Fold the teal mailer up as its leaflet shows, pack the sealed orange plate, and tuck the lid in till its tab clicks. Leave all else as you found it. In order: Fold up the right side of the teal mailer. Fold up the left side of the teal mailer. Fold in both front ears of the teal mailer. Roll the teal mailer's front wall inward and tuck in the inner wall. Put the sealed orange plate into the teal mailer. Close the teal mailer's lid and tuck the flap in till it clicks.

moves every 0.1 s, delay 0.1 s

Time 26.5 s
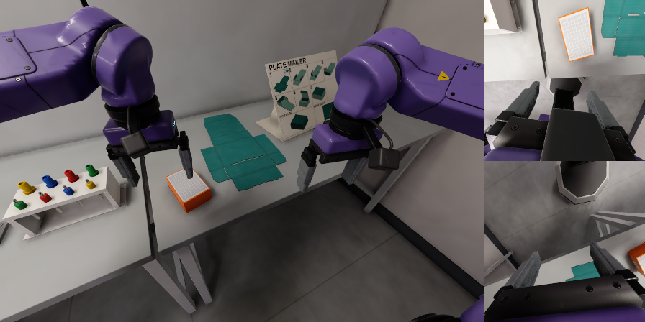C542 R545576313500600500402500479094e616540273 L462571312500600500598500522094e404526252 E488542

hold
R500497500 L500497500
R500491500e500491500 L500491500e500491500
R500482500e500482500 L500482500e500482500
R500473500e500474500 L500473500e500474500
R500468499e499471499 L500468499e501472499
R500469500e499472499 L500469500e501472499
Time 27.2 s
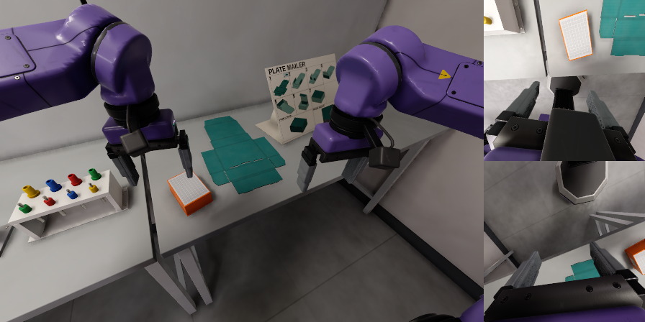C542 R545575313500600500402500479094e616540273 L462571312500600500598500522094e404526252 E488542

R500472500e499473500 L500473500e501474499
R500475500e500475500 L500475500e500475500
R500477500e500476500 L500477500e499476500
R500483500e502479501 L500482500e498478501
hold
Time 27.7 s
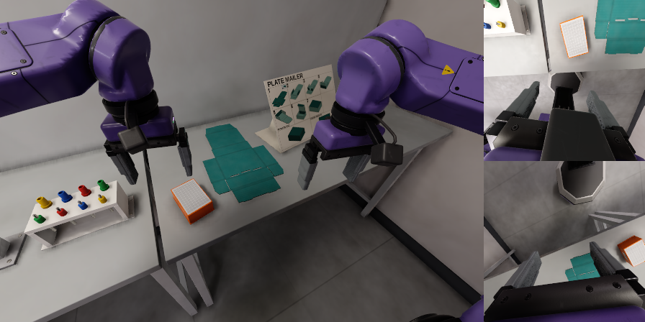C542 R545574313500600500402500479094e615539272 L462570312500600500598500521094e404526252 E488542

R500497500
L500500500
hold
hold
hold
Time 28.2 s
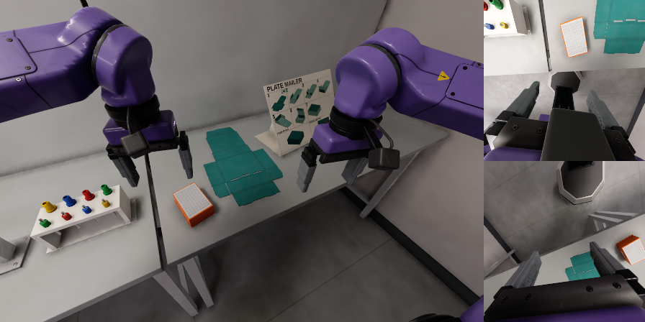C542 R545576313500600500402500479094e616540273 L462571312500600500598500522094e404526252 E488542

L500500501501500500500
L499500505503500501500
L498500511508501503500
L498498519513502504500
L498495528519504506500
L500491536525505507500
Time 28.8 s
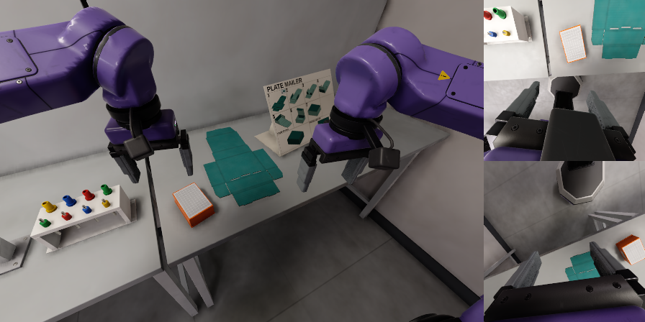C542 R545576313500600500402500479094e616540273 L461571315497600508598501521094e404526252 E488542

L502485543530507508500
L506477547535509508500e500499499
L512468550539512508500
L519461550542516507500
L525456547542519506500
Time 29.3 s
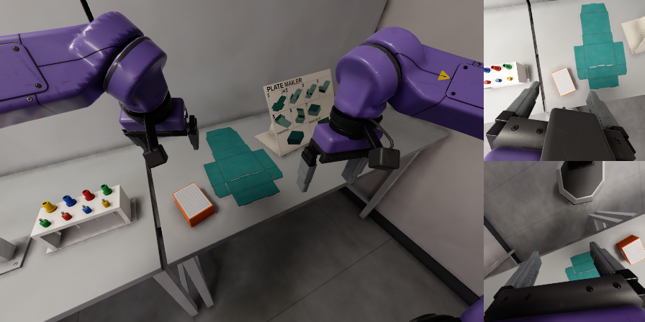C542 R545576313500600500402500479094e616540273 L463564334490585551599506511094e405525251 E488542

L530454541541522504500e496501498
L534456534538525503500e495502497
L538461525535528503500e493503498
L543467515532531503500e492505499
L547474503529534504500e490506499
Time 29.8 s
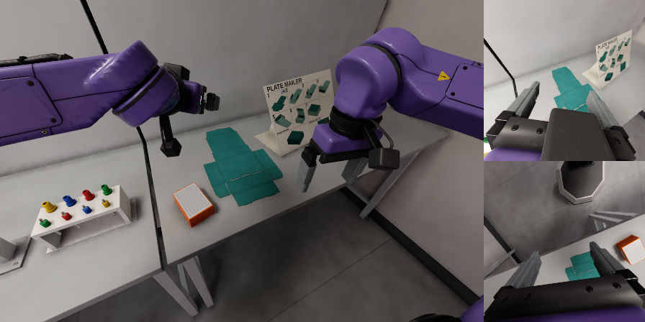C542 R545576313500600500402500479094e616540273 L476545352509541591597515483094e404525251 E488542

L549482490526537506500e489507498
L547490479523539509500e488508497
L542499469520540513500e486508496
L534509461518540516500e485509495
L526521455515540519500
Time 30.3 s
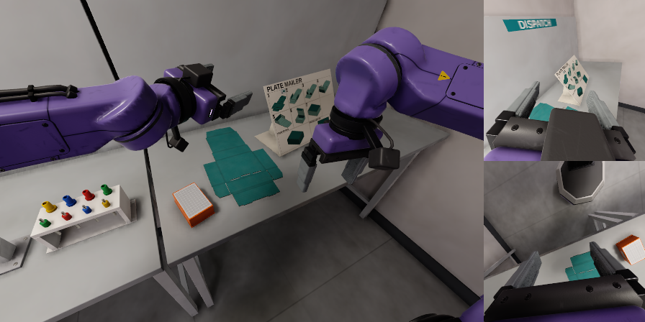C542 R545576313500600500402500479094e616540273 L496538348556511582574538444094e400527250 E488542

L517534451512539522500
L509544448509537526500e486509494
L499552448508535529500e487509494
L488560449506532533500e488509495
L477565455505528535500e489508495
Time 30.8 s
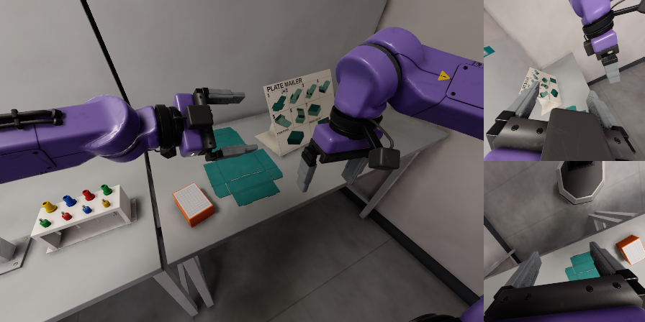C542 R545576313500600500402500479094e616540273 L504552327587525542517566427094e394531247 E488542

L466566462504523538500e489508495
L458563472505518538500e491508496
L451557483505513538500e492507496
L448549492505509536500e493506496
L448540498505505533500e494505497
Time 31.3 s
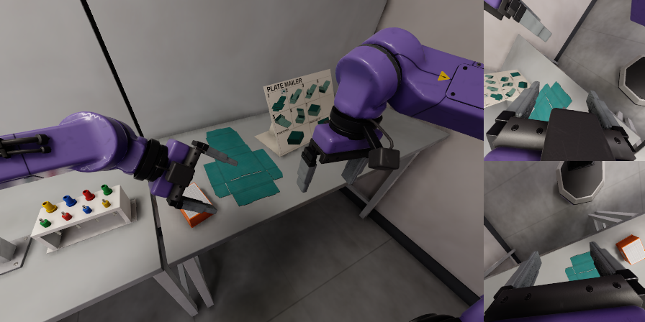C542 R545576313500600500402500479094e616540273 L490579311572568518456563436094e389535245 E488542

L452531502506503529500e495504497
L457523505506501525500e496503497
L464516506505500520500e498502498
L473510505504499515500e498502499
L482506503502499510500
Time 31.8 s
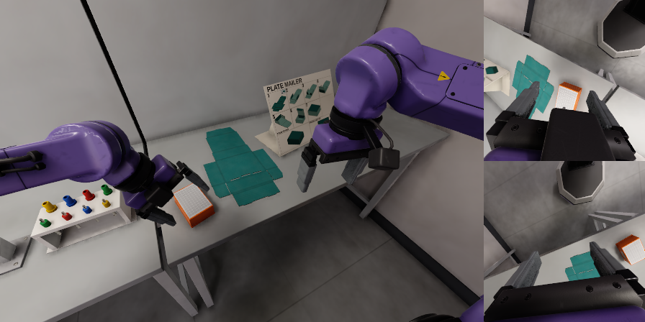C542 R545576313500600500402500479094e616540273 L470593311539589522430544444094e386537243 E488542

hold
hold
hold
hold
R499500501
R498501503501500500500
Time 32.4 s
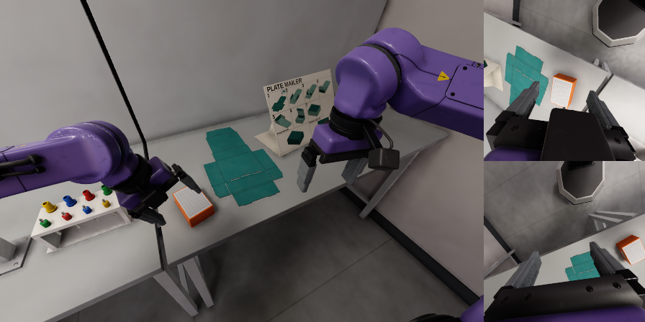C542 R545576313500600500402500479094e616540273 L465594312531592523427539444094e386537243 E488542

R497502507503499501500
R495504512505499502500
R493506518508498503500
R490507522510498503500
R487508527512498504500e498501504
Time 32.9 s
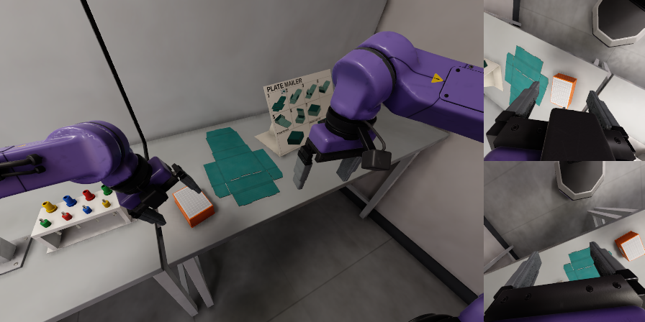C542 R543577317498600505403499478094e615540274 L465594312531592523427539444094e386537243 E488542

R484508531513497506500e497500505
R480507534514497508500e498501506
R476506536516496509500e498503508
R472506538518495511500e498505509
R468504539519494513500e498505509
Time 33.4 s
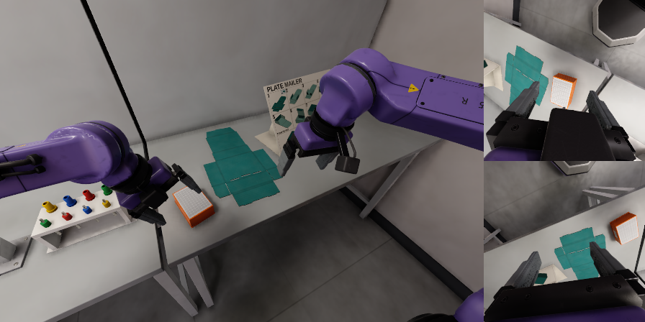C542 R535581330489596524404496473094e614541277 L465594312531592523427539444094e386537243 E488542

R463502538519493515500e498505509
R459499535519492517500e497506510
R455496531519491519500e497507511
R451492527519489522500e498507511
R449489521518488524500e498509512
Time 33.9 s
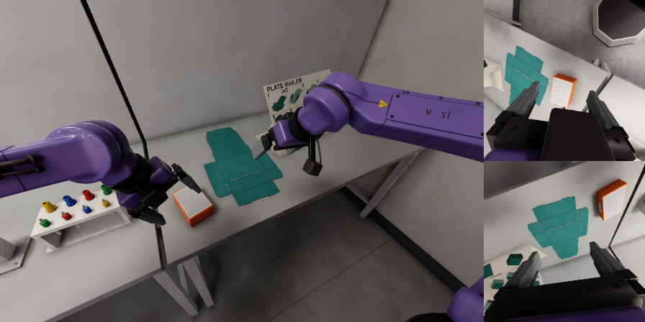C542 R519581347465581547410484460094e612542281 L465594312531592523427539444094e386537243 E488542

R448486514517486525500e497509512 L500500500
R447480508517484526500e497509512
R448471502520481526500e495507511
R450458496526477524500e494504510
R452445487534473520500e493501509
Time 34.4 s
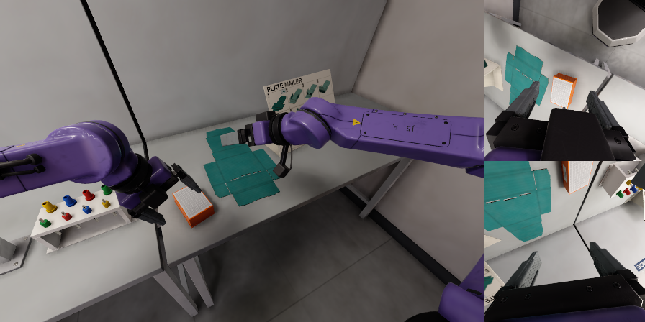C542 R496574353430549553430468436094e610545287 L465594312531592523427539444094e386537243 E488542

R454437474542469516500e491497509
R457440457546464512500e489495508
R462453441547460506500e488494507
R470471430546458500500e488495507
R479490424547456494500e487493506
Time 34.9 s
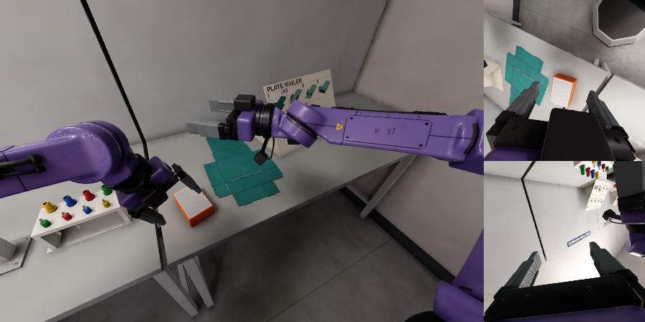C542 R476550340403505525475506403094e605543290 L465594312531592523427539444094e386537243 E488542

R488507424549456487500e485490505
R498520432553458481500e484486502
R507530446556461477500e484483499
R516538465556465475500e484482497
R523546483554468472500e483482497
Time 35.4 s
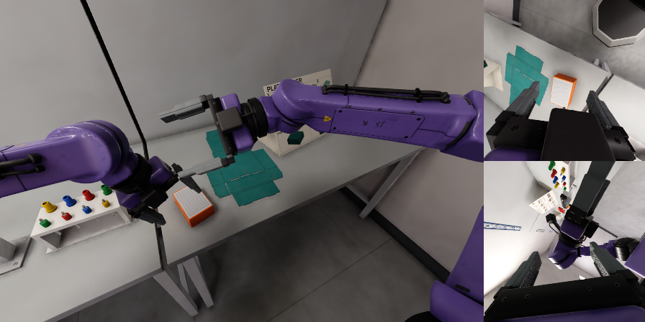C542 R471552309408527471539569440094e599538291 L465594312531592523427539444094e386537243 E488542

R531552500550470470500e483484498
R537557512544472468500e482487499
R541556520537473467500e483490501
R543553522530475468500e484493503
R542546522524478470500e485494504
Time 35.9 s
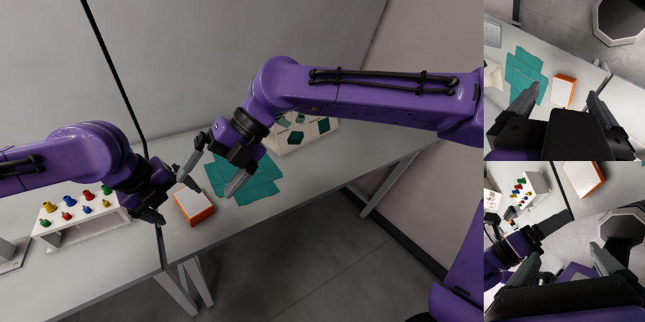C542 R485575308447581476579558520094e592532291 L465594312531592523427539444094e386537243 E488542

R540539521519480473500e487496504
R536530519515483477500e489497503 L500500500
R530523517511486481500e491498503
R523515513508490485500e493498502
R516510509505493490500
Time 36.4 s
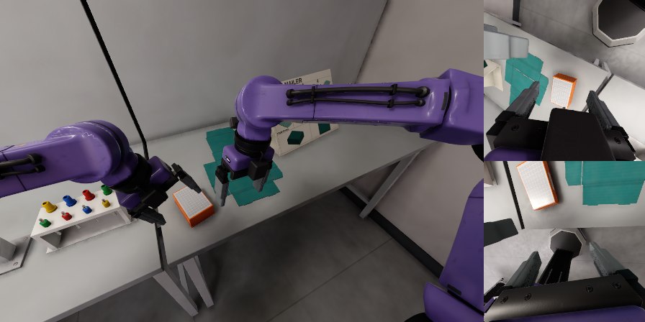C542 R501591317486599493582515555094e587531293 L465594312531592523427539444094e386537243 E488542

R508505505503496494500
hold
hold
hold
B501500499
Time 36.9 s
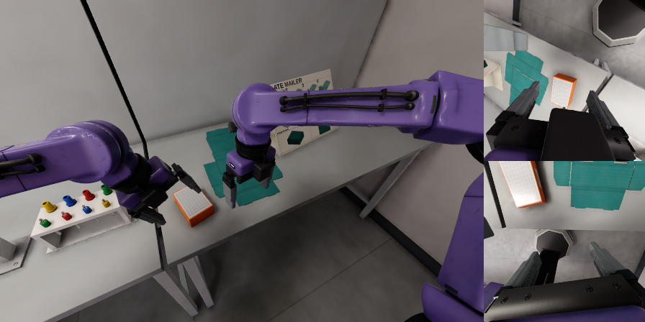C542 R505594320496600497579505561094e586530293 L465594312531592523427539444094e386537243 E488542

B505500490
B513500473
R501500501 B522499454
R502501503 L502501504 B528499442
R503502503 B530498439
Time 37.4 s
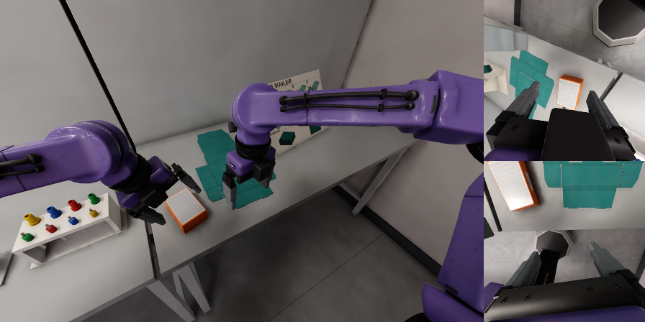C542 R505594320496600497579504561094e586530294 L465594313531592524427539444094e387538244 E488542

B528499444
R501499498 B522499456
L500499497501500500500 B513500474
L499499497
R498499498 L498499497
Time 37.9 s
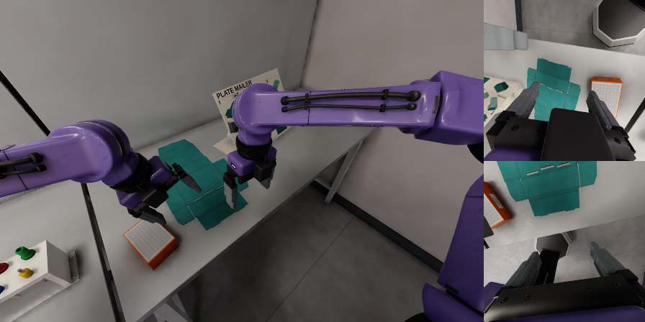C542 R505594319496600497579505561094e586530292 L466594312531592523427539444094e386537242 E488542

R498499498
hold
hold
hold
hold
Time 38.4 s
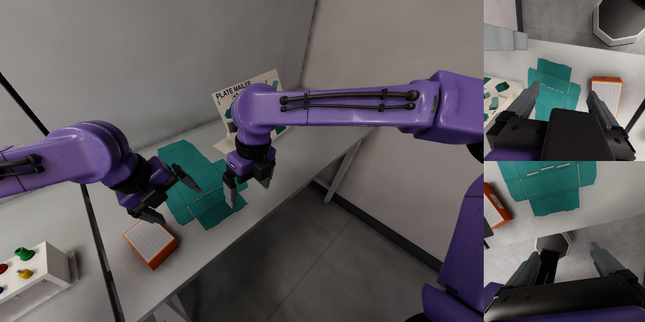C542 R505594320496600497579505561094e586530293 L465594312531592524427539444094e386537243 E488542

hold
R494510524 L495511523500500500460
R488521549 L491522547500500500460
R483531568 L487532566500500500460
R481534573 L485535571500500500460
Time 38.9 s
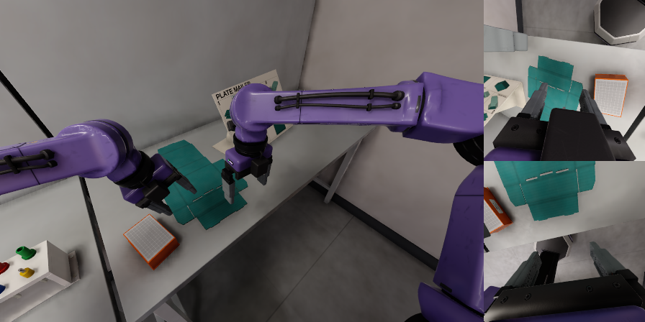C542 R503596327496600497579505561094e582532298 L464597319531592524427539444054e387538248 E488542

R481534572 L485535570501500500461
R482534568 L486534567e519527544
R483536567 L488536566e521531543
R484542565 L490541564e524534542
R486553552 L495551553e524535537
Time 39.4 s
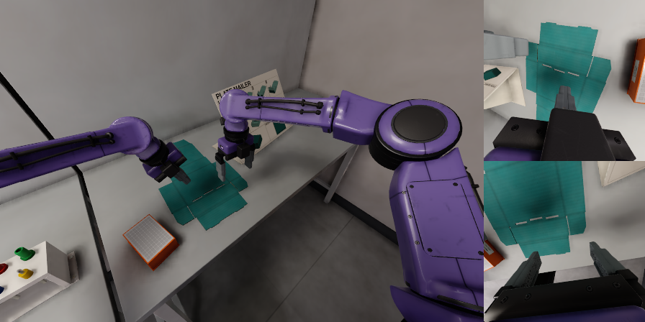C542 R495611357496600496579505561094e564545310 L458612349531592523427539444000e396548267 E488542

R490559535 L500557539e521535530
R495545517 L503543521e513526519
R498523507
hold
hold
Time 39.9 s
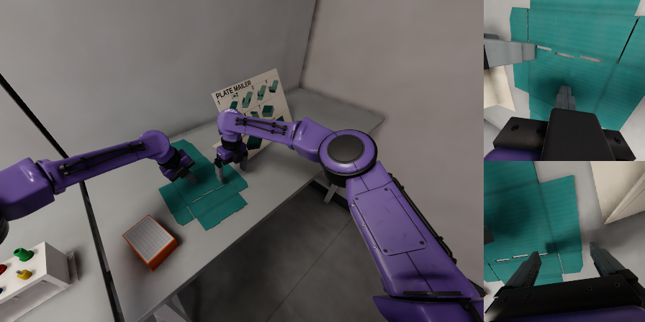C542 R491631371496600496579505561094e551561314 L457631364531592523427539444000e404561278 E488542

hold
L499506501
L499511502
L499513501
L500510499
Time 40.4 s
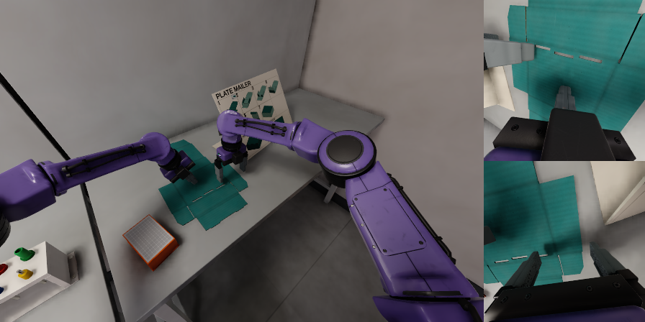C542 R491631372496600497579505561094e551561315 L457633365531592524427539444000e403561279 E488542

L505506494
L511503487
L517504479
L520504476
R500501500 L521504476
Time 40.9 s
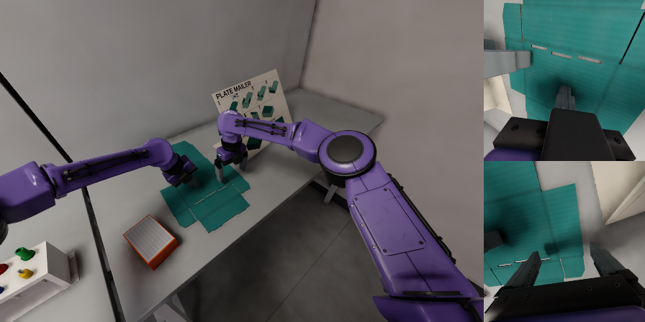C542 R491631372496600497579505561094e551561315 L460635362531592525427540444000e403560278 E488542

R499502501 L518504479
L512504485
R500502501
R500501500
hold
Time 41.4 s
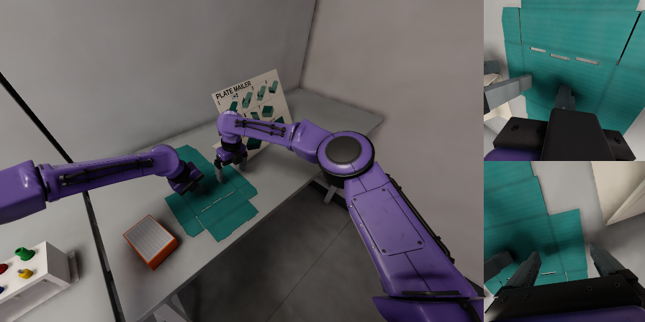C542 R491632372496600497579505561094e551562315 L466635354531592525427540444000e403556277 E488542

hold
R498507502500498500500
R496513504500497500500
R495515503500497500500 L501505499
R496510501 L501507499499500500500
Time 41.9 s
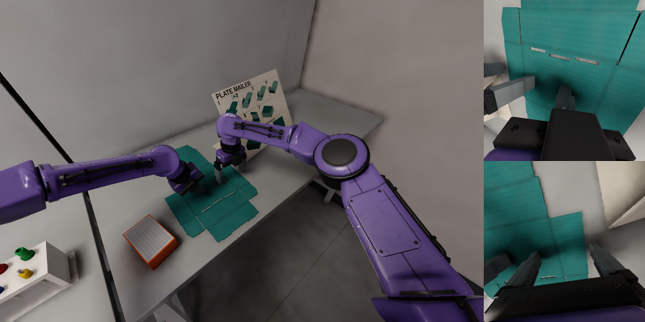C542 R490635373496600497578505562094e550563315 L466635354531592525427540444000e403556277 E488542

R495505497 L501509499
R493503495 L501510499
R492502495
R493501496
R493496496499500501500
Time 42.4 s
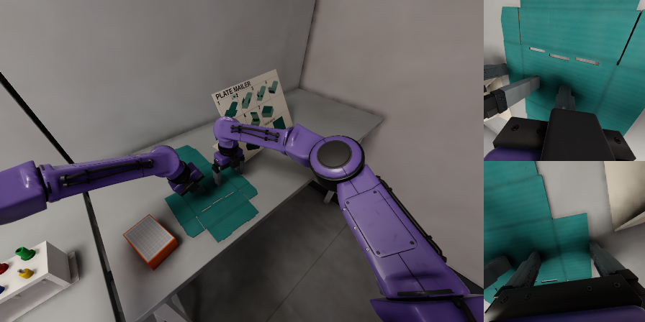C542 R488636372497600498578503563094e548564316 L466635354531592525427540444000e402556277 E488542

R493490495
R492485494
R492485494
R497490499
R503497504
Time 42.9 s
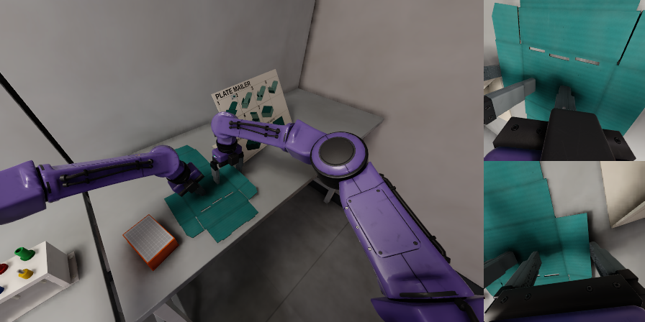C542 R488631372498600498578503563094e548562315 L466635354531592525427539444000e402556277 E488542

R506509507
R507518507
R504518504499500501500
R500511501
R496504499
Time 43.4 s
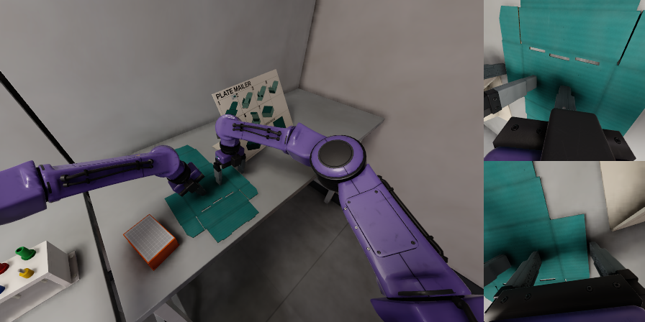C542 R490635373496600497577505563094e548564316 L466635354531592525427540444000e403556277 E488542

R494501497
R494496497497500504500
R496490499494500508500
R496484498490500512500
R496481497488500514500
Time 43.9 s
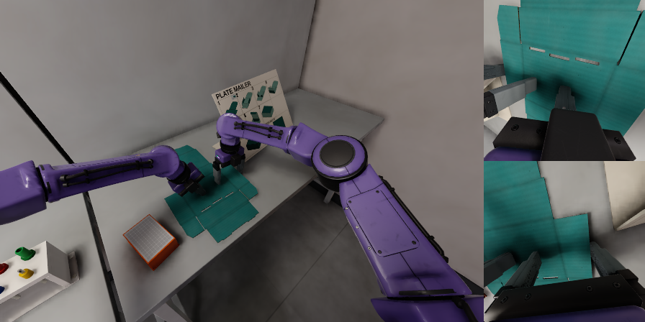C542 R488634372491599493577511563094e549564316 L466635354531592525427540444000e402556277 E488542

R494480496489500514500
R492481495491499512500
R489482493493500509500
R487484491494500506500
R486487491496500505500
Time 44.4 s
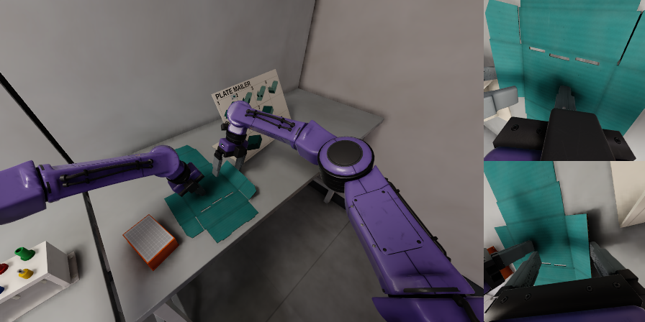C542 R486625371475595480574532560094e552566317 L466635354531592525427539444000e402556277 E488542

R487491492496499504478e500502499
R488496493496499505500
R489502492495500506471
R488509492495500507500
R488513492495500506482
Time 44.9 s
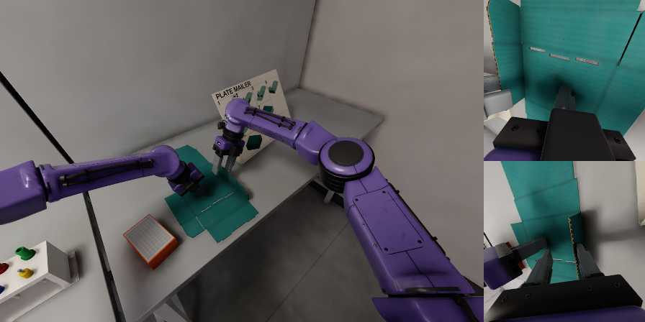C542 R482622367469592475571540558048e552566317 L466635354531592525427540444000e403556277 E488542

R489517492497499503500
R490516493499500500494
R492515494
R493513496
R494512497
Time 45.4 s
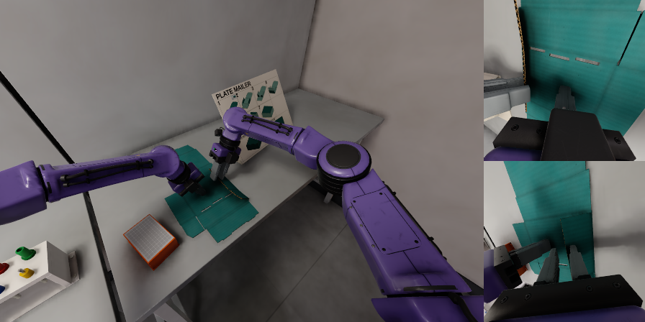C542 R478627364466590473570543557024e552569317 L466635355531592525427540444000e403556277 E488542

R495513497
R496512497
R496513498
hold
hold
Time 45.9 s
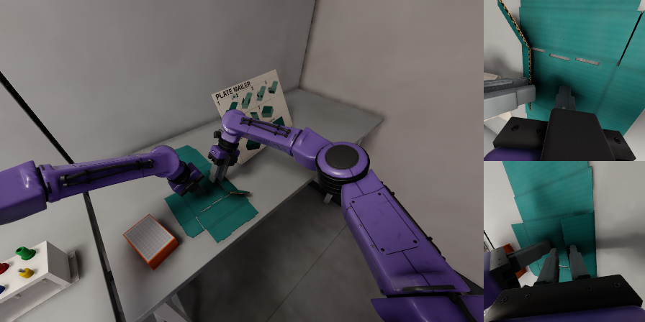C542 R477629363466590473570543557024e552569318 L466635355531592525427540444000e402556277 E488542

hold
hold
hold
R506496506500500499500 L501507500
R514485512501500498500 L501506500
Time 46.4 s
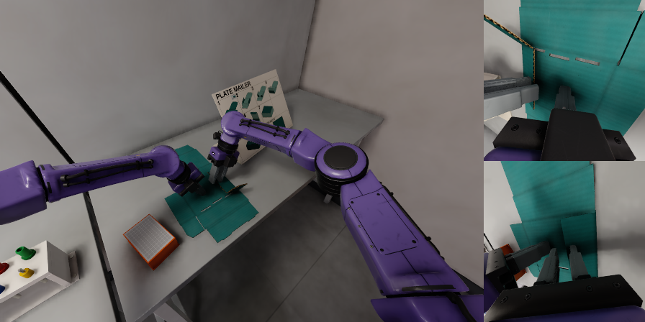C542 R476630363466590473570543557024e551570317 L466635355531592525427540444000e403556277 E488542

R524479520505500494500 L501505500
R529479524508500490500 L501504500
R527478523510500488500 L501495501499499500500
R519477516508500490476 L499485500499497501540
R500485500504500495500 L490479493496497505540
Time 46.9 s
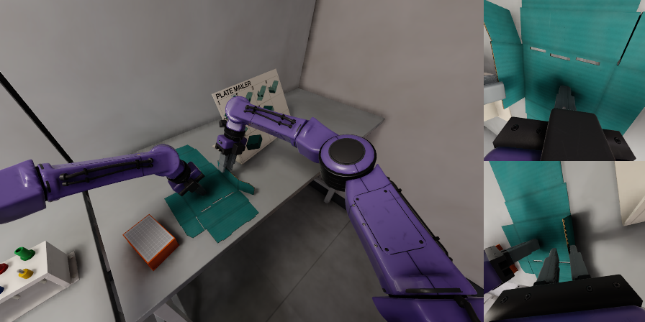C542 R486621370477596482574530560024e552564316 L466634354531592524427539443000e403556276 E488542

R482496484499500501500 L480478483492498510540
R471512476496500505500 L472485476489499513540e500483492
R470523476495500506500 L469493475488500515538e501486493
R475534481494500506500 L469508476487500515500
R481537485495500506500 L472517479488500515500
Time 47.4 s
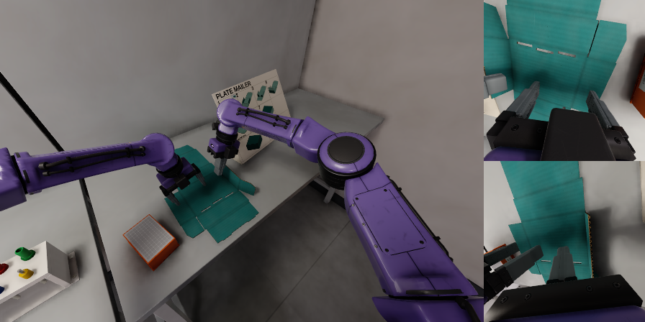C542 R478623364475595480573533560000e551563315 L457628346515598513424520438093e403549273 E488542

R488528491496500505500 L481516485491500510500
hold
L497502497498500502500
R500500499
L500500500
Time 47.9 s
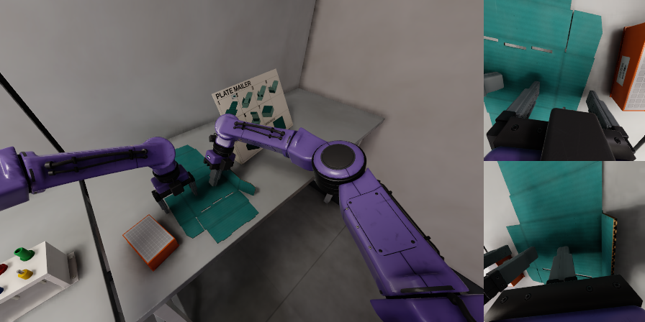C542 R474632361470592475571539558000e550568316 L450632341504600503423505437093e405547274 E488542

hold
R500502500 L501502500
R501508499 L502508500500501500500
R501514498 L503514500
R501515499 L503514501
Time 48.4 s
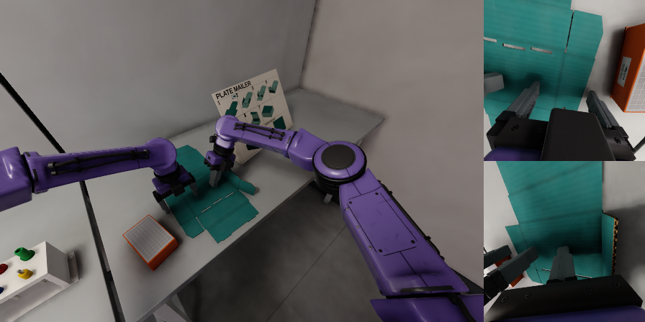C542 R474633360470592475571539558000e550568316 L451633341504600503423505437093e405548274 E488542

R501511500500501500500 L504510502
R501509500 L506504504
R500510500e502507501 L508504506
L509503508
L507502507
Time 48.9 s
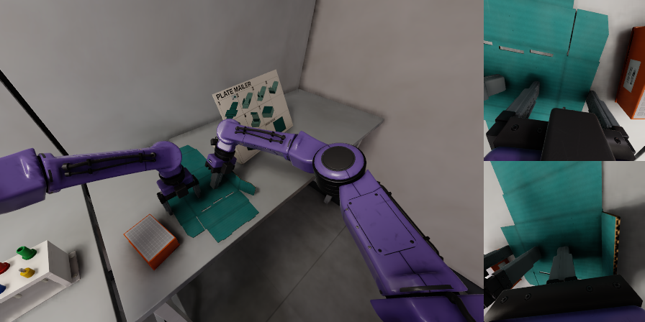C542 R475635361469592476572539558000e551570318 L452636343502600502422503437094e408550277 E488542

L507496507
L507491507
R499509499 L508485507
L508484506
L502489502
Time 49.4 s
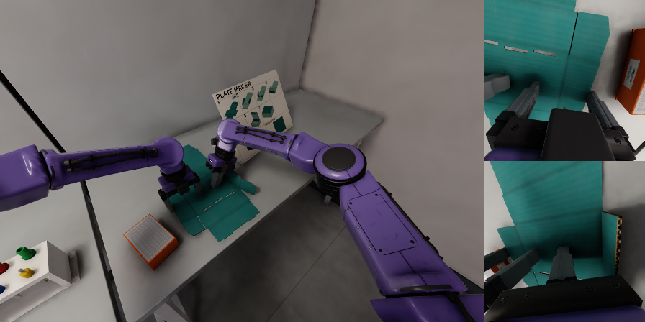C542 R475635362470592477572538558000e551570317 L453633344502600502422503437094e409549278 E488542

L496496497
L493508495
L491518495501500499500e489507497
L495518498e493510501
L499511502
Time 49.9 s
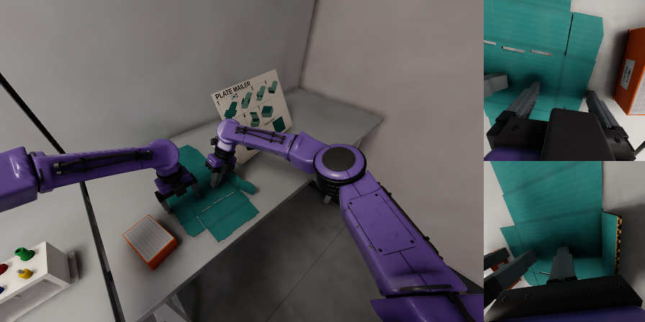C542 R475635361469592477572539558000e551570317 L451635342504600503422505437093e406548276 E488542

L503504505
L505502506500500499500
L505497506503500495500
L504491505507500492500
L503484504510500488500
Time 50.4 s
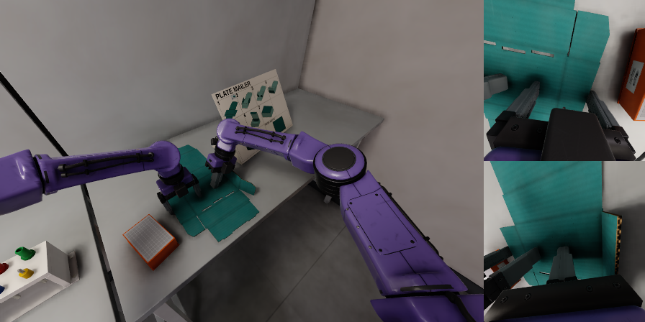C542 R475635361469592477572539558000e551570317 L453635343506600505422508437094e406550276 E488542

L503479504512500486500
L505479506511500486500
L507479507509500488500
L510481509506500491500
L513482512505500493500
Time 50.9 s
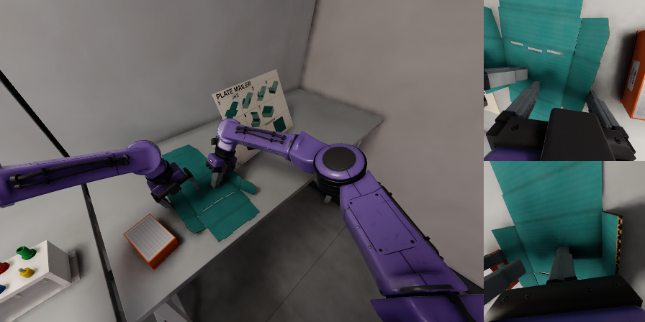C542 R475635362470592477572538558000e552570318 L454627344523595519426530440094e396549269 E488542

L513487512504500495500
L512491511503500495478
L511497510504500495500
L511501510505500494466
L511508510505500494500
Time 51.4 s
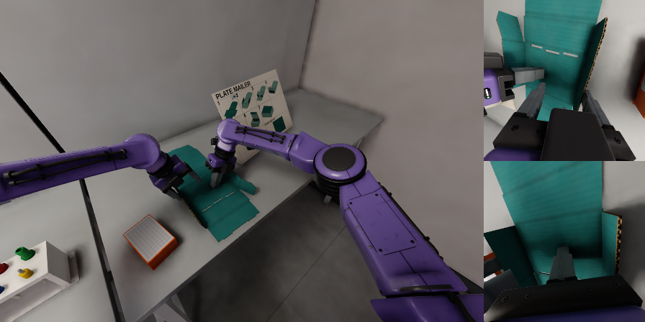C542 R475635361469592477572539558000e551570317 L458622347530592524428538442058e395549268 E488542

L511513511504500494482
L510517510
L509516509500500499493
L508514507
L507512506
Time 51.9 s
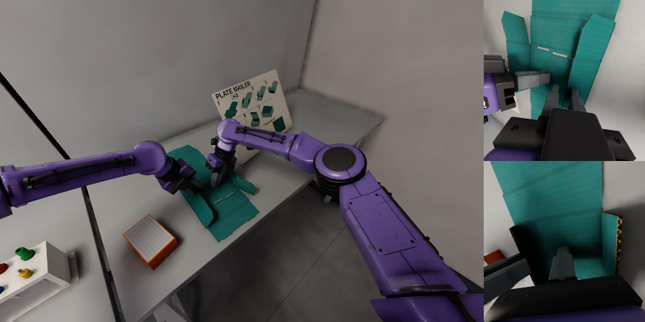C542 R475635361469592477572539558000e551570317 L463627351534590528430544444024e396553271 E488542

L505512506
L505512505
L504512505
L503512504
L503512504
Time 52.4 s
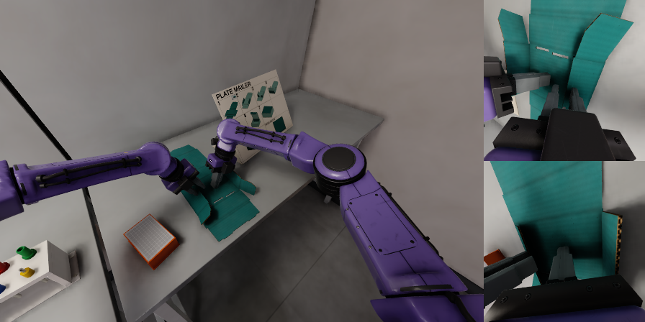C542 R475635362469592477572538558000e551570318 L464629353534590528430544444024e399554273 E488542

hold
hold
L502509503
L501508503500500500500
L501506502
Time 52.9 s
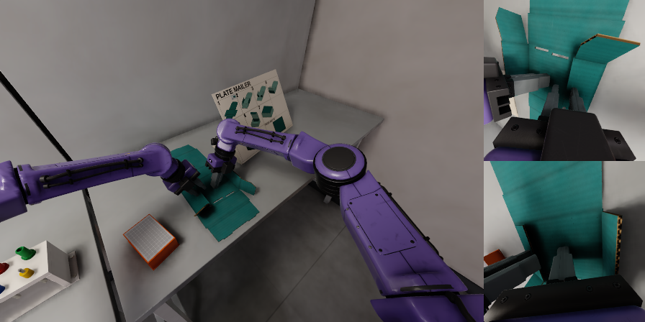C542 R475635361469592477572538558000e551570317 L465630353534590528430544444024e399554274 E488542

hold
L500504501
R498507498 L495496497499500500500e493501495
R498506498 L487485491498500501500
R498505498 L478480484495500505500
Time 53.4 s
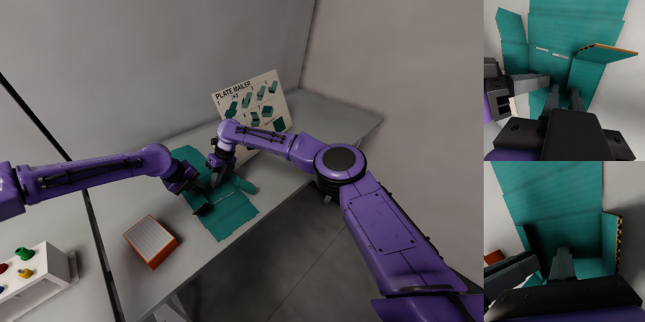C542 R475635361469592476572539558000e551570317 L464629352534590528430543443023e398554273 E488542

L471479479492500510500
R499497498 L472479479490500512500
R500486498500499500500 L477477481491501512500
R507472502502494498500 L489480480493506509500
R518459506506488496536 L502487476495513507512
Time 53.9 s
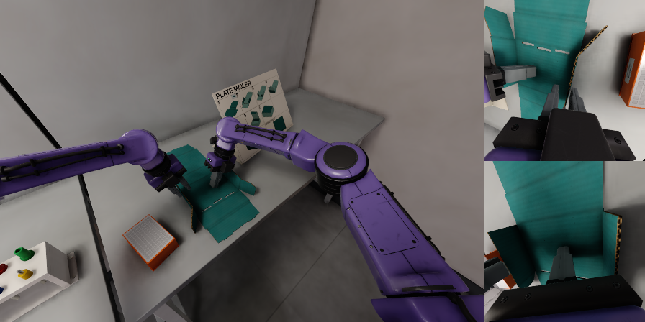C542 R475633360470592476572539558000e552569316 L454620343521596517425527440023e396547266 E488542

R530458505508483494500 L511495472496518505500
R539462501508480493500 L515499471496520504500
R546474495507479492500 L516501471496520504500
R551485491506479492500 L515502471496520503500
R554498488506479491500 L515503471497520502500
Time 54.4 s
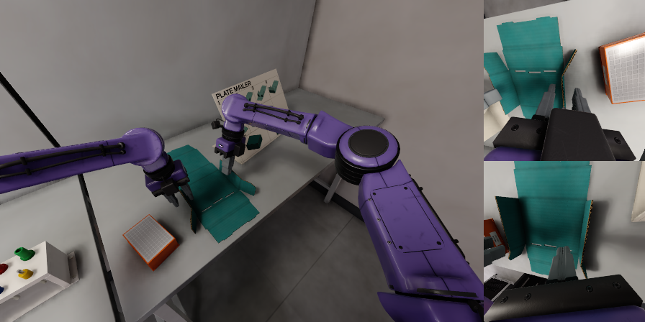C542 R490617361484597481556525579016e558559315 L459618331517598506410518461035e397544265 E488542

R553507487505480491500 L514504472497520502500e497505501
R539510490503485493500 L510504479497515501500e498505502
R521507495 L505503488
hold
R501501499500499499500
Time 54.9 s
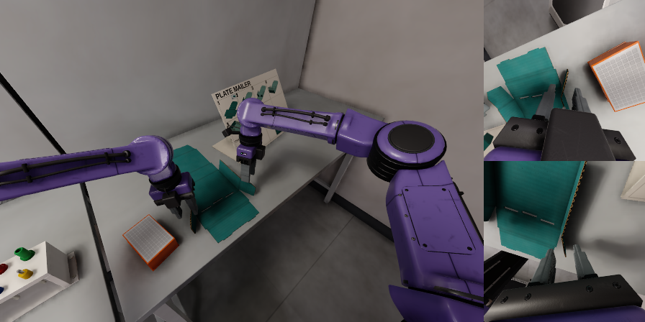C542 R506619357497599485539515591036e572555313 L463619322516599499403515482035e396545265 E488542

L500500500500500500500
R500500499 L500500500
R500501500500500500494 L500501500500500500494
R500512498499502500500e503508502 L502511500499503502500
R500525495499503501500 L504524500499506503500
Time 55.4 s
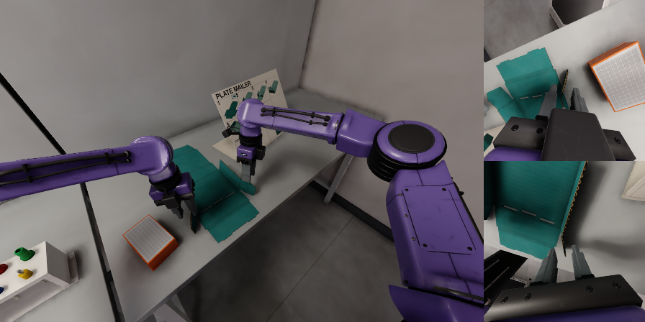C542 R507619357498599485538515591030e572555313 L463619322516599499403515482029e396545265 E488542

R500534494499503501500 L506533499499506503500
R500534495499502500470 L505533500499504502470
R499524496 L503523499
L501512499
hold
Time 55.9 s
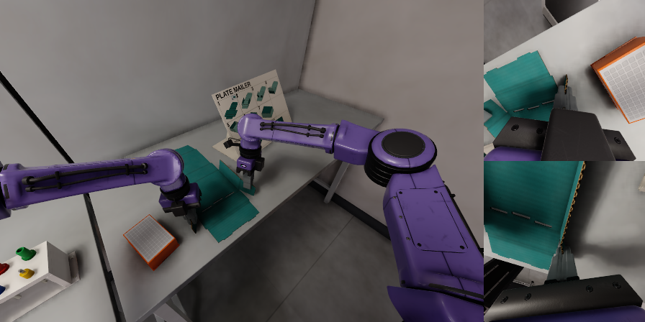C542 R506629356497599484542515590002e573560315 L465629323512599497401512488002e399548271 E488542

R500512498499501500500 L501512500499499500500
R497511494496517499500 L505511501498482497500
R493510489492538497500 L511511503497460493500e501497498
R488509487489555495500 L515510506495442490500e502492496
R485508488487561494500 L516508510493435487500
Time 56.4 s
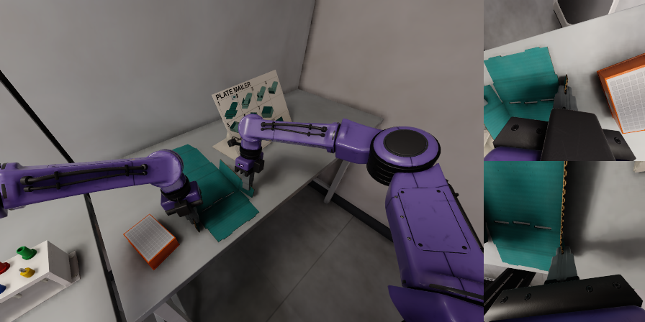C542 R505629355493598483565518574002e573558315 L467629324516599501409516461002e399547271 E488542

R482507491485563493500 L514507514490435487500
R478507493485567493500 L512507518489432487500
R479507498486566493500e487491498 L508507520489433489500
R479507502486565493500e486492498 L504507522488434489500
R479508506486564493500e485493498 L500508522489434489500
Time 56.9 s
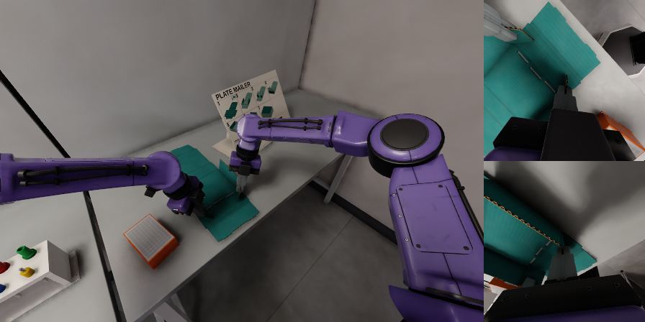C542 R498627352483596478598514487002e569551313 L471627329526596512487516402002e405538269 E488542

R480508509486564493500 L496508522489434489500
R483509512487564493500 L492509520490434490500
R485510515487564494500 L488510519490434490500
R489510517488564494500 L485511516490433491500
R492511518488564494500 L483511513489433491500
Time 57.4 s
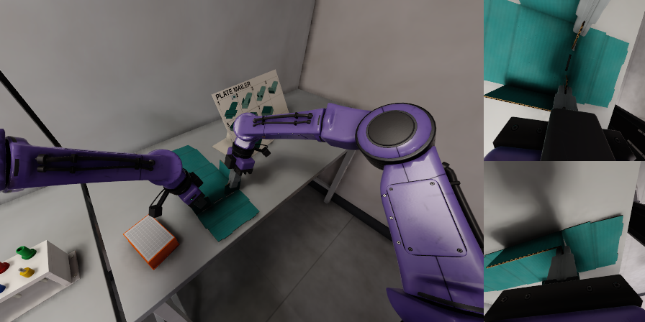C542 R492627356474595483543496410002e562546311 L469627337523595522576496436002e418528267 E488542

R495512519488564493500 L481512509489434491500
R498513519488561493500 L481513506489437491500
R498511509494527497500 L490511504495471495500e513499502
R496510497501483502500 L503510503501515501500
R495509487506449505500 L513509501506550505500
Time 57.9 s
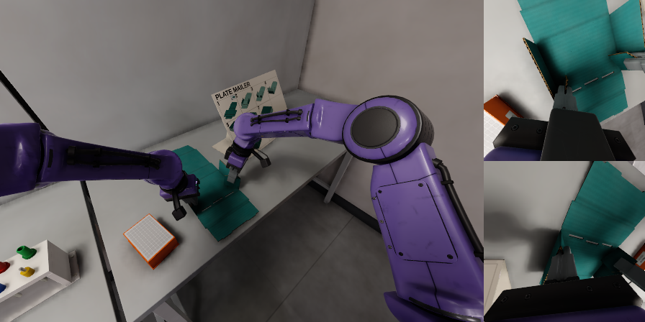C542 R491628362472596493472485405002e553541308 L462627339513595527598484507002e434522265 E488542

R498508482508435507500 L517508498508565507500
R502508482508430509500 L517509494509570508500
R506509483508431510528 L515509491510569508528
R505509488506448508500 L510509492508552505500
R503504495503472505500
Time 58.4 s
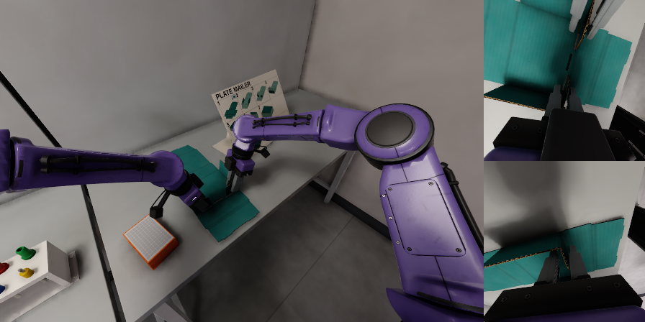C542 R493629353476595480563500422030e562546310 L470629335524595520563501422029e419528266 E488542

L502499498502509500500
R501497497500498501500 L501497497501502500500
R505482502500497501500 L496483495501503500500
R510464507501495501500 L490464493501505500500
R508454493504499497500e512474485 L482456505501502499500
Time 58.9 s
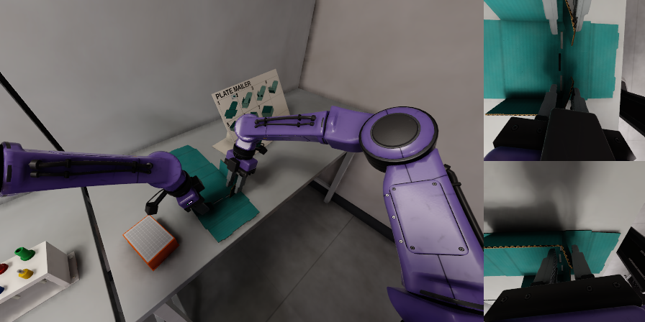C542 R494626353476595478575504434030e564547310 L470626333527595519549504413030e414530266 E488542

R502458468508504492540e509460474 L478462523500496498470
R495482446511509488540 L477485541500491496500
R492509438512511487540 L479511550500489496500
R493539448512512487524 L485537546500489495500
R497558464512512488500 L493553535500489495500
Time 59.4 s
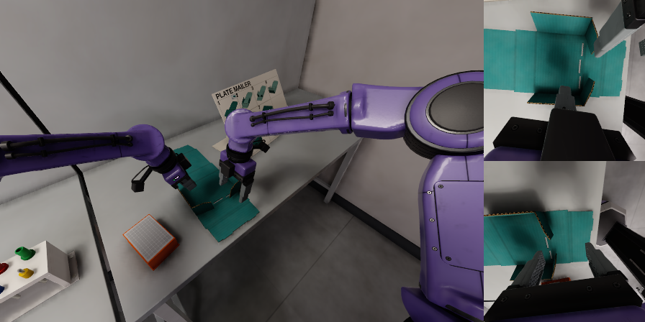C542 R494617336488599493570504428093e567531300 L461618347529593522556502417000e409532265 E488542

R500551480509509491500 L499545520501492497500
R501529491 L500526509
hold
hold
hold
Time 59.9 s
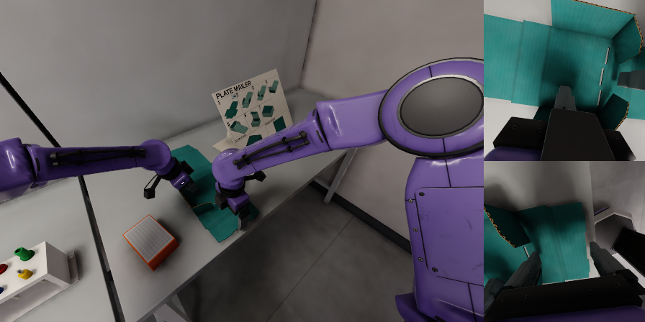C542 R494632329497600504563505422094e554527295 L460631353530592525563500422000e411541273 E488542

R499507500 L501509500e497506503
R498514500 L502516499e498509505
R498515501 L502517499e499509505
R498510502 L501512499e501505504
R497504505 L500510499e501504503
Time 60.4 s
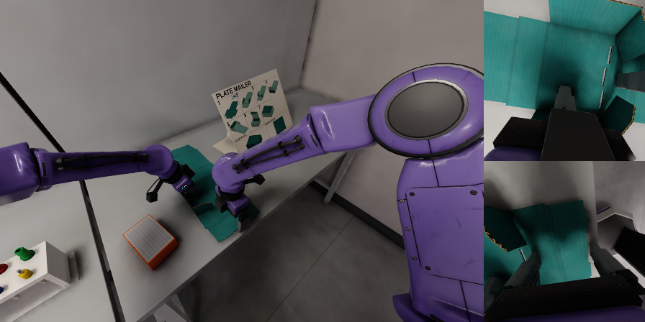C542 R493636329497600504563505422094e553528296 L461634354530592525563501422000e411543274 E488542

R495503508 L500511499e501504503
R494503509 Le501504503
R494501508
R495496508
R494490508 L500511499498500499500
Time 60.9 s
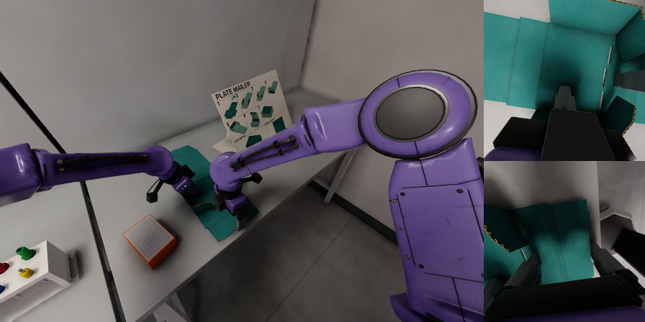C542 R492636331498600503563503422094e551530299 L460635354530592527563502422000e410543276 E488542

R493485509
R493484508
R497489502
R502497496
R505509493
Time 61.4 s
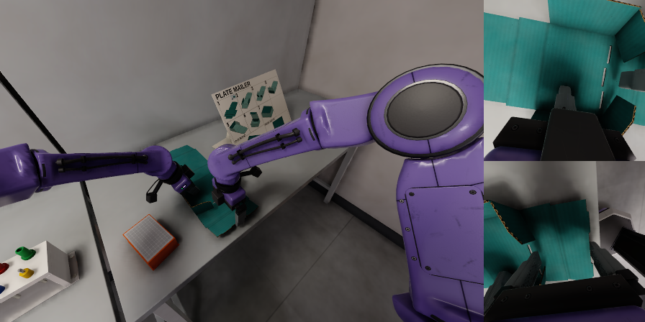C542 R491631332498600503563504423094e552528297 L460635354530592527563502422000e410543275 E488542

R505518495
R503517498
R499512502
R497504505
R495501507501500501500
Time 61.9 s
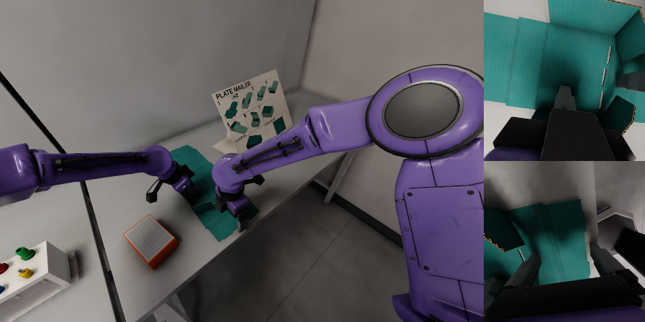C542 R493636330497600504563505422094e552528297 L460634354531591526563501422000e410543275 E488542

R496497507503500503500
R497492505507500505500
R497487504509500507500
R496482505510500508500
R495481508509500508500
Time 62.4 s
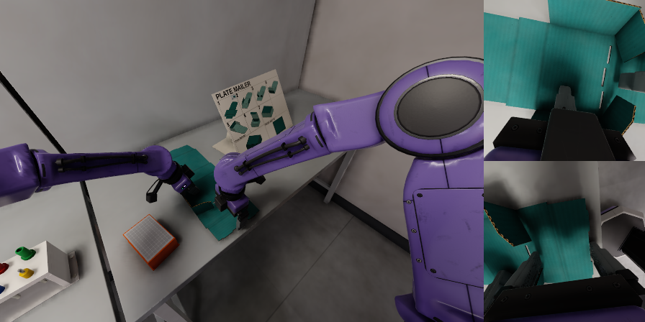C542 R492633331491599511562514423094e553526295 L460634354530591527563501422000e410543275 E488542

R493481511507500506500
R490484514503501503500
R488487516500501500485
R490490513498501499500
R492494510499501500466 L502512497
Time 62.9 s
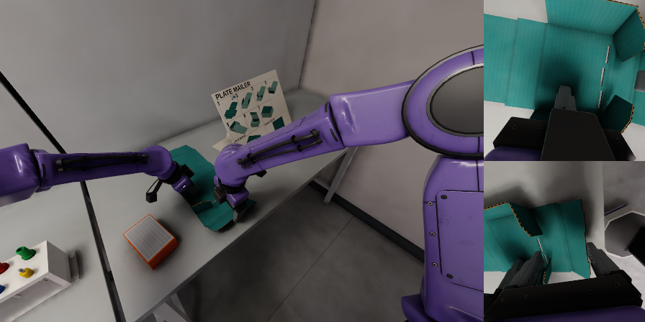C542 R490625334488598516562520424081e556523292 L460635355530591527563502423000e410543275 E488542

R497503503
R499513501502501503485
R500518501
R498522504e495506506
R496516509497501500500e498512512
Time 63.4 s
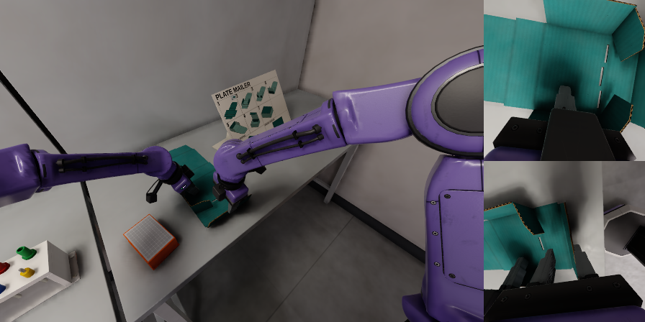C542 R490624334488598515562519424038e556523293 L459635355530591527563503423000e410543276 E488542

R493508516493500499500
R490498525489500499500
R489491530487500499500
R489487536485500499500
R485485538485500499500
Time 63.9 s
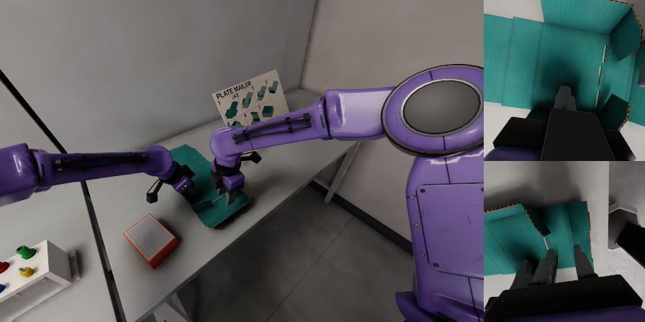C542 R488621339491600500562506422036e557529298 L461634354531591526563501422000e410543275 E488542

R481490538486500499500
R478498537487500498500
R479509533488500496500
R482515526490500495500
R488514516
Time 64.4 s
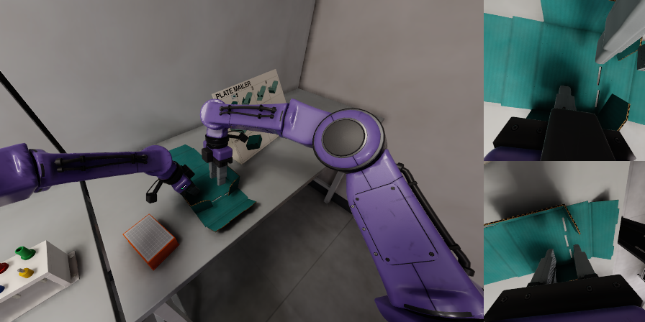C542 R480619354495598479562487423036e544546308 L460634354531592526563501422000e410543275 E488542

hold
hold
hold
hold
hold
hold
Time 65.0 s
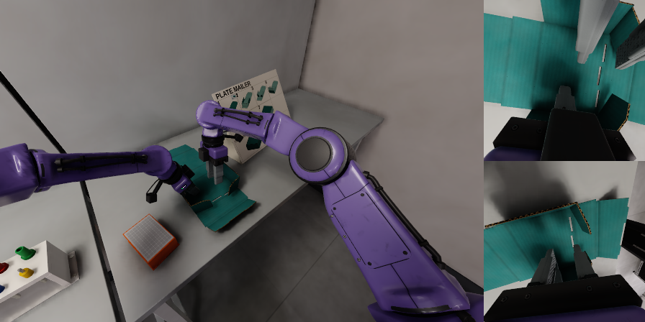C542 R478621357497597477562483423036e536555310 L460634354531592526563501422000e410543275 E488542

R499502503
R499503504
R499504504
hold
hold
hold
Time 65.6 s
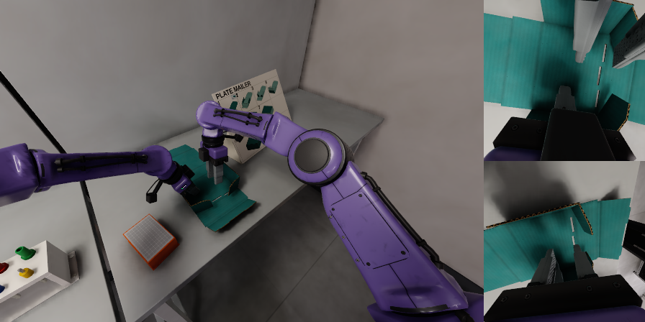C542 R478622357497597477562483423036e536556310 L460634354531592526563501422000e410543275 E488542

R504492491504500501508
R508482479509500503500
R516479467513500504500
R522488459515499505500
R528499454516499505500e552445467
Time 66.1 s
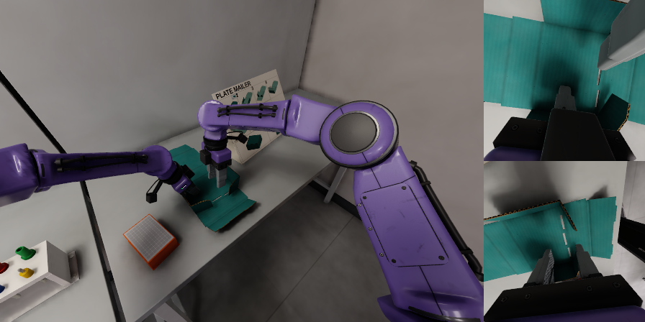C542 R481616349494599488562494422044e545542307 L460634354531592526563501422000e410543275 E488542

R531507452517498505500e548453463
R531516456517499505500
R527529465517499505500
R519537477513499504500
R510538489507499502500
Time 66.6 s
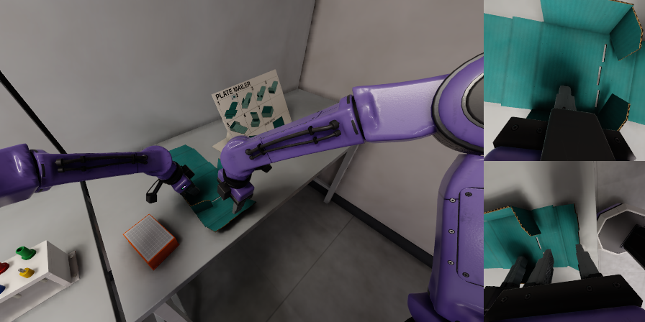C542 R494622331485598515562521425044e562522291 L460634354531592526563501422000e410543275 E488542

R499529502
R491517512
R485508519
R483502522
R482500523
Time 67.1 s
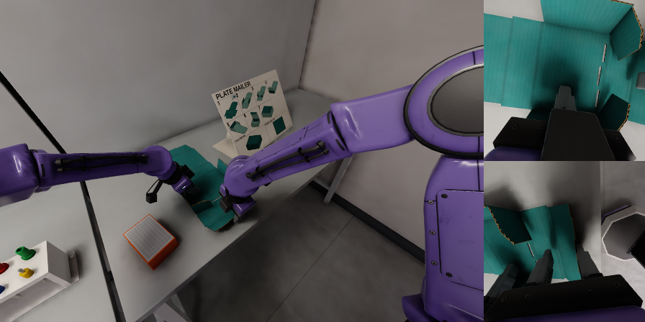C542 R493631332485597518563524426045e557523292 L460634354531592526563501422000e410543275 E488542

R483501522
R485502520500500500500
R490502516498500500500
R494500513495500499500
R496495514492500499500
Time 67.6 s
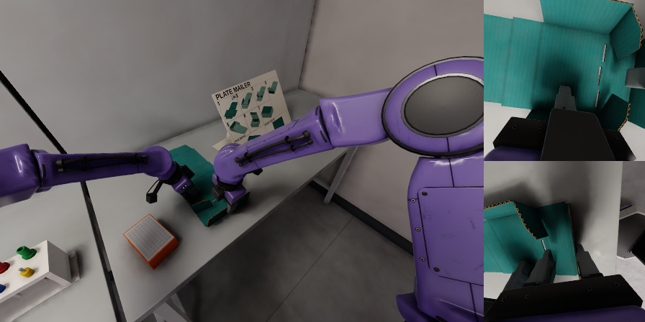C542 R488628338486598516564521426046e555526296 L460635354530591527563502422000e410543276 E488542

R497493514492499500500
R499494510
hold
R499500504500500500500
hold
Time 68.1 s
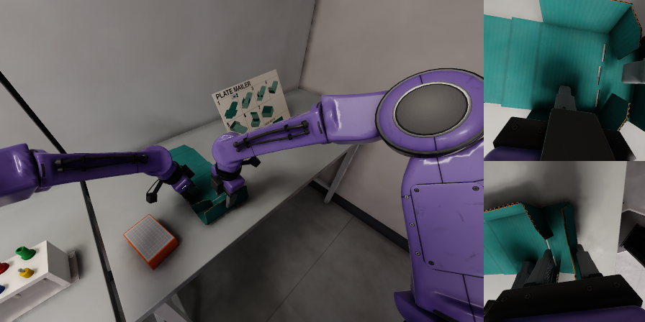C542 R487626340487599507564514425045e557530300 L460634354531591526563501422000e410543275 E488542

hold
hold
R498499506497499498500
R497497509494499495500
R496494512492499494500
R495494513491499495500
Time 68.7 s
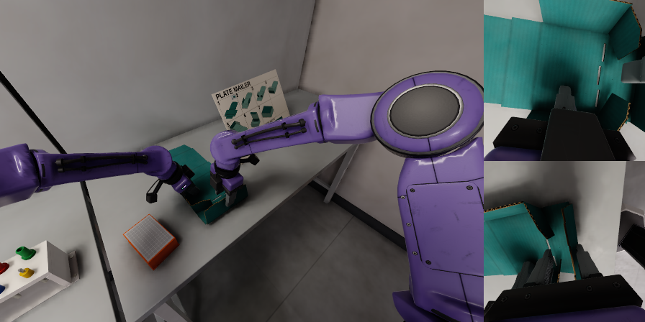C542 R487625341490599504565510425045e555532301 L460634354531591526563501422000e410543275 E488542

R496495510494499497500
hold
hold
hold
R499501504500500500500
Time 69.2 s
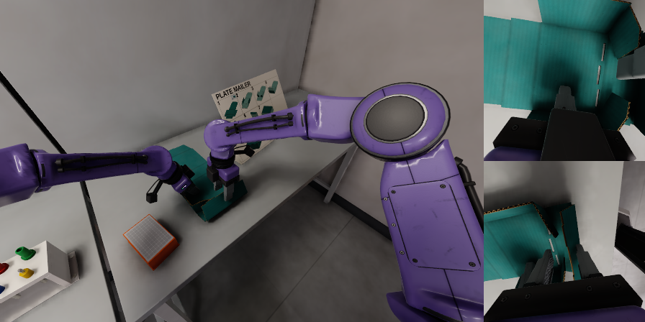C542 R486623344494600496566500425045e552535303 L460634354531591526563501422000e410543275 E488542

R499499505
R497496510498499500500
R495492515497499500500
R493491519494499500500
R491491520494499500500
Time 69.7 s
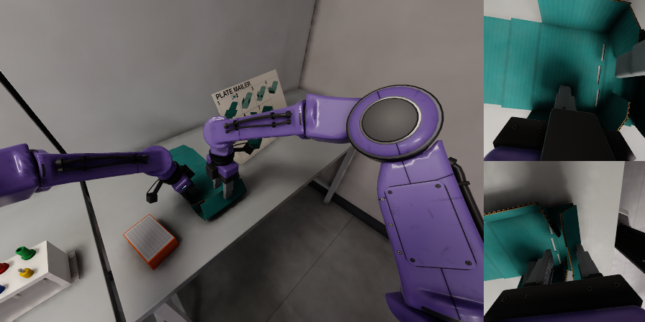C542 R485622346495600494566499425045e551537304 L460634354531591526563501422000e410543275 E488542

R489493521494499501500
R486495523494500501500
R484499526493500500500
R483504527492500498500
R482512526492500497500
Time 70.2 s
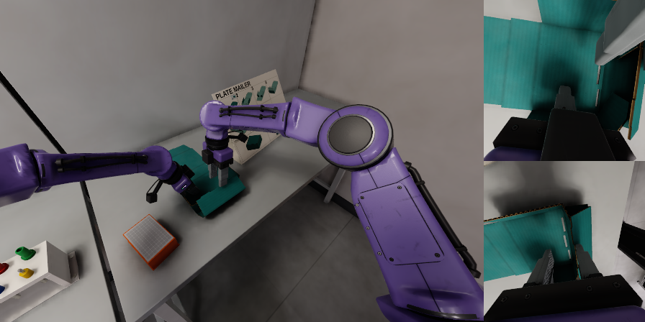C542 R480618354495599484566491426045e543546308 L460634354531591526563501422000e410543275 E488542

R485516520494500496500
R490513511
hold
hold
hold
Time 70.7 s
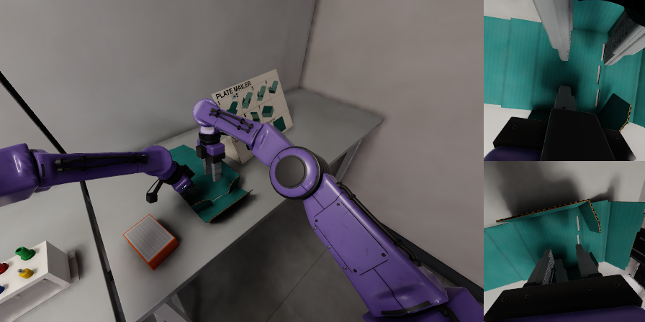C542 R475622361499597476566483427044e528565309 L461634354531591526563501422000e410543275 E488542

hold
R501492497503500501520
R504482490507500502500
R507474485510500504500
R512476477511500504500
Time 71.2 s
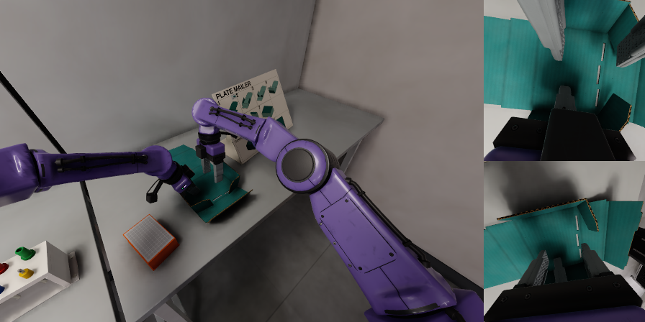C542 R476620359498598480566486426064e533558309 L461634354531591526563501422000e410543275 E488542

R517481469512500505500e549440480
R523487461514501505500e553443473
R528492456515500506500e554447466
R530502457516500506500e547455462
R526519466516500505500e532467467
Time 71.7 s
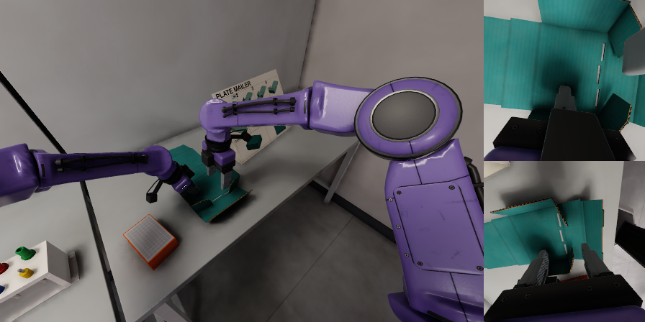C542 R484611345490600500566507425064e554531300 L460634354531591526563501422000e410543275 E488542

R518534478514500504500
R508542491508500503500
R499541502
R491536511
R487527517
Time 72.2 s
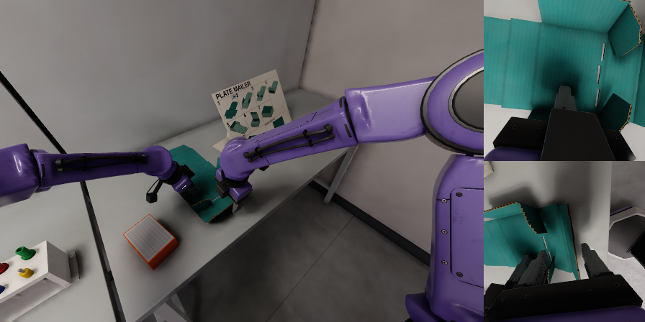C542 R491624336484597518565525428064e560523292 L460634354531591526563501422000e410543275 E488542

R484515521498500500500
R486504522496499500500
R489495519494499499500
R493490517491499499500
R495488518489499499500
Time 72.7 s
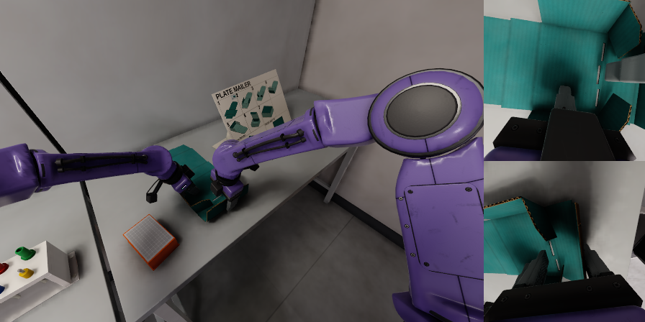C542 R485629343484598514565521427065e554531300 L460634354531591526563501422000e410543275 E488542

R495490520487499499500
R495492521487499498500
R493493520488500498500
R492495520488500497500
R492497518489500497500
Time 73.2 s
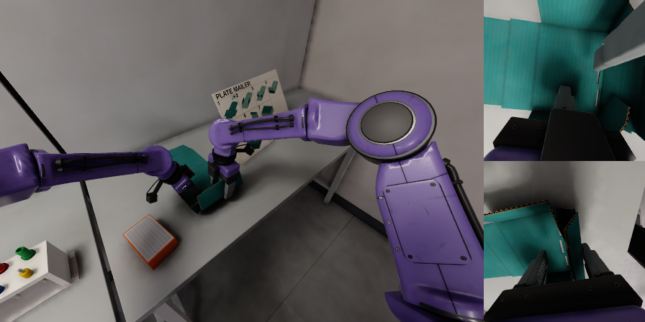C542 R483624350487599495567505426065e553540307 L460634354531591526563501422000e410543275 E488542

R492499516492500497500
R493500512495500497500
R495501507
hold
hold
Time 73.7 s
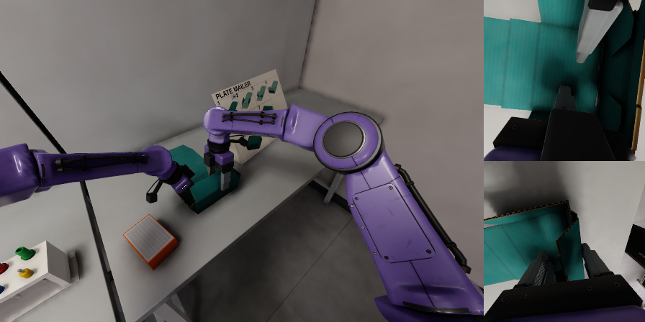C542 R480623355492598483567493426065e545549310 L460634354531591526563501422000e410543275 E488542

hold
R498497504499500500500
R497494505498499499500
R496491507
R495493507498499498500
R494496508497500497500
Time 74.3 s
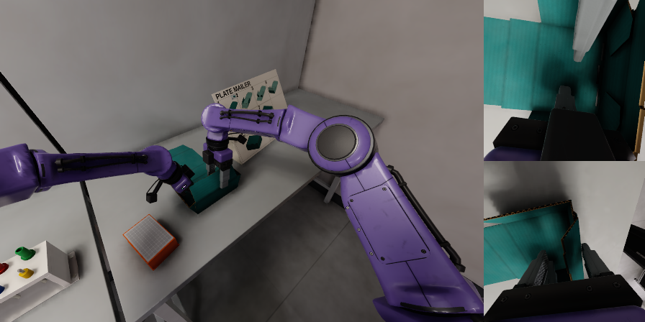C542 R480622356493598482567491427065e542550310 L460634354531591526563501422000e410543275 E488542

R493500508497500496500
R493502508497501497500
R493503507497500498500
R494505506498500499500
R494505506498500499500
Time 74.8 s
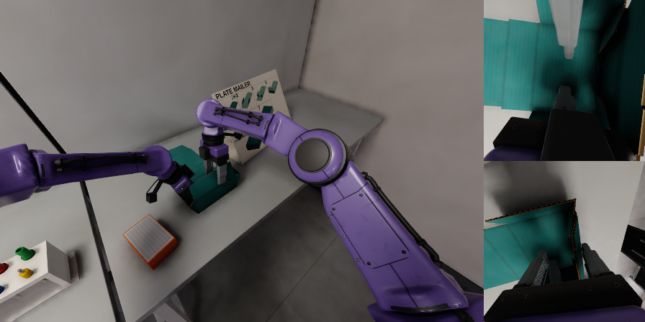C542 R478621359498597477567485427066e535557310 L460634354531591526563501422000e410543275 E488542

hold
R496505504
hold
hold
hold
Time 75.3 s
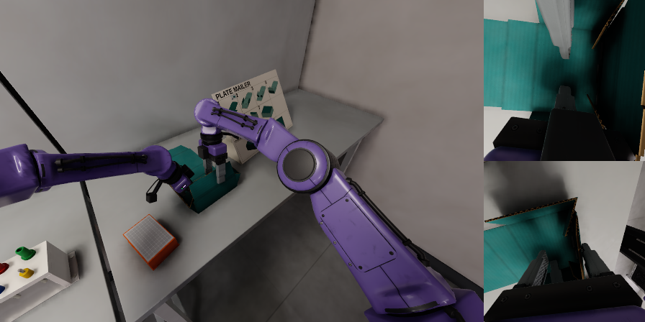C542 R477621360500597475567482428065e531561310 L460634354531591526563501422000e410543275 E488542

R501501499503499503500
R506497495505498505500
R509492492507498506500
R509489492506499506500
R504493497
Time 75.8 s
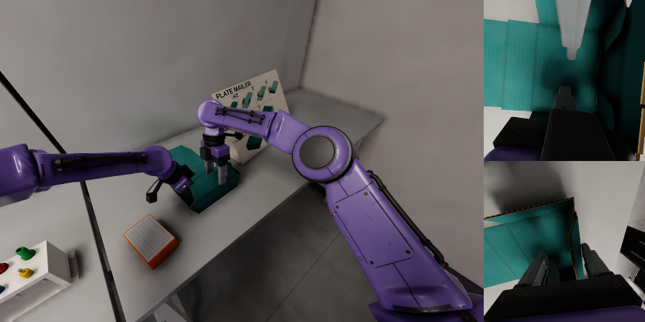C542 R479620358496598480568488428065e539553310 L460634354531591526563501422000e410543275 E488542

R499499502500499501500
R494505508497500497500
R490508511495500495500
R489511513495500495500
R489513513496500496500
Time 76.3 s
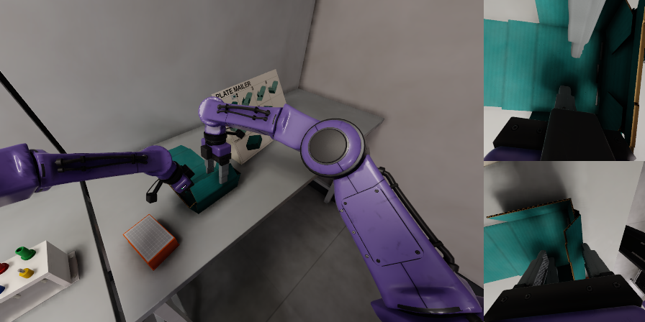C542 R479618358496598480569488428065e538553310 L460634354531591526563501422000e410543275 E488542

R491514510
hold
hold
hold
hold
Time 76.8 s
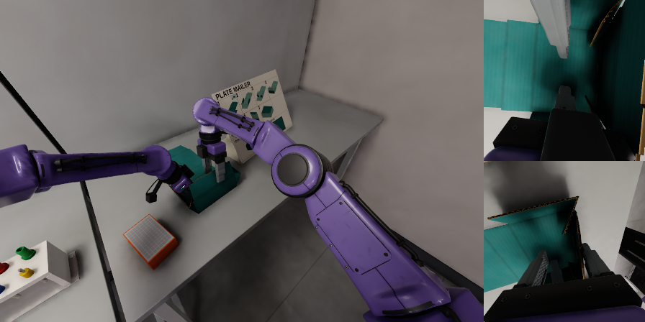C542 R477621360501597475568481429066e529564310 L460634354531591526563500422000e409544275 E488542

hold
R502501499502500503500
R507496494505499505500
R510492490506499507500
R511488490506500507500
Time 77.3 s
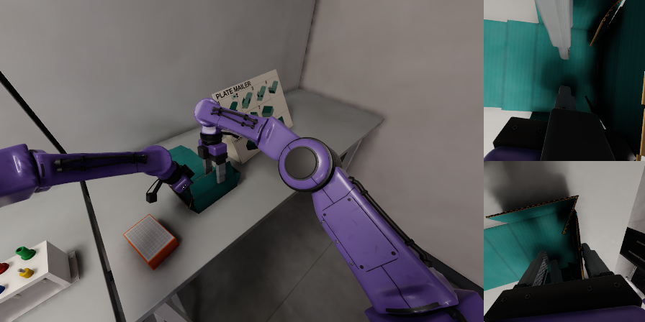C542 R478621359499597477569484429065e534558310 L460634354531591526563501422000e410543275 E488542

R509489492505500506500
R506492494
R503496497
hold
R500500501500500500500
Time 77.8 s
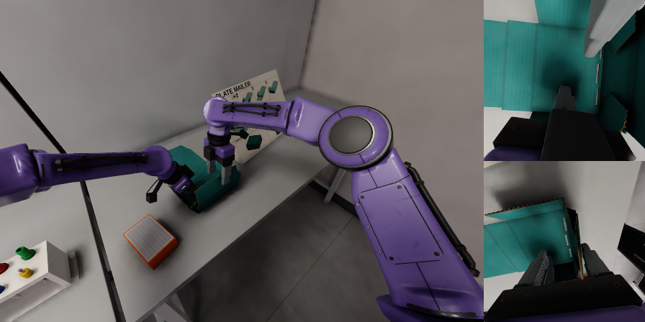C542 R481616355491598484570495428065e546545308 L460634354531591526563501422000e410543275 E488542

hold
hold
R499498503
R498495505
R494497508498500499500
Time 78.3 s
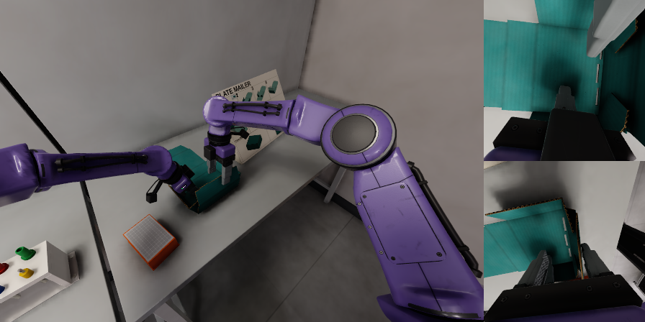C542 R482616355491598485570495428065e546545308 L460634354531591526563501422000e410543275 E488542

R491502511497500498500
R489508513496500496500
R488512513496500496500
R488515513496500496500
R490515512496500497500
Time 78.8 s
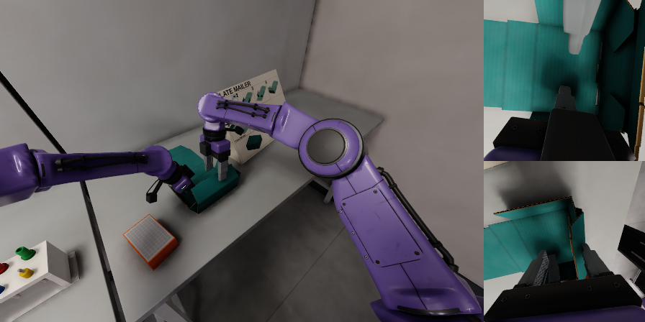C542 R478616359495598480569489429065e538552309 L460634354531591526563501422000e410543275 E488542

R491515510498500498500
hold
hold
hold
hold
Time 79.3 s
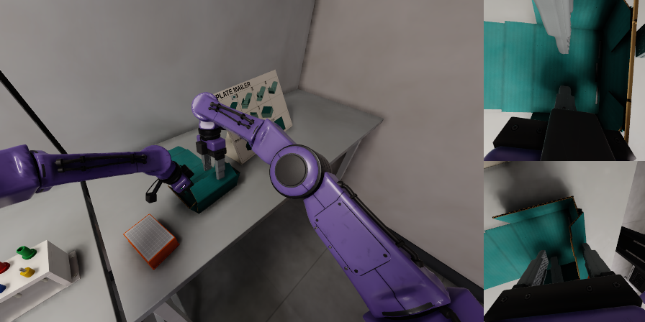C542 R477617361501597476568482429067e528563310 L460635355532591526563500422000e409544276 E488542

R494511506
R497505503503498504500
R502498499505497505500
R509491492507497507500
R516484485507498508500 L501510500498499502500
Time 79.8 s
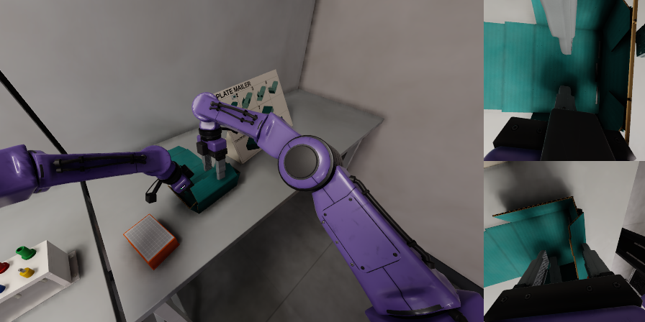C542 R478616359500598479570485430065e532558309 L460634354532591526563500422000e410544275 E488542

R518476483506499507500 L497499504498493501500
R517473489505500506500 L494486506498488501500
R517480512505500502500 L491466501496489504500
R520491536505500500500 L489451490493494508500
R521504552505500498500 L485451475490498511500
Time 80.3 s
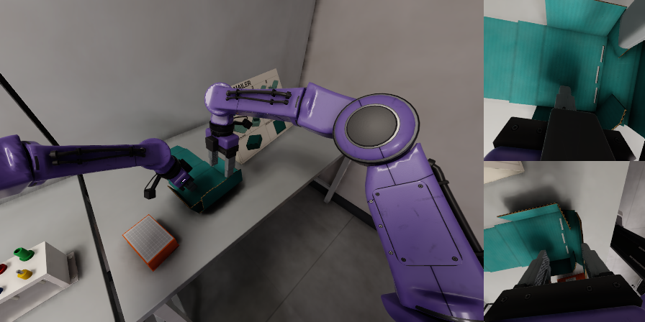C542 R485607356492599488572497430064e549540305 L458627354526593526571500430000e413539272 E488542

R519515558505500497500 L479461466489499511500
R514527556505500496500 L473484460488500511500
R509538548505500496500 L470506460488500511500
R505550534505500497500 L478532468488500511500
R502555520506500497500 L489546480489500511500
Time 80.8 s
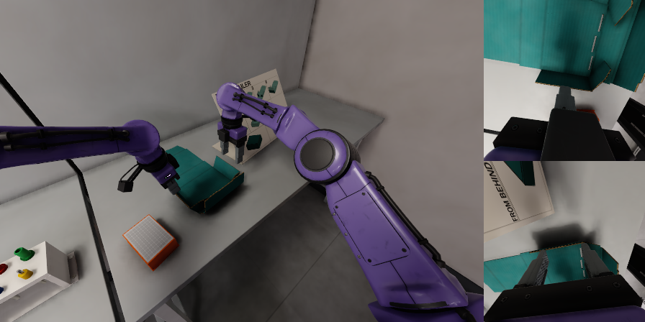C542 R492617380497600494572498430064e539557311 L448618339510599510572500431000e415528263 E488542

R496543504 L503540496492500508500
R490525493 L512523508
R486509487 L514507513
R487502486 L512501511
R490501490 L508500508
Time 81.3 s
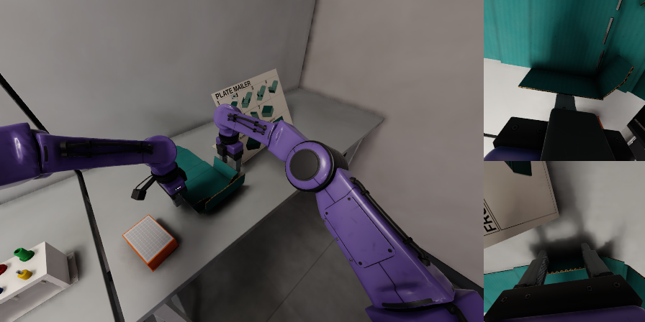C542 R489630380499600499572500430064e536564312 L450630339501600502572500431000e422532271 E488542

L505501506
hold
hold
hold
R502494505500499500500 L496493497
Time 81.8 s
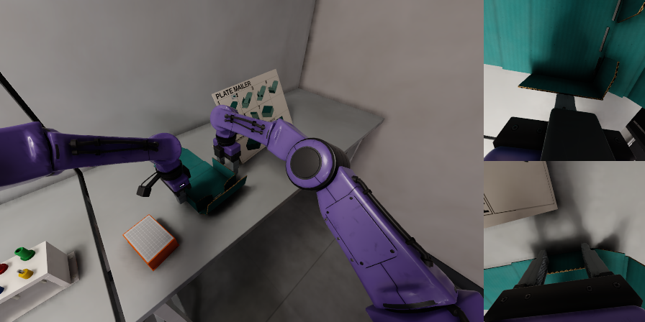C542 R487630378499600499572500430064e536562312 L452630341501600502572500431000e424533273 E488542

R505482510 L493482495500499500500
R507463507502499502500 L493464499503499496500e484486481
R506449496503500504500e523463496 L498454505507499493500e480487478
R504447478505500505500 L509460520510500490500
R502454461505500506500 L518477533511500490500
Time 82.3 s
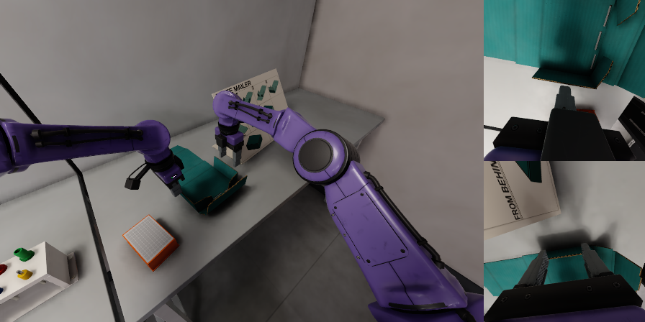C542 R489617379496600501572504431064e539557311 L451618341507600507573500432000e420529267 E488542

R501467448504500506500 L522506538511500489500
R501478441504499506500 L519530534511500489500
R499487437504499506500 L513548523512500489500
R498496436504500506500 L507553513512500490500
R498515447503500505500 L503545505509500493500
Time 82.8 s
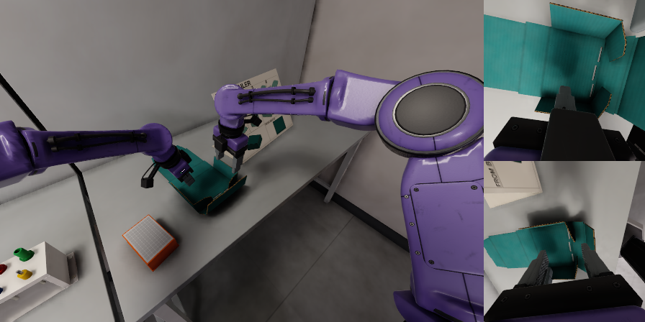C542 R489605356487599510572516432064e557531299 L458625355522595523573500431000e417535271 E488542

R498531462503500505500 L502531502505500496500
R499530480 L501519501
R500517492 L500512501
L500510500
L500511500
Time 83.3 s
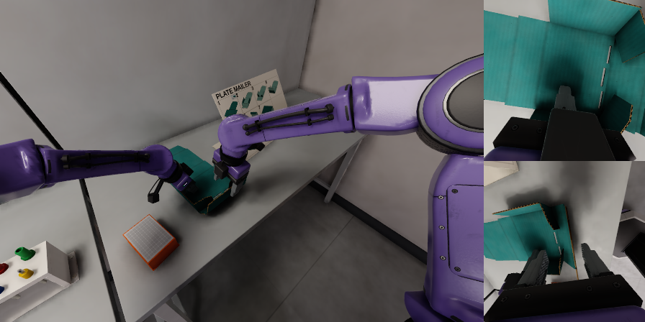C542 R489613343481597513571523433064e563525294 L458634356527592529573501431000e414541275 E488542

hold
hold
R495510507500500502500
R491517513499500502500
R487516519496500499500 L500511500
R486508521492499495500
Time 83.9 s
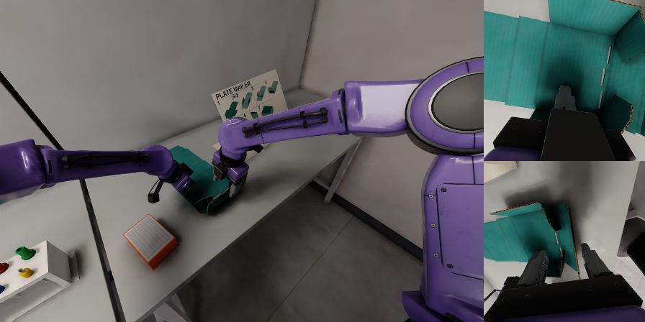C542 R487616346480597513570523433064e562527296 L458634357527592530573501431000e414541275 E488542

R485503522488499493500
R486503522485499492500
R487506522484500492500
R487508521485500492500
R488509519487500493500
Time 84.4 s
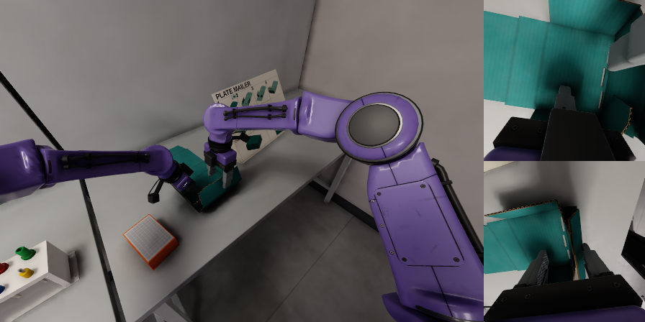C542 R481618354491599493572501431065e549539305 L458634357527592530573501431000e414541275 E488542

R489508517488500494500
R489508517490500495500
R489508516492500496500
hold
R494507508
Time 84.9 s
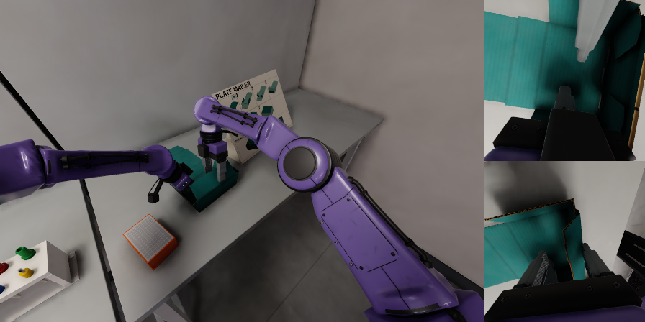C542 R477619361501597476572483432066e531560310 L458634357527592529573500432000e413541276 E488542

hold
hold
hold
R503499501503500503500
R509493496505499506500
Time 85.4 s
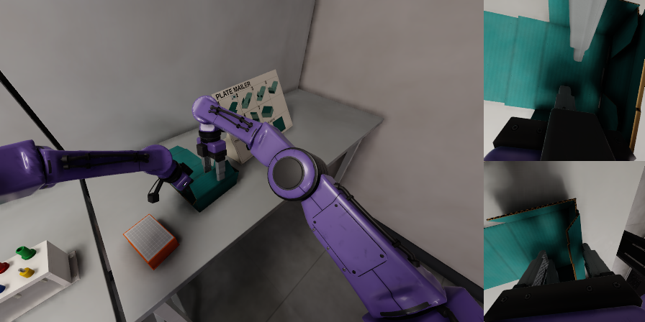C542 R477620361501597476571482432066e527565309 L458634357528592529573500432000e413541276 E488542

R514483491507499508500
R517475488507499508500 L500510500
R515470487507500507500 L500501501
R513469490505501507530 L499488501499499500500
R516475495500513505500 L499478502
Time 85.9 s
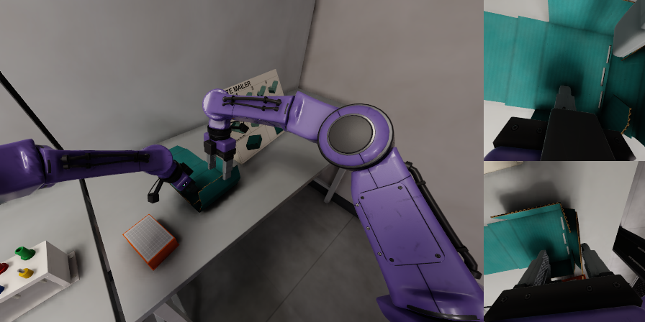C542 R483611356492599485573496432064e545544307 L458634356527592529573500431000e414541275 E488542

R524482500493528503500 L498471501499498500500
R530492500487540501500 L498472499494488499500
R532498499483544500500e527496499 L497474500488474498540
R532504495481544498500e527497499 L496475500483462497540
R530506491481544497500 L494476499482456498540
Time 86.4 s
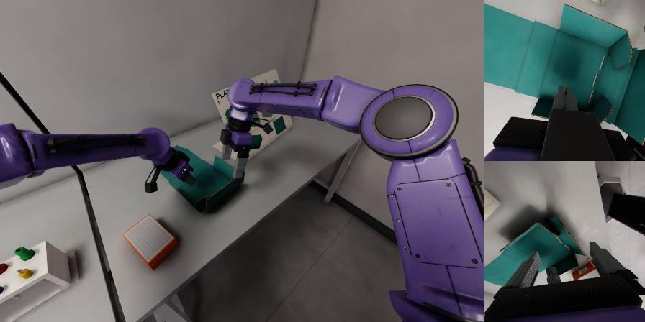C542 R494605355480596479534486407094e557536304 L457623356523594526585493447018e417535272 E488542

R527512489480543495500 L491478496482454499516e528487498
R522517489479542495500 L487480493483453500500
R516524492482533495500 L483485490484452501500
R509529496487522497500 L480491489485452502500
R504532499493511498500 L480499489487452504500
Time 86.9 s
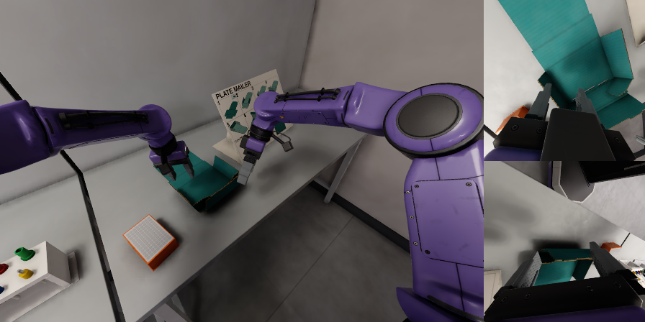C542 R504612351469589467474459412094e566536303 L452614354511599512597487519050e429529271 E488542

R500531501 L482507489488452505500
R499523501 L487515491491461505500
L492521494494472504500
R499504500501500500500 L495531496497485503500
L498540498499494501460
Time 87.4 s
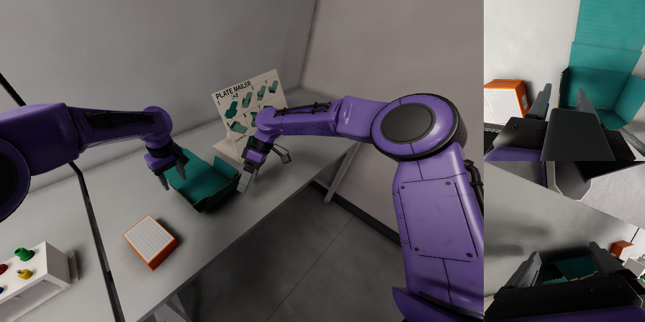C542 R504622351468588465469456416094e565540306 L446619350501600501570499571050e438530272 E488542

L499534499500499500460
L501521501500500500468
hold
R500500500 L501508499
hold
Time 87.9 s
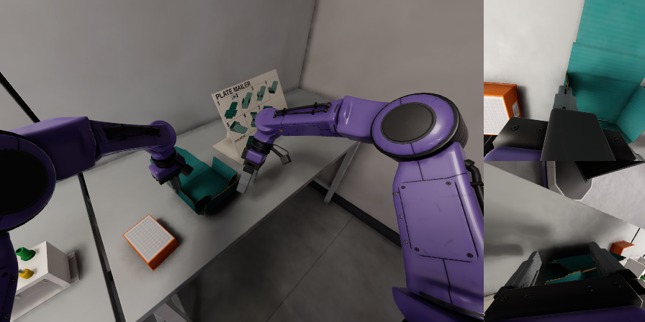C542 R504622351468588466468456416094e565540307 L446628350500600501568499573002e439534276 E488542

hold
hold
hold
R500500501
R500499500
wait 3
R491501508
R482501514
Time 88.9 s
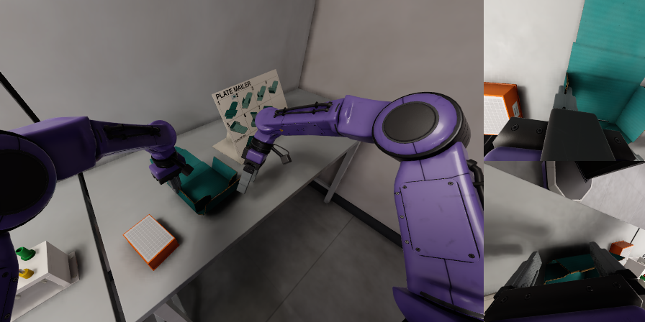C542 R504622351468588466468456416094e565540306 L446628350500600501568499573002e440534276 E488542

R475501519
R474501519
R474501516
R474501511
R476502508
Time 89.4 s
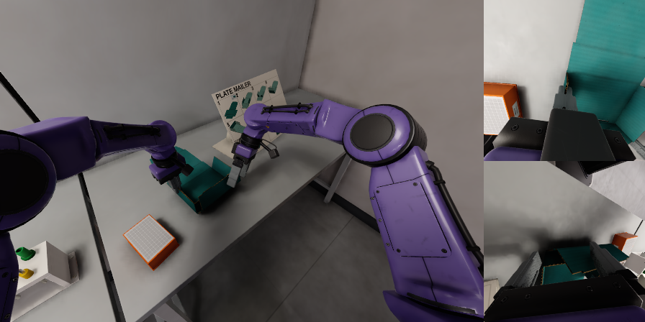C542 R495622357468588466469456416094e556546310 L446628350500600501568499573002e440534276 E488542

R478501507
R483502507
R488502508
R491504508
R492505508
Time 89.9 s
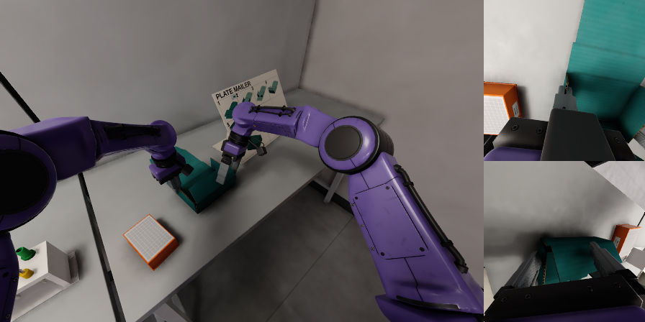C542 R487622360468588466468456416094e549552312 L446628350500600500568499574002e440534276 E488542

R492507508
R493508507
R495507505
hold
hold
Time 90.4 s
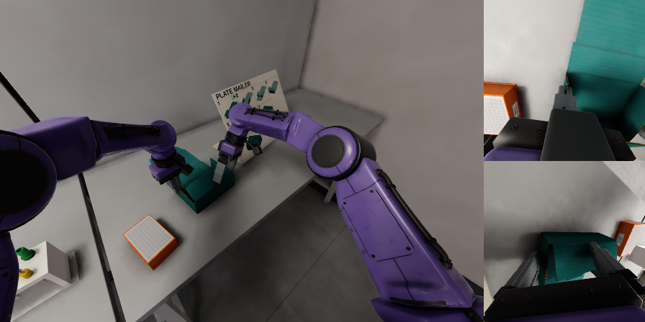C542 R484624363468588466469456416094e545557313 L446628350500600501568499574002e440534276 E488542

hold
R496504505
R494507508
R492509509
R493510508
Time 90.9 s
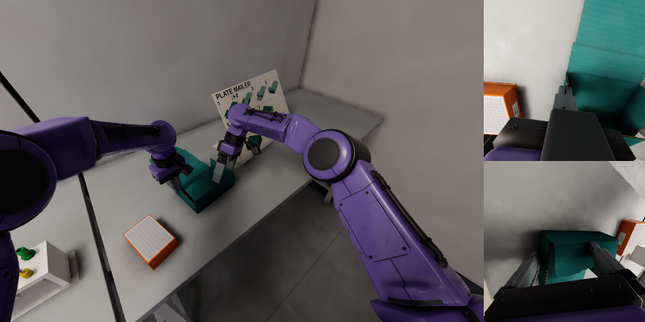C542 R483625364468588466469456416094e544559313 L446628350500600501568499574002e440534276 E488542

R494510508 L501505500
R495510507 L501503500500502500540
R495510507 L501501501500502500540
R497510505 L500496502501502499540
L501493500507501493540
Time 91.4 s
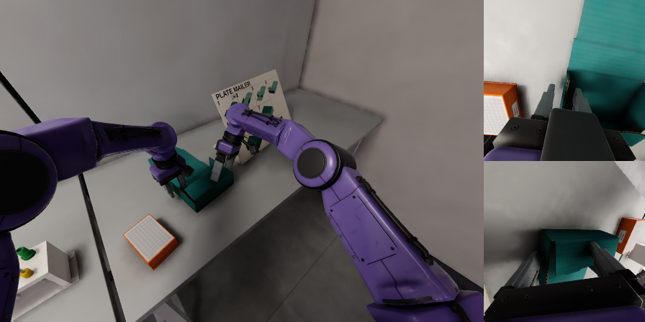C542 R481625365467587464470454416094e540564314 L446628350500600500567499574042e440534276 E488542

L505492497515500486531
L514491493521500481500
L524491488521500480500
L534494478515501486500
L538499471507500492496
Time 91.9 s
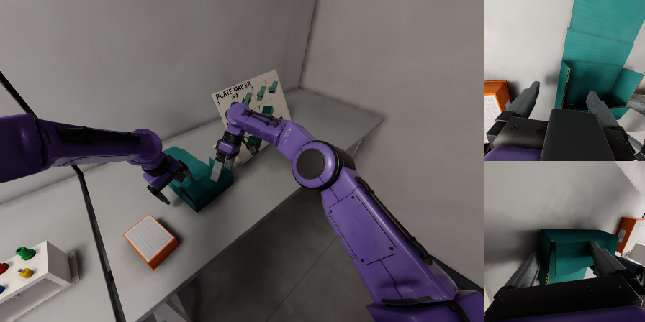C542 R481625366467587464470454417094e540565314 L450624347519596522565471570093e430525267 E488542

L536502478
L527505492499501499483
L519505505
L511502511500501500483
L507502511500501499500
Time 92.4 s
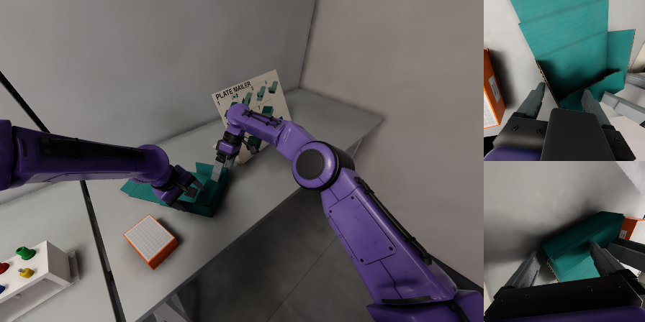C542 R482626366468587464470454416094e540565314 L462624340525593528563463569073e432521262 E488542

L503502507
L500504503
L499505503
L499505503
hold
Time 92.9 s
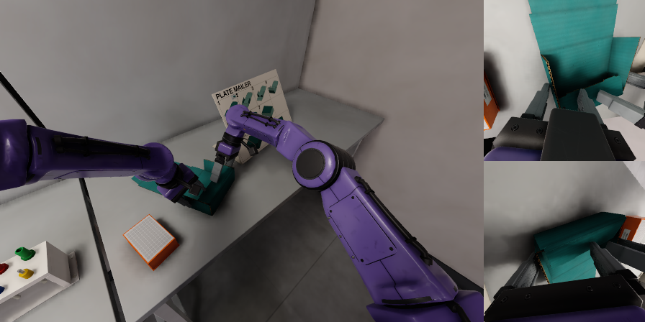C542 R481627366468588465469455416094e540564314 L464625342525593527563463568056e433522263 E488542

hold
hold
hold
L512497496500481500512
L522494491500465500510
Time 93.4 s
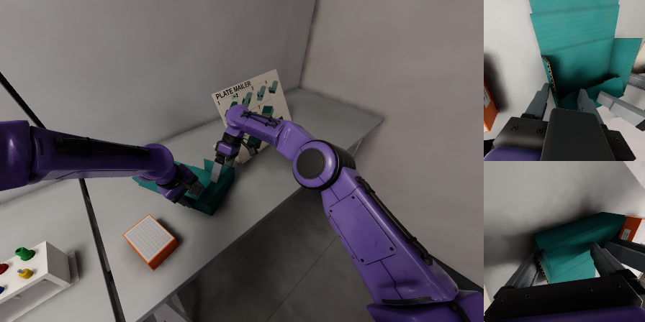C542 R481627366468588465469455416094e540564314 L464626342525593527562463569056e432522264 E488542

L526496489501467500500
L521500491501482500500
L511505496
R499503502501500498500 L503508499
R503501505501499493500 L500506501500500500500
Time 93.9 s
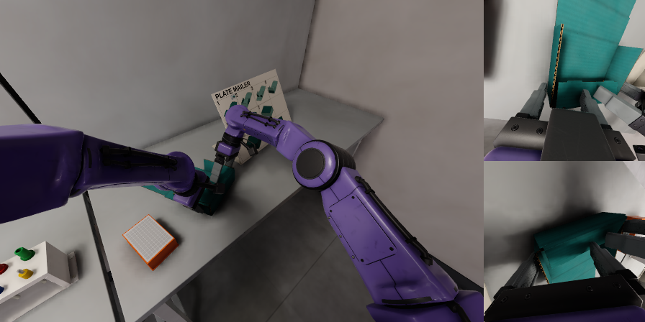C542 R481627366468588465469455416094e540564314 L472625338515593535536462585066e451518258 E488542

R509496507501498488500
R511495508501497486462e464543493 L501504500499500501490
R509496505501498489500e468543491 L500503502
R504499502501499493500 L500504503
R502500500500502496500e500496500 L499503503499503500500
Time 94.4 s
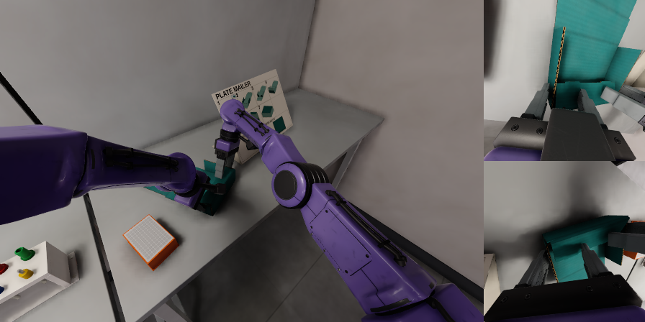C542 R484626368482592466464461415056e531575312 L472625339515592535536462585056e451519258 E488542

R504500498500505498500 L498501501500506500500
R506500493500510498500e529444504 L496501498500511500500
R509501487500515499500e535438500 L493501496500516501500
R510501482500520500500 L490501495499520501500
R511500480500522500500 L489500495500522501500
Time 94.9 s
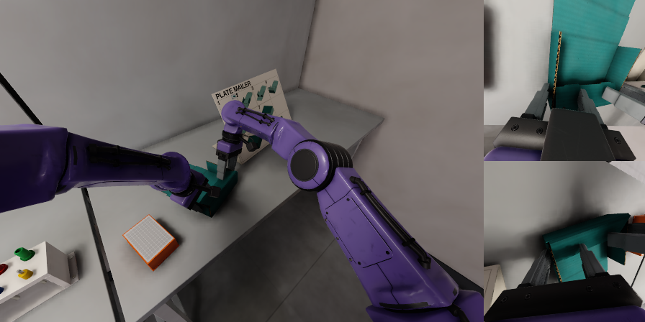C542 R486626365481593468452463421057e537562312 L471626338520592533548462579056e446519259 E488542

R510500480500522500500 L490500496500522500500
R508501482500520500500 L491500497500520500500
R505501485500516500500 L492500498500516500500
R504501489500512500500 L494500499500512500500
R503501493500507500500 L497500500500507500500e486504503
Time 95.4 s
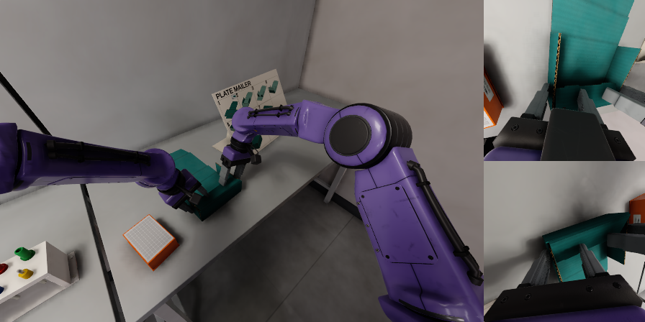C542 R490625357472593476430463439057e548543307 L467626336528593525569462562056e431521261 E488542

hold
R500502499
hold
hold
R504494502500496499500
R507487504501491499508
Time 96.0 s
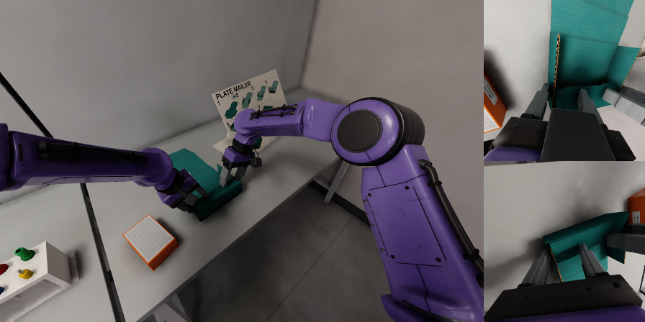C542 R490625356470593477428462442056e549540305 L466626336529593524572462558056e428522262 E488542

R507479504507477500500
R504476500514464501500 L500501500
R499477494518455502500
R495480489519452501500
R492487484517451499500
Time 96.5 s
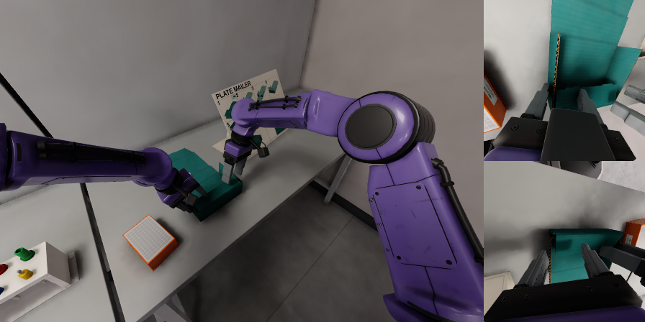C542 R492618356478595480455472415064e551537303 L466626336529592524572462558057e427522262 E488542

R489492480516450497500
R488499479514450496500
R488505480513449495500
R492513484511449494500
R495520489510452494500
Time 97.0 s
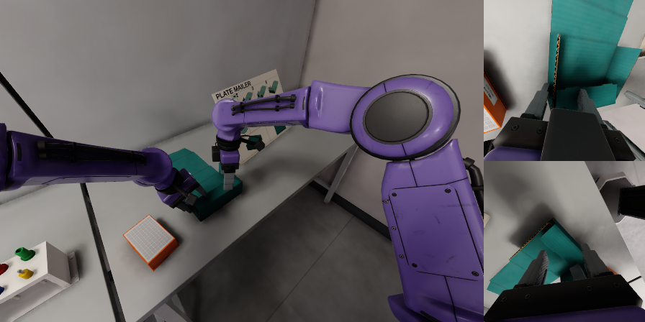C542 R488615348492599492528495404064e550531299 L466626337529592524572462558057e427522262 E488542

R498526495506467495500
R498527499503483498494 L500500499
R498520502501495499500 L500492494499497501500
R497510504501500500494 L500482491500497501500
L497472493504508504500
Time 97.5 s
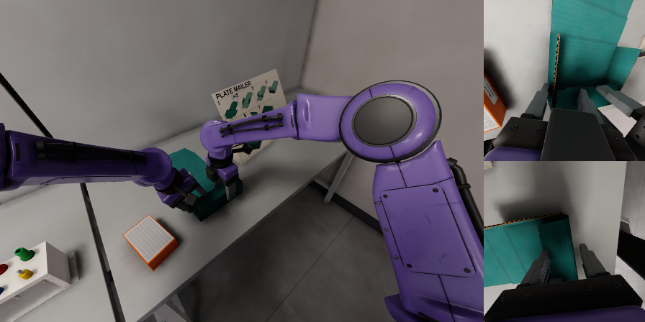C542 R486624346500600500568500427058e547534300 L466625336529593524571462559056e428521261 E488542

R499501501 L494468499508524507500
R500501500500500500500 L491472511512539510500
L489481521515547512460
L490494528516550514460
L492505530516551514460
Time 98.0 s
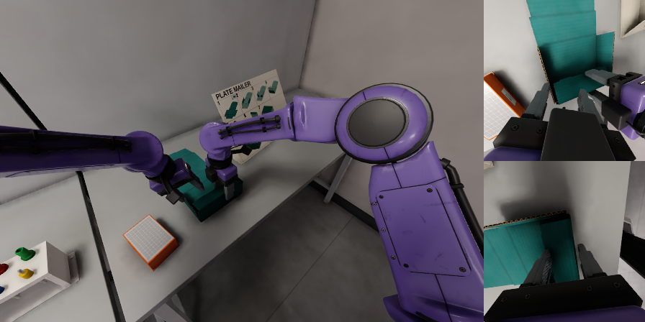C542 R486625346500600501568501426052e546534301 L464613337528592526591465523048e422519256 E488542

L496516526516551514482
L498526519516551514500
L500532511516548513500
L502535506514542512500
L503535503510528508500
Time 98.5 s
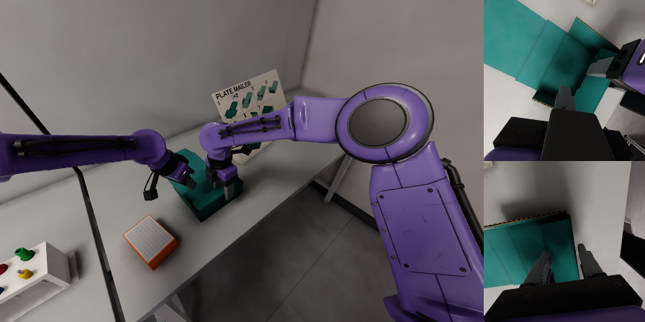C542 R486625346500600501568500426052e547534300 L462620347529592526583489445000e413531266 E488542

L504534502
L502529501
L501522500e500511508
L500514500
L500509500
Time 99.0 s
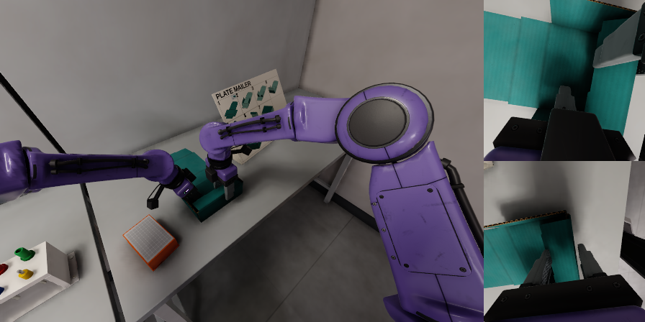C542 R486625346500600501568500426052e547534300 L462634348529592526567500426000e412538272 E488542

L500510500
L500511500
hold
hold
R500506501
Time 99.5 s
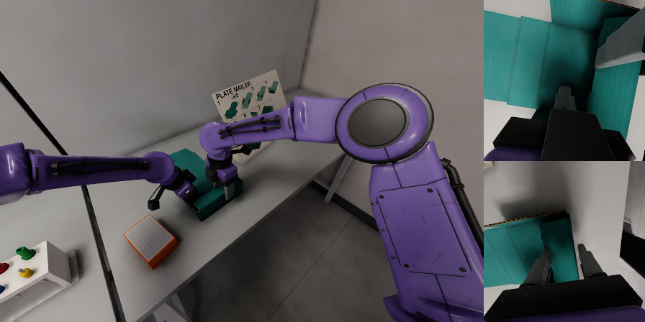C542 R486625347500600501567501426052e546534301 L462635349529592528568501426000e411539273 E488542

R501510501499500500490
R502514500
R503516499499500499492
R504519498
R505523497498500499491
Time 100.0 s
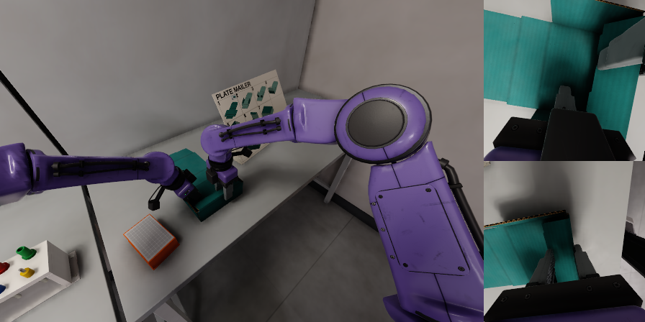C542 R486627347499600502567502426039e546535302 L462635350529592528568501426000e411539274 E488542

R506523496497500498500
R507522496496500497490
R508521494494499495500
R500502504500500500500 L500502503500500500500
hold
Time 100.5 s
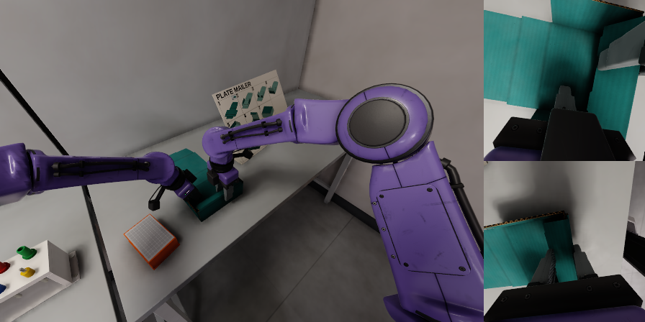C542 R486628347498600502567503426036e547535302 L463635350529591528568501426000e412539274 E488542

hold
R500502502499500500490 L500503502
hold
R499502501499501500514 L500502501
L498496503497499495500
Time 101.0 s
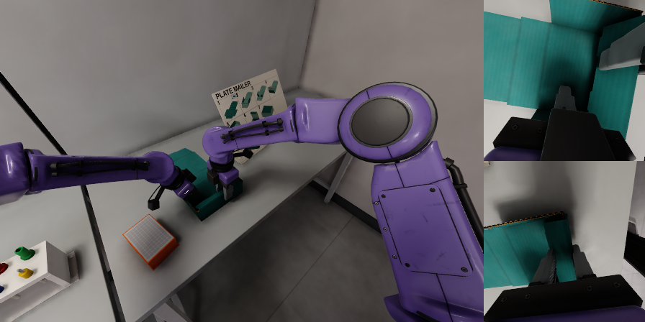C542 R486627347498600503567504426033e547534301 L462634349529591529567502426000e411539272 E488542

L495488505495499489500
R500502501499500500487 L492480505496501490500
L491475503498504495500
L492473502501517504500
L493473503503533512500
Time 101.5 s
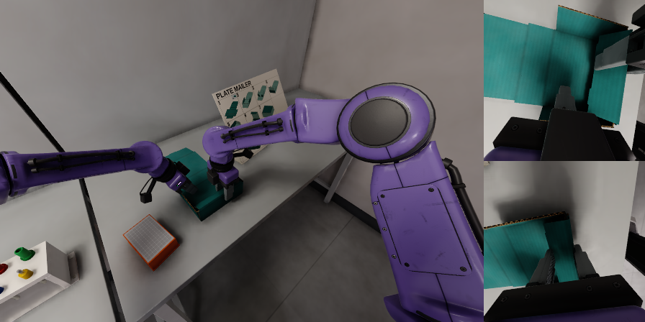C542 R486628347497600502567503426039e548534301 L460627350538589524565492425000e405543270 E488542

L491475503504545516500
R500501500500500499497 L489477501504551516540
L485480497503552514500
L482484493502553512500
L481493490500554509500
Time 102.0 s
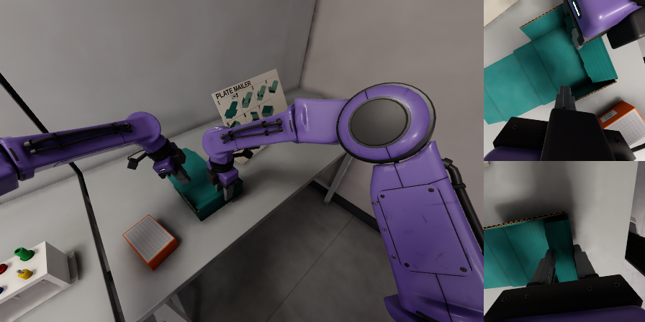C542 R486628346498600503567504426038e547534300 L455617350528596505501505400000e405545273 E488542

L482503489498554507500e502518511
L488514491497550505500e504521513
L495522494497544503500e508523516
L500530497498530502500
L502535499
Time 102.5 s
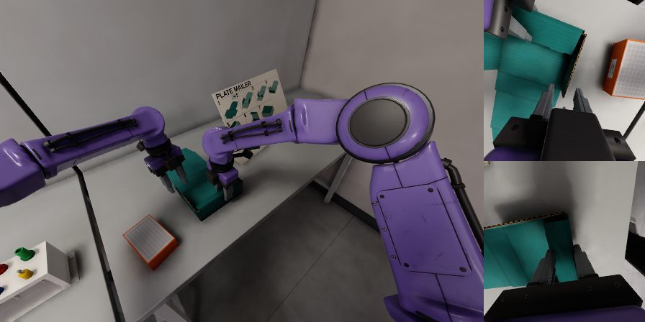C542 R486628346498600503567503426037e547534300 L450620347516598486432501427040e407553278 E488542

L501529500
L501517501500500500460
L501507501
R500500500 L501503501
L502504501
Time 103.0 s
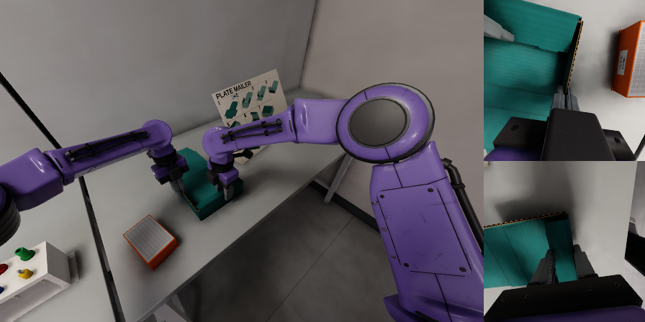C542 R486628347498600503567503426037e547534301 L450629347514598484427500432006e409558281 E488542

L501505500
hold
hold
R503501504498483499506
R507501508496467498520
R511502512497456498500
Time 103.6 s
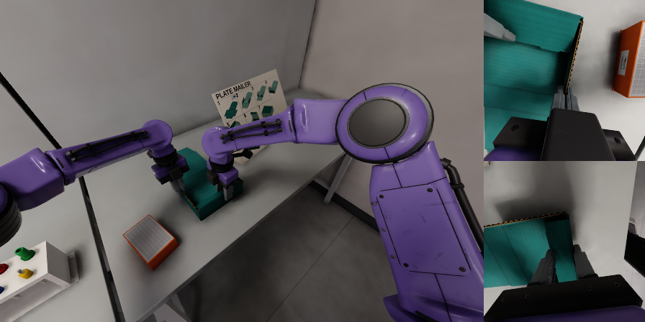C542 R486628347498600502570503429039e547535301 L450629347514598485427500432006e409558281 E488542

R514502513498455498515
R515502513500458499500
R513502513500462500508
R510502514500467500500
R506502513500471499496
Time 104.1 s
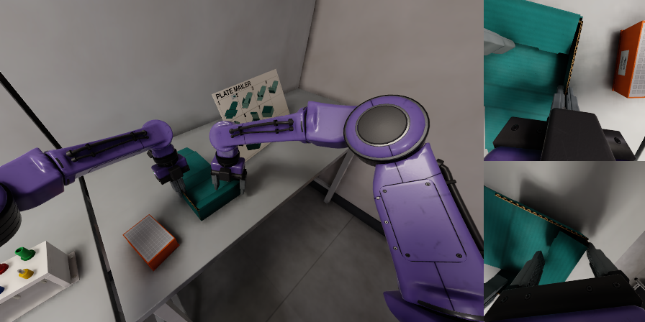C542 R491628352500600499599500485081e555541307 L450629347514598485427500432006e409558281 E488542

R501501510500481499500 L500505500
R498502505500490499494
R497503501
hold
hold
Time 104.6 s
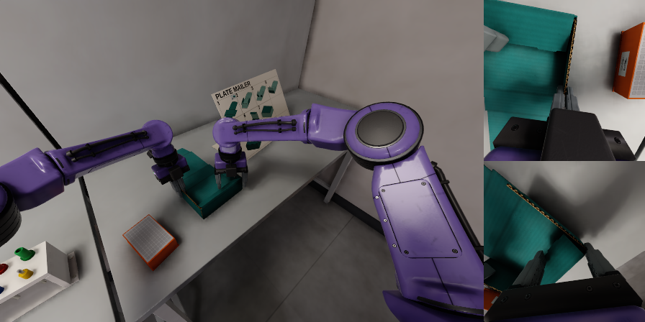C542 R492627356500600499599500510075e556545309 L450629347514598485427500431006e408558281 E488542

R497502500500498500508
R499501502499496500500
R502500505499493500500
R503500507500490499500
R502500507500489499496
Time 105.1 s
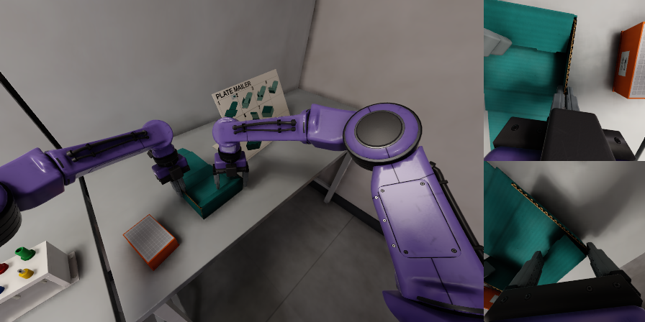C542 R492627356500600499599501514084e556545310 L450629347514598485427500432006e409558281 E488542

R499501505500491499500
R497501502
hold
R497501500500500500500
hold
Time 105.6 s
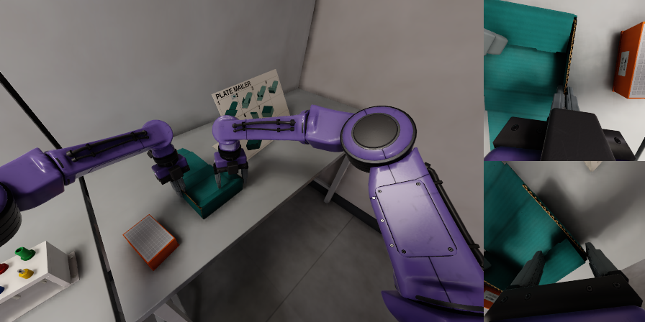C542 R492627358500600499597500525080e555547310 L450629347514598485427500432006e409558281 E488542

R498501500500500500495
hold
hold
hold
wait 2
R498503500500500500497
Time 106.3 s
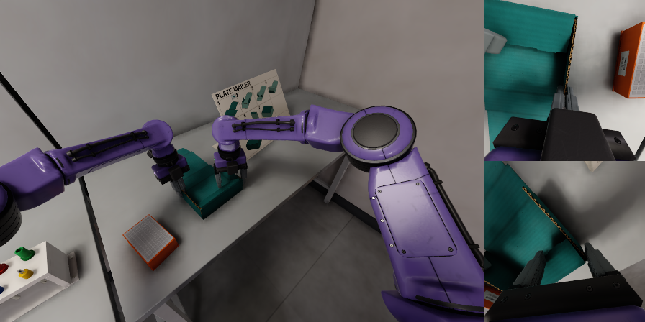C542 R492627358500600499597500525076e555547310 L450629347514598485427500432006e409558281 E488542

R498504500500499500494
R499507500
R500510501500500500492
R501512501
R501512501499500501496
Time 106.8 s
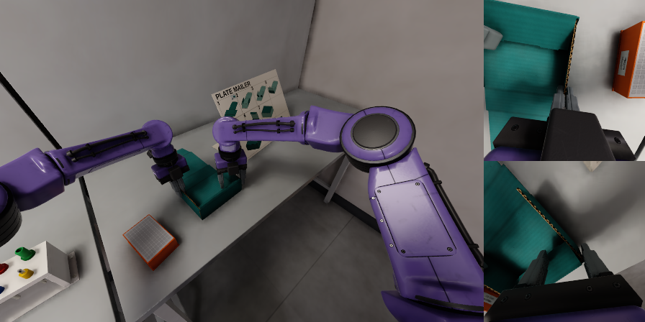C542 R492628358501600500597499525064e555547311 L450629348514598485427500432006e408558281 E488542

R501509500
hold
hold
R501509500
R503509500500500501492
R504509501
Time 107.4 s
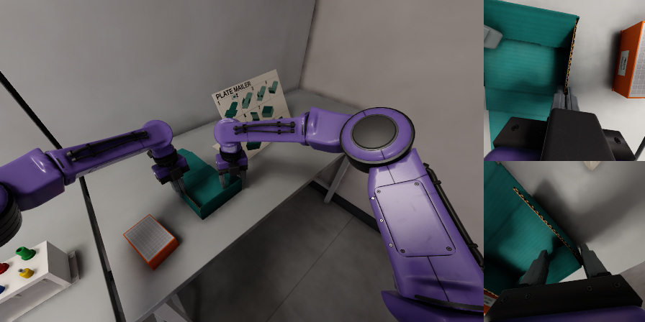C542 R493629358501600499597499526060e556548311 L450629348514598485427500432006e409558281 E488542

R503509500499500501491
R503510500
hold
hold
R502509500
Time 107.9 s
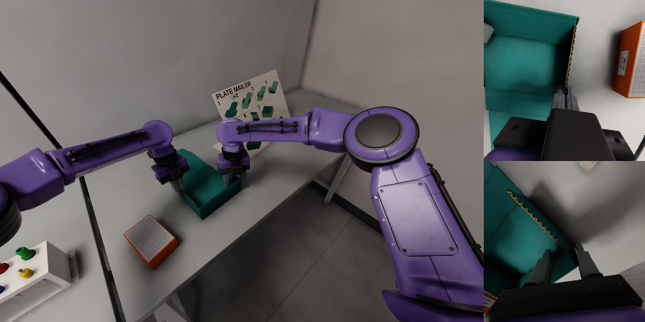C542 R495629359501600500597500525045e557547311 L450629348514598485427500432006e409558281 E488542

R503509500499500500493
R505509501
R504509500499500500489
hold
hold
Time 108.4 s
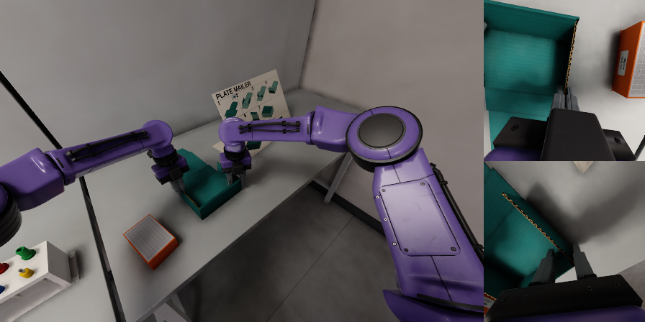C542 R496629359500600500597500524034e558547311 L450629348514598485427500432006e409558281 E488542

hold
hold
hold
R501506499499509500503
R502504498499519500500e500497499
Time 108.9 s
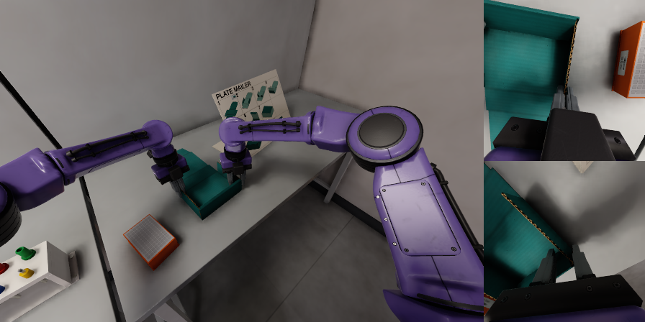C542 R496629359500600500597500524033e559547311 L450629348514598485427500432006e409558281 E488542

R503504496499531500500e499493496
R501506492500538500496e496489494
R498508490500542499500
R494510488500543499493
R489512487499541500500
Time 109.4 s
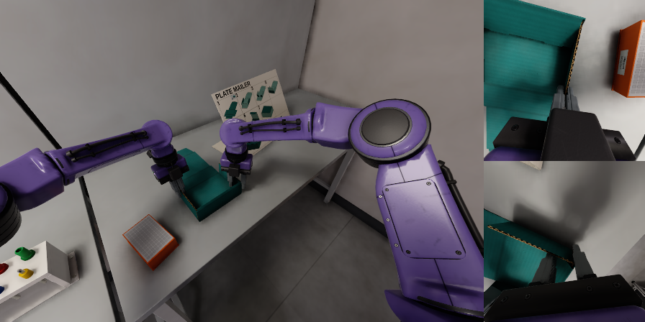C542 R497629357501600499597499476035e557543309 L449629348513598485426500433006e408558281 E488542

R487514488500541500490
R485514487499536499490
R483513489498529499490
R485511491496518497490
R487509493495510497490
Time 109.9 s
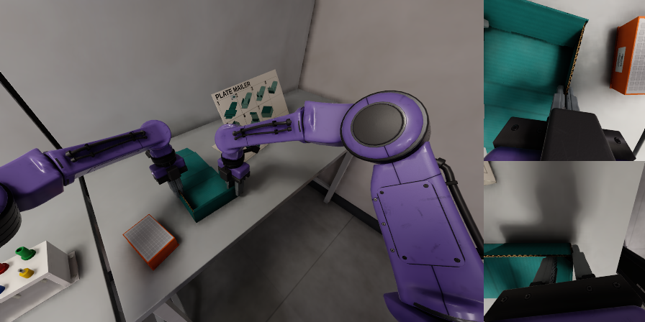C542 R495630353501600499575499433032e551538306 L447629348513598484426499433006e408558282 E488542

R489509496496506496490
R489509496497505496490
R489509497
hold
hold
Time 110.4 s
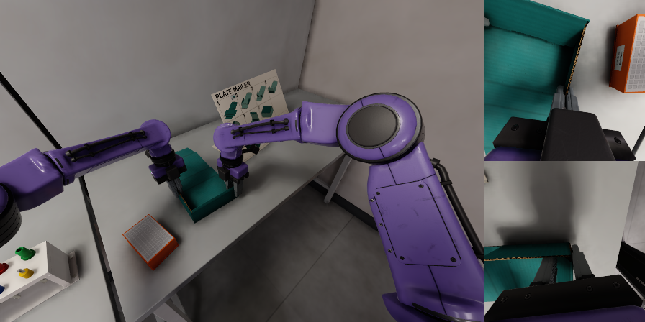C542 R494630352502600496573495432031e550539306 L447629348512598484426498433006e408558282 E488542

R494506499499503498500 L505505501500502498500
R498503501499501500500 L501505501500505498500
R499502501501503500500 L500505501
R498503501502506499505
R496504500503510497500
R493506498503513497500
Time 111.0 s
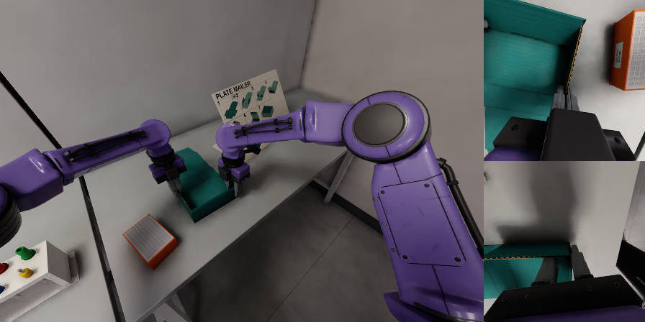C542 R494630351499600495573497431029e552538305 L447629347513598483423499437006e408559281 E488542

R489508496503513498500
R487510494502512498500
R488510495 L503505500
R493506497502505498496
R497503498
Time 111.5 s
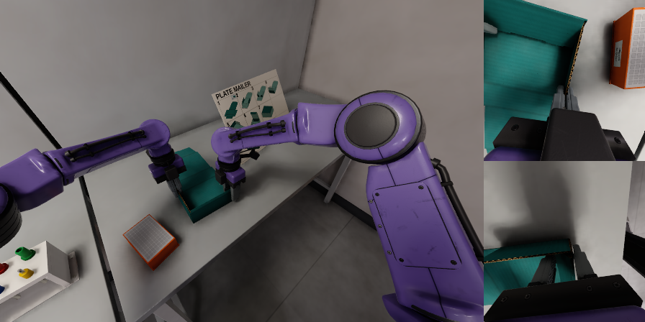C542 R492632349500600496563497422035e548538304 L447629347512598483422499437006e408559281 E488542

R499502498500501499467
R500501497499501498500
R499501497497501498500
R499501497
R498501498497500498500
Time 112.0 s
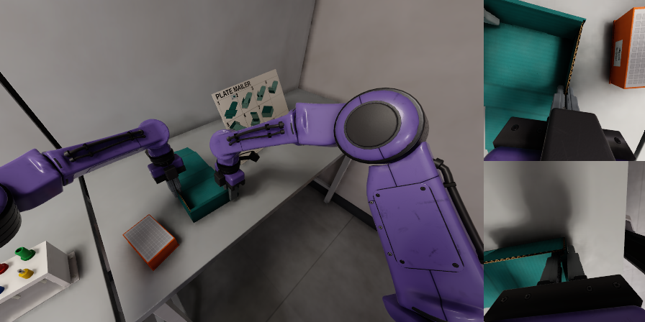C542 R492632348501600498561498421016e548536303 L446629348513598483423499437006e408559281 E488542

R498502499
hold
hold
L502504501499500500516
R497503500 L500502501
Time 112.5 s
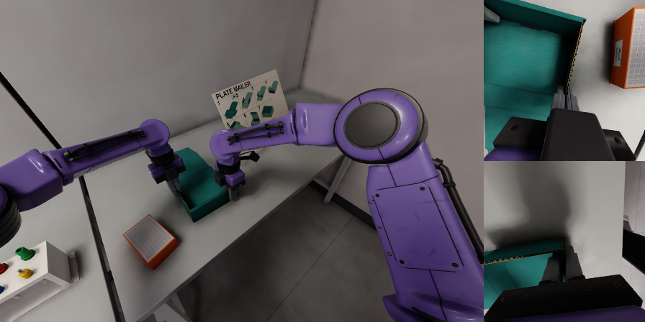C542 R492632348502600497561496421013e548537303 L446629348513598483423499437006e408559281 E488542

L498490502
L498476501500498500500
L500469499501493500500
R501502499 L502470497502486500500
L507475493503475500500e488480485
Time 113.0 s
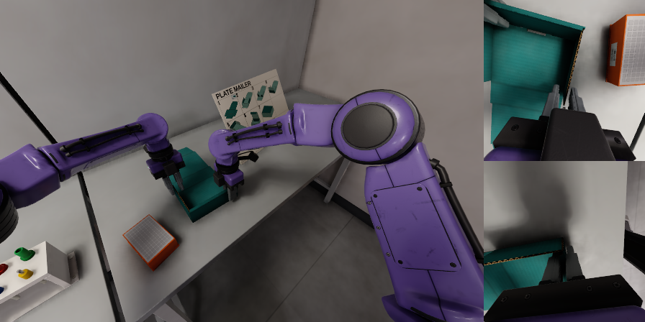C542 R491632347502600497561496421013e547537303 L447624347513598483425499434022e409556280 E488542

L513480490504466499478
L518485487504460498500
L521489485503458496500
L522492484502457495500
L523495484501457493500
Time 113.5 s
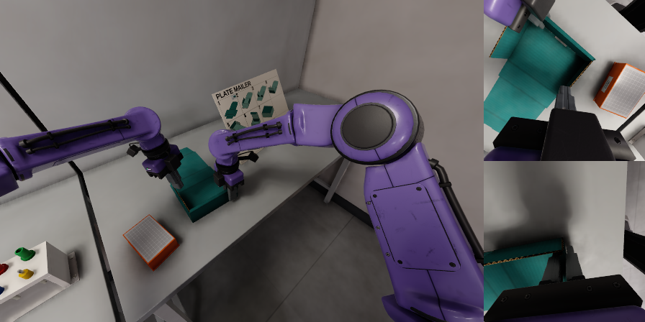C542 R492633347502600496561496421013e547537303 L452615343520598497465504406000e404545272 E488542

L523497483501458492500
L523500482500459490500e497479479
L522503482500459489500e499480480
L521507483499460488500
L518513485499467489500
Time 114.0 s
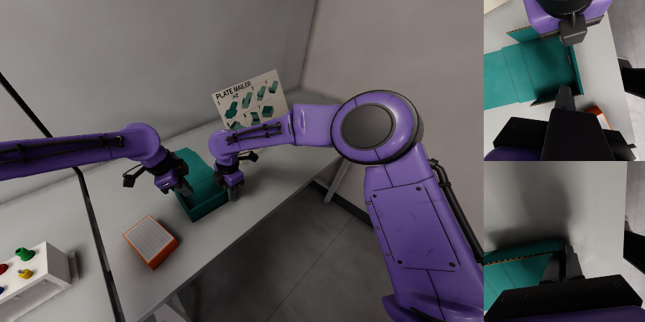C542 R492633347502600496561496421013e547537303 L463614336528595515529506405000e402535262 E488542

L515518489499476491500
L509518493499486495500
L504516497
R501503499 L501511499
R500504499 L500511500
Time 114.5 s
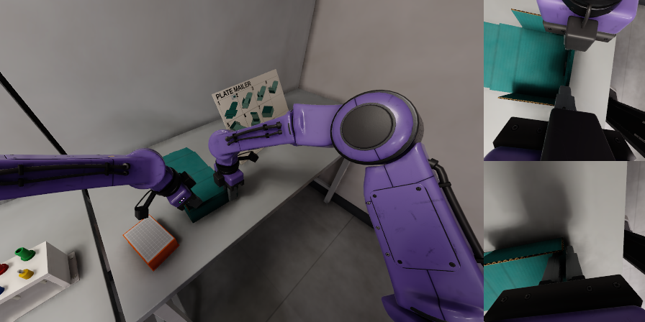C542 R492633347502600496561496421013e547537303 L468620331532591525561500421000e406530259 E488542

R500506500 L500512499499501500500
R500507500 L500514500
R500508500 L500515500
R500509500 L500516500
R500510500 L500517500
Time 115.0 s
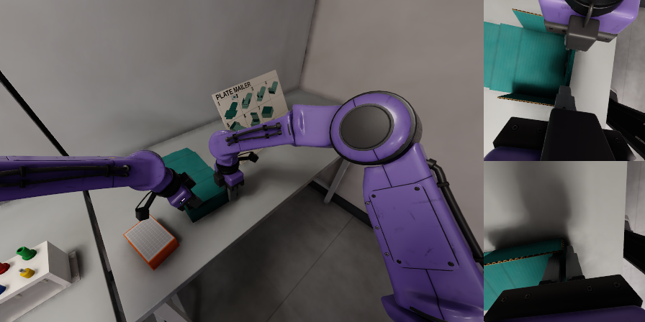C542 R491633348502600497561496421013e547538304 L468621332532591526561501421000e405530261 E488542

hold
R500511500
hold
L500517500
hold
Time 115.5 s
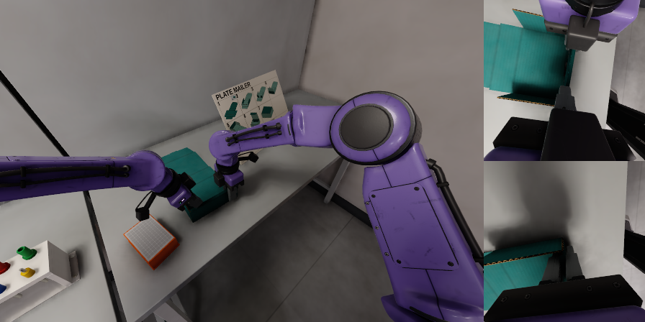C542 R491633348502600497561497421013e547538305 L468621332533591526561501421000e405530261 E488542

hold
R499506500499500499500 L500508499
R499503501500501500500 L497500497498502502540
R499502501 L488492491499513507540
R499501501501501500517 L477485482501526513540
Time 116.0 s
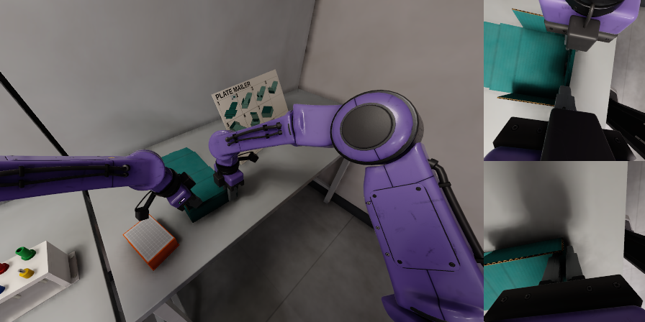C542 R491633347502600497561497421013e547537303 L468620332532591525561501421002e405530259 E488542

R500501500501502500500 L470480478503536517540
R500500501501501501500 L467479477502540518540
R500499501 L466481477501541518522e478507483
L465484476499541517500
L464489476498542516500
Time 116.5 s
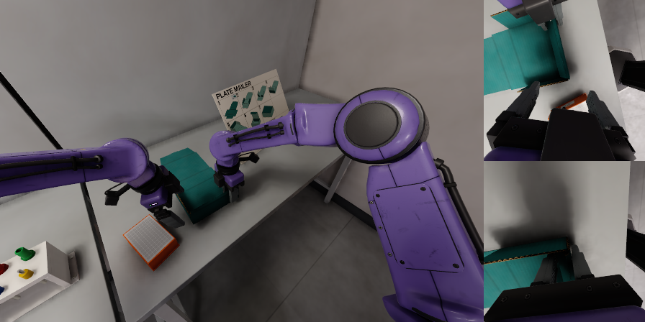C542 R491633347500600499561499421030e548536302 L456613322520597515516512402093e397530251 E488542

L463494475496542515500
L464503475495542514500
L467513476494540512500
L475526483495530509500
L484533490497518505500
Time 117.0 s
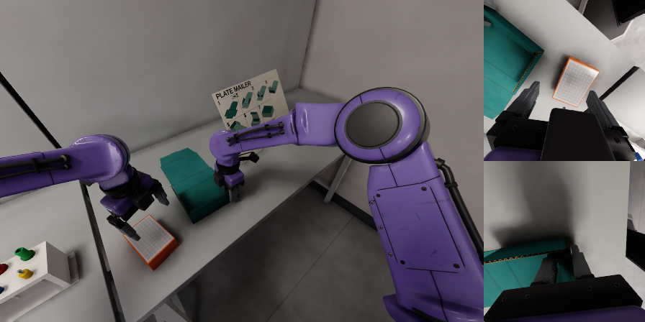C542 R491632347500600499561499420030e548536302 L441611311505600503454504411093e389535245 E488542

L493526496e494512507
L498514498
hold
hold
hold
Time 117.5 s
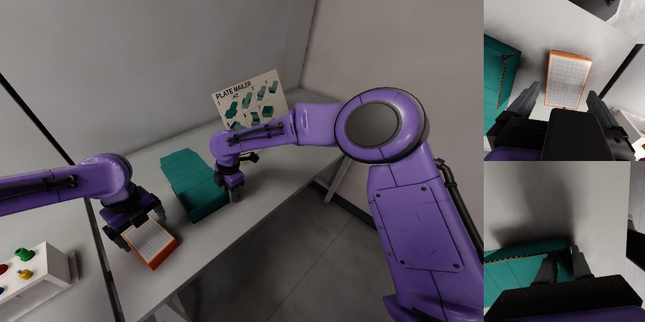C542 R491633347500600499561499420030e548536302 L437621308500600500440500420093e387539247 E488542

hold
hold
R500500499
hold
hold
R501500499
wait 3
R501501498499501499500 L506497506500487500460
R502501496498501498490 L512493511500474501460
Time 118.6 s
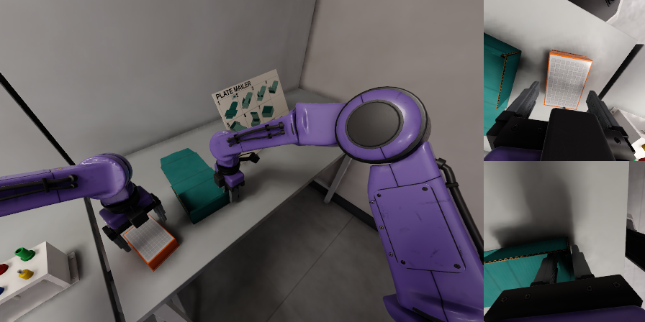C542 R491633347500600499561499420030e548536302 L437621308500600500440500420093e387539247 E488542

R503501495496501497490 L517491516500464501460
R504500495496501497490 L519492517500462500460
R503500496497500498490 L519495518500461500460e528484515
R501500498498500499491 L519498517500461500460
R501501499499500499493 L519503517500461500482
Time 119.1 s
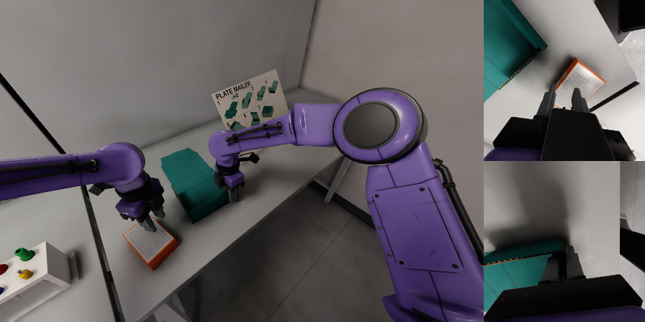C542 R492632345503600495559495420014e547536302 L444618315500600499485499401017e397532253 E488542

R501501500499500499493 L519506517500462500500
R501503500499500499494 L518510516500462500500
R500505500 L516513515500463500500
L514517513501470500500e524499516
L511519511501478500500e519503515
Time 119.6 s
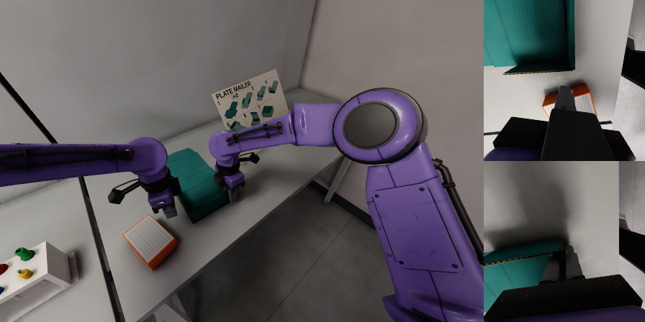C542 R492633345503600495559494420013e547536302 L452621322500600499543499410000e411527260 E488542

L510517509500488500500e513505513
L509511508e510505510
L508505506
L506502505
L505501504
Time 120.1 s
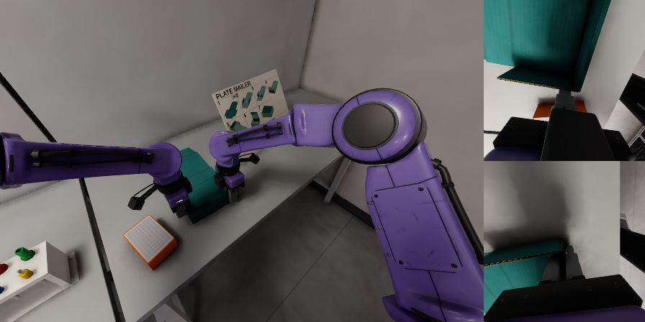C542 R493633346503600495559494420013e547536302 L456627326500600499560499420000e418528266 E488542

R499502498 L505501504
hold
hold
L502500501501500499500
L499497499
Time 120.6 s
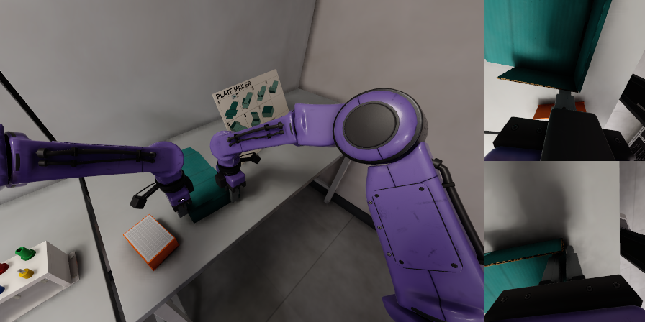C542 R493633346503600495559494419013e548536303 L457627327499600499560499420000e419529267 E488542

L499487497502500498500
L501475496503500496532
L509471498503500495500
L517475501503501494500
L524485505503501495500
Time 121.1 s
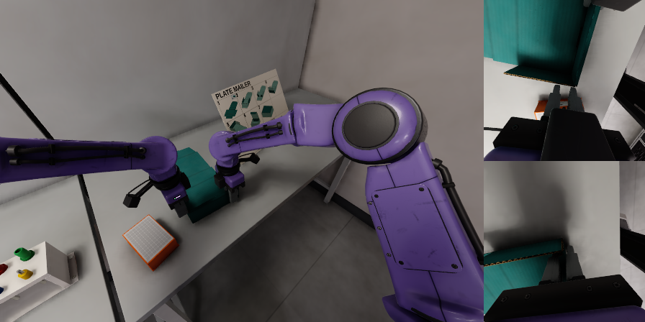C542 R493633346504600496559495419013e547536302 L457620325503600502561500420032e416526262 E488542

L527494508503500494500
L525506509503500494500
L520517508502500494500
L513528506501500495500
L507534503e499516517
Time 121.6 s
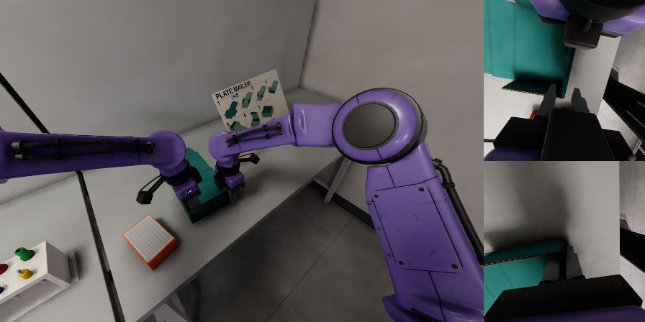C542 R493633345504600496559494420013e547536302 L468618328512599506560498420032e418526263 E488542

L503534501498500497500e498517517
L502529500e498516515
L501519501498500498500e499510509
Le500505504
hold
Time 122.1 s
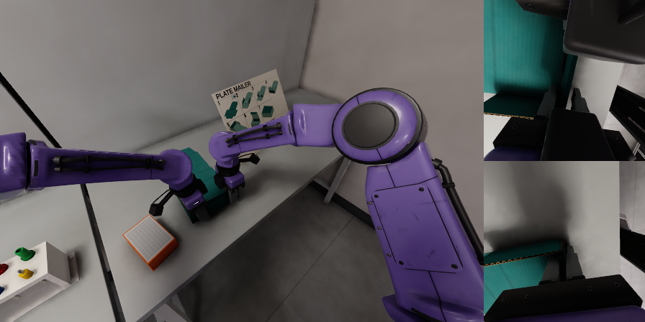C542 R493633345504600496559494419013e547536302 L470632329516599504560494420032e418533270 E488542

L500500500
hold
L500498500
R500503500 L499486502503500499500
R500504500 L499473503506501497500
L498464503510501494500
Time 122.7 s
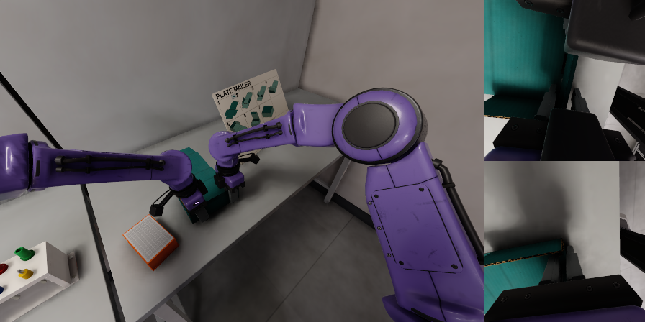C542 R493633345504600496559494420013e547536302 L470631329517599505560494420032e417532270 E488542

L497465502512500491500
L496474501512500489500
L496485501510500488468
L498497501507500491500
L499504501
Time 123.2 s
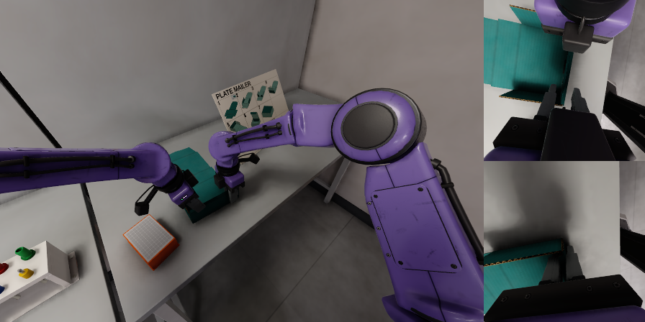C542 R493633346504600496559494420013e547536303 L469618330529593521559500419023e407528259 E488542

hold
L500504501
L500507501
L500510501
R500505499 L500511501
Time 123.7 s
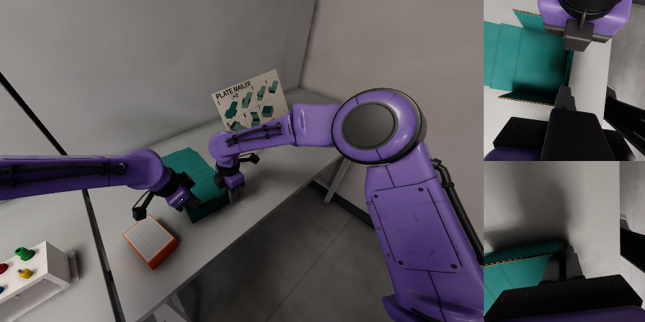C542 R493633346504600496559494420013e547536302 L468619330533591524559500419000e405529258 E488542

R500506499 L500510501
L500511501
R500508499 L500513501
L499514501
R500509499 L499515501
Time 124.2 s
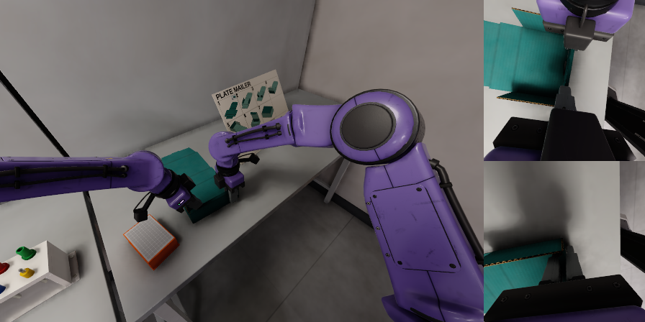C542 R492633346504600496559495420013e546537303 L468620330533591525559500419000e405530259 E488542

R500510499 L499516501
R500511499 L499517501
R499502503499500500500 L499502503499500500514
L499502503499500500505
hold
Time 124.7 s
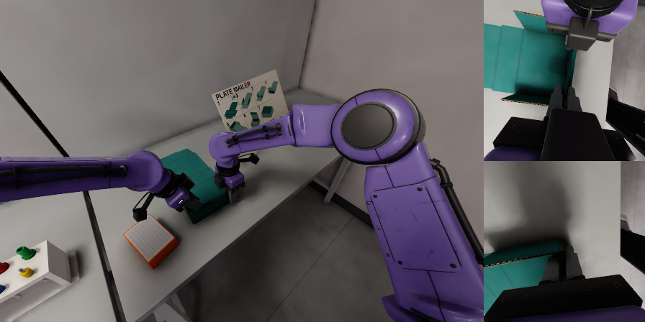C542 R492633346503600497560495420013e547536303 L468620331533591525559500419013e405530259 E488542

hold
hold
R501503500 L497498501498500503500
R501505500 L493493500495500506500
L484491495492500510500
L475492490490500513500
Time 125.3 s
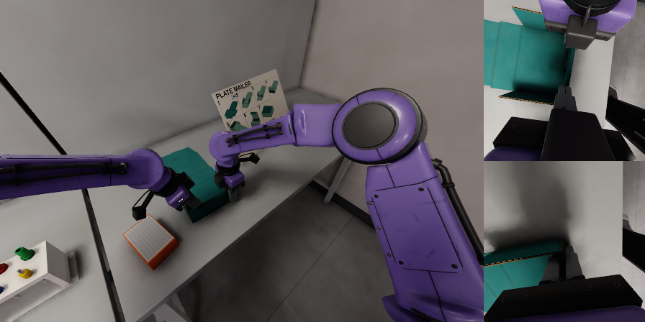C542 R492633346503600497559496420013e547536302 L467619330531592523559500419000e406529258 E488542

L470500488489500516500
L470509489488500517500
L478521493488500517500
L488528498489500515500
L498525502492500511500
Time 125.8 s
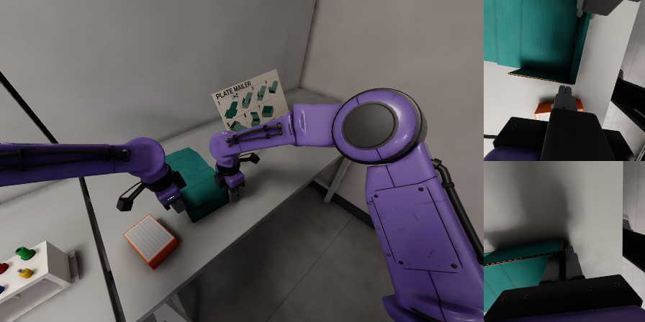C542 R492633347503600497559496420013e547536303 L456620326510599507559500419000e412526259 E488542

L505516505
L507506506
L506502505
L505501505
L506501505
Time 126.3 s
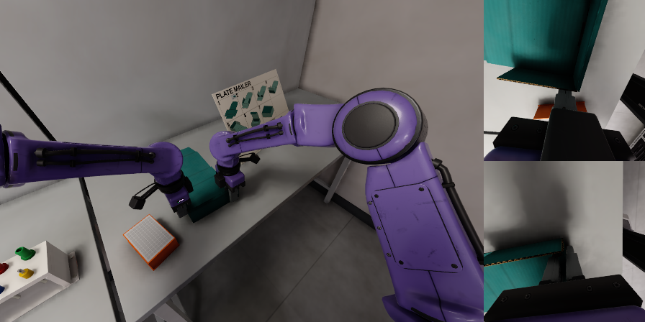C542 R493633347503600497559496420013e547536303 L457626327500600500559500419000e420527266 E488542

L507501506
L507501506
L508501506
hold
hold
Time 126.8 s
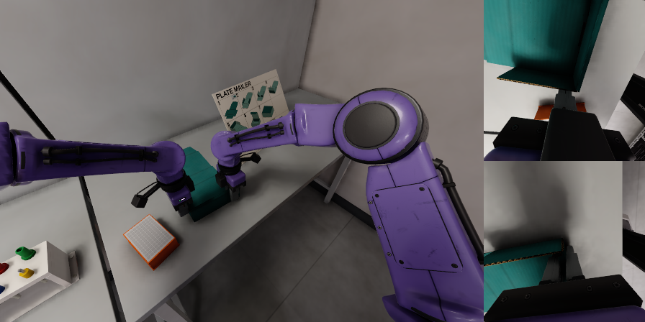C542 R493633347503600497559496419013e548536303 L457626327499600499559500419000e421528267 E488542

hold
R496505497499500499505
hold
hold
hold
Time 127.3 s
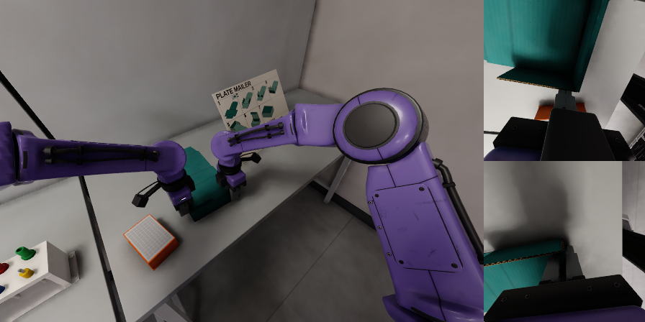C542 R494633348503600497559496419013e548536303 L457626328499600499559500419000e421528267 E488542

hold
hold
R496505497499500499507 L507501505
hold
hold
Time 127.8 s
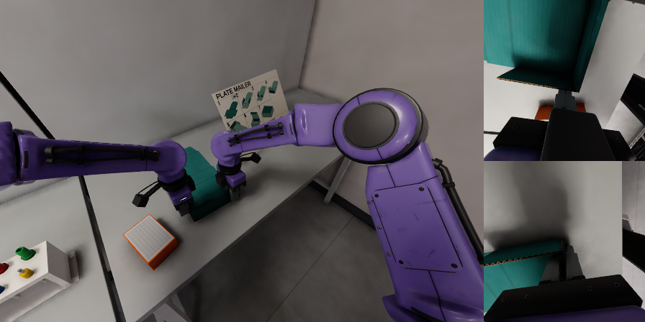C542 R493633347503600497559496419014e548536303 L458626328499600499559500419000e421528267 E488542

R496504497499499500507
hold
hold
hold
L501501501
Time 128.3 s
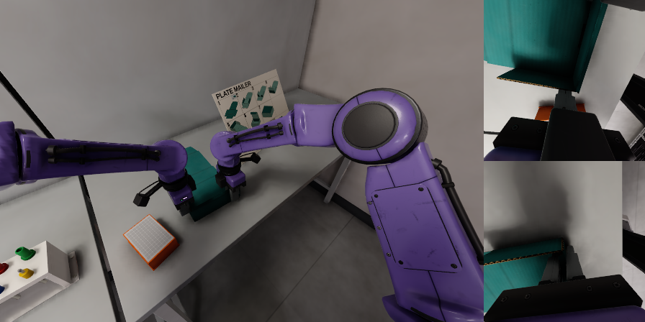C542 R493633347504600497559496420014e547536303 L458626328498600499559500419000e422528267 E488542

L497501499501501498500
L495498497
L494493495
L496482496501500498500e488494489
L502475497502500497528
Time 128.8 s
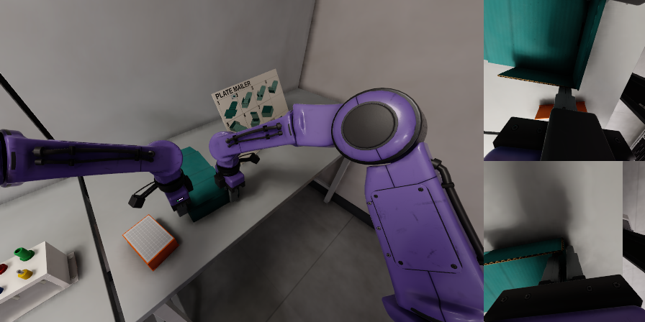C542 R493633346503600497559496420014e547536302 L456625326500600500558500419000e419527265 E488542

L511475501503500495500
L519481503503500494500
L525489506503500494500
L527496508503500494500
L524507508503500494500
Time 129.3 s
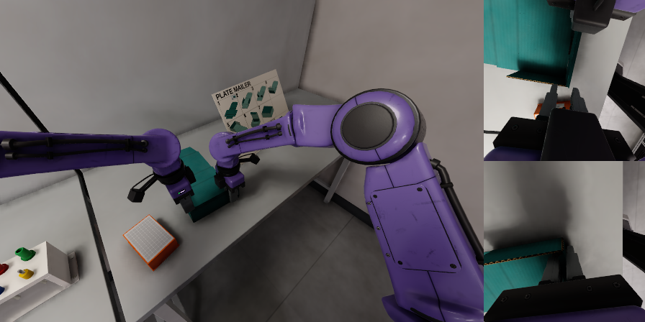C542 R493634347503600497559496420014e547536302 L463616327507600505559500419028e417525261 E488542

L519517507502500494500
L512527505501500495500
L507534503500500497500
L503534502499500498500
L501529501498500498500
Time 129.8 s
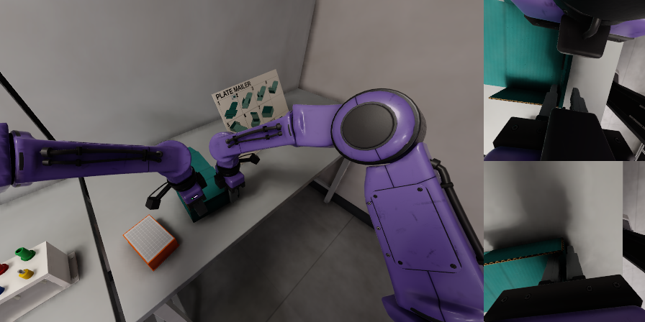C542 R493634346503600497559496420014e547536302 L470626330514599506558497419028e419529267 E488542

L500518501
hold
hold
hold
L500501500500500500497
hold
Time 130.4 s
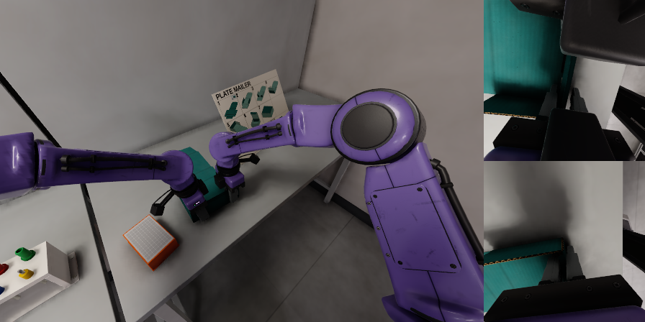C542 R492634347503600497559496420014e547536302 L470632330516599505558495419028e419532270 E488542

L500500500500500500497
L500500501500500500497
L500500501500500500497
L500500501500500500497
L499500500500500500497
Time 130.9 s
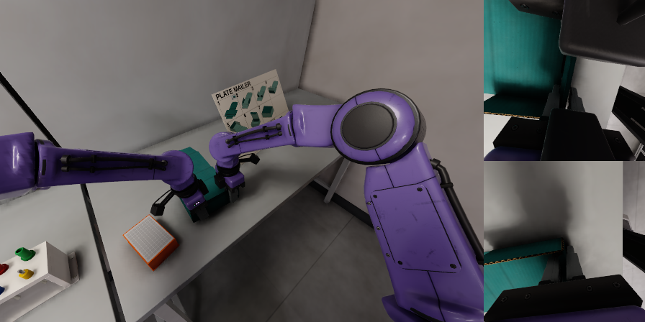C542 R492634347503600497559496420014e547536302 L470632330516599505558495419020e419532271 E488542

L499500500500500500497
L499501500500500500497
L500501500500500500497
L500501500500500500497
hold
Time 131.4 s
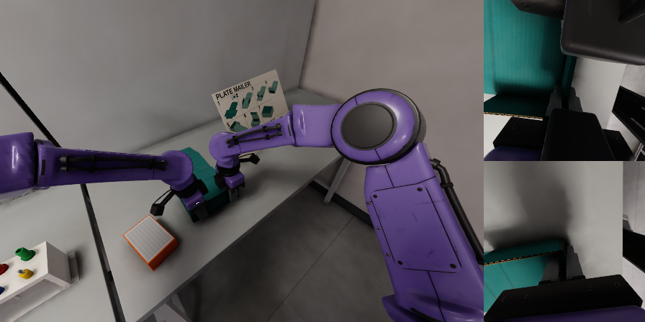C542 R492634346503600497559496420014e547536302 L470632330516599505558495419013e419532270 E488542

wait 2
R499502499499500499514
R499499500499500500513
R500484501500501501500
R500469501502501502500
R501459502502501502500
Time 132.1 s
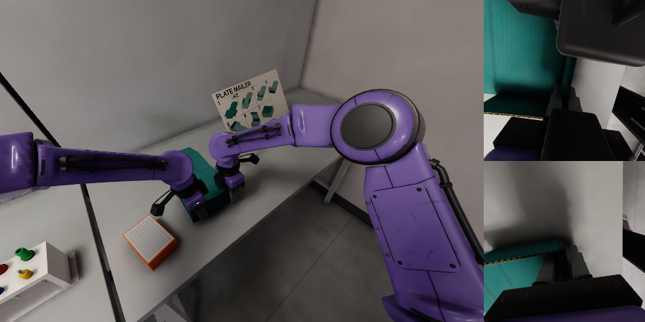C542 R493633346503600496559495420027e547536302 L470632330515599505558495419013e420532270 E488542

R503459505502501502497
R508469513
R514481521501500500497
R518496527
R518509527500500500497
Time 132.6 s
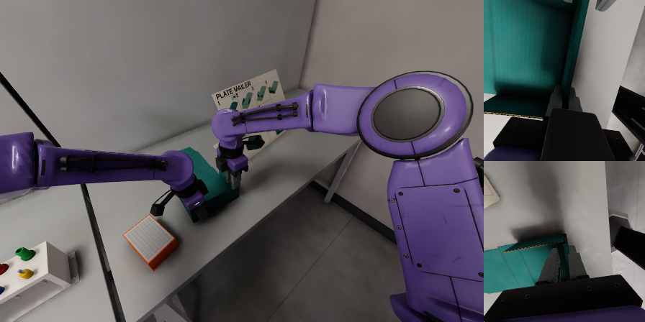C542 R495618350501600499558499419021e552530299 L470632330515599505558495419013e420532270 E488542

R513521520
R506529511500500500497
R498524502
R494515497500500500497 L500502501
R493506495
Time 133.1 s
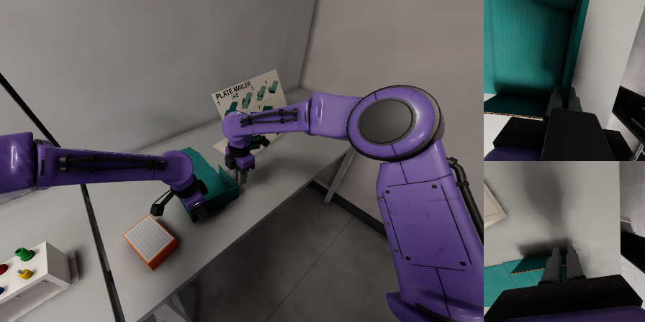C542 R499625358501600499558499419015e552536303 L470632330515599505558495419013e420532270 E488542

R493502495500500500497
R493501495
R492501495500500500497
R491501494 L501502501
R491501495 L502502501
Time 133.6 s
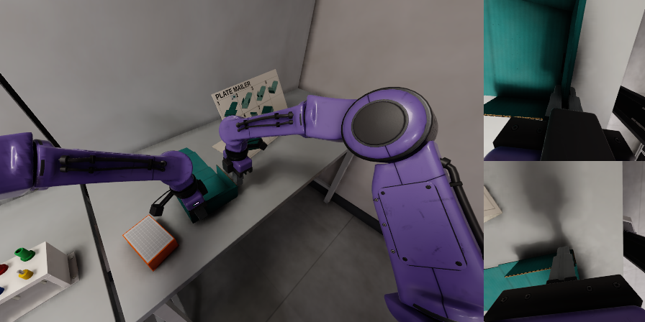C542 R498627356501600500558499419000e551536303 L469632330515599505559495419014e419532270 E488542

R492501495
hold
R493501496
hold
hold
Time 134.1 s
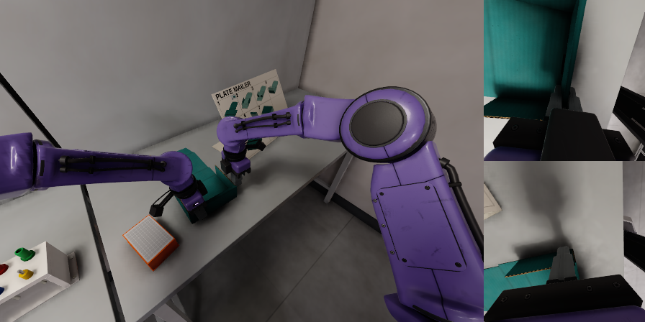C542 R497627356502600500558499419000e550536303 L469632329515599505559495419014e419532270 E488542

hold
hold
R500500501 L503501502500501499496
R505498504499499502500 L503501501500501499504
R507487504497499504500
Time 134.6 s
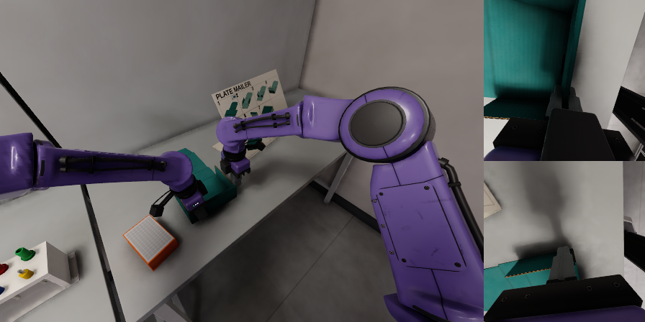C542 R497627356502600500558499419000e550536303 L470632330515599505559495419013e420532270 E488542

R506476502496499506500
R499471494494500508500 L501501500
R492475488493500510500 L500501500499500500500
R486482483491500512500
R482489481491500512500
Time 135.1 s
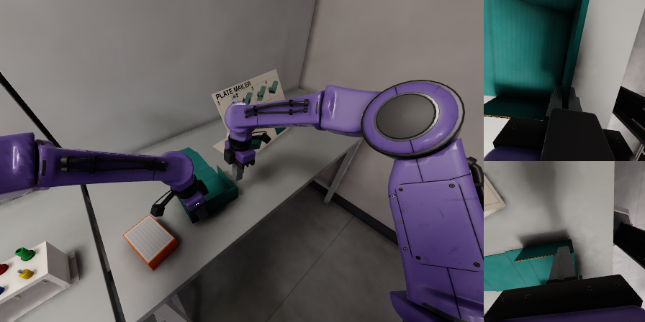C542 R497617354491599492559499419000e556534302 L470632330515599506558496419013e420532270 E488542

R481496480491500512500
R479501480491500512500
R480508481491500512500
R482513485491501512500
R489516490 L500502500
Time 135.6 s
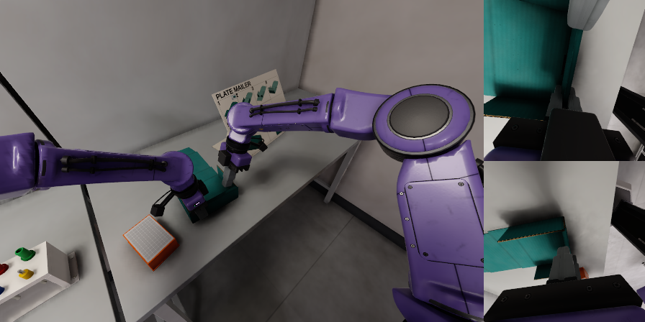C542 R488617345473594479559499419000e562536304 L470632330515599506559496419013e420532270 E488542

R495514495497500504500
R499511499 L500503500
R500508500 L500504500
R500510500
R500511500499500500500 L500505500
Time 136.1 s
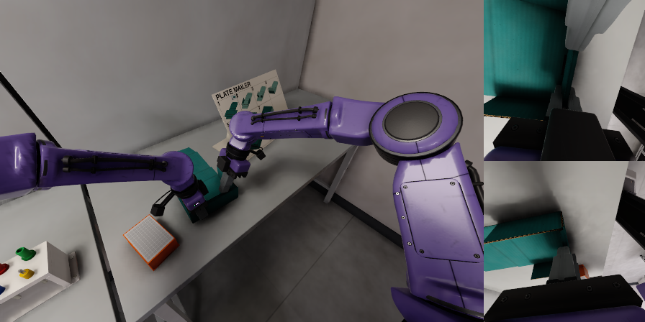C542 R486620344468592476559500419000e563540307 L470633330515599506559496419013e420532271 E488542

R500512500 L500506500
R500513500 L500507500
R500514500
R500515500 L500508500
hold
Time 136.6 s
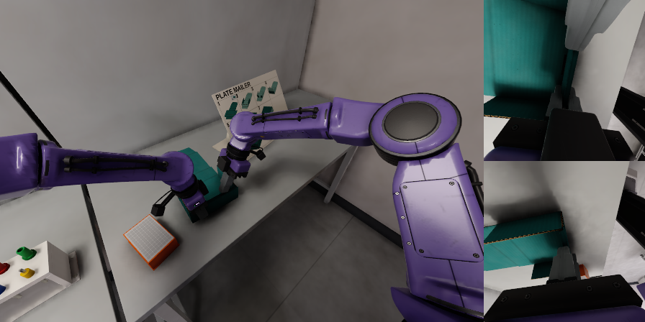C542 R486621344467591476559500419000e563541308 L470633331515599506559496419013e420533272 E488542

R500515500
hold
hold
hold
hold
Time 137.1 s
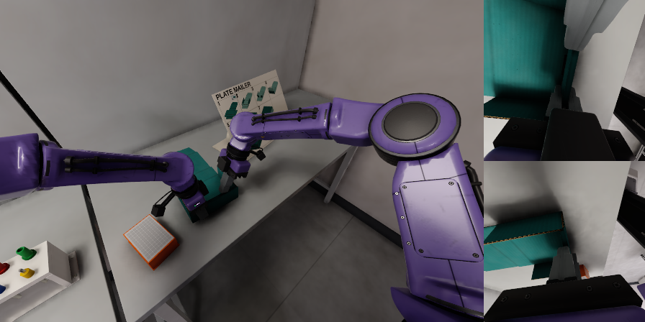C542 R486621345467591476559500419000e563541308 L470633331515599506559496419014e420533272 E488542

R500510499 L500505500499500499490
R500508499 L500504500
R500506499 L500503500
R500504499
hold
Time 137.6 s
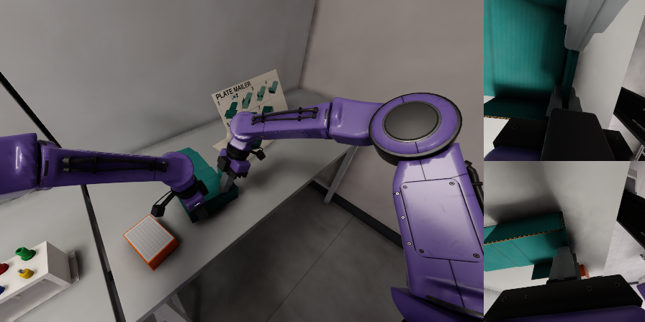C542 R486621344467591476559500419000e563540307 L470633330515599506559496419013e420532271 E488542

hold
R500505499
R500507499
R500508499 L500505500
R500509499
R500511499 L500506500
R500512499 L500507500
R500513499
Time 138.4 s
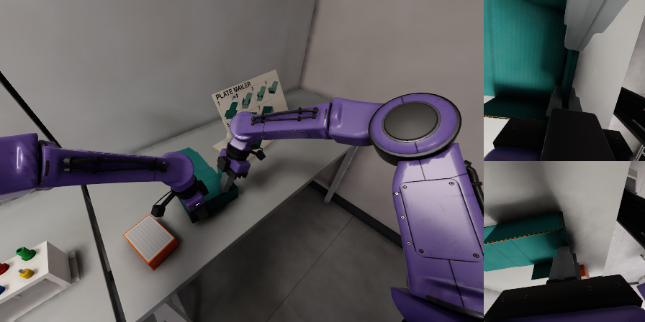C542 R486621344467591476559500419000e563540307 L470633330515599506559496419013e420532271 E488542

L500508500
R500514499
hold
R500515499 L500509500
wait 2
R500511499 L500505500499500500515e497504501
R500507499 L500502500500500500513e498501499
R501501500 L500499501500500501500
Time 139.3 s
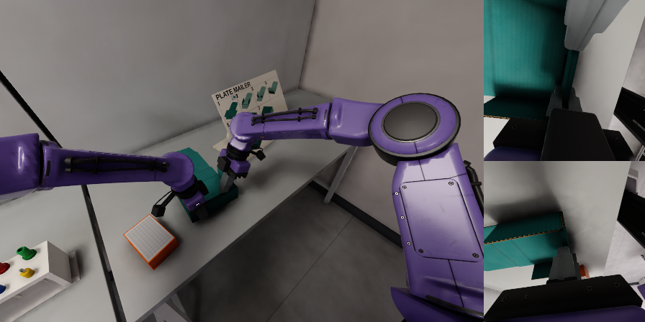C542 R486621345467591476559500419000e563541308 L470633331515599507559497419015e420533272 E488542

R502496500 L500494502502500501500
R507493500502500502500 L500495501
R512491501504500504500
R517492502506500506500
R517493502506500506500
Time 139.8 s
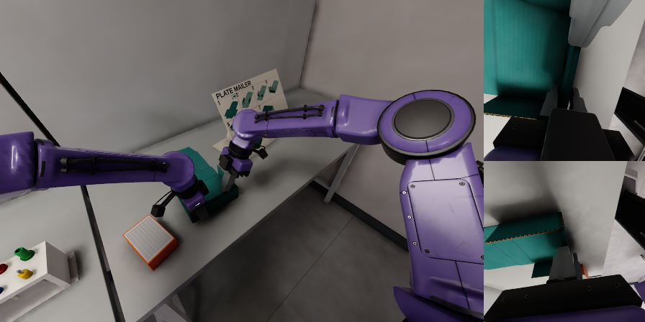C542 R488618344466591477559502419000e567539305 L470632330514599508559498419026e421531270 E488542

R512496502
hold
hold
hold
hold
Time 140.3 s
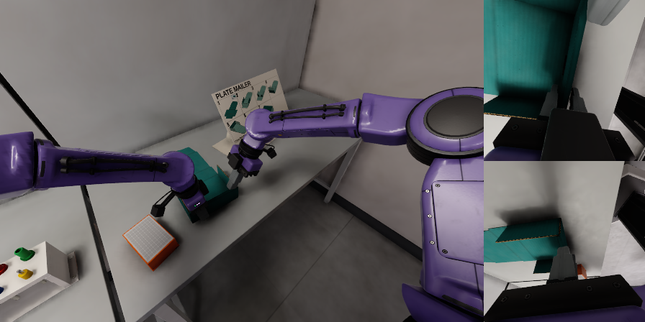C542 R492617344461590482559509420000e573537303 L470632330514599508559498419026e420531270 E488542

L500486499500500501500
L500472499500500503500
L499462499499500504500
R500500499 L496462496498502505540
R501501499 L486469490499514505540
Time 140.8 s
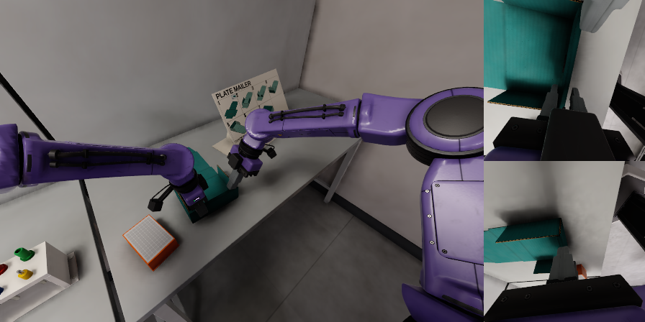C542 R492617344461590482559509420000e573537303 L470624330511599508559500419026e421528266 E488542

R501503499 L476476485500527505540
R500505499 L468482480500537504528e461503481
R499507499 L465484478500540504500e458507481
R499509499 L465486477500541504500e459509479
R500510500 L465488477500541505500e462511479
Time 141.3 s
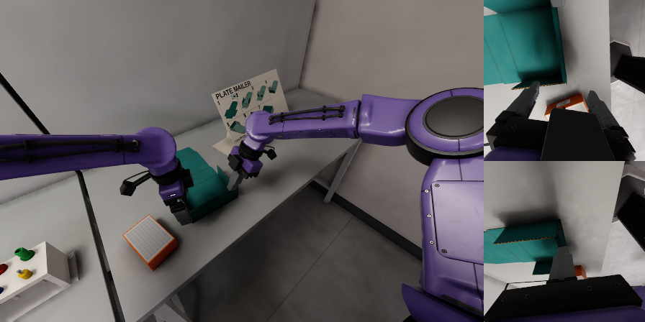C542 R493618344461590482559509420000e574538303 L460613323507600504524503403094e410526258 E488542

R501511500 L465493477499541505500
R501510500 L464497477499541504500
R500508500 L464505477498541504500
R500509500 L466513479498539503500
R500511500 L474525484498528503500
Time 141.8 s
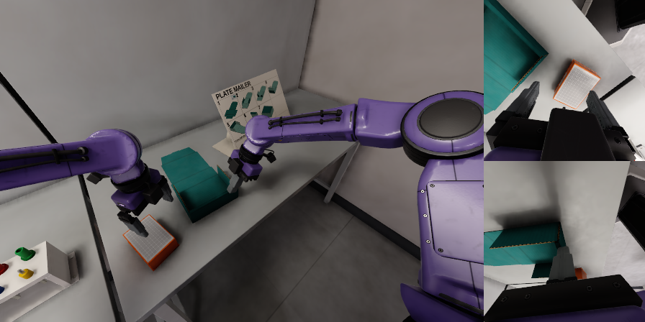C542 R493621344461590482559510420000e573539305 L444610313502600502463502407094e393532249 E488542

R501512500 L484532490499516501500
L493527495
hold
hold
hold
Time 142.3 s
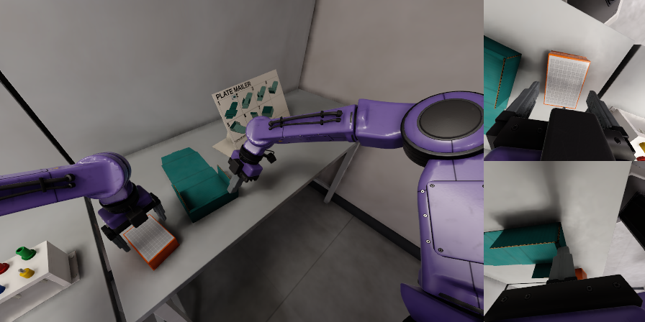C542 R493621345460590483558511420000e574539305 L437620308501600500440501420094e387539247 E488542

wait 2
L499501503
L499501504e499503502
Le499503502
L500501504
hold
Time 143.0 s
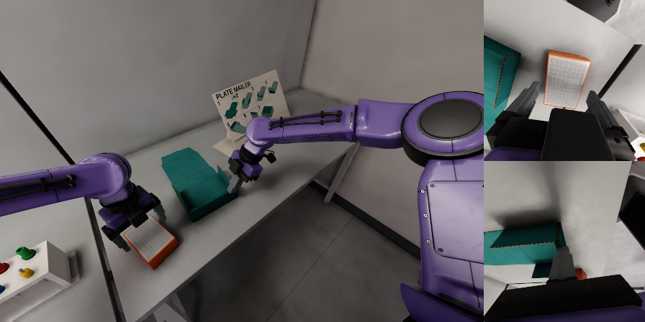C542 R493621345460590483558511420000e574539305 L437620309500600500440500420094e386540247 E488542

hold
hold
L500514502
L499527502
L499535502
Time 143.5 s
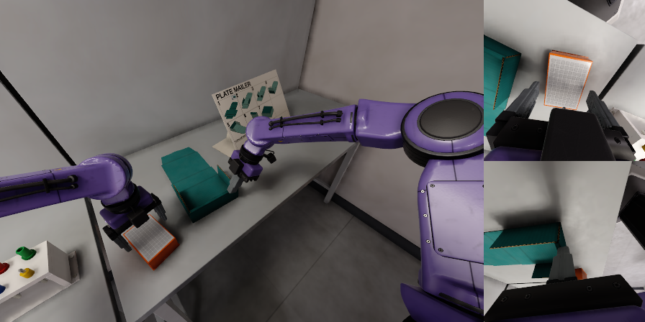C542 R493621345460590483558511420000e574539305 L437622309500600500440500420094e386540248 E488542

L499531502
L500520501
L500510501
hold
hold
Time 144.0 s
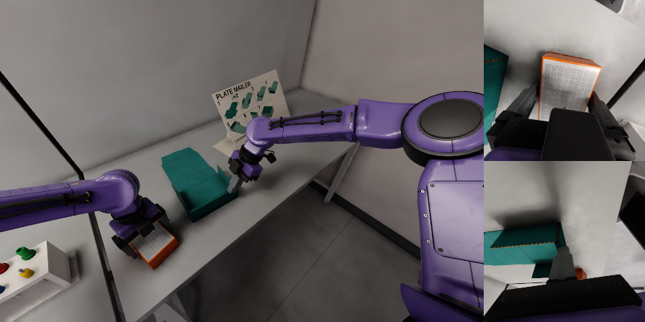C542 R493621345460590483558511420000e574539305 L437632309500600500440500420094e386543252 E488542

hold
L500501502500500500474
hold
hold
hold
L500495502
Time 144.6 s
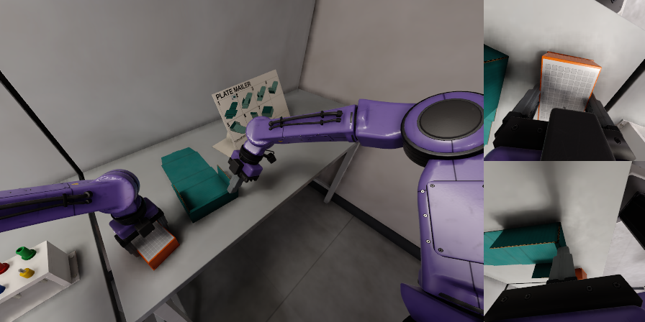C542 R492621345460590483558511420000e574539305 L437632309500600500440500420082e386543252 E488542

L500484502e499497494
L500468503e500492489
L500454502e502486485
L500455502e503486486
L500471502
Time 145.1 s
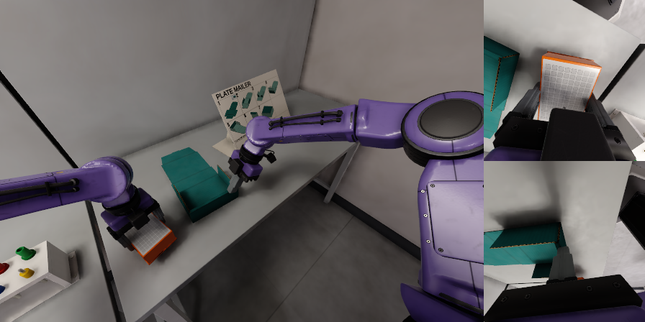C542 R493621345460590483558511420000e574539305 L437620309500600501440501420082e386541248 E488542

hold
hold
hold
hold
L509494515499487501500
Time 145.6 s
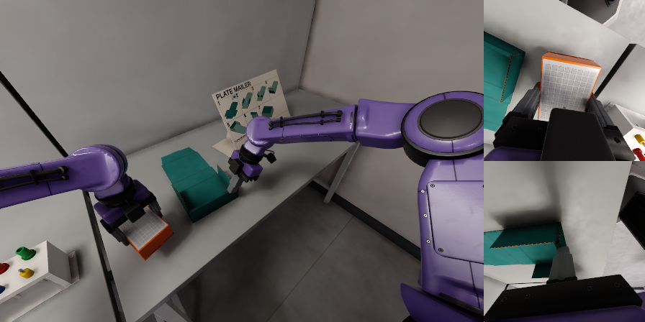C542 R493621345460590483558511420000e574539305 L437615309500600500440501420082e387538246 E488542

L517488528499474500500
L525488540500464500500
L528493543500461500500
L528498544500460500500e543489533
L528500544500460500500e543494533
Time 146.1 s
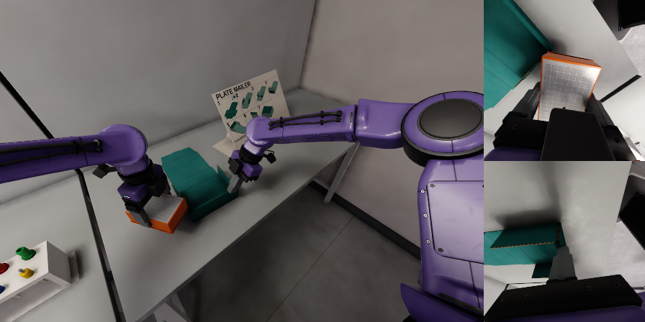C542 R492621345460590483558511420000e574539305 L445611322500600499479499402082e399531255 E488542

L528501545501461500500
L528501545501461500500
L528501545501461500500
L527501544501462500500
L527504544501471500500
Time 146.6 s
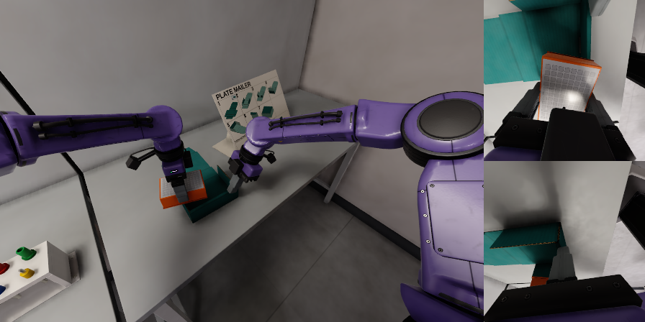C542 R493622345460590483558511420000e574539305 L458612341500600499538500408082e419531269 E488542

L526508542501481500500
L521521534501490499500
L514533524
L506541513
L502541506500500500500
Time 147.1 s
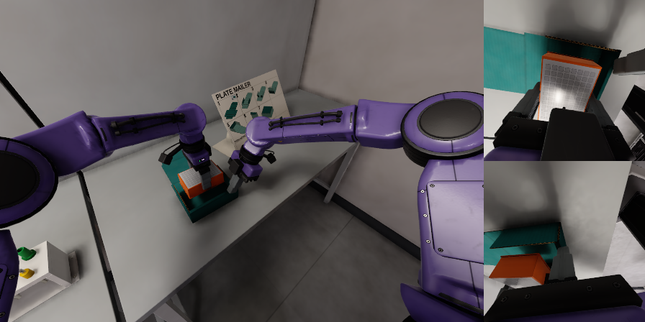C542 R492622345460590483558511420000e574539305 L467619355500600500559500419082e434540281 E488542

L500535503
L499528502e498513506
L499517502
hold
hold
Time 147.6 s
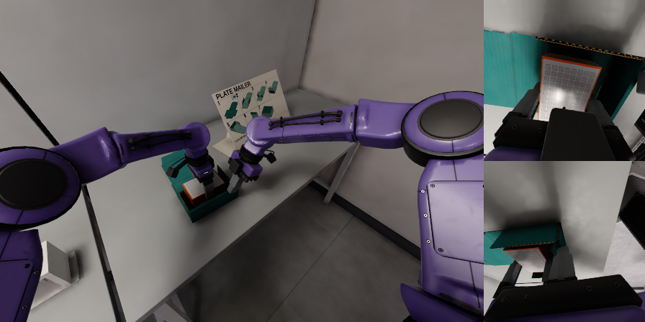C542 R493621345460590483558511420000e574539305 L467631355500600500559500419082e435547284 E488542

hold
L499502501500500500514
hold
hold
L500501502
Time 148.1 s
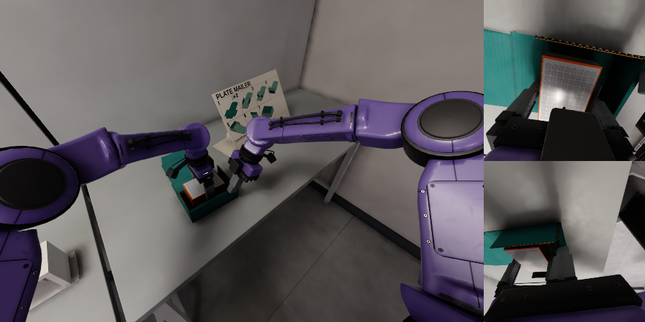C542 R493621345460590483558511420000e574539305 L467631355500600501559501419094e435546284 E488542

R500508500 L500494502
R500503500 L500481502
R500496500 L499469503
R500488500499501499500 L498462505
R500485500 L494464511
R500488500 L488471518
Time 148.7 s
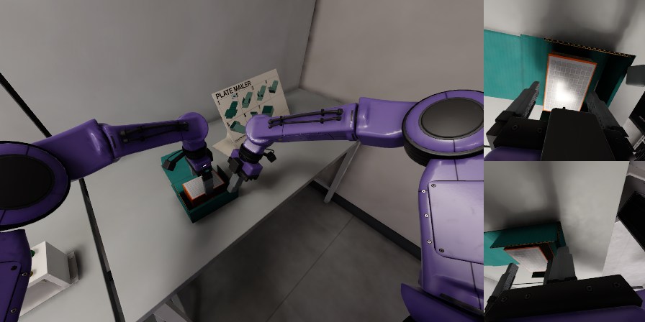C542 R493620344461590482558509419000e574538304 L467622355500600500559500419094e435543281 E488542

L486481519
L490492514
hold
hold
L500500499
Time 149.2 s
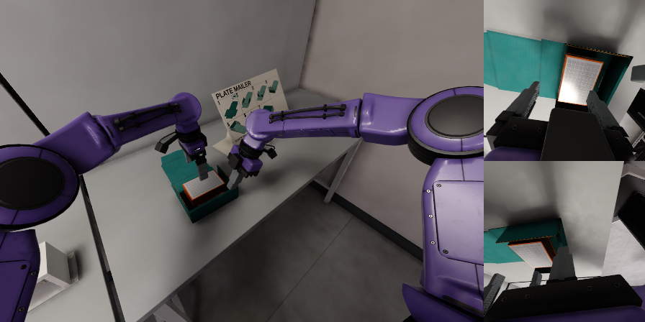C542 R493617344461590482558509419000e574537303 L463614361500600500559500419094e436545283 E488542

hold
hold
hold
L500500498
hold
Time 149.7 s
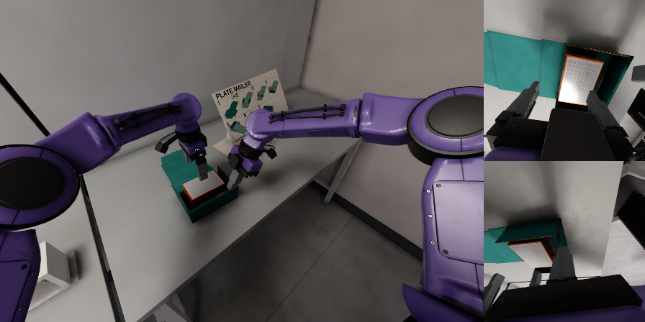C542 R493617344461590482558509419000e574537303 L463614361500600500559500419094e436545283 E488542

hold
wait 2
R499500500 L499500500
R498500499500499500500 L498500499 B501500498
R498500498 L497500497 B502500496
R498500497 L497500496 B502500493
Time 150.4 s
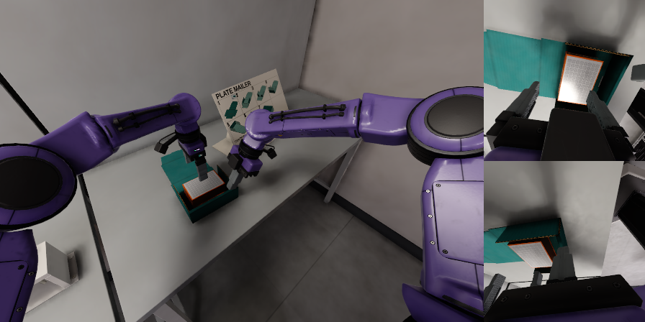C542 R492617344461590482558509419000e573537303 L462614361500600500559500419094e435545283 E488542

R497500496 L497500495499499500500 B503500490
R496499494500499500500 L496500494 B504500488
R494500493500498500500 L493500492500498500500 B505500486
R491500493500498500500 L490501491500498500500 B505500484
R489500492500497500500 L488500489500497500500 B506500483
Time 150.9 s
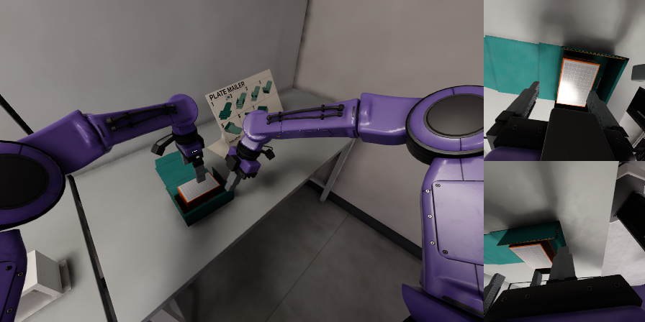C542 R491617342461590482559509420000e573537303 L460614359500600500560500420094e433542281 E488542

R487500491500497500500 L485499487500497500500 B507500481
R486500489500496500500 L483500485500496500500 B508500480
R484500489500496500500 L482500484500496500500 B508500478
R483500487500496500500 L481500483500496500500e481489487 B508500477
R482500487500495500500 L480500481500495500500 B508500476
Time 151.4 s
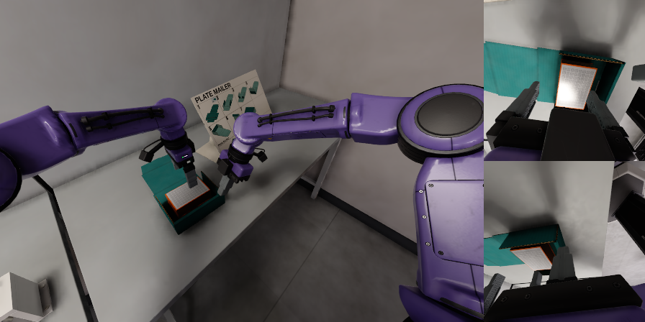C542 R485617338462590480563509423000e569536303 L454614353500600500564500423094e427537276 E488542

R481500485500495500500 L478499480499495500500 B509500476
R480500485500495500500 L477500479499495500500 B509500476
R479500484500495500500 L477500478499495500500 B509500475
R480500484500494501500 L477500477500494500500 B509500475
R480500483500494501500 L477499477500494500500 B509500475
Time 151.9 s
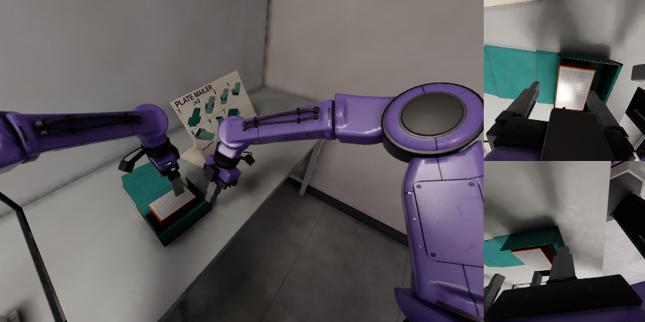C542 R477617331464591477569509428000e563536303 L445614344500600500569500428094e419531269 E488542

R480500483500494500500 L478500477500494500500 B509500475
R480500483500495500500 L478500477499495500500 B509500476
R480500483500495500500 L478500477499495500500 B509500477
R480500484500495500500 L478500477499495500500 B508500478
R481500484500494500500 L480500477500494500500 B508500479
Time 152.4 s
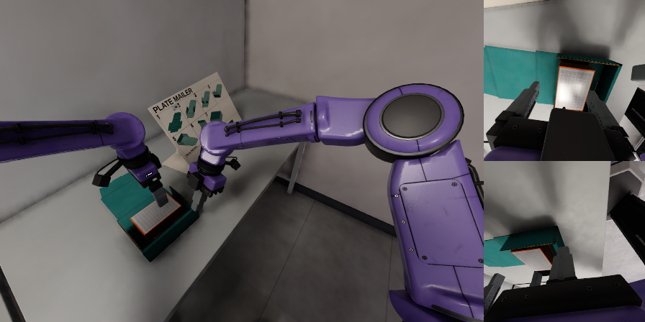C542 R468617324466590474575509434000e556536304 L435614334500600500575500434094e412526260 E488542

R482499484500494500500 L482500478500494500500e485494480 B507500481
R484500484500495500500 L482500479500495500500 B507500482
R484500486500496501500 L483500480499496500500 B506500484
R486500487500496501500 L484500482499496500500 B505500486
R487500489500496500500 L486500483499496500500 B504500488
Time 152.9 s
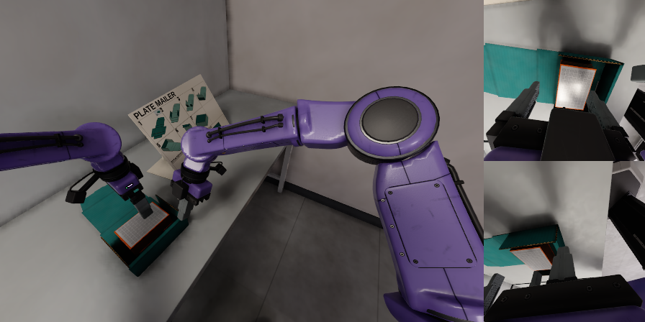C542 R460617317469590471580509441000e550537303 L426614324500600500580500441094e405524251 E488542

R489499489500496500500 L488500484500496501500 B504500491
R489500491500497500500 L489499487500497501500 B503500493
R491500492500497500500 L491500489500497500500 B502500495
R493500494 L493500492 B502500497
R495500496 L495500494500498500500
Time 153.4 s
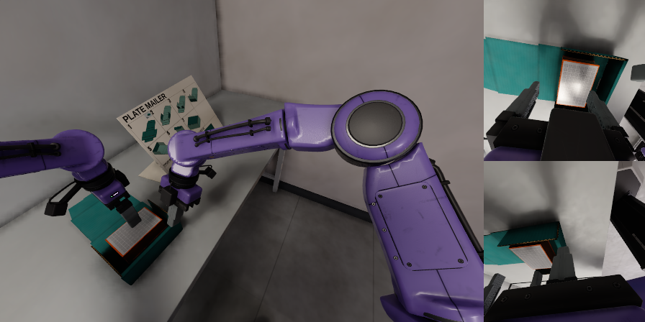C542 R455617313470590470583509445000e545538303 L421614318500600500584500445094e403523244 E488542

R496500497500499500500 L496500496
R497500498 L497500497
hold
hold
hold
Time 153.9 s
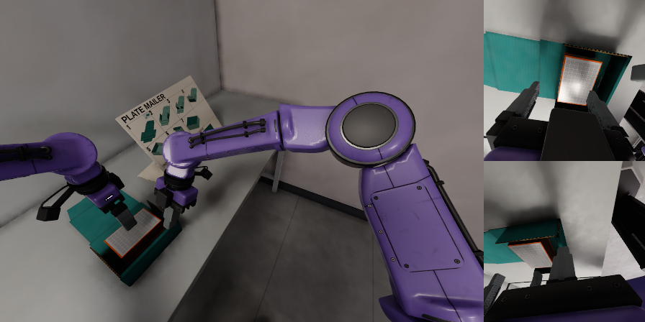C542 R453617311471590469584509447000e544538303 L419614316500600500584500447094e402522242 E488542

L500500500
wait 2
E503500
E519501
E547504
E581507
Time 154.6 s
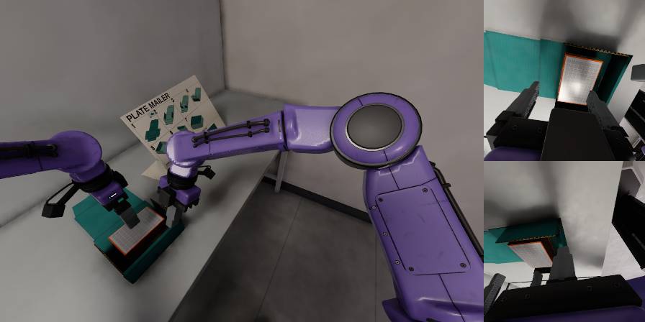C542 R456617313469590470582509443000e546538301 L422614319500600500582500443094e402522246 E490542

E612509
E633511
E640511
E633511
E613509
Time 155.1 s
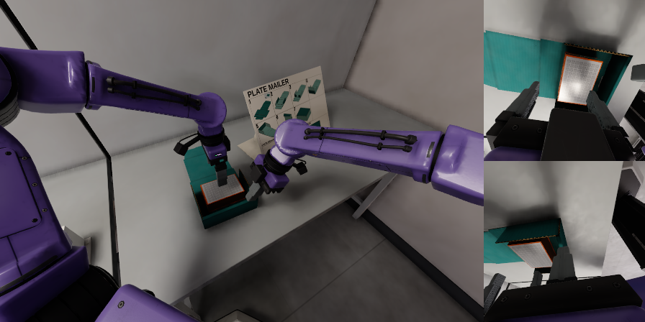C545 R515616324458590493534509406000e581537262 L490613349500600500534500406094e432521301 E526545

E582506
hold
hold
hold
hold
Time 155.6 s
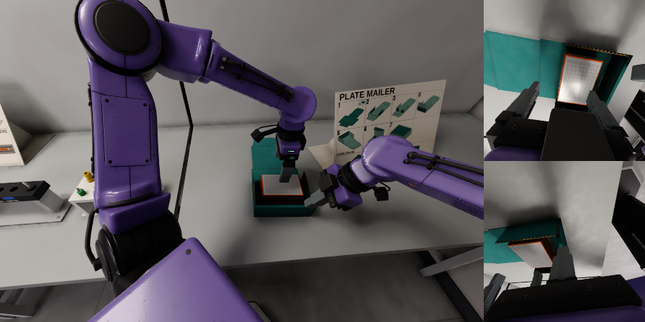C547 R547615314458590508500509400000e588536233 L533613345500600500500500400094e461521321 E546546

hold
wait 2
R499504500501499500500 L499501522
R499507500 L499503545499500500500
R499511500501499500500 L498507563
R500511501 L499510567498499500500
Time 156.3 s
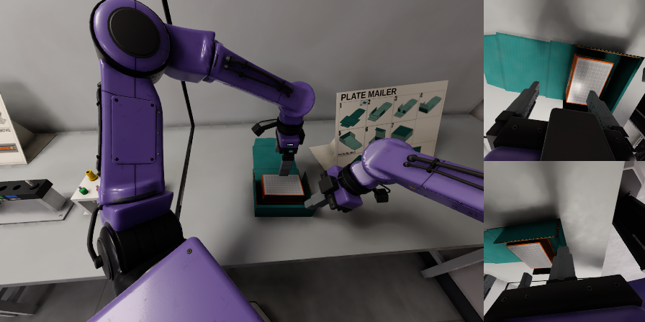C546 R547617314458590509500510401000e588537233 L533613355500600499499499400094e462523324 E546546

R500511500 L499514566
R500509499 L499517564
R500508499 L499521563500500500500
R500509499 L500525562
R500511499 L501531559499499500500
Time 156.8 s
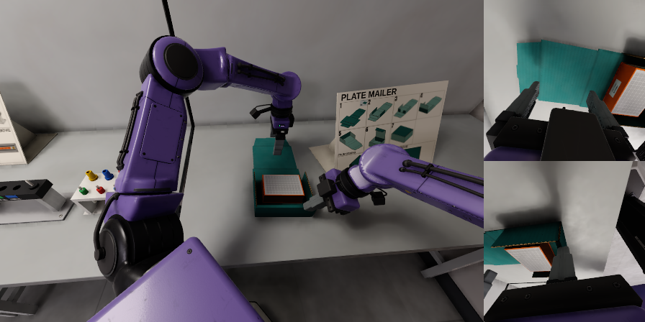C546 R547619315458590510500511401000e589538234 L533620383500600497500497400094e470535335 E546546

L501535553
R500512499 L501527535
L500515518
R500511498498499500500
L501501502
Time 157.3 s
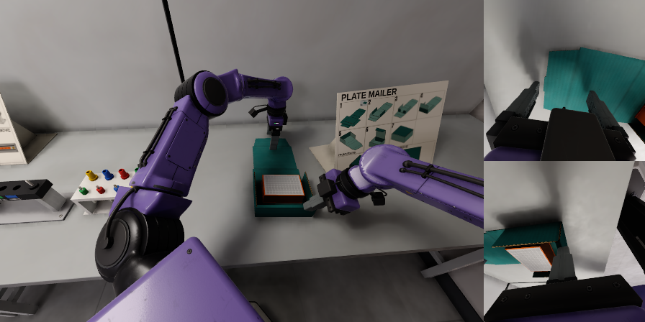C546 R548620315458590511500512401000e589538234 L532630399500600496501496400094e480551341 E546546

hold
L502502502
L502508502
L503514502
L502516501
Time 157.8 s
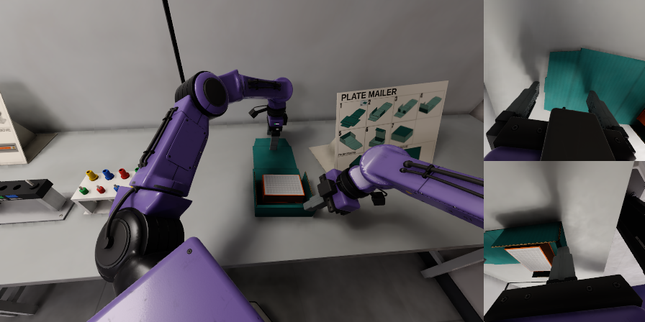C546 R548620315458590511500512401000e590539234 L533632400500600496501496400094e480552342 E546546

L502512500
L501508498
L501506496500500500490
L501506495
L501506496500500500496
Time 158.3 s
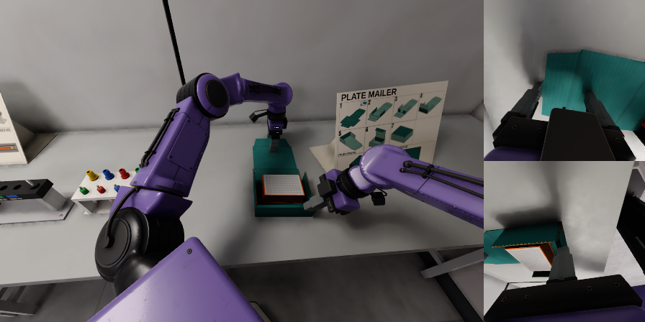C546 R548620315458590511500512401000e590539234 L533635399500600497501497400084e481553342 E546546

L501504496505500500500e492490498
L501501495510500500496e489481495
L501499494516500500500e490472490
L501498495517500501500e494472487
L501500498511501501495
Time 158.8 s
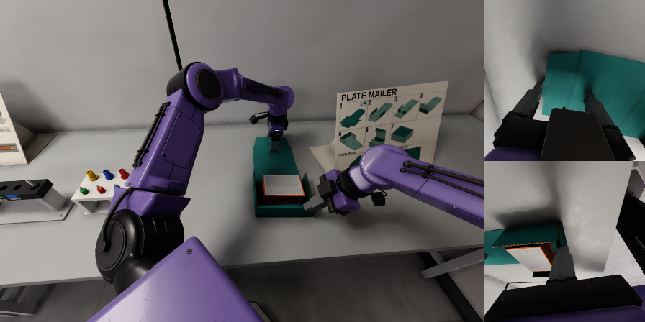C546 R548620315458590511500512401000e590539234 L533633399500599512501512401082e478547340 E546546

L501503503501501501514
L501510504489501500500
L501515503480500500500
L501515502481500500500
L501512502488500500500
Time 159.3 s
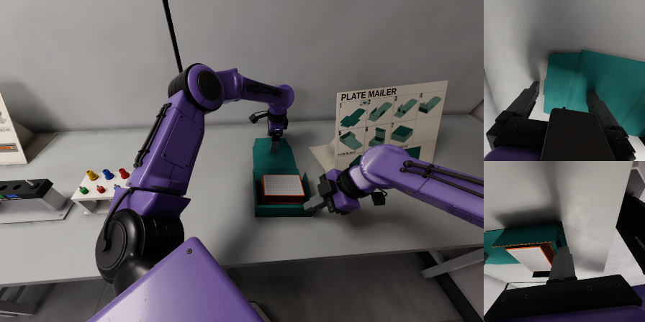C546 R548619315458590511500512401000e590539234 L533633400500600504500504400094e478548341 E546546

L501508501
L501506499500499500491
L501504498503500500500
L501502499508500500497
L501500498513500500500
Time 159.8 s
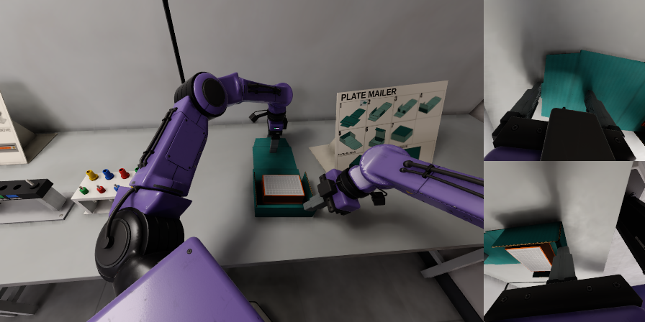C546 R548619315458590511500512401000e590539234 L533634399500600499500499400085e480552342 E546546

L500498497516500500495
L501497496519500500500
L501497494520500501494
L501497493522500501500
L501498490520500501492
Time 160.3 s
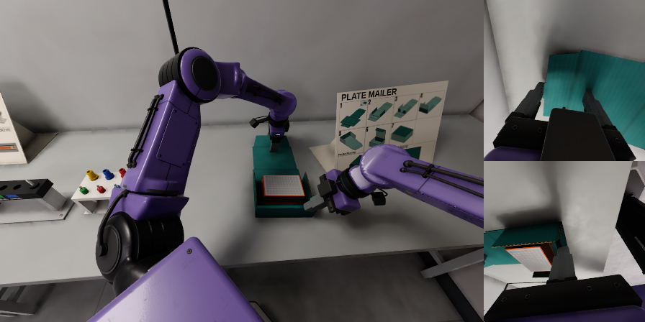C546 R548619315458590510500511401000e590538234 L533631398500596528501528404077e478539336 E546546

L501495483507500500500
L501492475492500500504
L501493467480500500500
L501496465477501500506
L501503465479501500500
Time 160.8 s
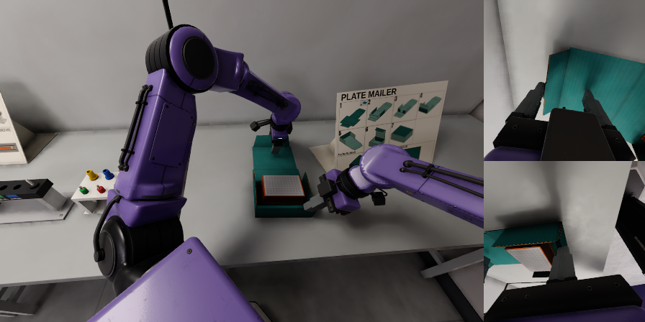C546 R548619315458590510501512401000e590538234 L533626390500595531502531405085e478530329 E546546

L501506467483501500510
L501510471486500500500e491506508
L501514477488500500500
L501518484490500500500
L501519489492500501500
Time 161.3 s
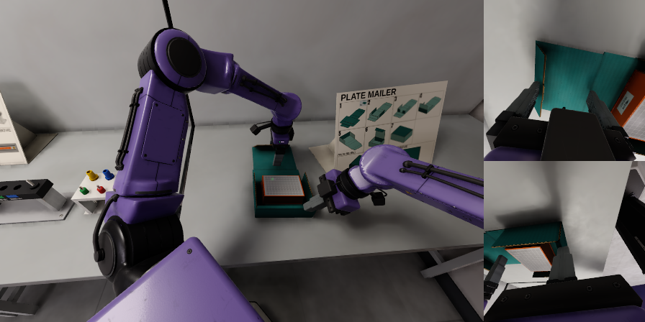C546 R548620315458590510500512401000e590539234 L533628377500600510501510400094e472532332 E546546

L501515494
L501509498497500500500
hold
hold
hold
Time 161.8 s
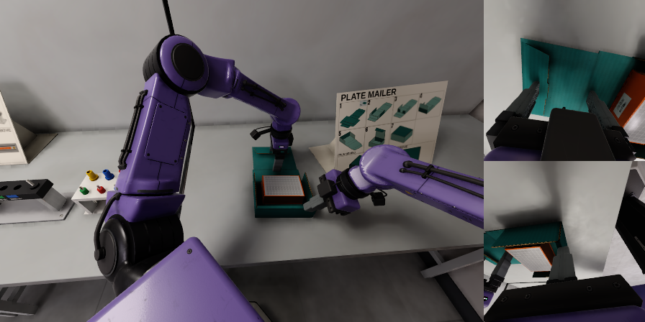C546 R548620315458590510500512401000e590539234 L533632374500600504501504400094e473535334 E546546

L501491509
L501481518499500500476
L501479533497500500500
L500488543495500500460
L500501552492500500460
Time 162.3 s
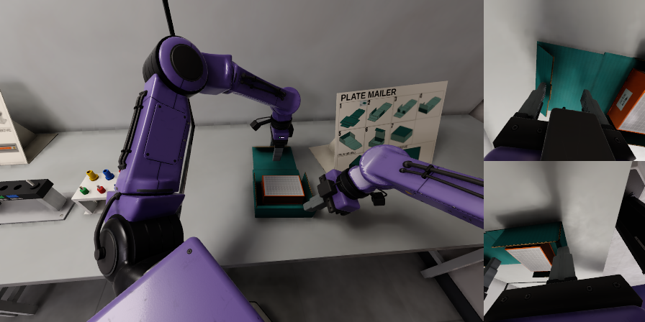C546 R548620315458590510500512401000e590539234 L533626381500600502501502400056e472535335 E546546

L501510553491500500460
L500512539493500500470
hold
hold
L501505504503500500500
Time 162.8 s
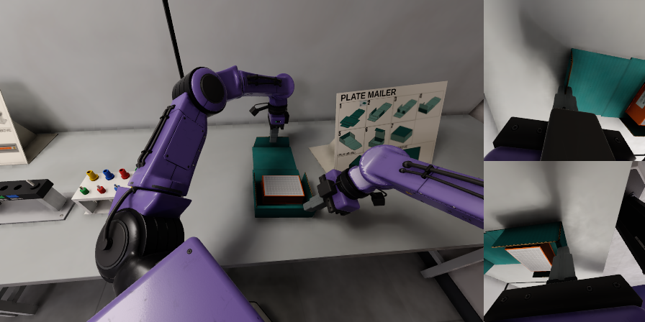C546 R548620315458590511500512401000e589539235 L533627397500600492501492400002e479550342 E546546

L501493500513500501500
L501477495524500501500
L501458486534500501500e478432461
L500446475537500501500e485428445
L500445464536500501500
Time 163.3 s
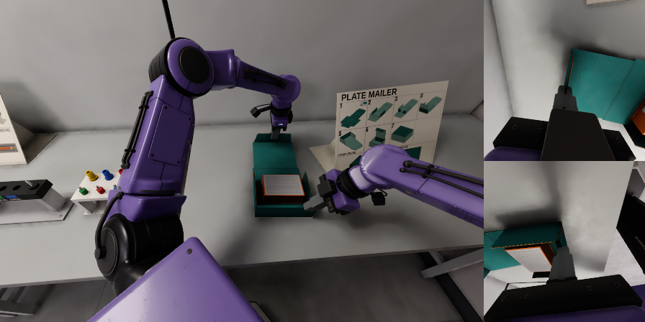C546 R548620315458590510500512401000e590539234 L534618393500597523501523403002e475536334 E546546

L500452460531500501532
L500470469521500501500
L499486484
hold
L500502504498500500500
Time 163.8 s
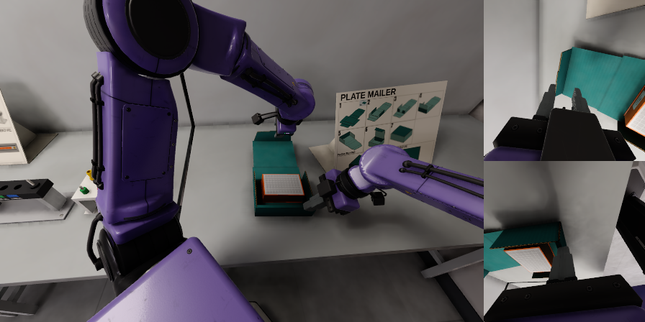C546 R547620315457590511500512401000e589539235 L533602381500582557501557418034e476513308 E546546

L500498516492500500500
L500494528485500499500
L499499539478500499500
L499508544474501499500
L499515544473501499500
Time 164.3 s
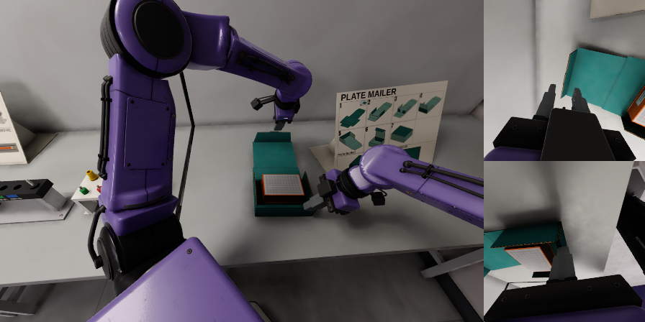C546 R548620315458590511500512401000e590539234 L533600390500592540501540408034e471519318 E546546

L500518542473501498490
L499523538475500498500
L498528533479500498500
L497536523487500498500
L497538514494500499500
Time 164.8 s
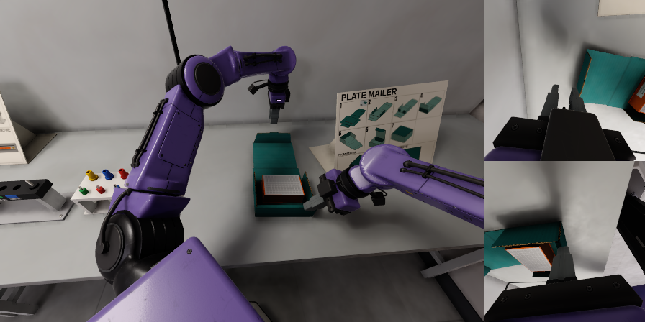C546 R548619315458590511500512401000e590538233 L532610406503600503501503400024e479543338 E546546

L498528507
hold
hold
hold
hold
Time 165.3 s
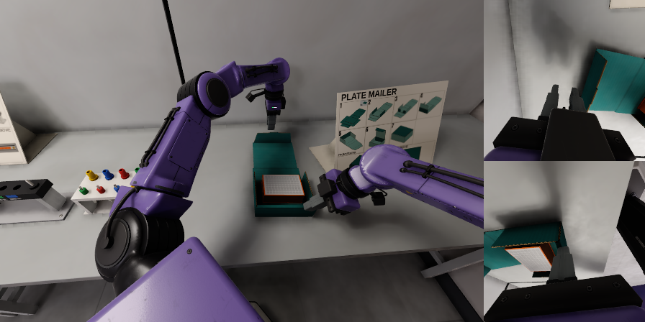C546 R548620315458590511500512401000e590539234 L531618409503600500501500400024e481552341 E546546

hold
hold
L502502502
hold
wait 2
L500516496
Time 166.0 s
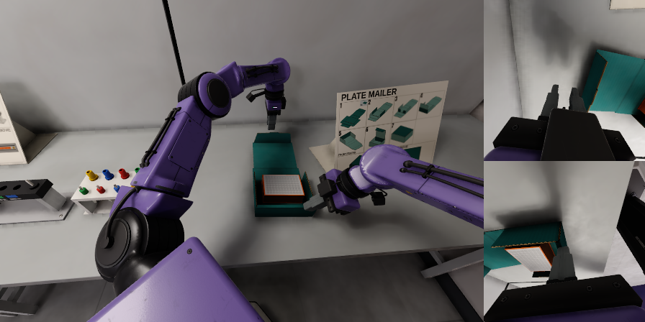C546 R548620315458590511500512401000e590539234 L531618409503600500501500400024e482552341 E546546

L499532490
L499544485
L499543485
L500527485
L500509487e490493499
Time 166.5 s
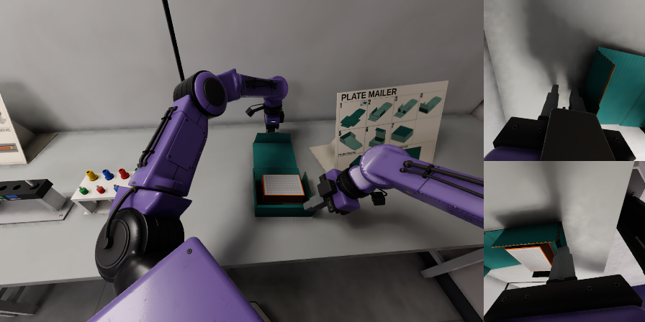C546 R548620315458590511500512401000e590539234 L531632404503600500501500400024e480551342 E546546

L500494492
L500488495
L501477493
L501466486
L502457477498500500500
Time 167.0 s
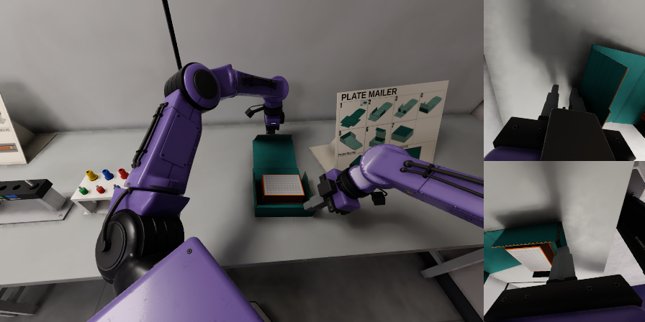C546 R548619315458590511500512401000e590538233 L530627400503600500501500400024e476547341 E546546

L502455468495500500500
L502460459491500500500
L502468453488500500500
L501484450486500500500
L501502453486500500526
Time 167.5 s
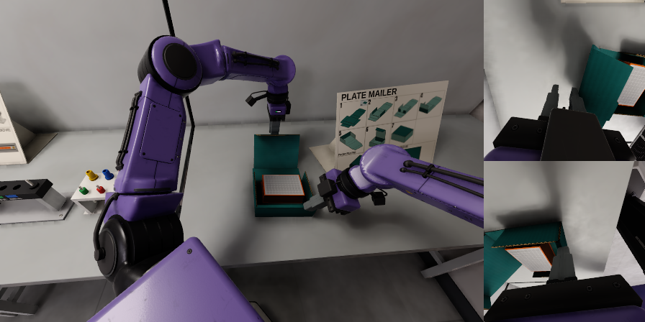C546 R548619315458590511500512401000e590538234 L531610384504600491501491400024e470535335 E546546

L501528471493500501500
L501548494502500501540e501511508
L501561511510500501540
L501558519515500500528
L501544515515501500500
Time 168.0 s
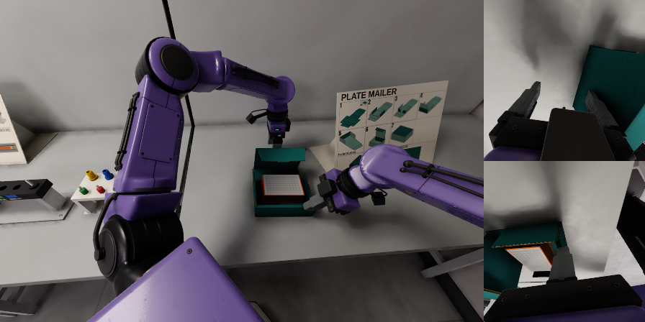C546 R548619315458590511500512401000e589538234 L531625376503599489502489401093e468536335 E546546

L501529509512501499500
L501516501
L501506496
L501498495
L501492495
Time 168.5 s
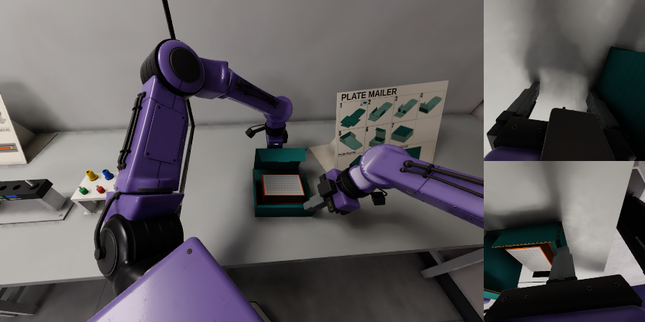C546 R548619315458590511500512401000e590538234 L531634378504600502501502400093e470537336 E546546

L502487495499500500500
L502484494497500500500
L502482491
L503481487
L503483482
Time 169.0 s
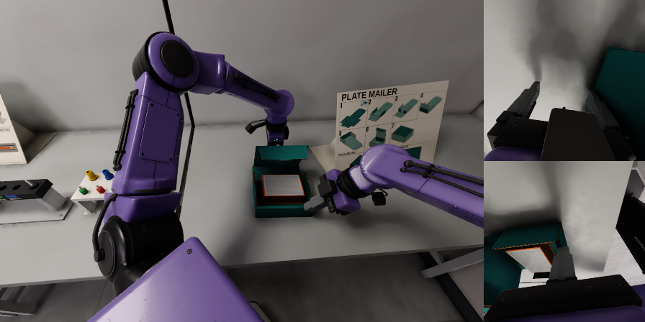C546 R548619314458590510501512401000e590538233 L530628376504600501501501400092e469534333 E546546

L503486481498500500500
L503492492494500500500
L503498504489500500500
L503493504482500500500
L502485494478499500500
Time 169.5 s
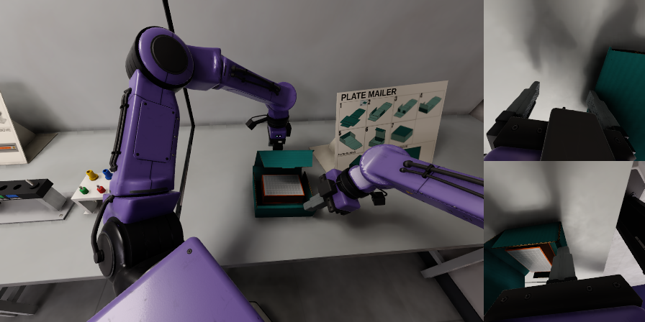C546 R548619315458590511500512401000e589539234 L531623373503600493501493400093e467532333 E546546

L501479476474500500500
L501481465474500500500
L501488471481500500500
hold
hold
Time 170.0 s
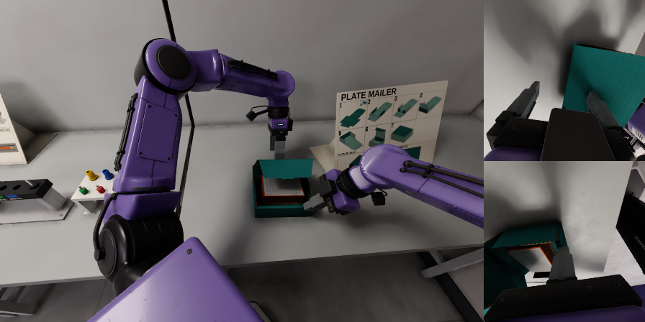C546 R548619315458590511500512401000e590538234 L531615362504592461501461408093e467537336 E546546

hold
L501501501
L501501498497500500500
L501505481486499500500
L501509465476498500500
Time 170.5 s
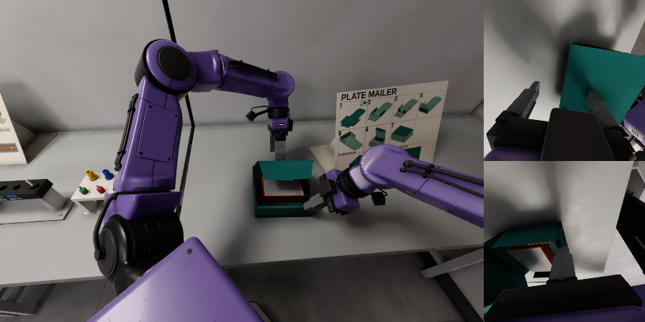C546 R548619315458590511500512401000e589538234 L531615361504591458501458409093e467537336 E546546

L501512465479499500500
L501513475490499500500
L501509480506500500500e488492496
L501505478516500500500e483478487
L501501478521500500500
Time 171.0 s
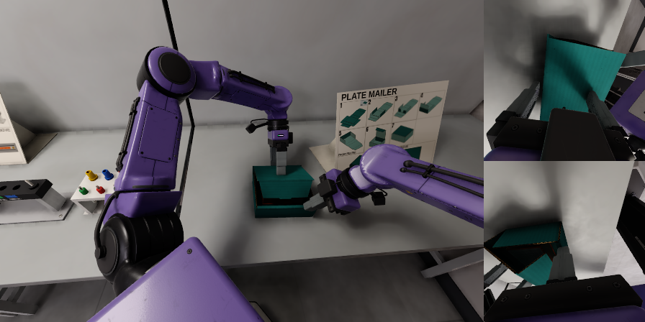C546 R548619315458590511500512401000e589538233 L531620348505583445502445417093e465540338 E546546

L501501480521500500500
L501503482521500501500
L501505484520500501500
L501505490515500501500
L501504496510501500500
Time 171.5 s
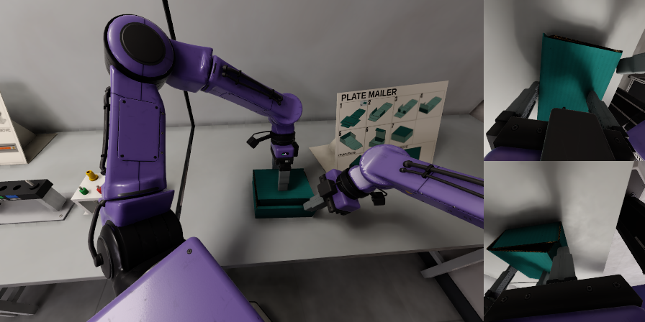C546 R548620315458590510501512401000e590539234 L531621340504597474503474403094e461528329 E546546

L501504501507501500500
L501504502507500500500
L501505502
L501505502
L501506502
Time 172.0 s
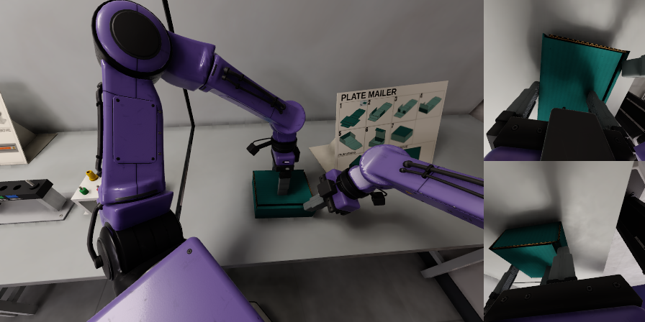C546 R548620315458590511500512401000e590539234 L531622339504599485503485401094e462523325 E546546

L501506502
hold
hold
L501495503
R499509499 L500484505502500500500
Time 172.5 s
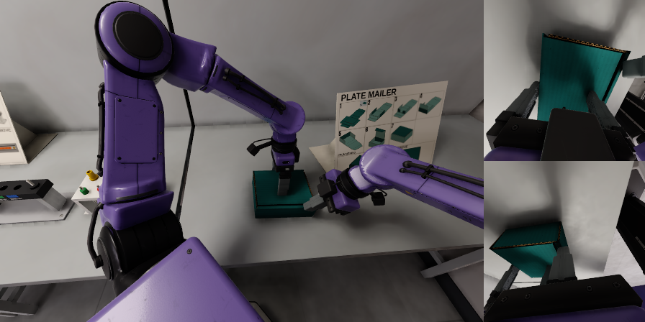C546 R548620315458590511500512401000e590539234 L531623339504599484503484401094e463524325 E546546

R499498499 L499468508504500499500
R500485499498500499540 L497458512506500499500
R505469502497500496540 L494458521508500499500
R511458505496500492540 L491464531508500499500e484495491
R517457511495499488540 L489473540508500499500e487500499
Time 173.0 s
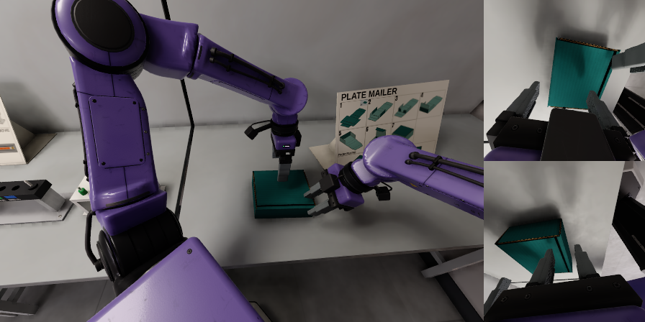C547 R548613314460591508501509400050e588536232 L530608344505600492503492400093e457519319 E546546

R520463516495499488540 L490480544507500498500
R516476514496499491515 L493489533505500499500
R509489507
R503497501
hold
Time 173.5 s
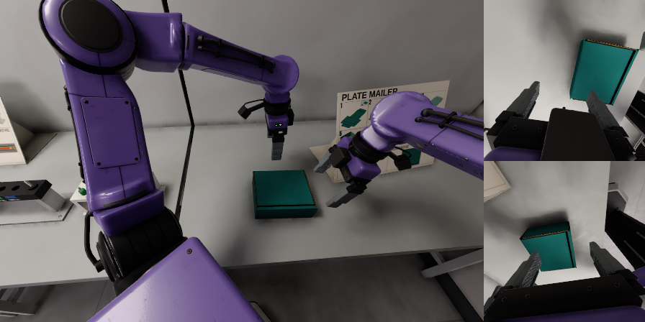C547 R555601319472596503503503400094e580533235 L526601357507600499502499400093e453520318 E546546

hold
hold
hold
R500501500
R500501500 L499500499
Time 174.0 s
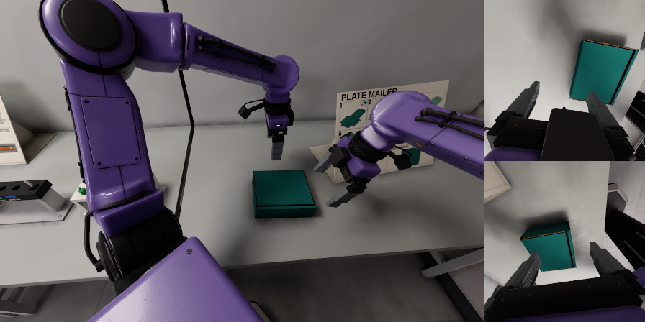C547 R555601319473596503503504400094e580533235 L526601357507600500503499400093e453520319 E546546

hold
hold
L500500500
hold
hold
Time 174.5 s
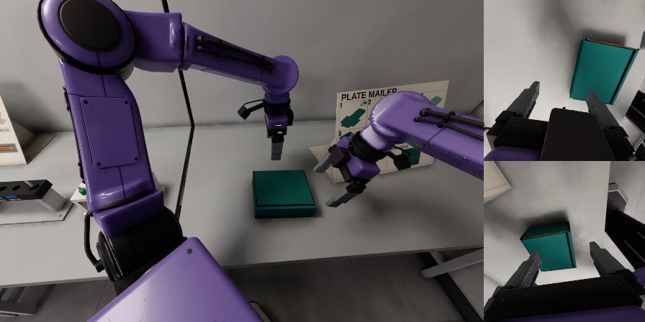C547 R555601319472596503503504400094e580533236 L526601357507600500503499400093e453520319 E546546

hold
hold
hold
hold
hold
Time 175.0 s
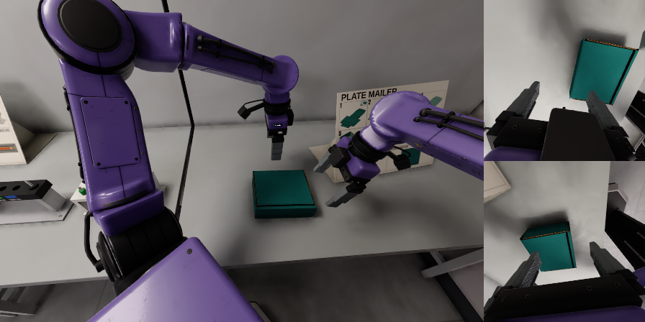C547 R555601319472596503503504400094e580533236 L526601357507600500503500400093e453520319 E546546

done
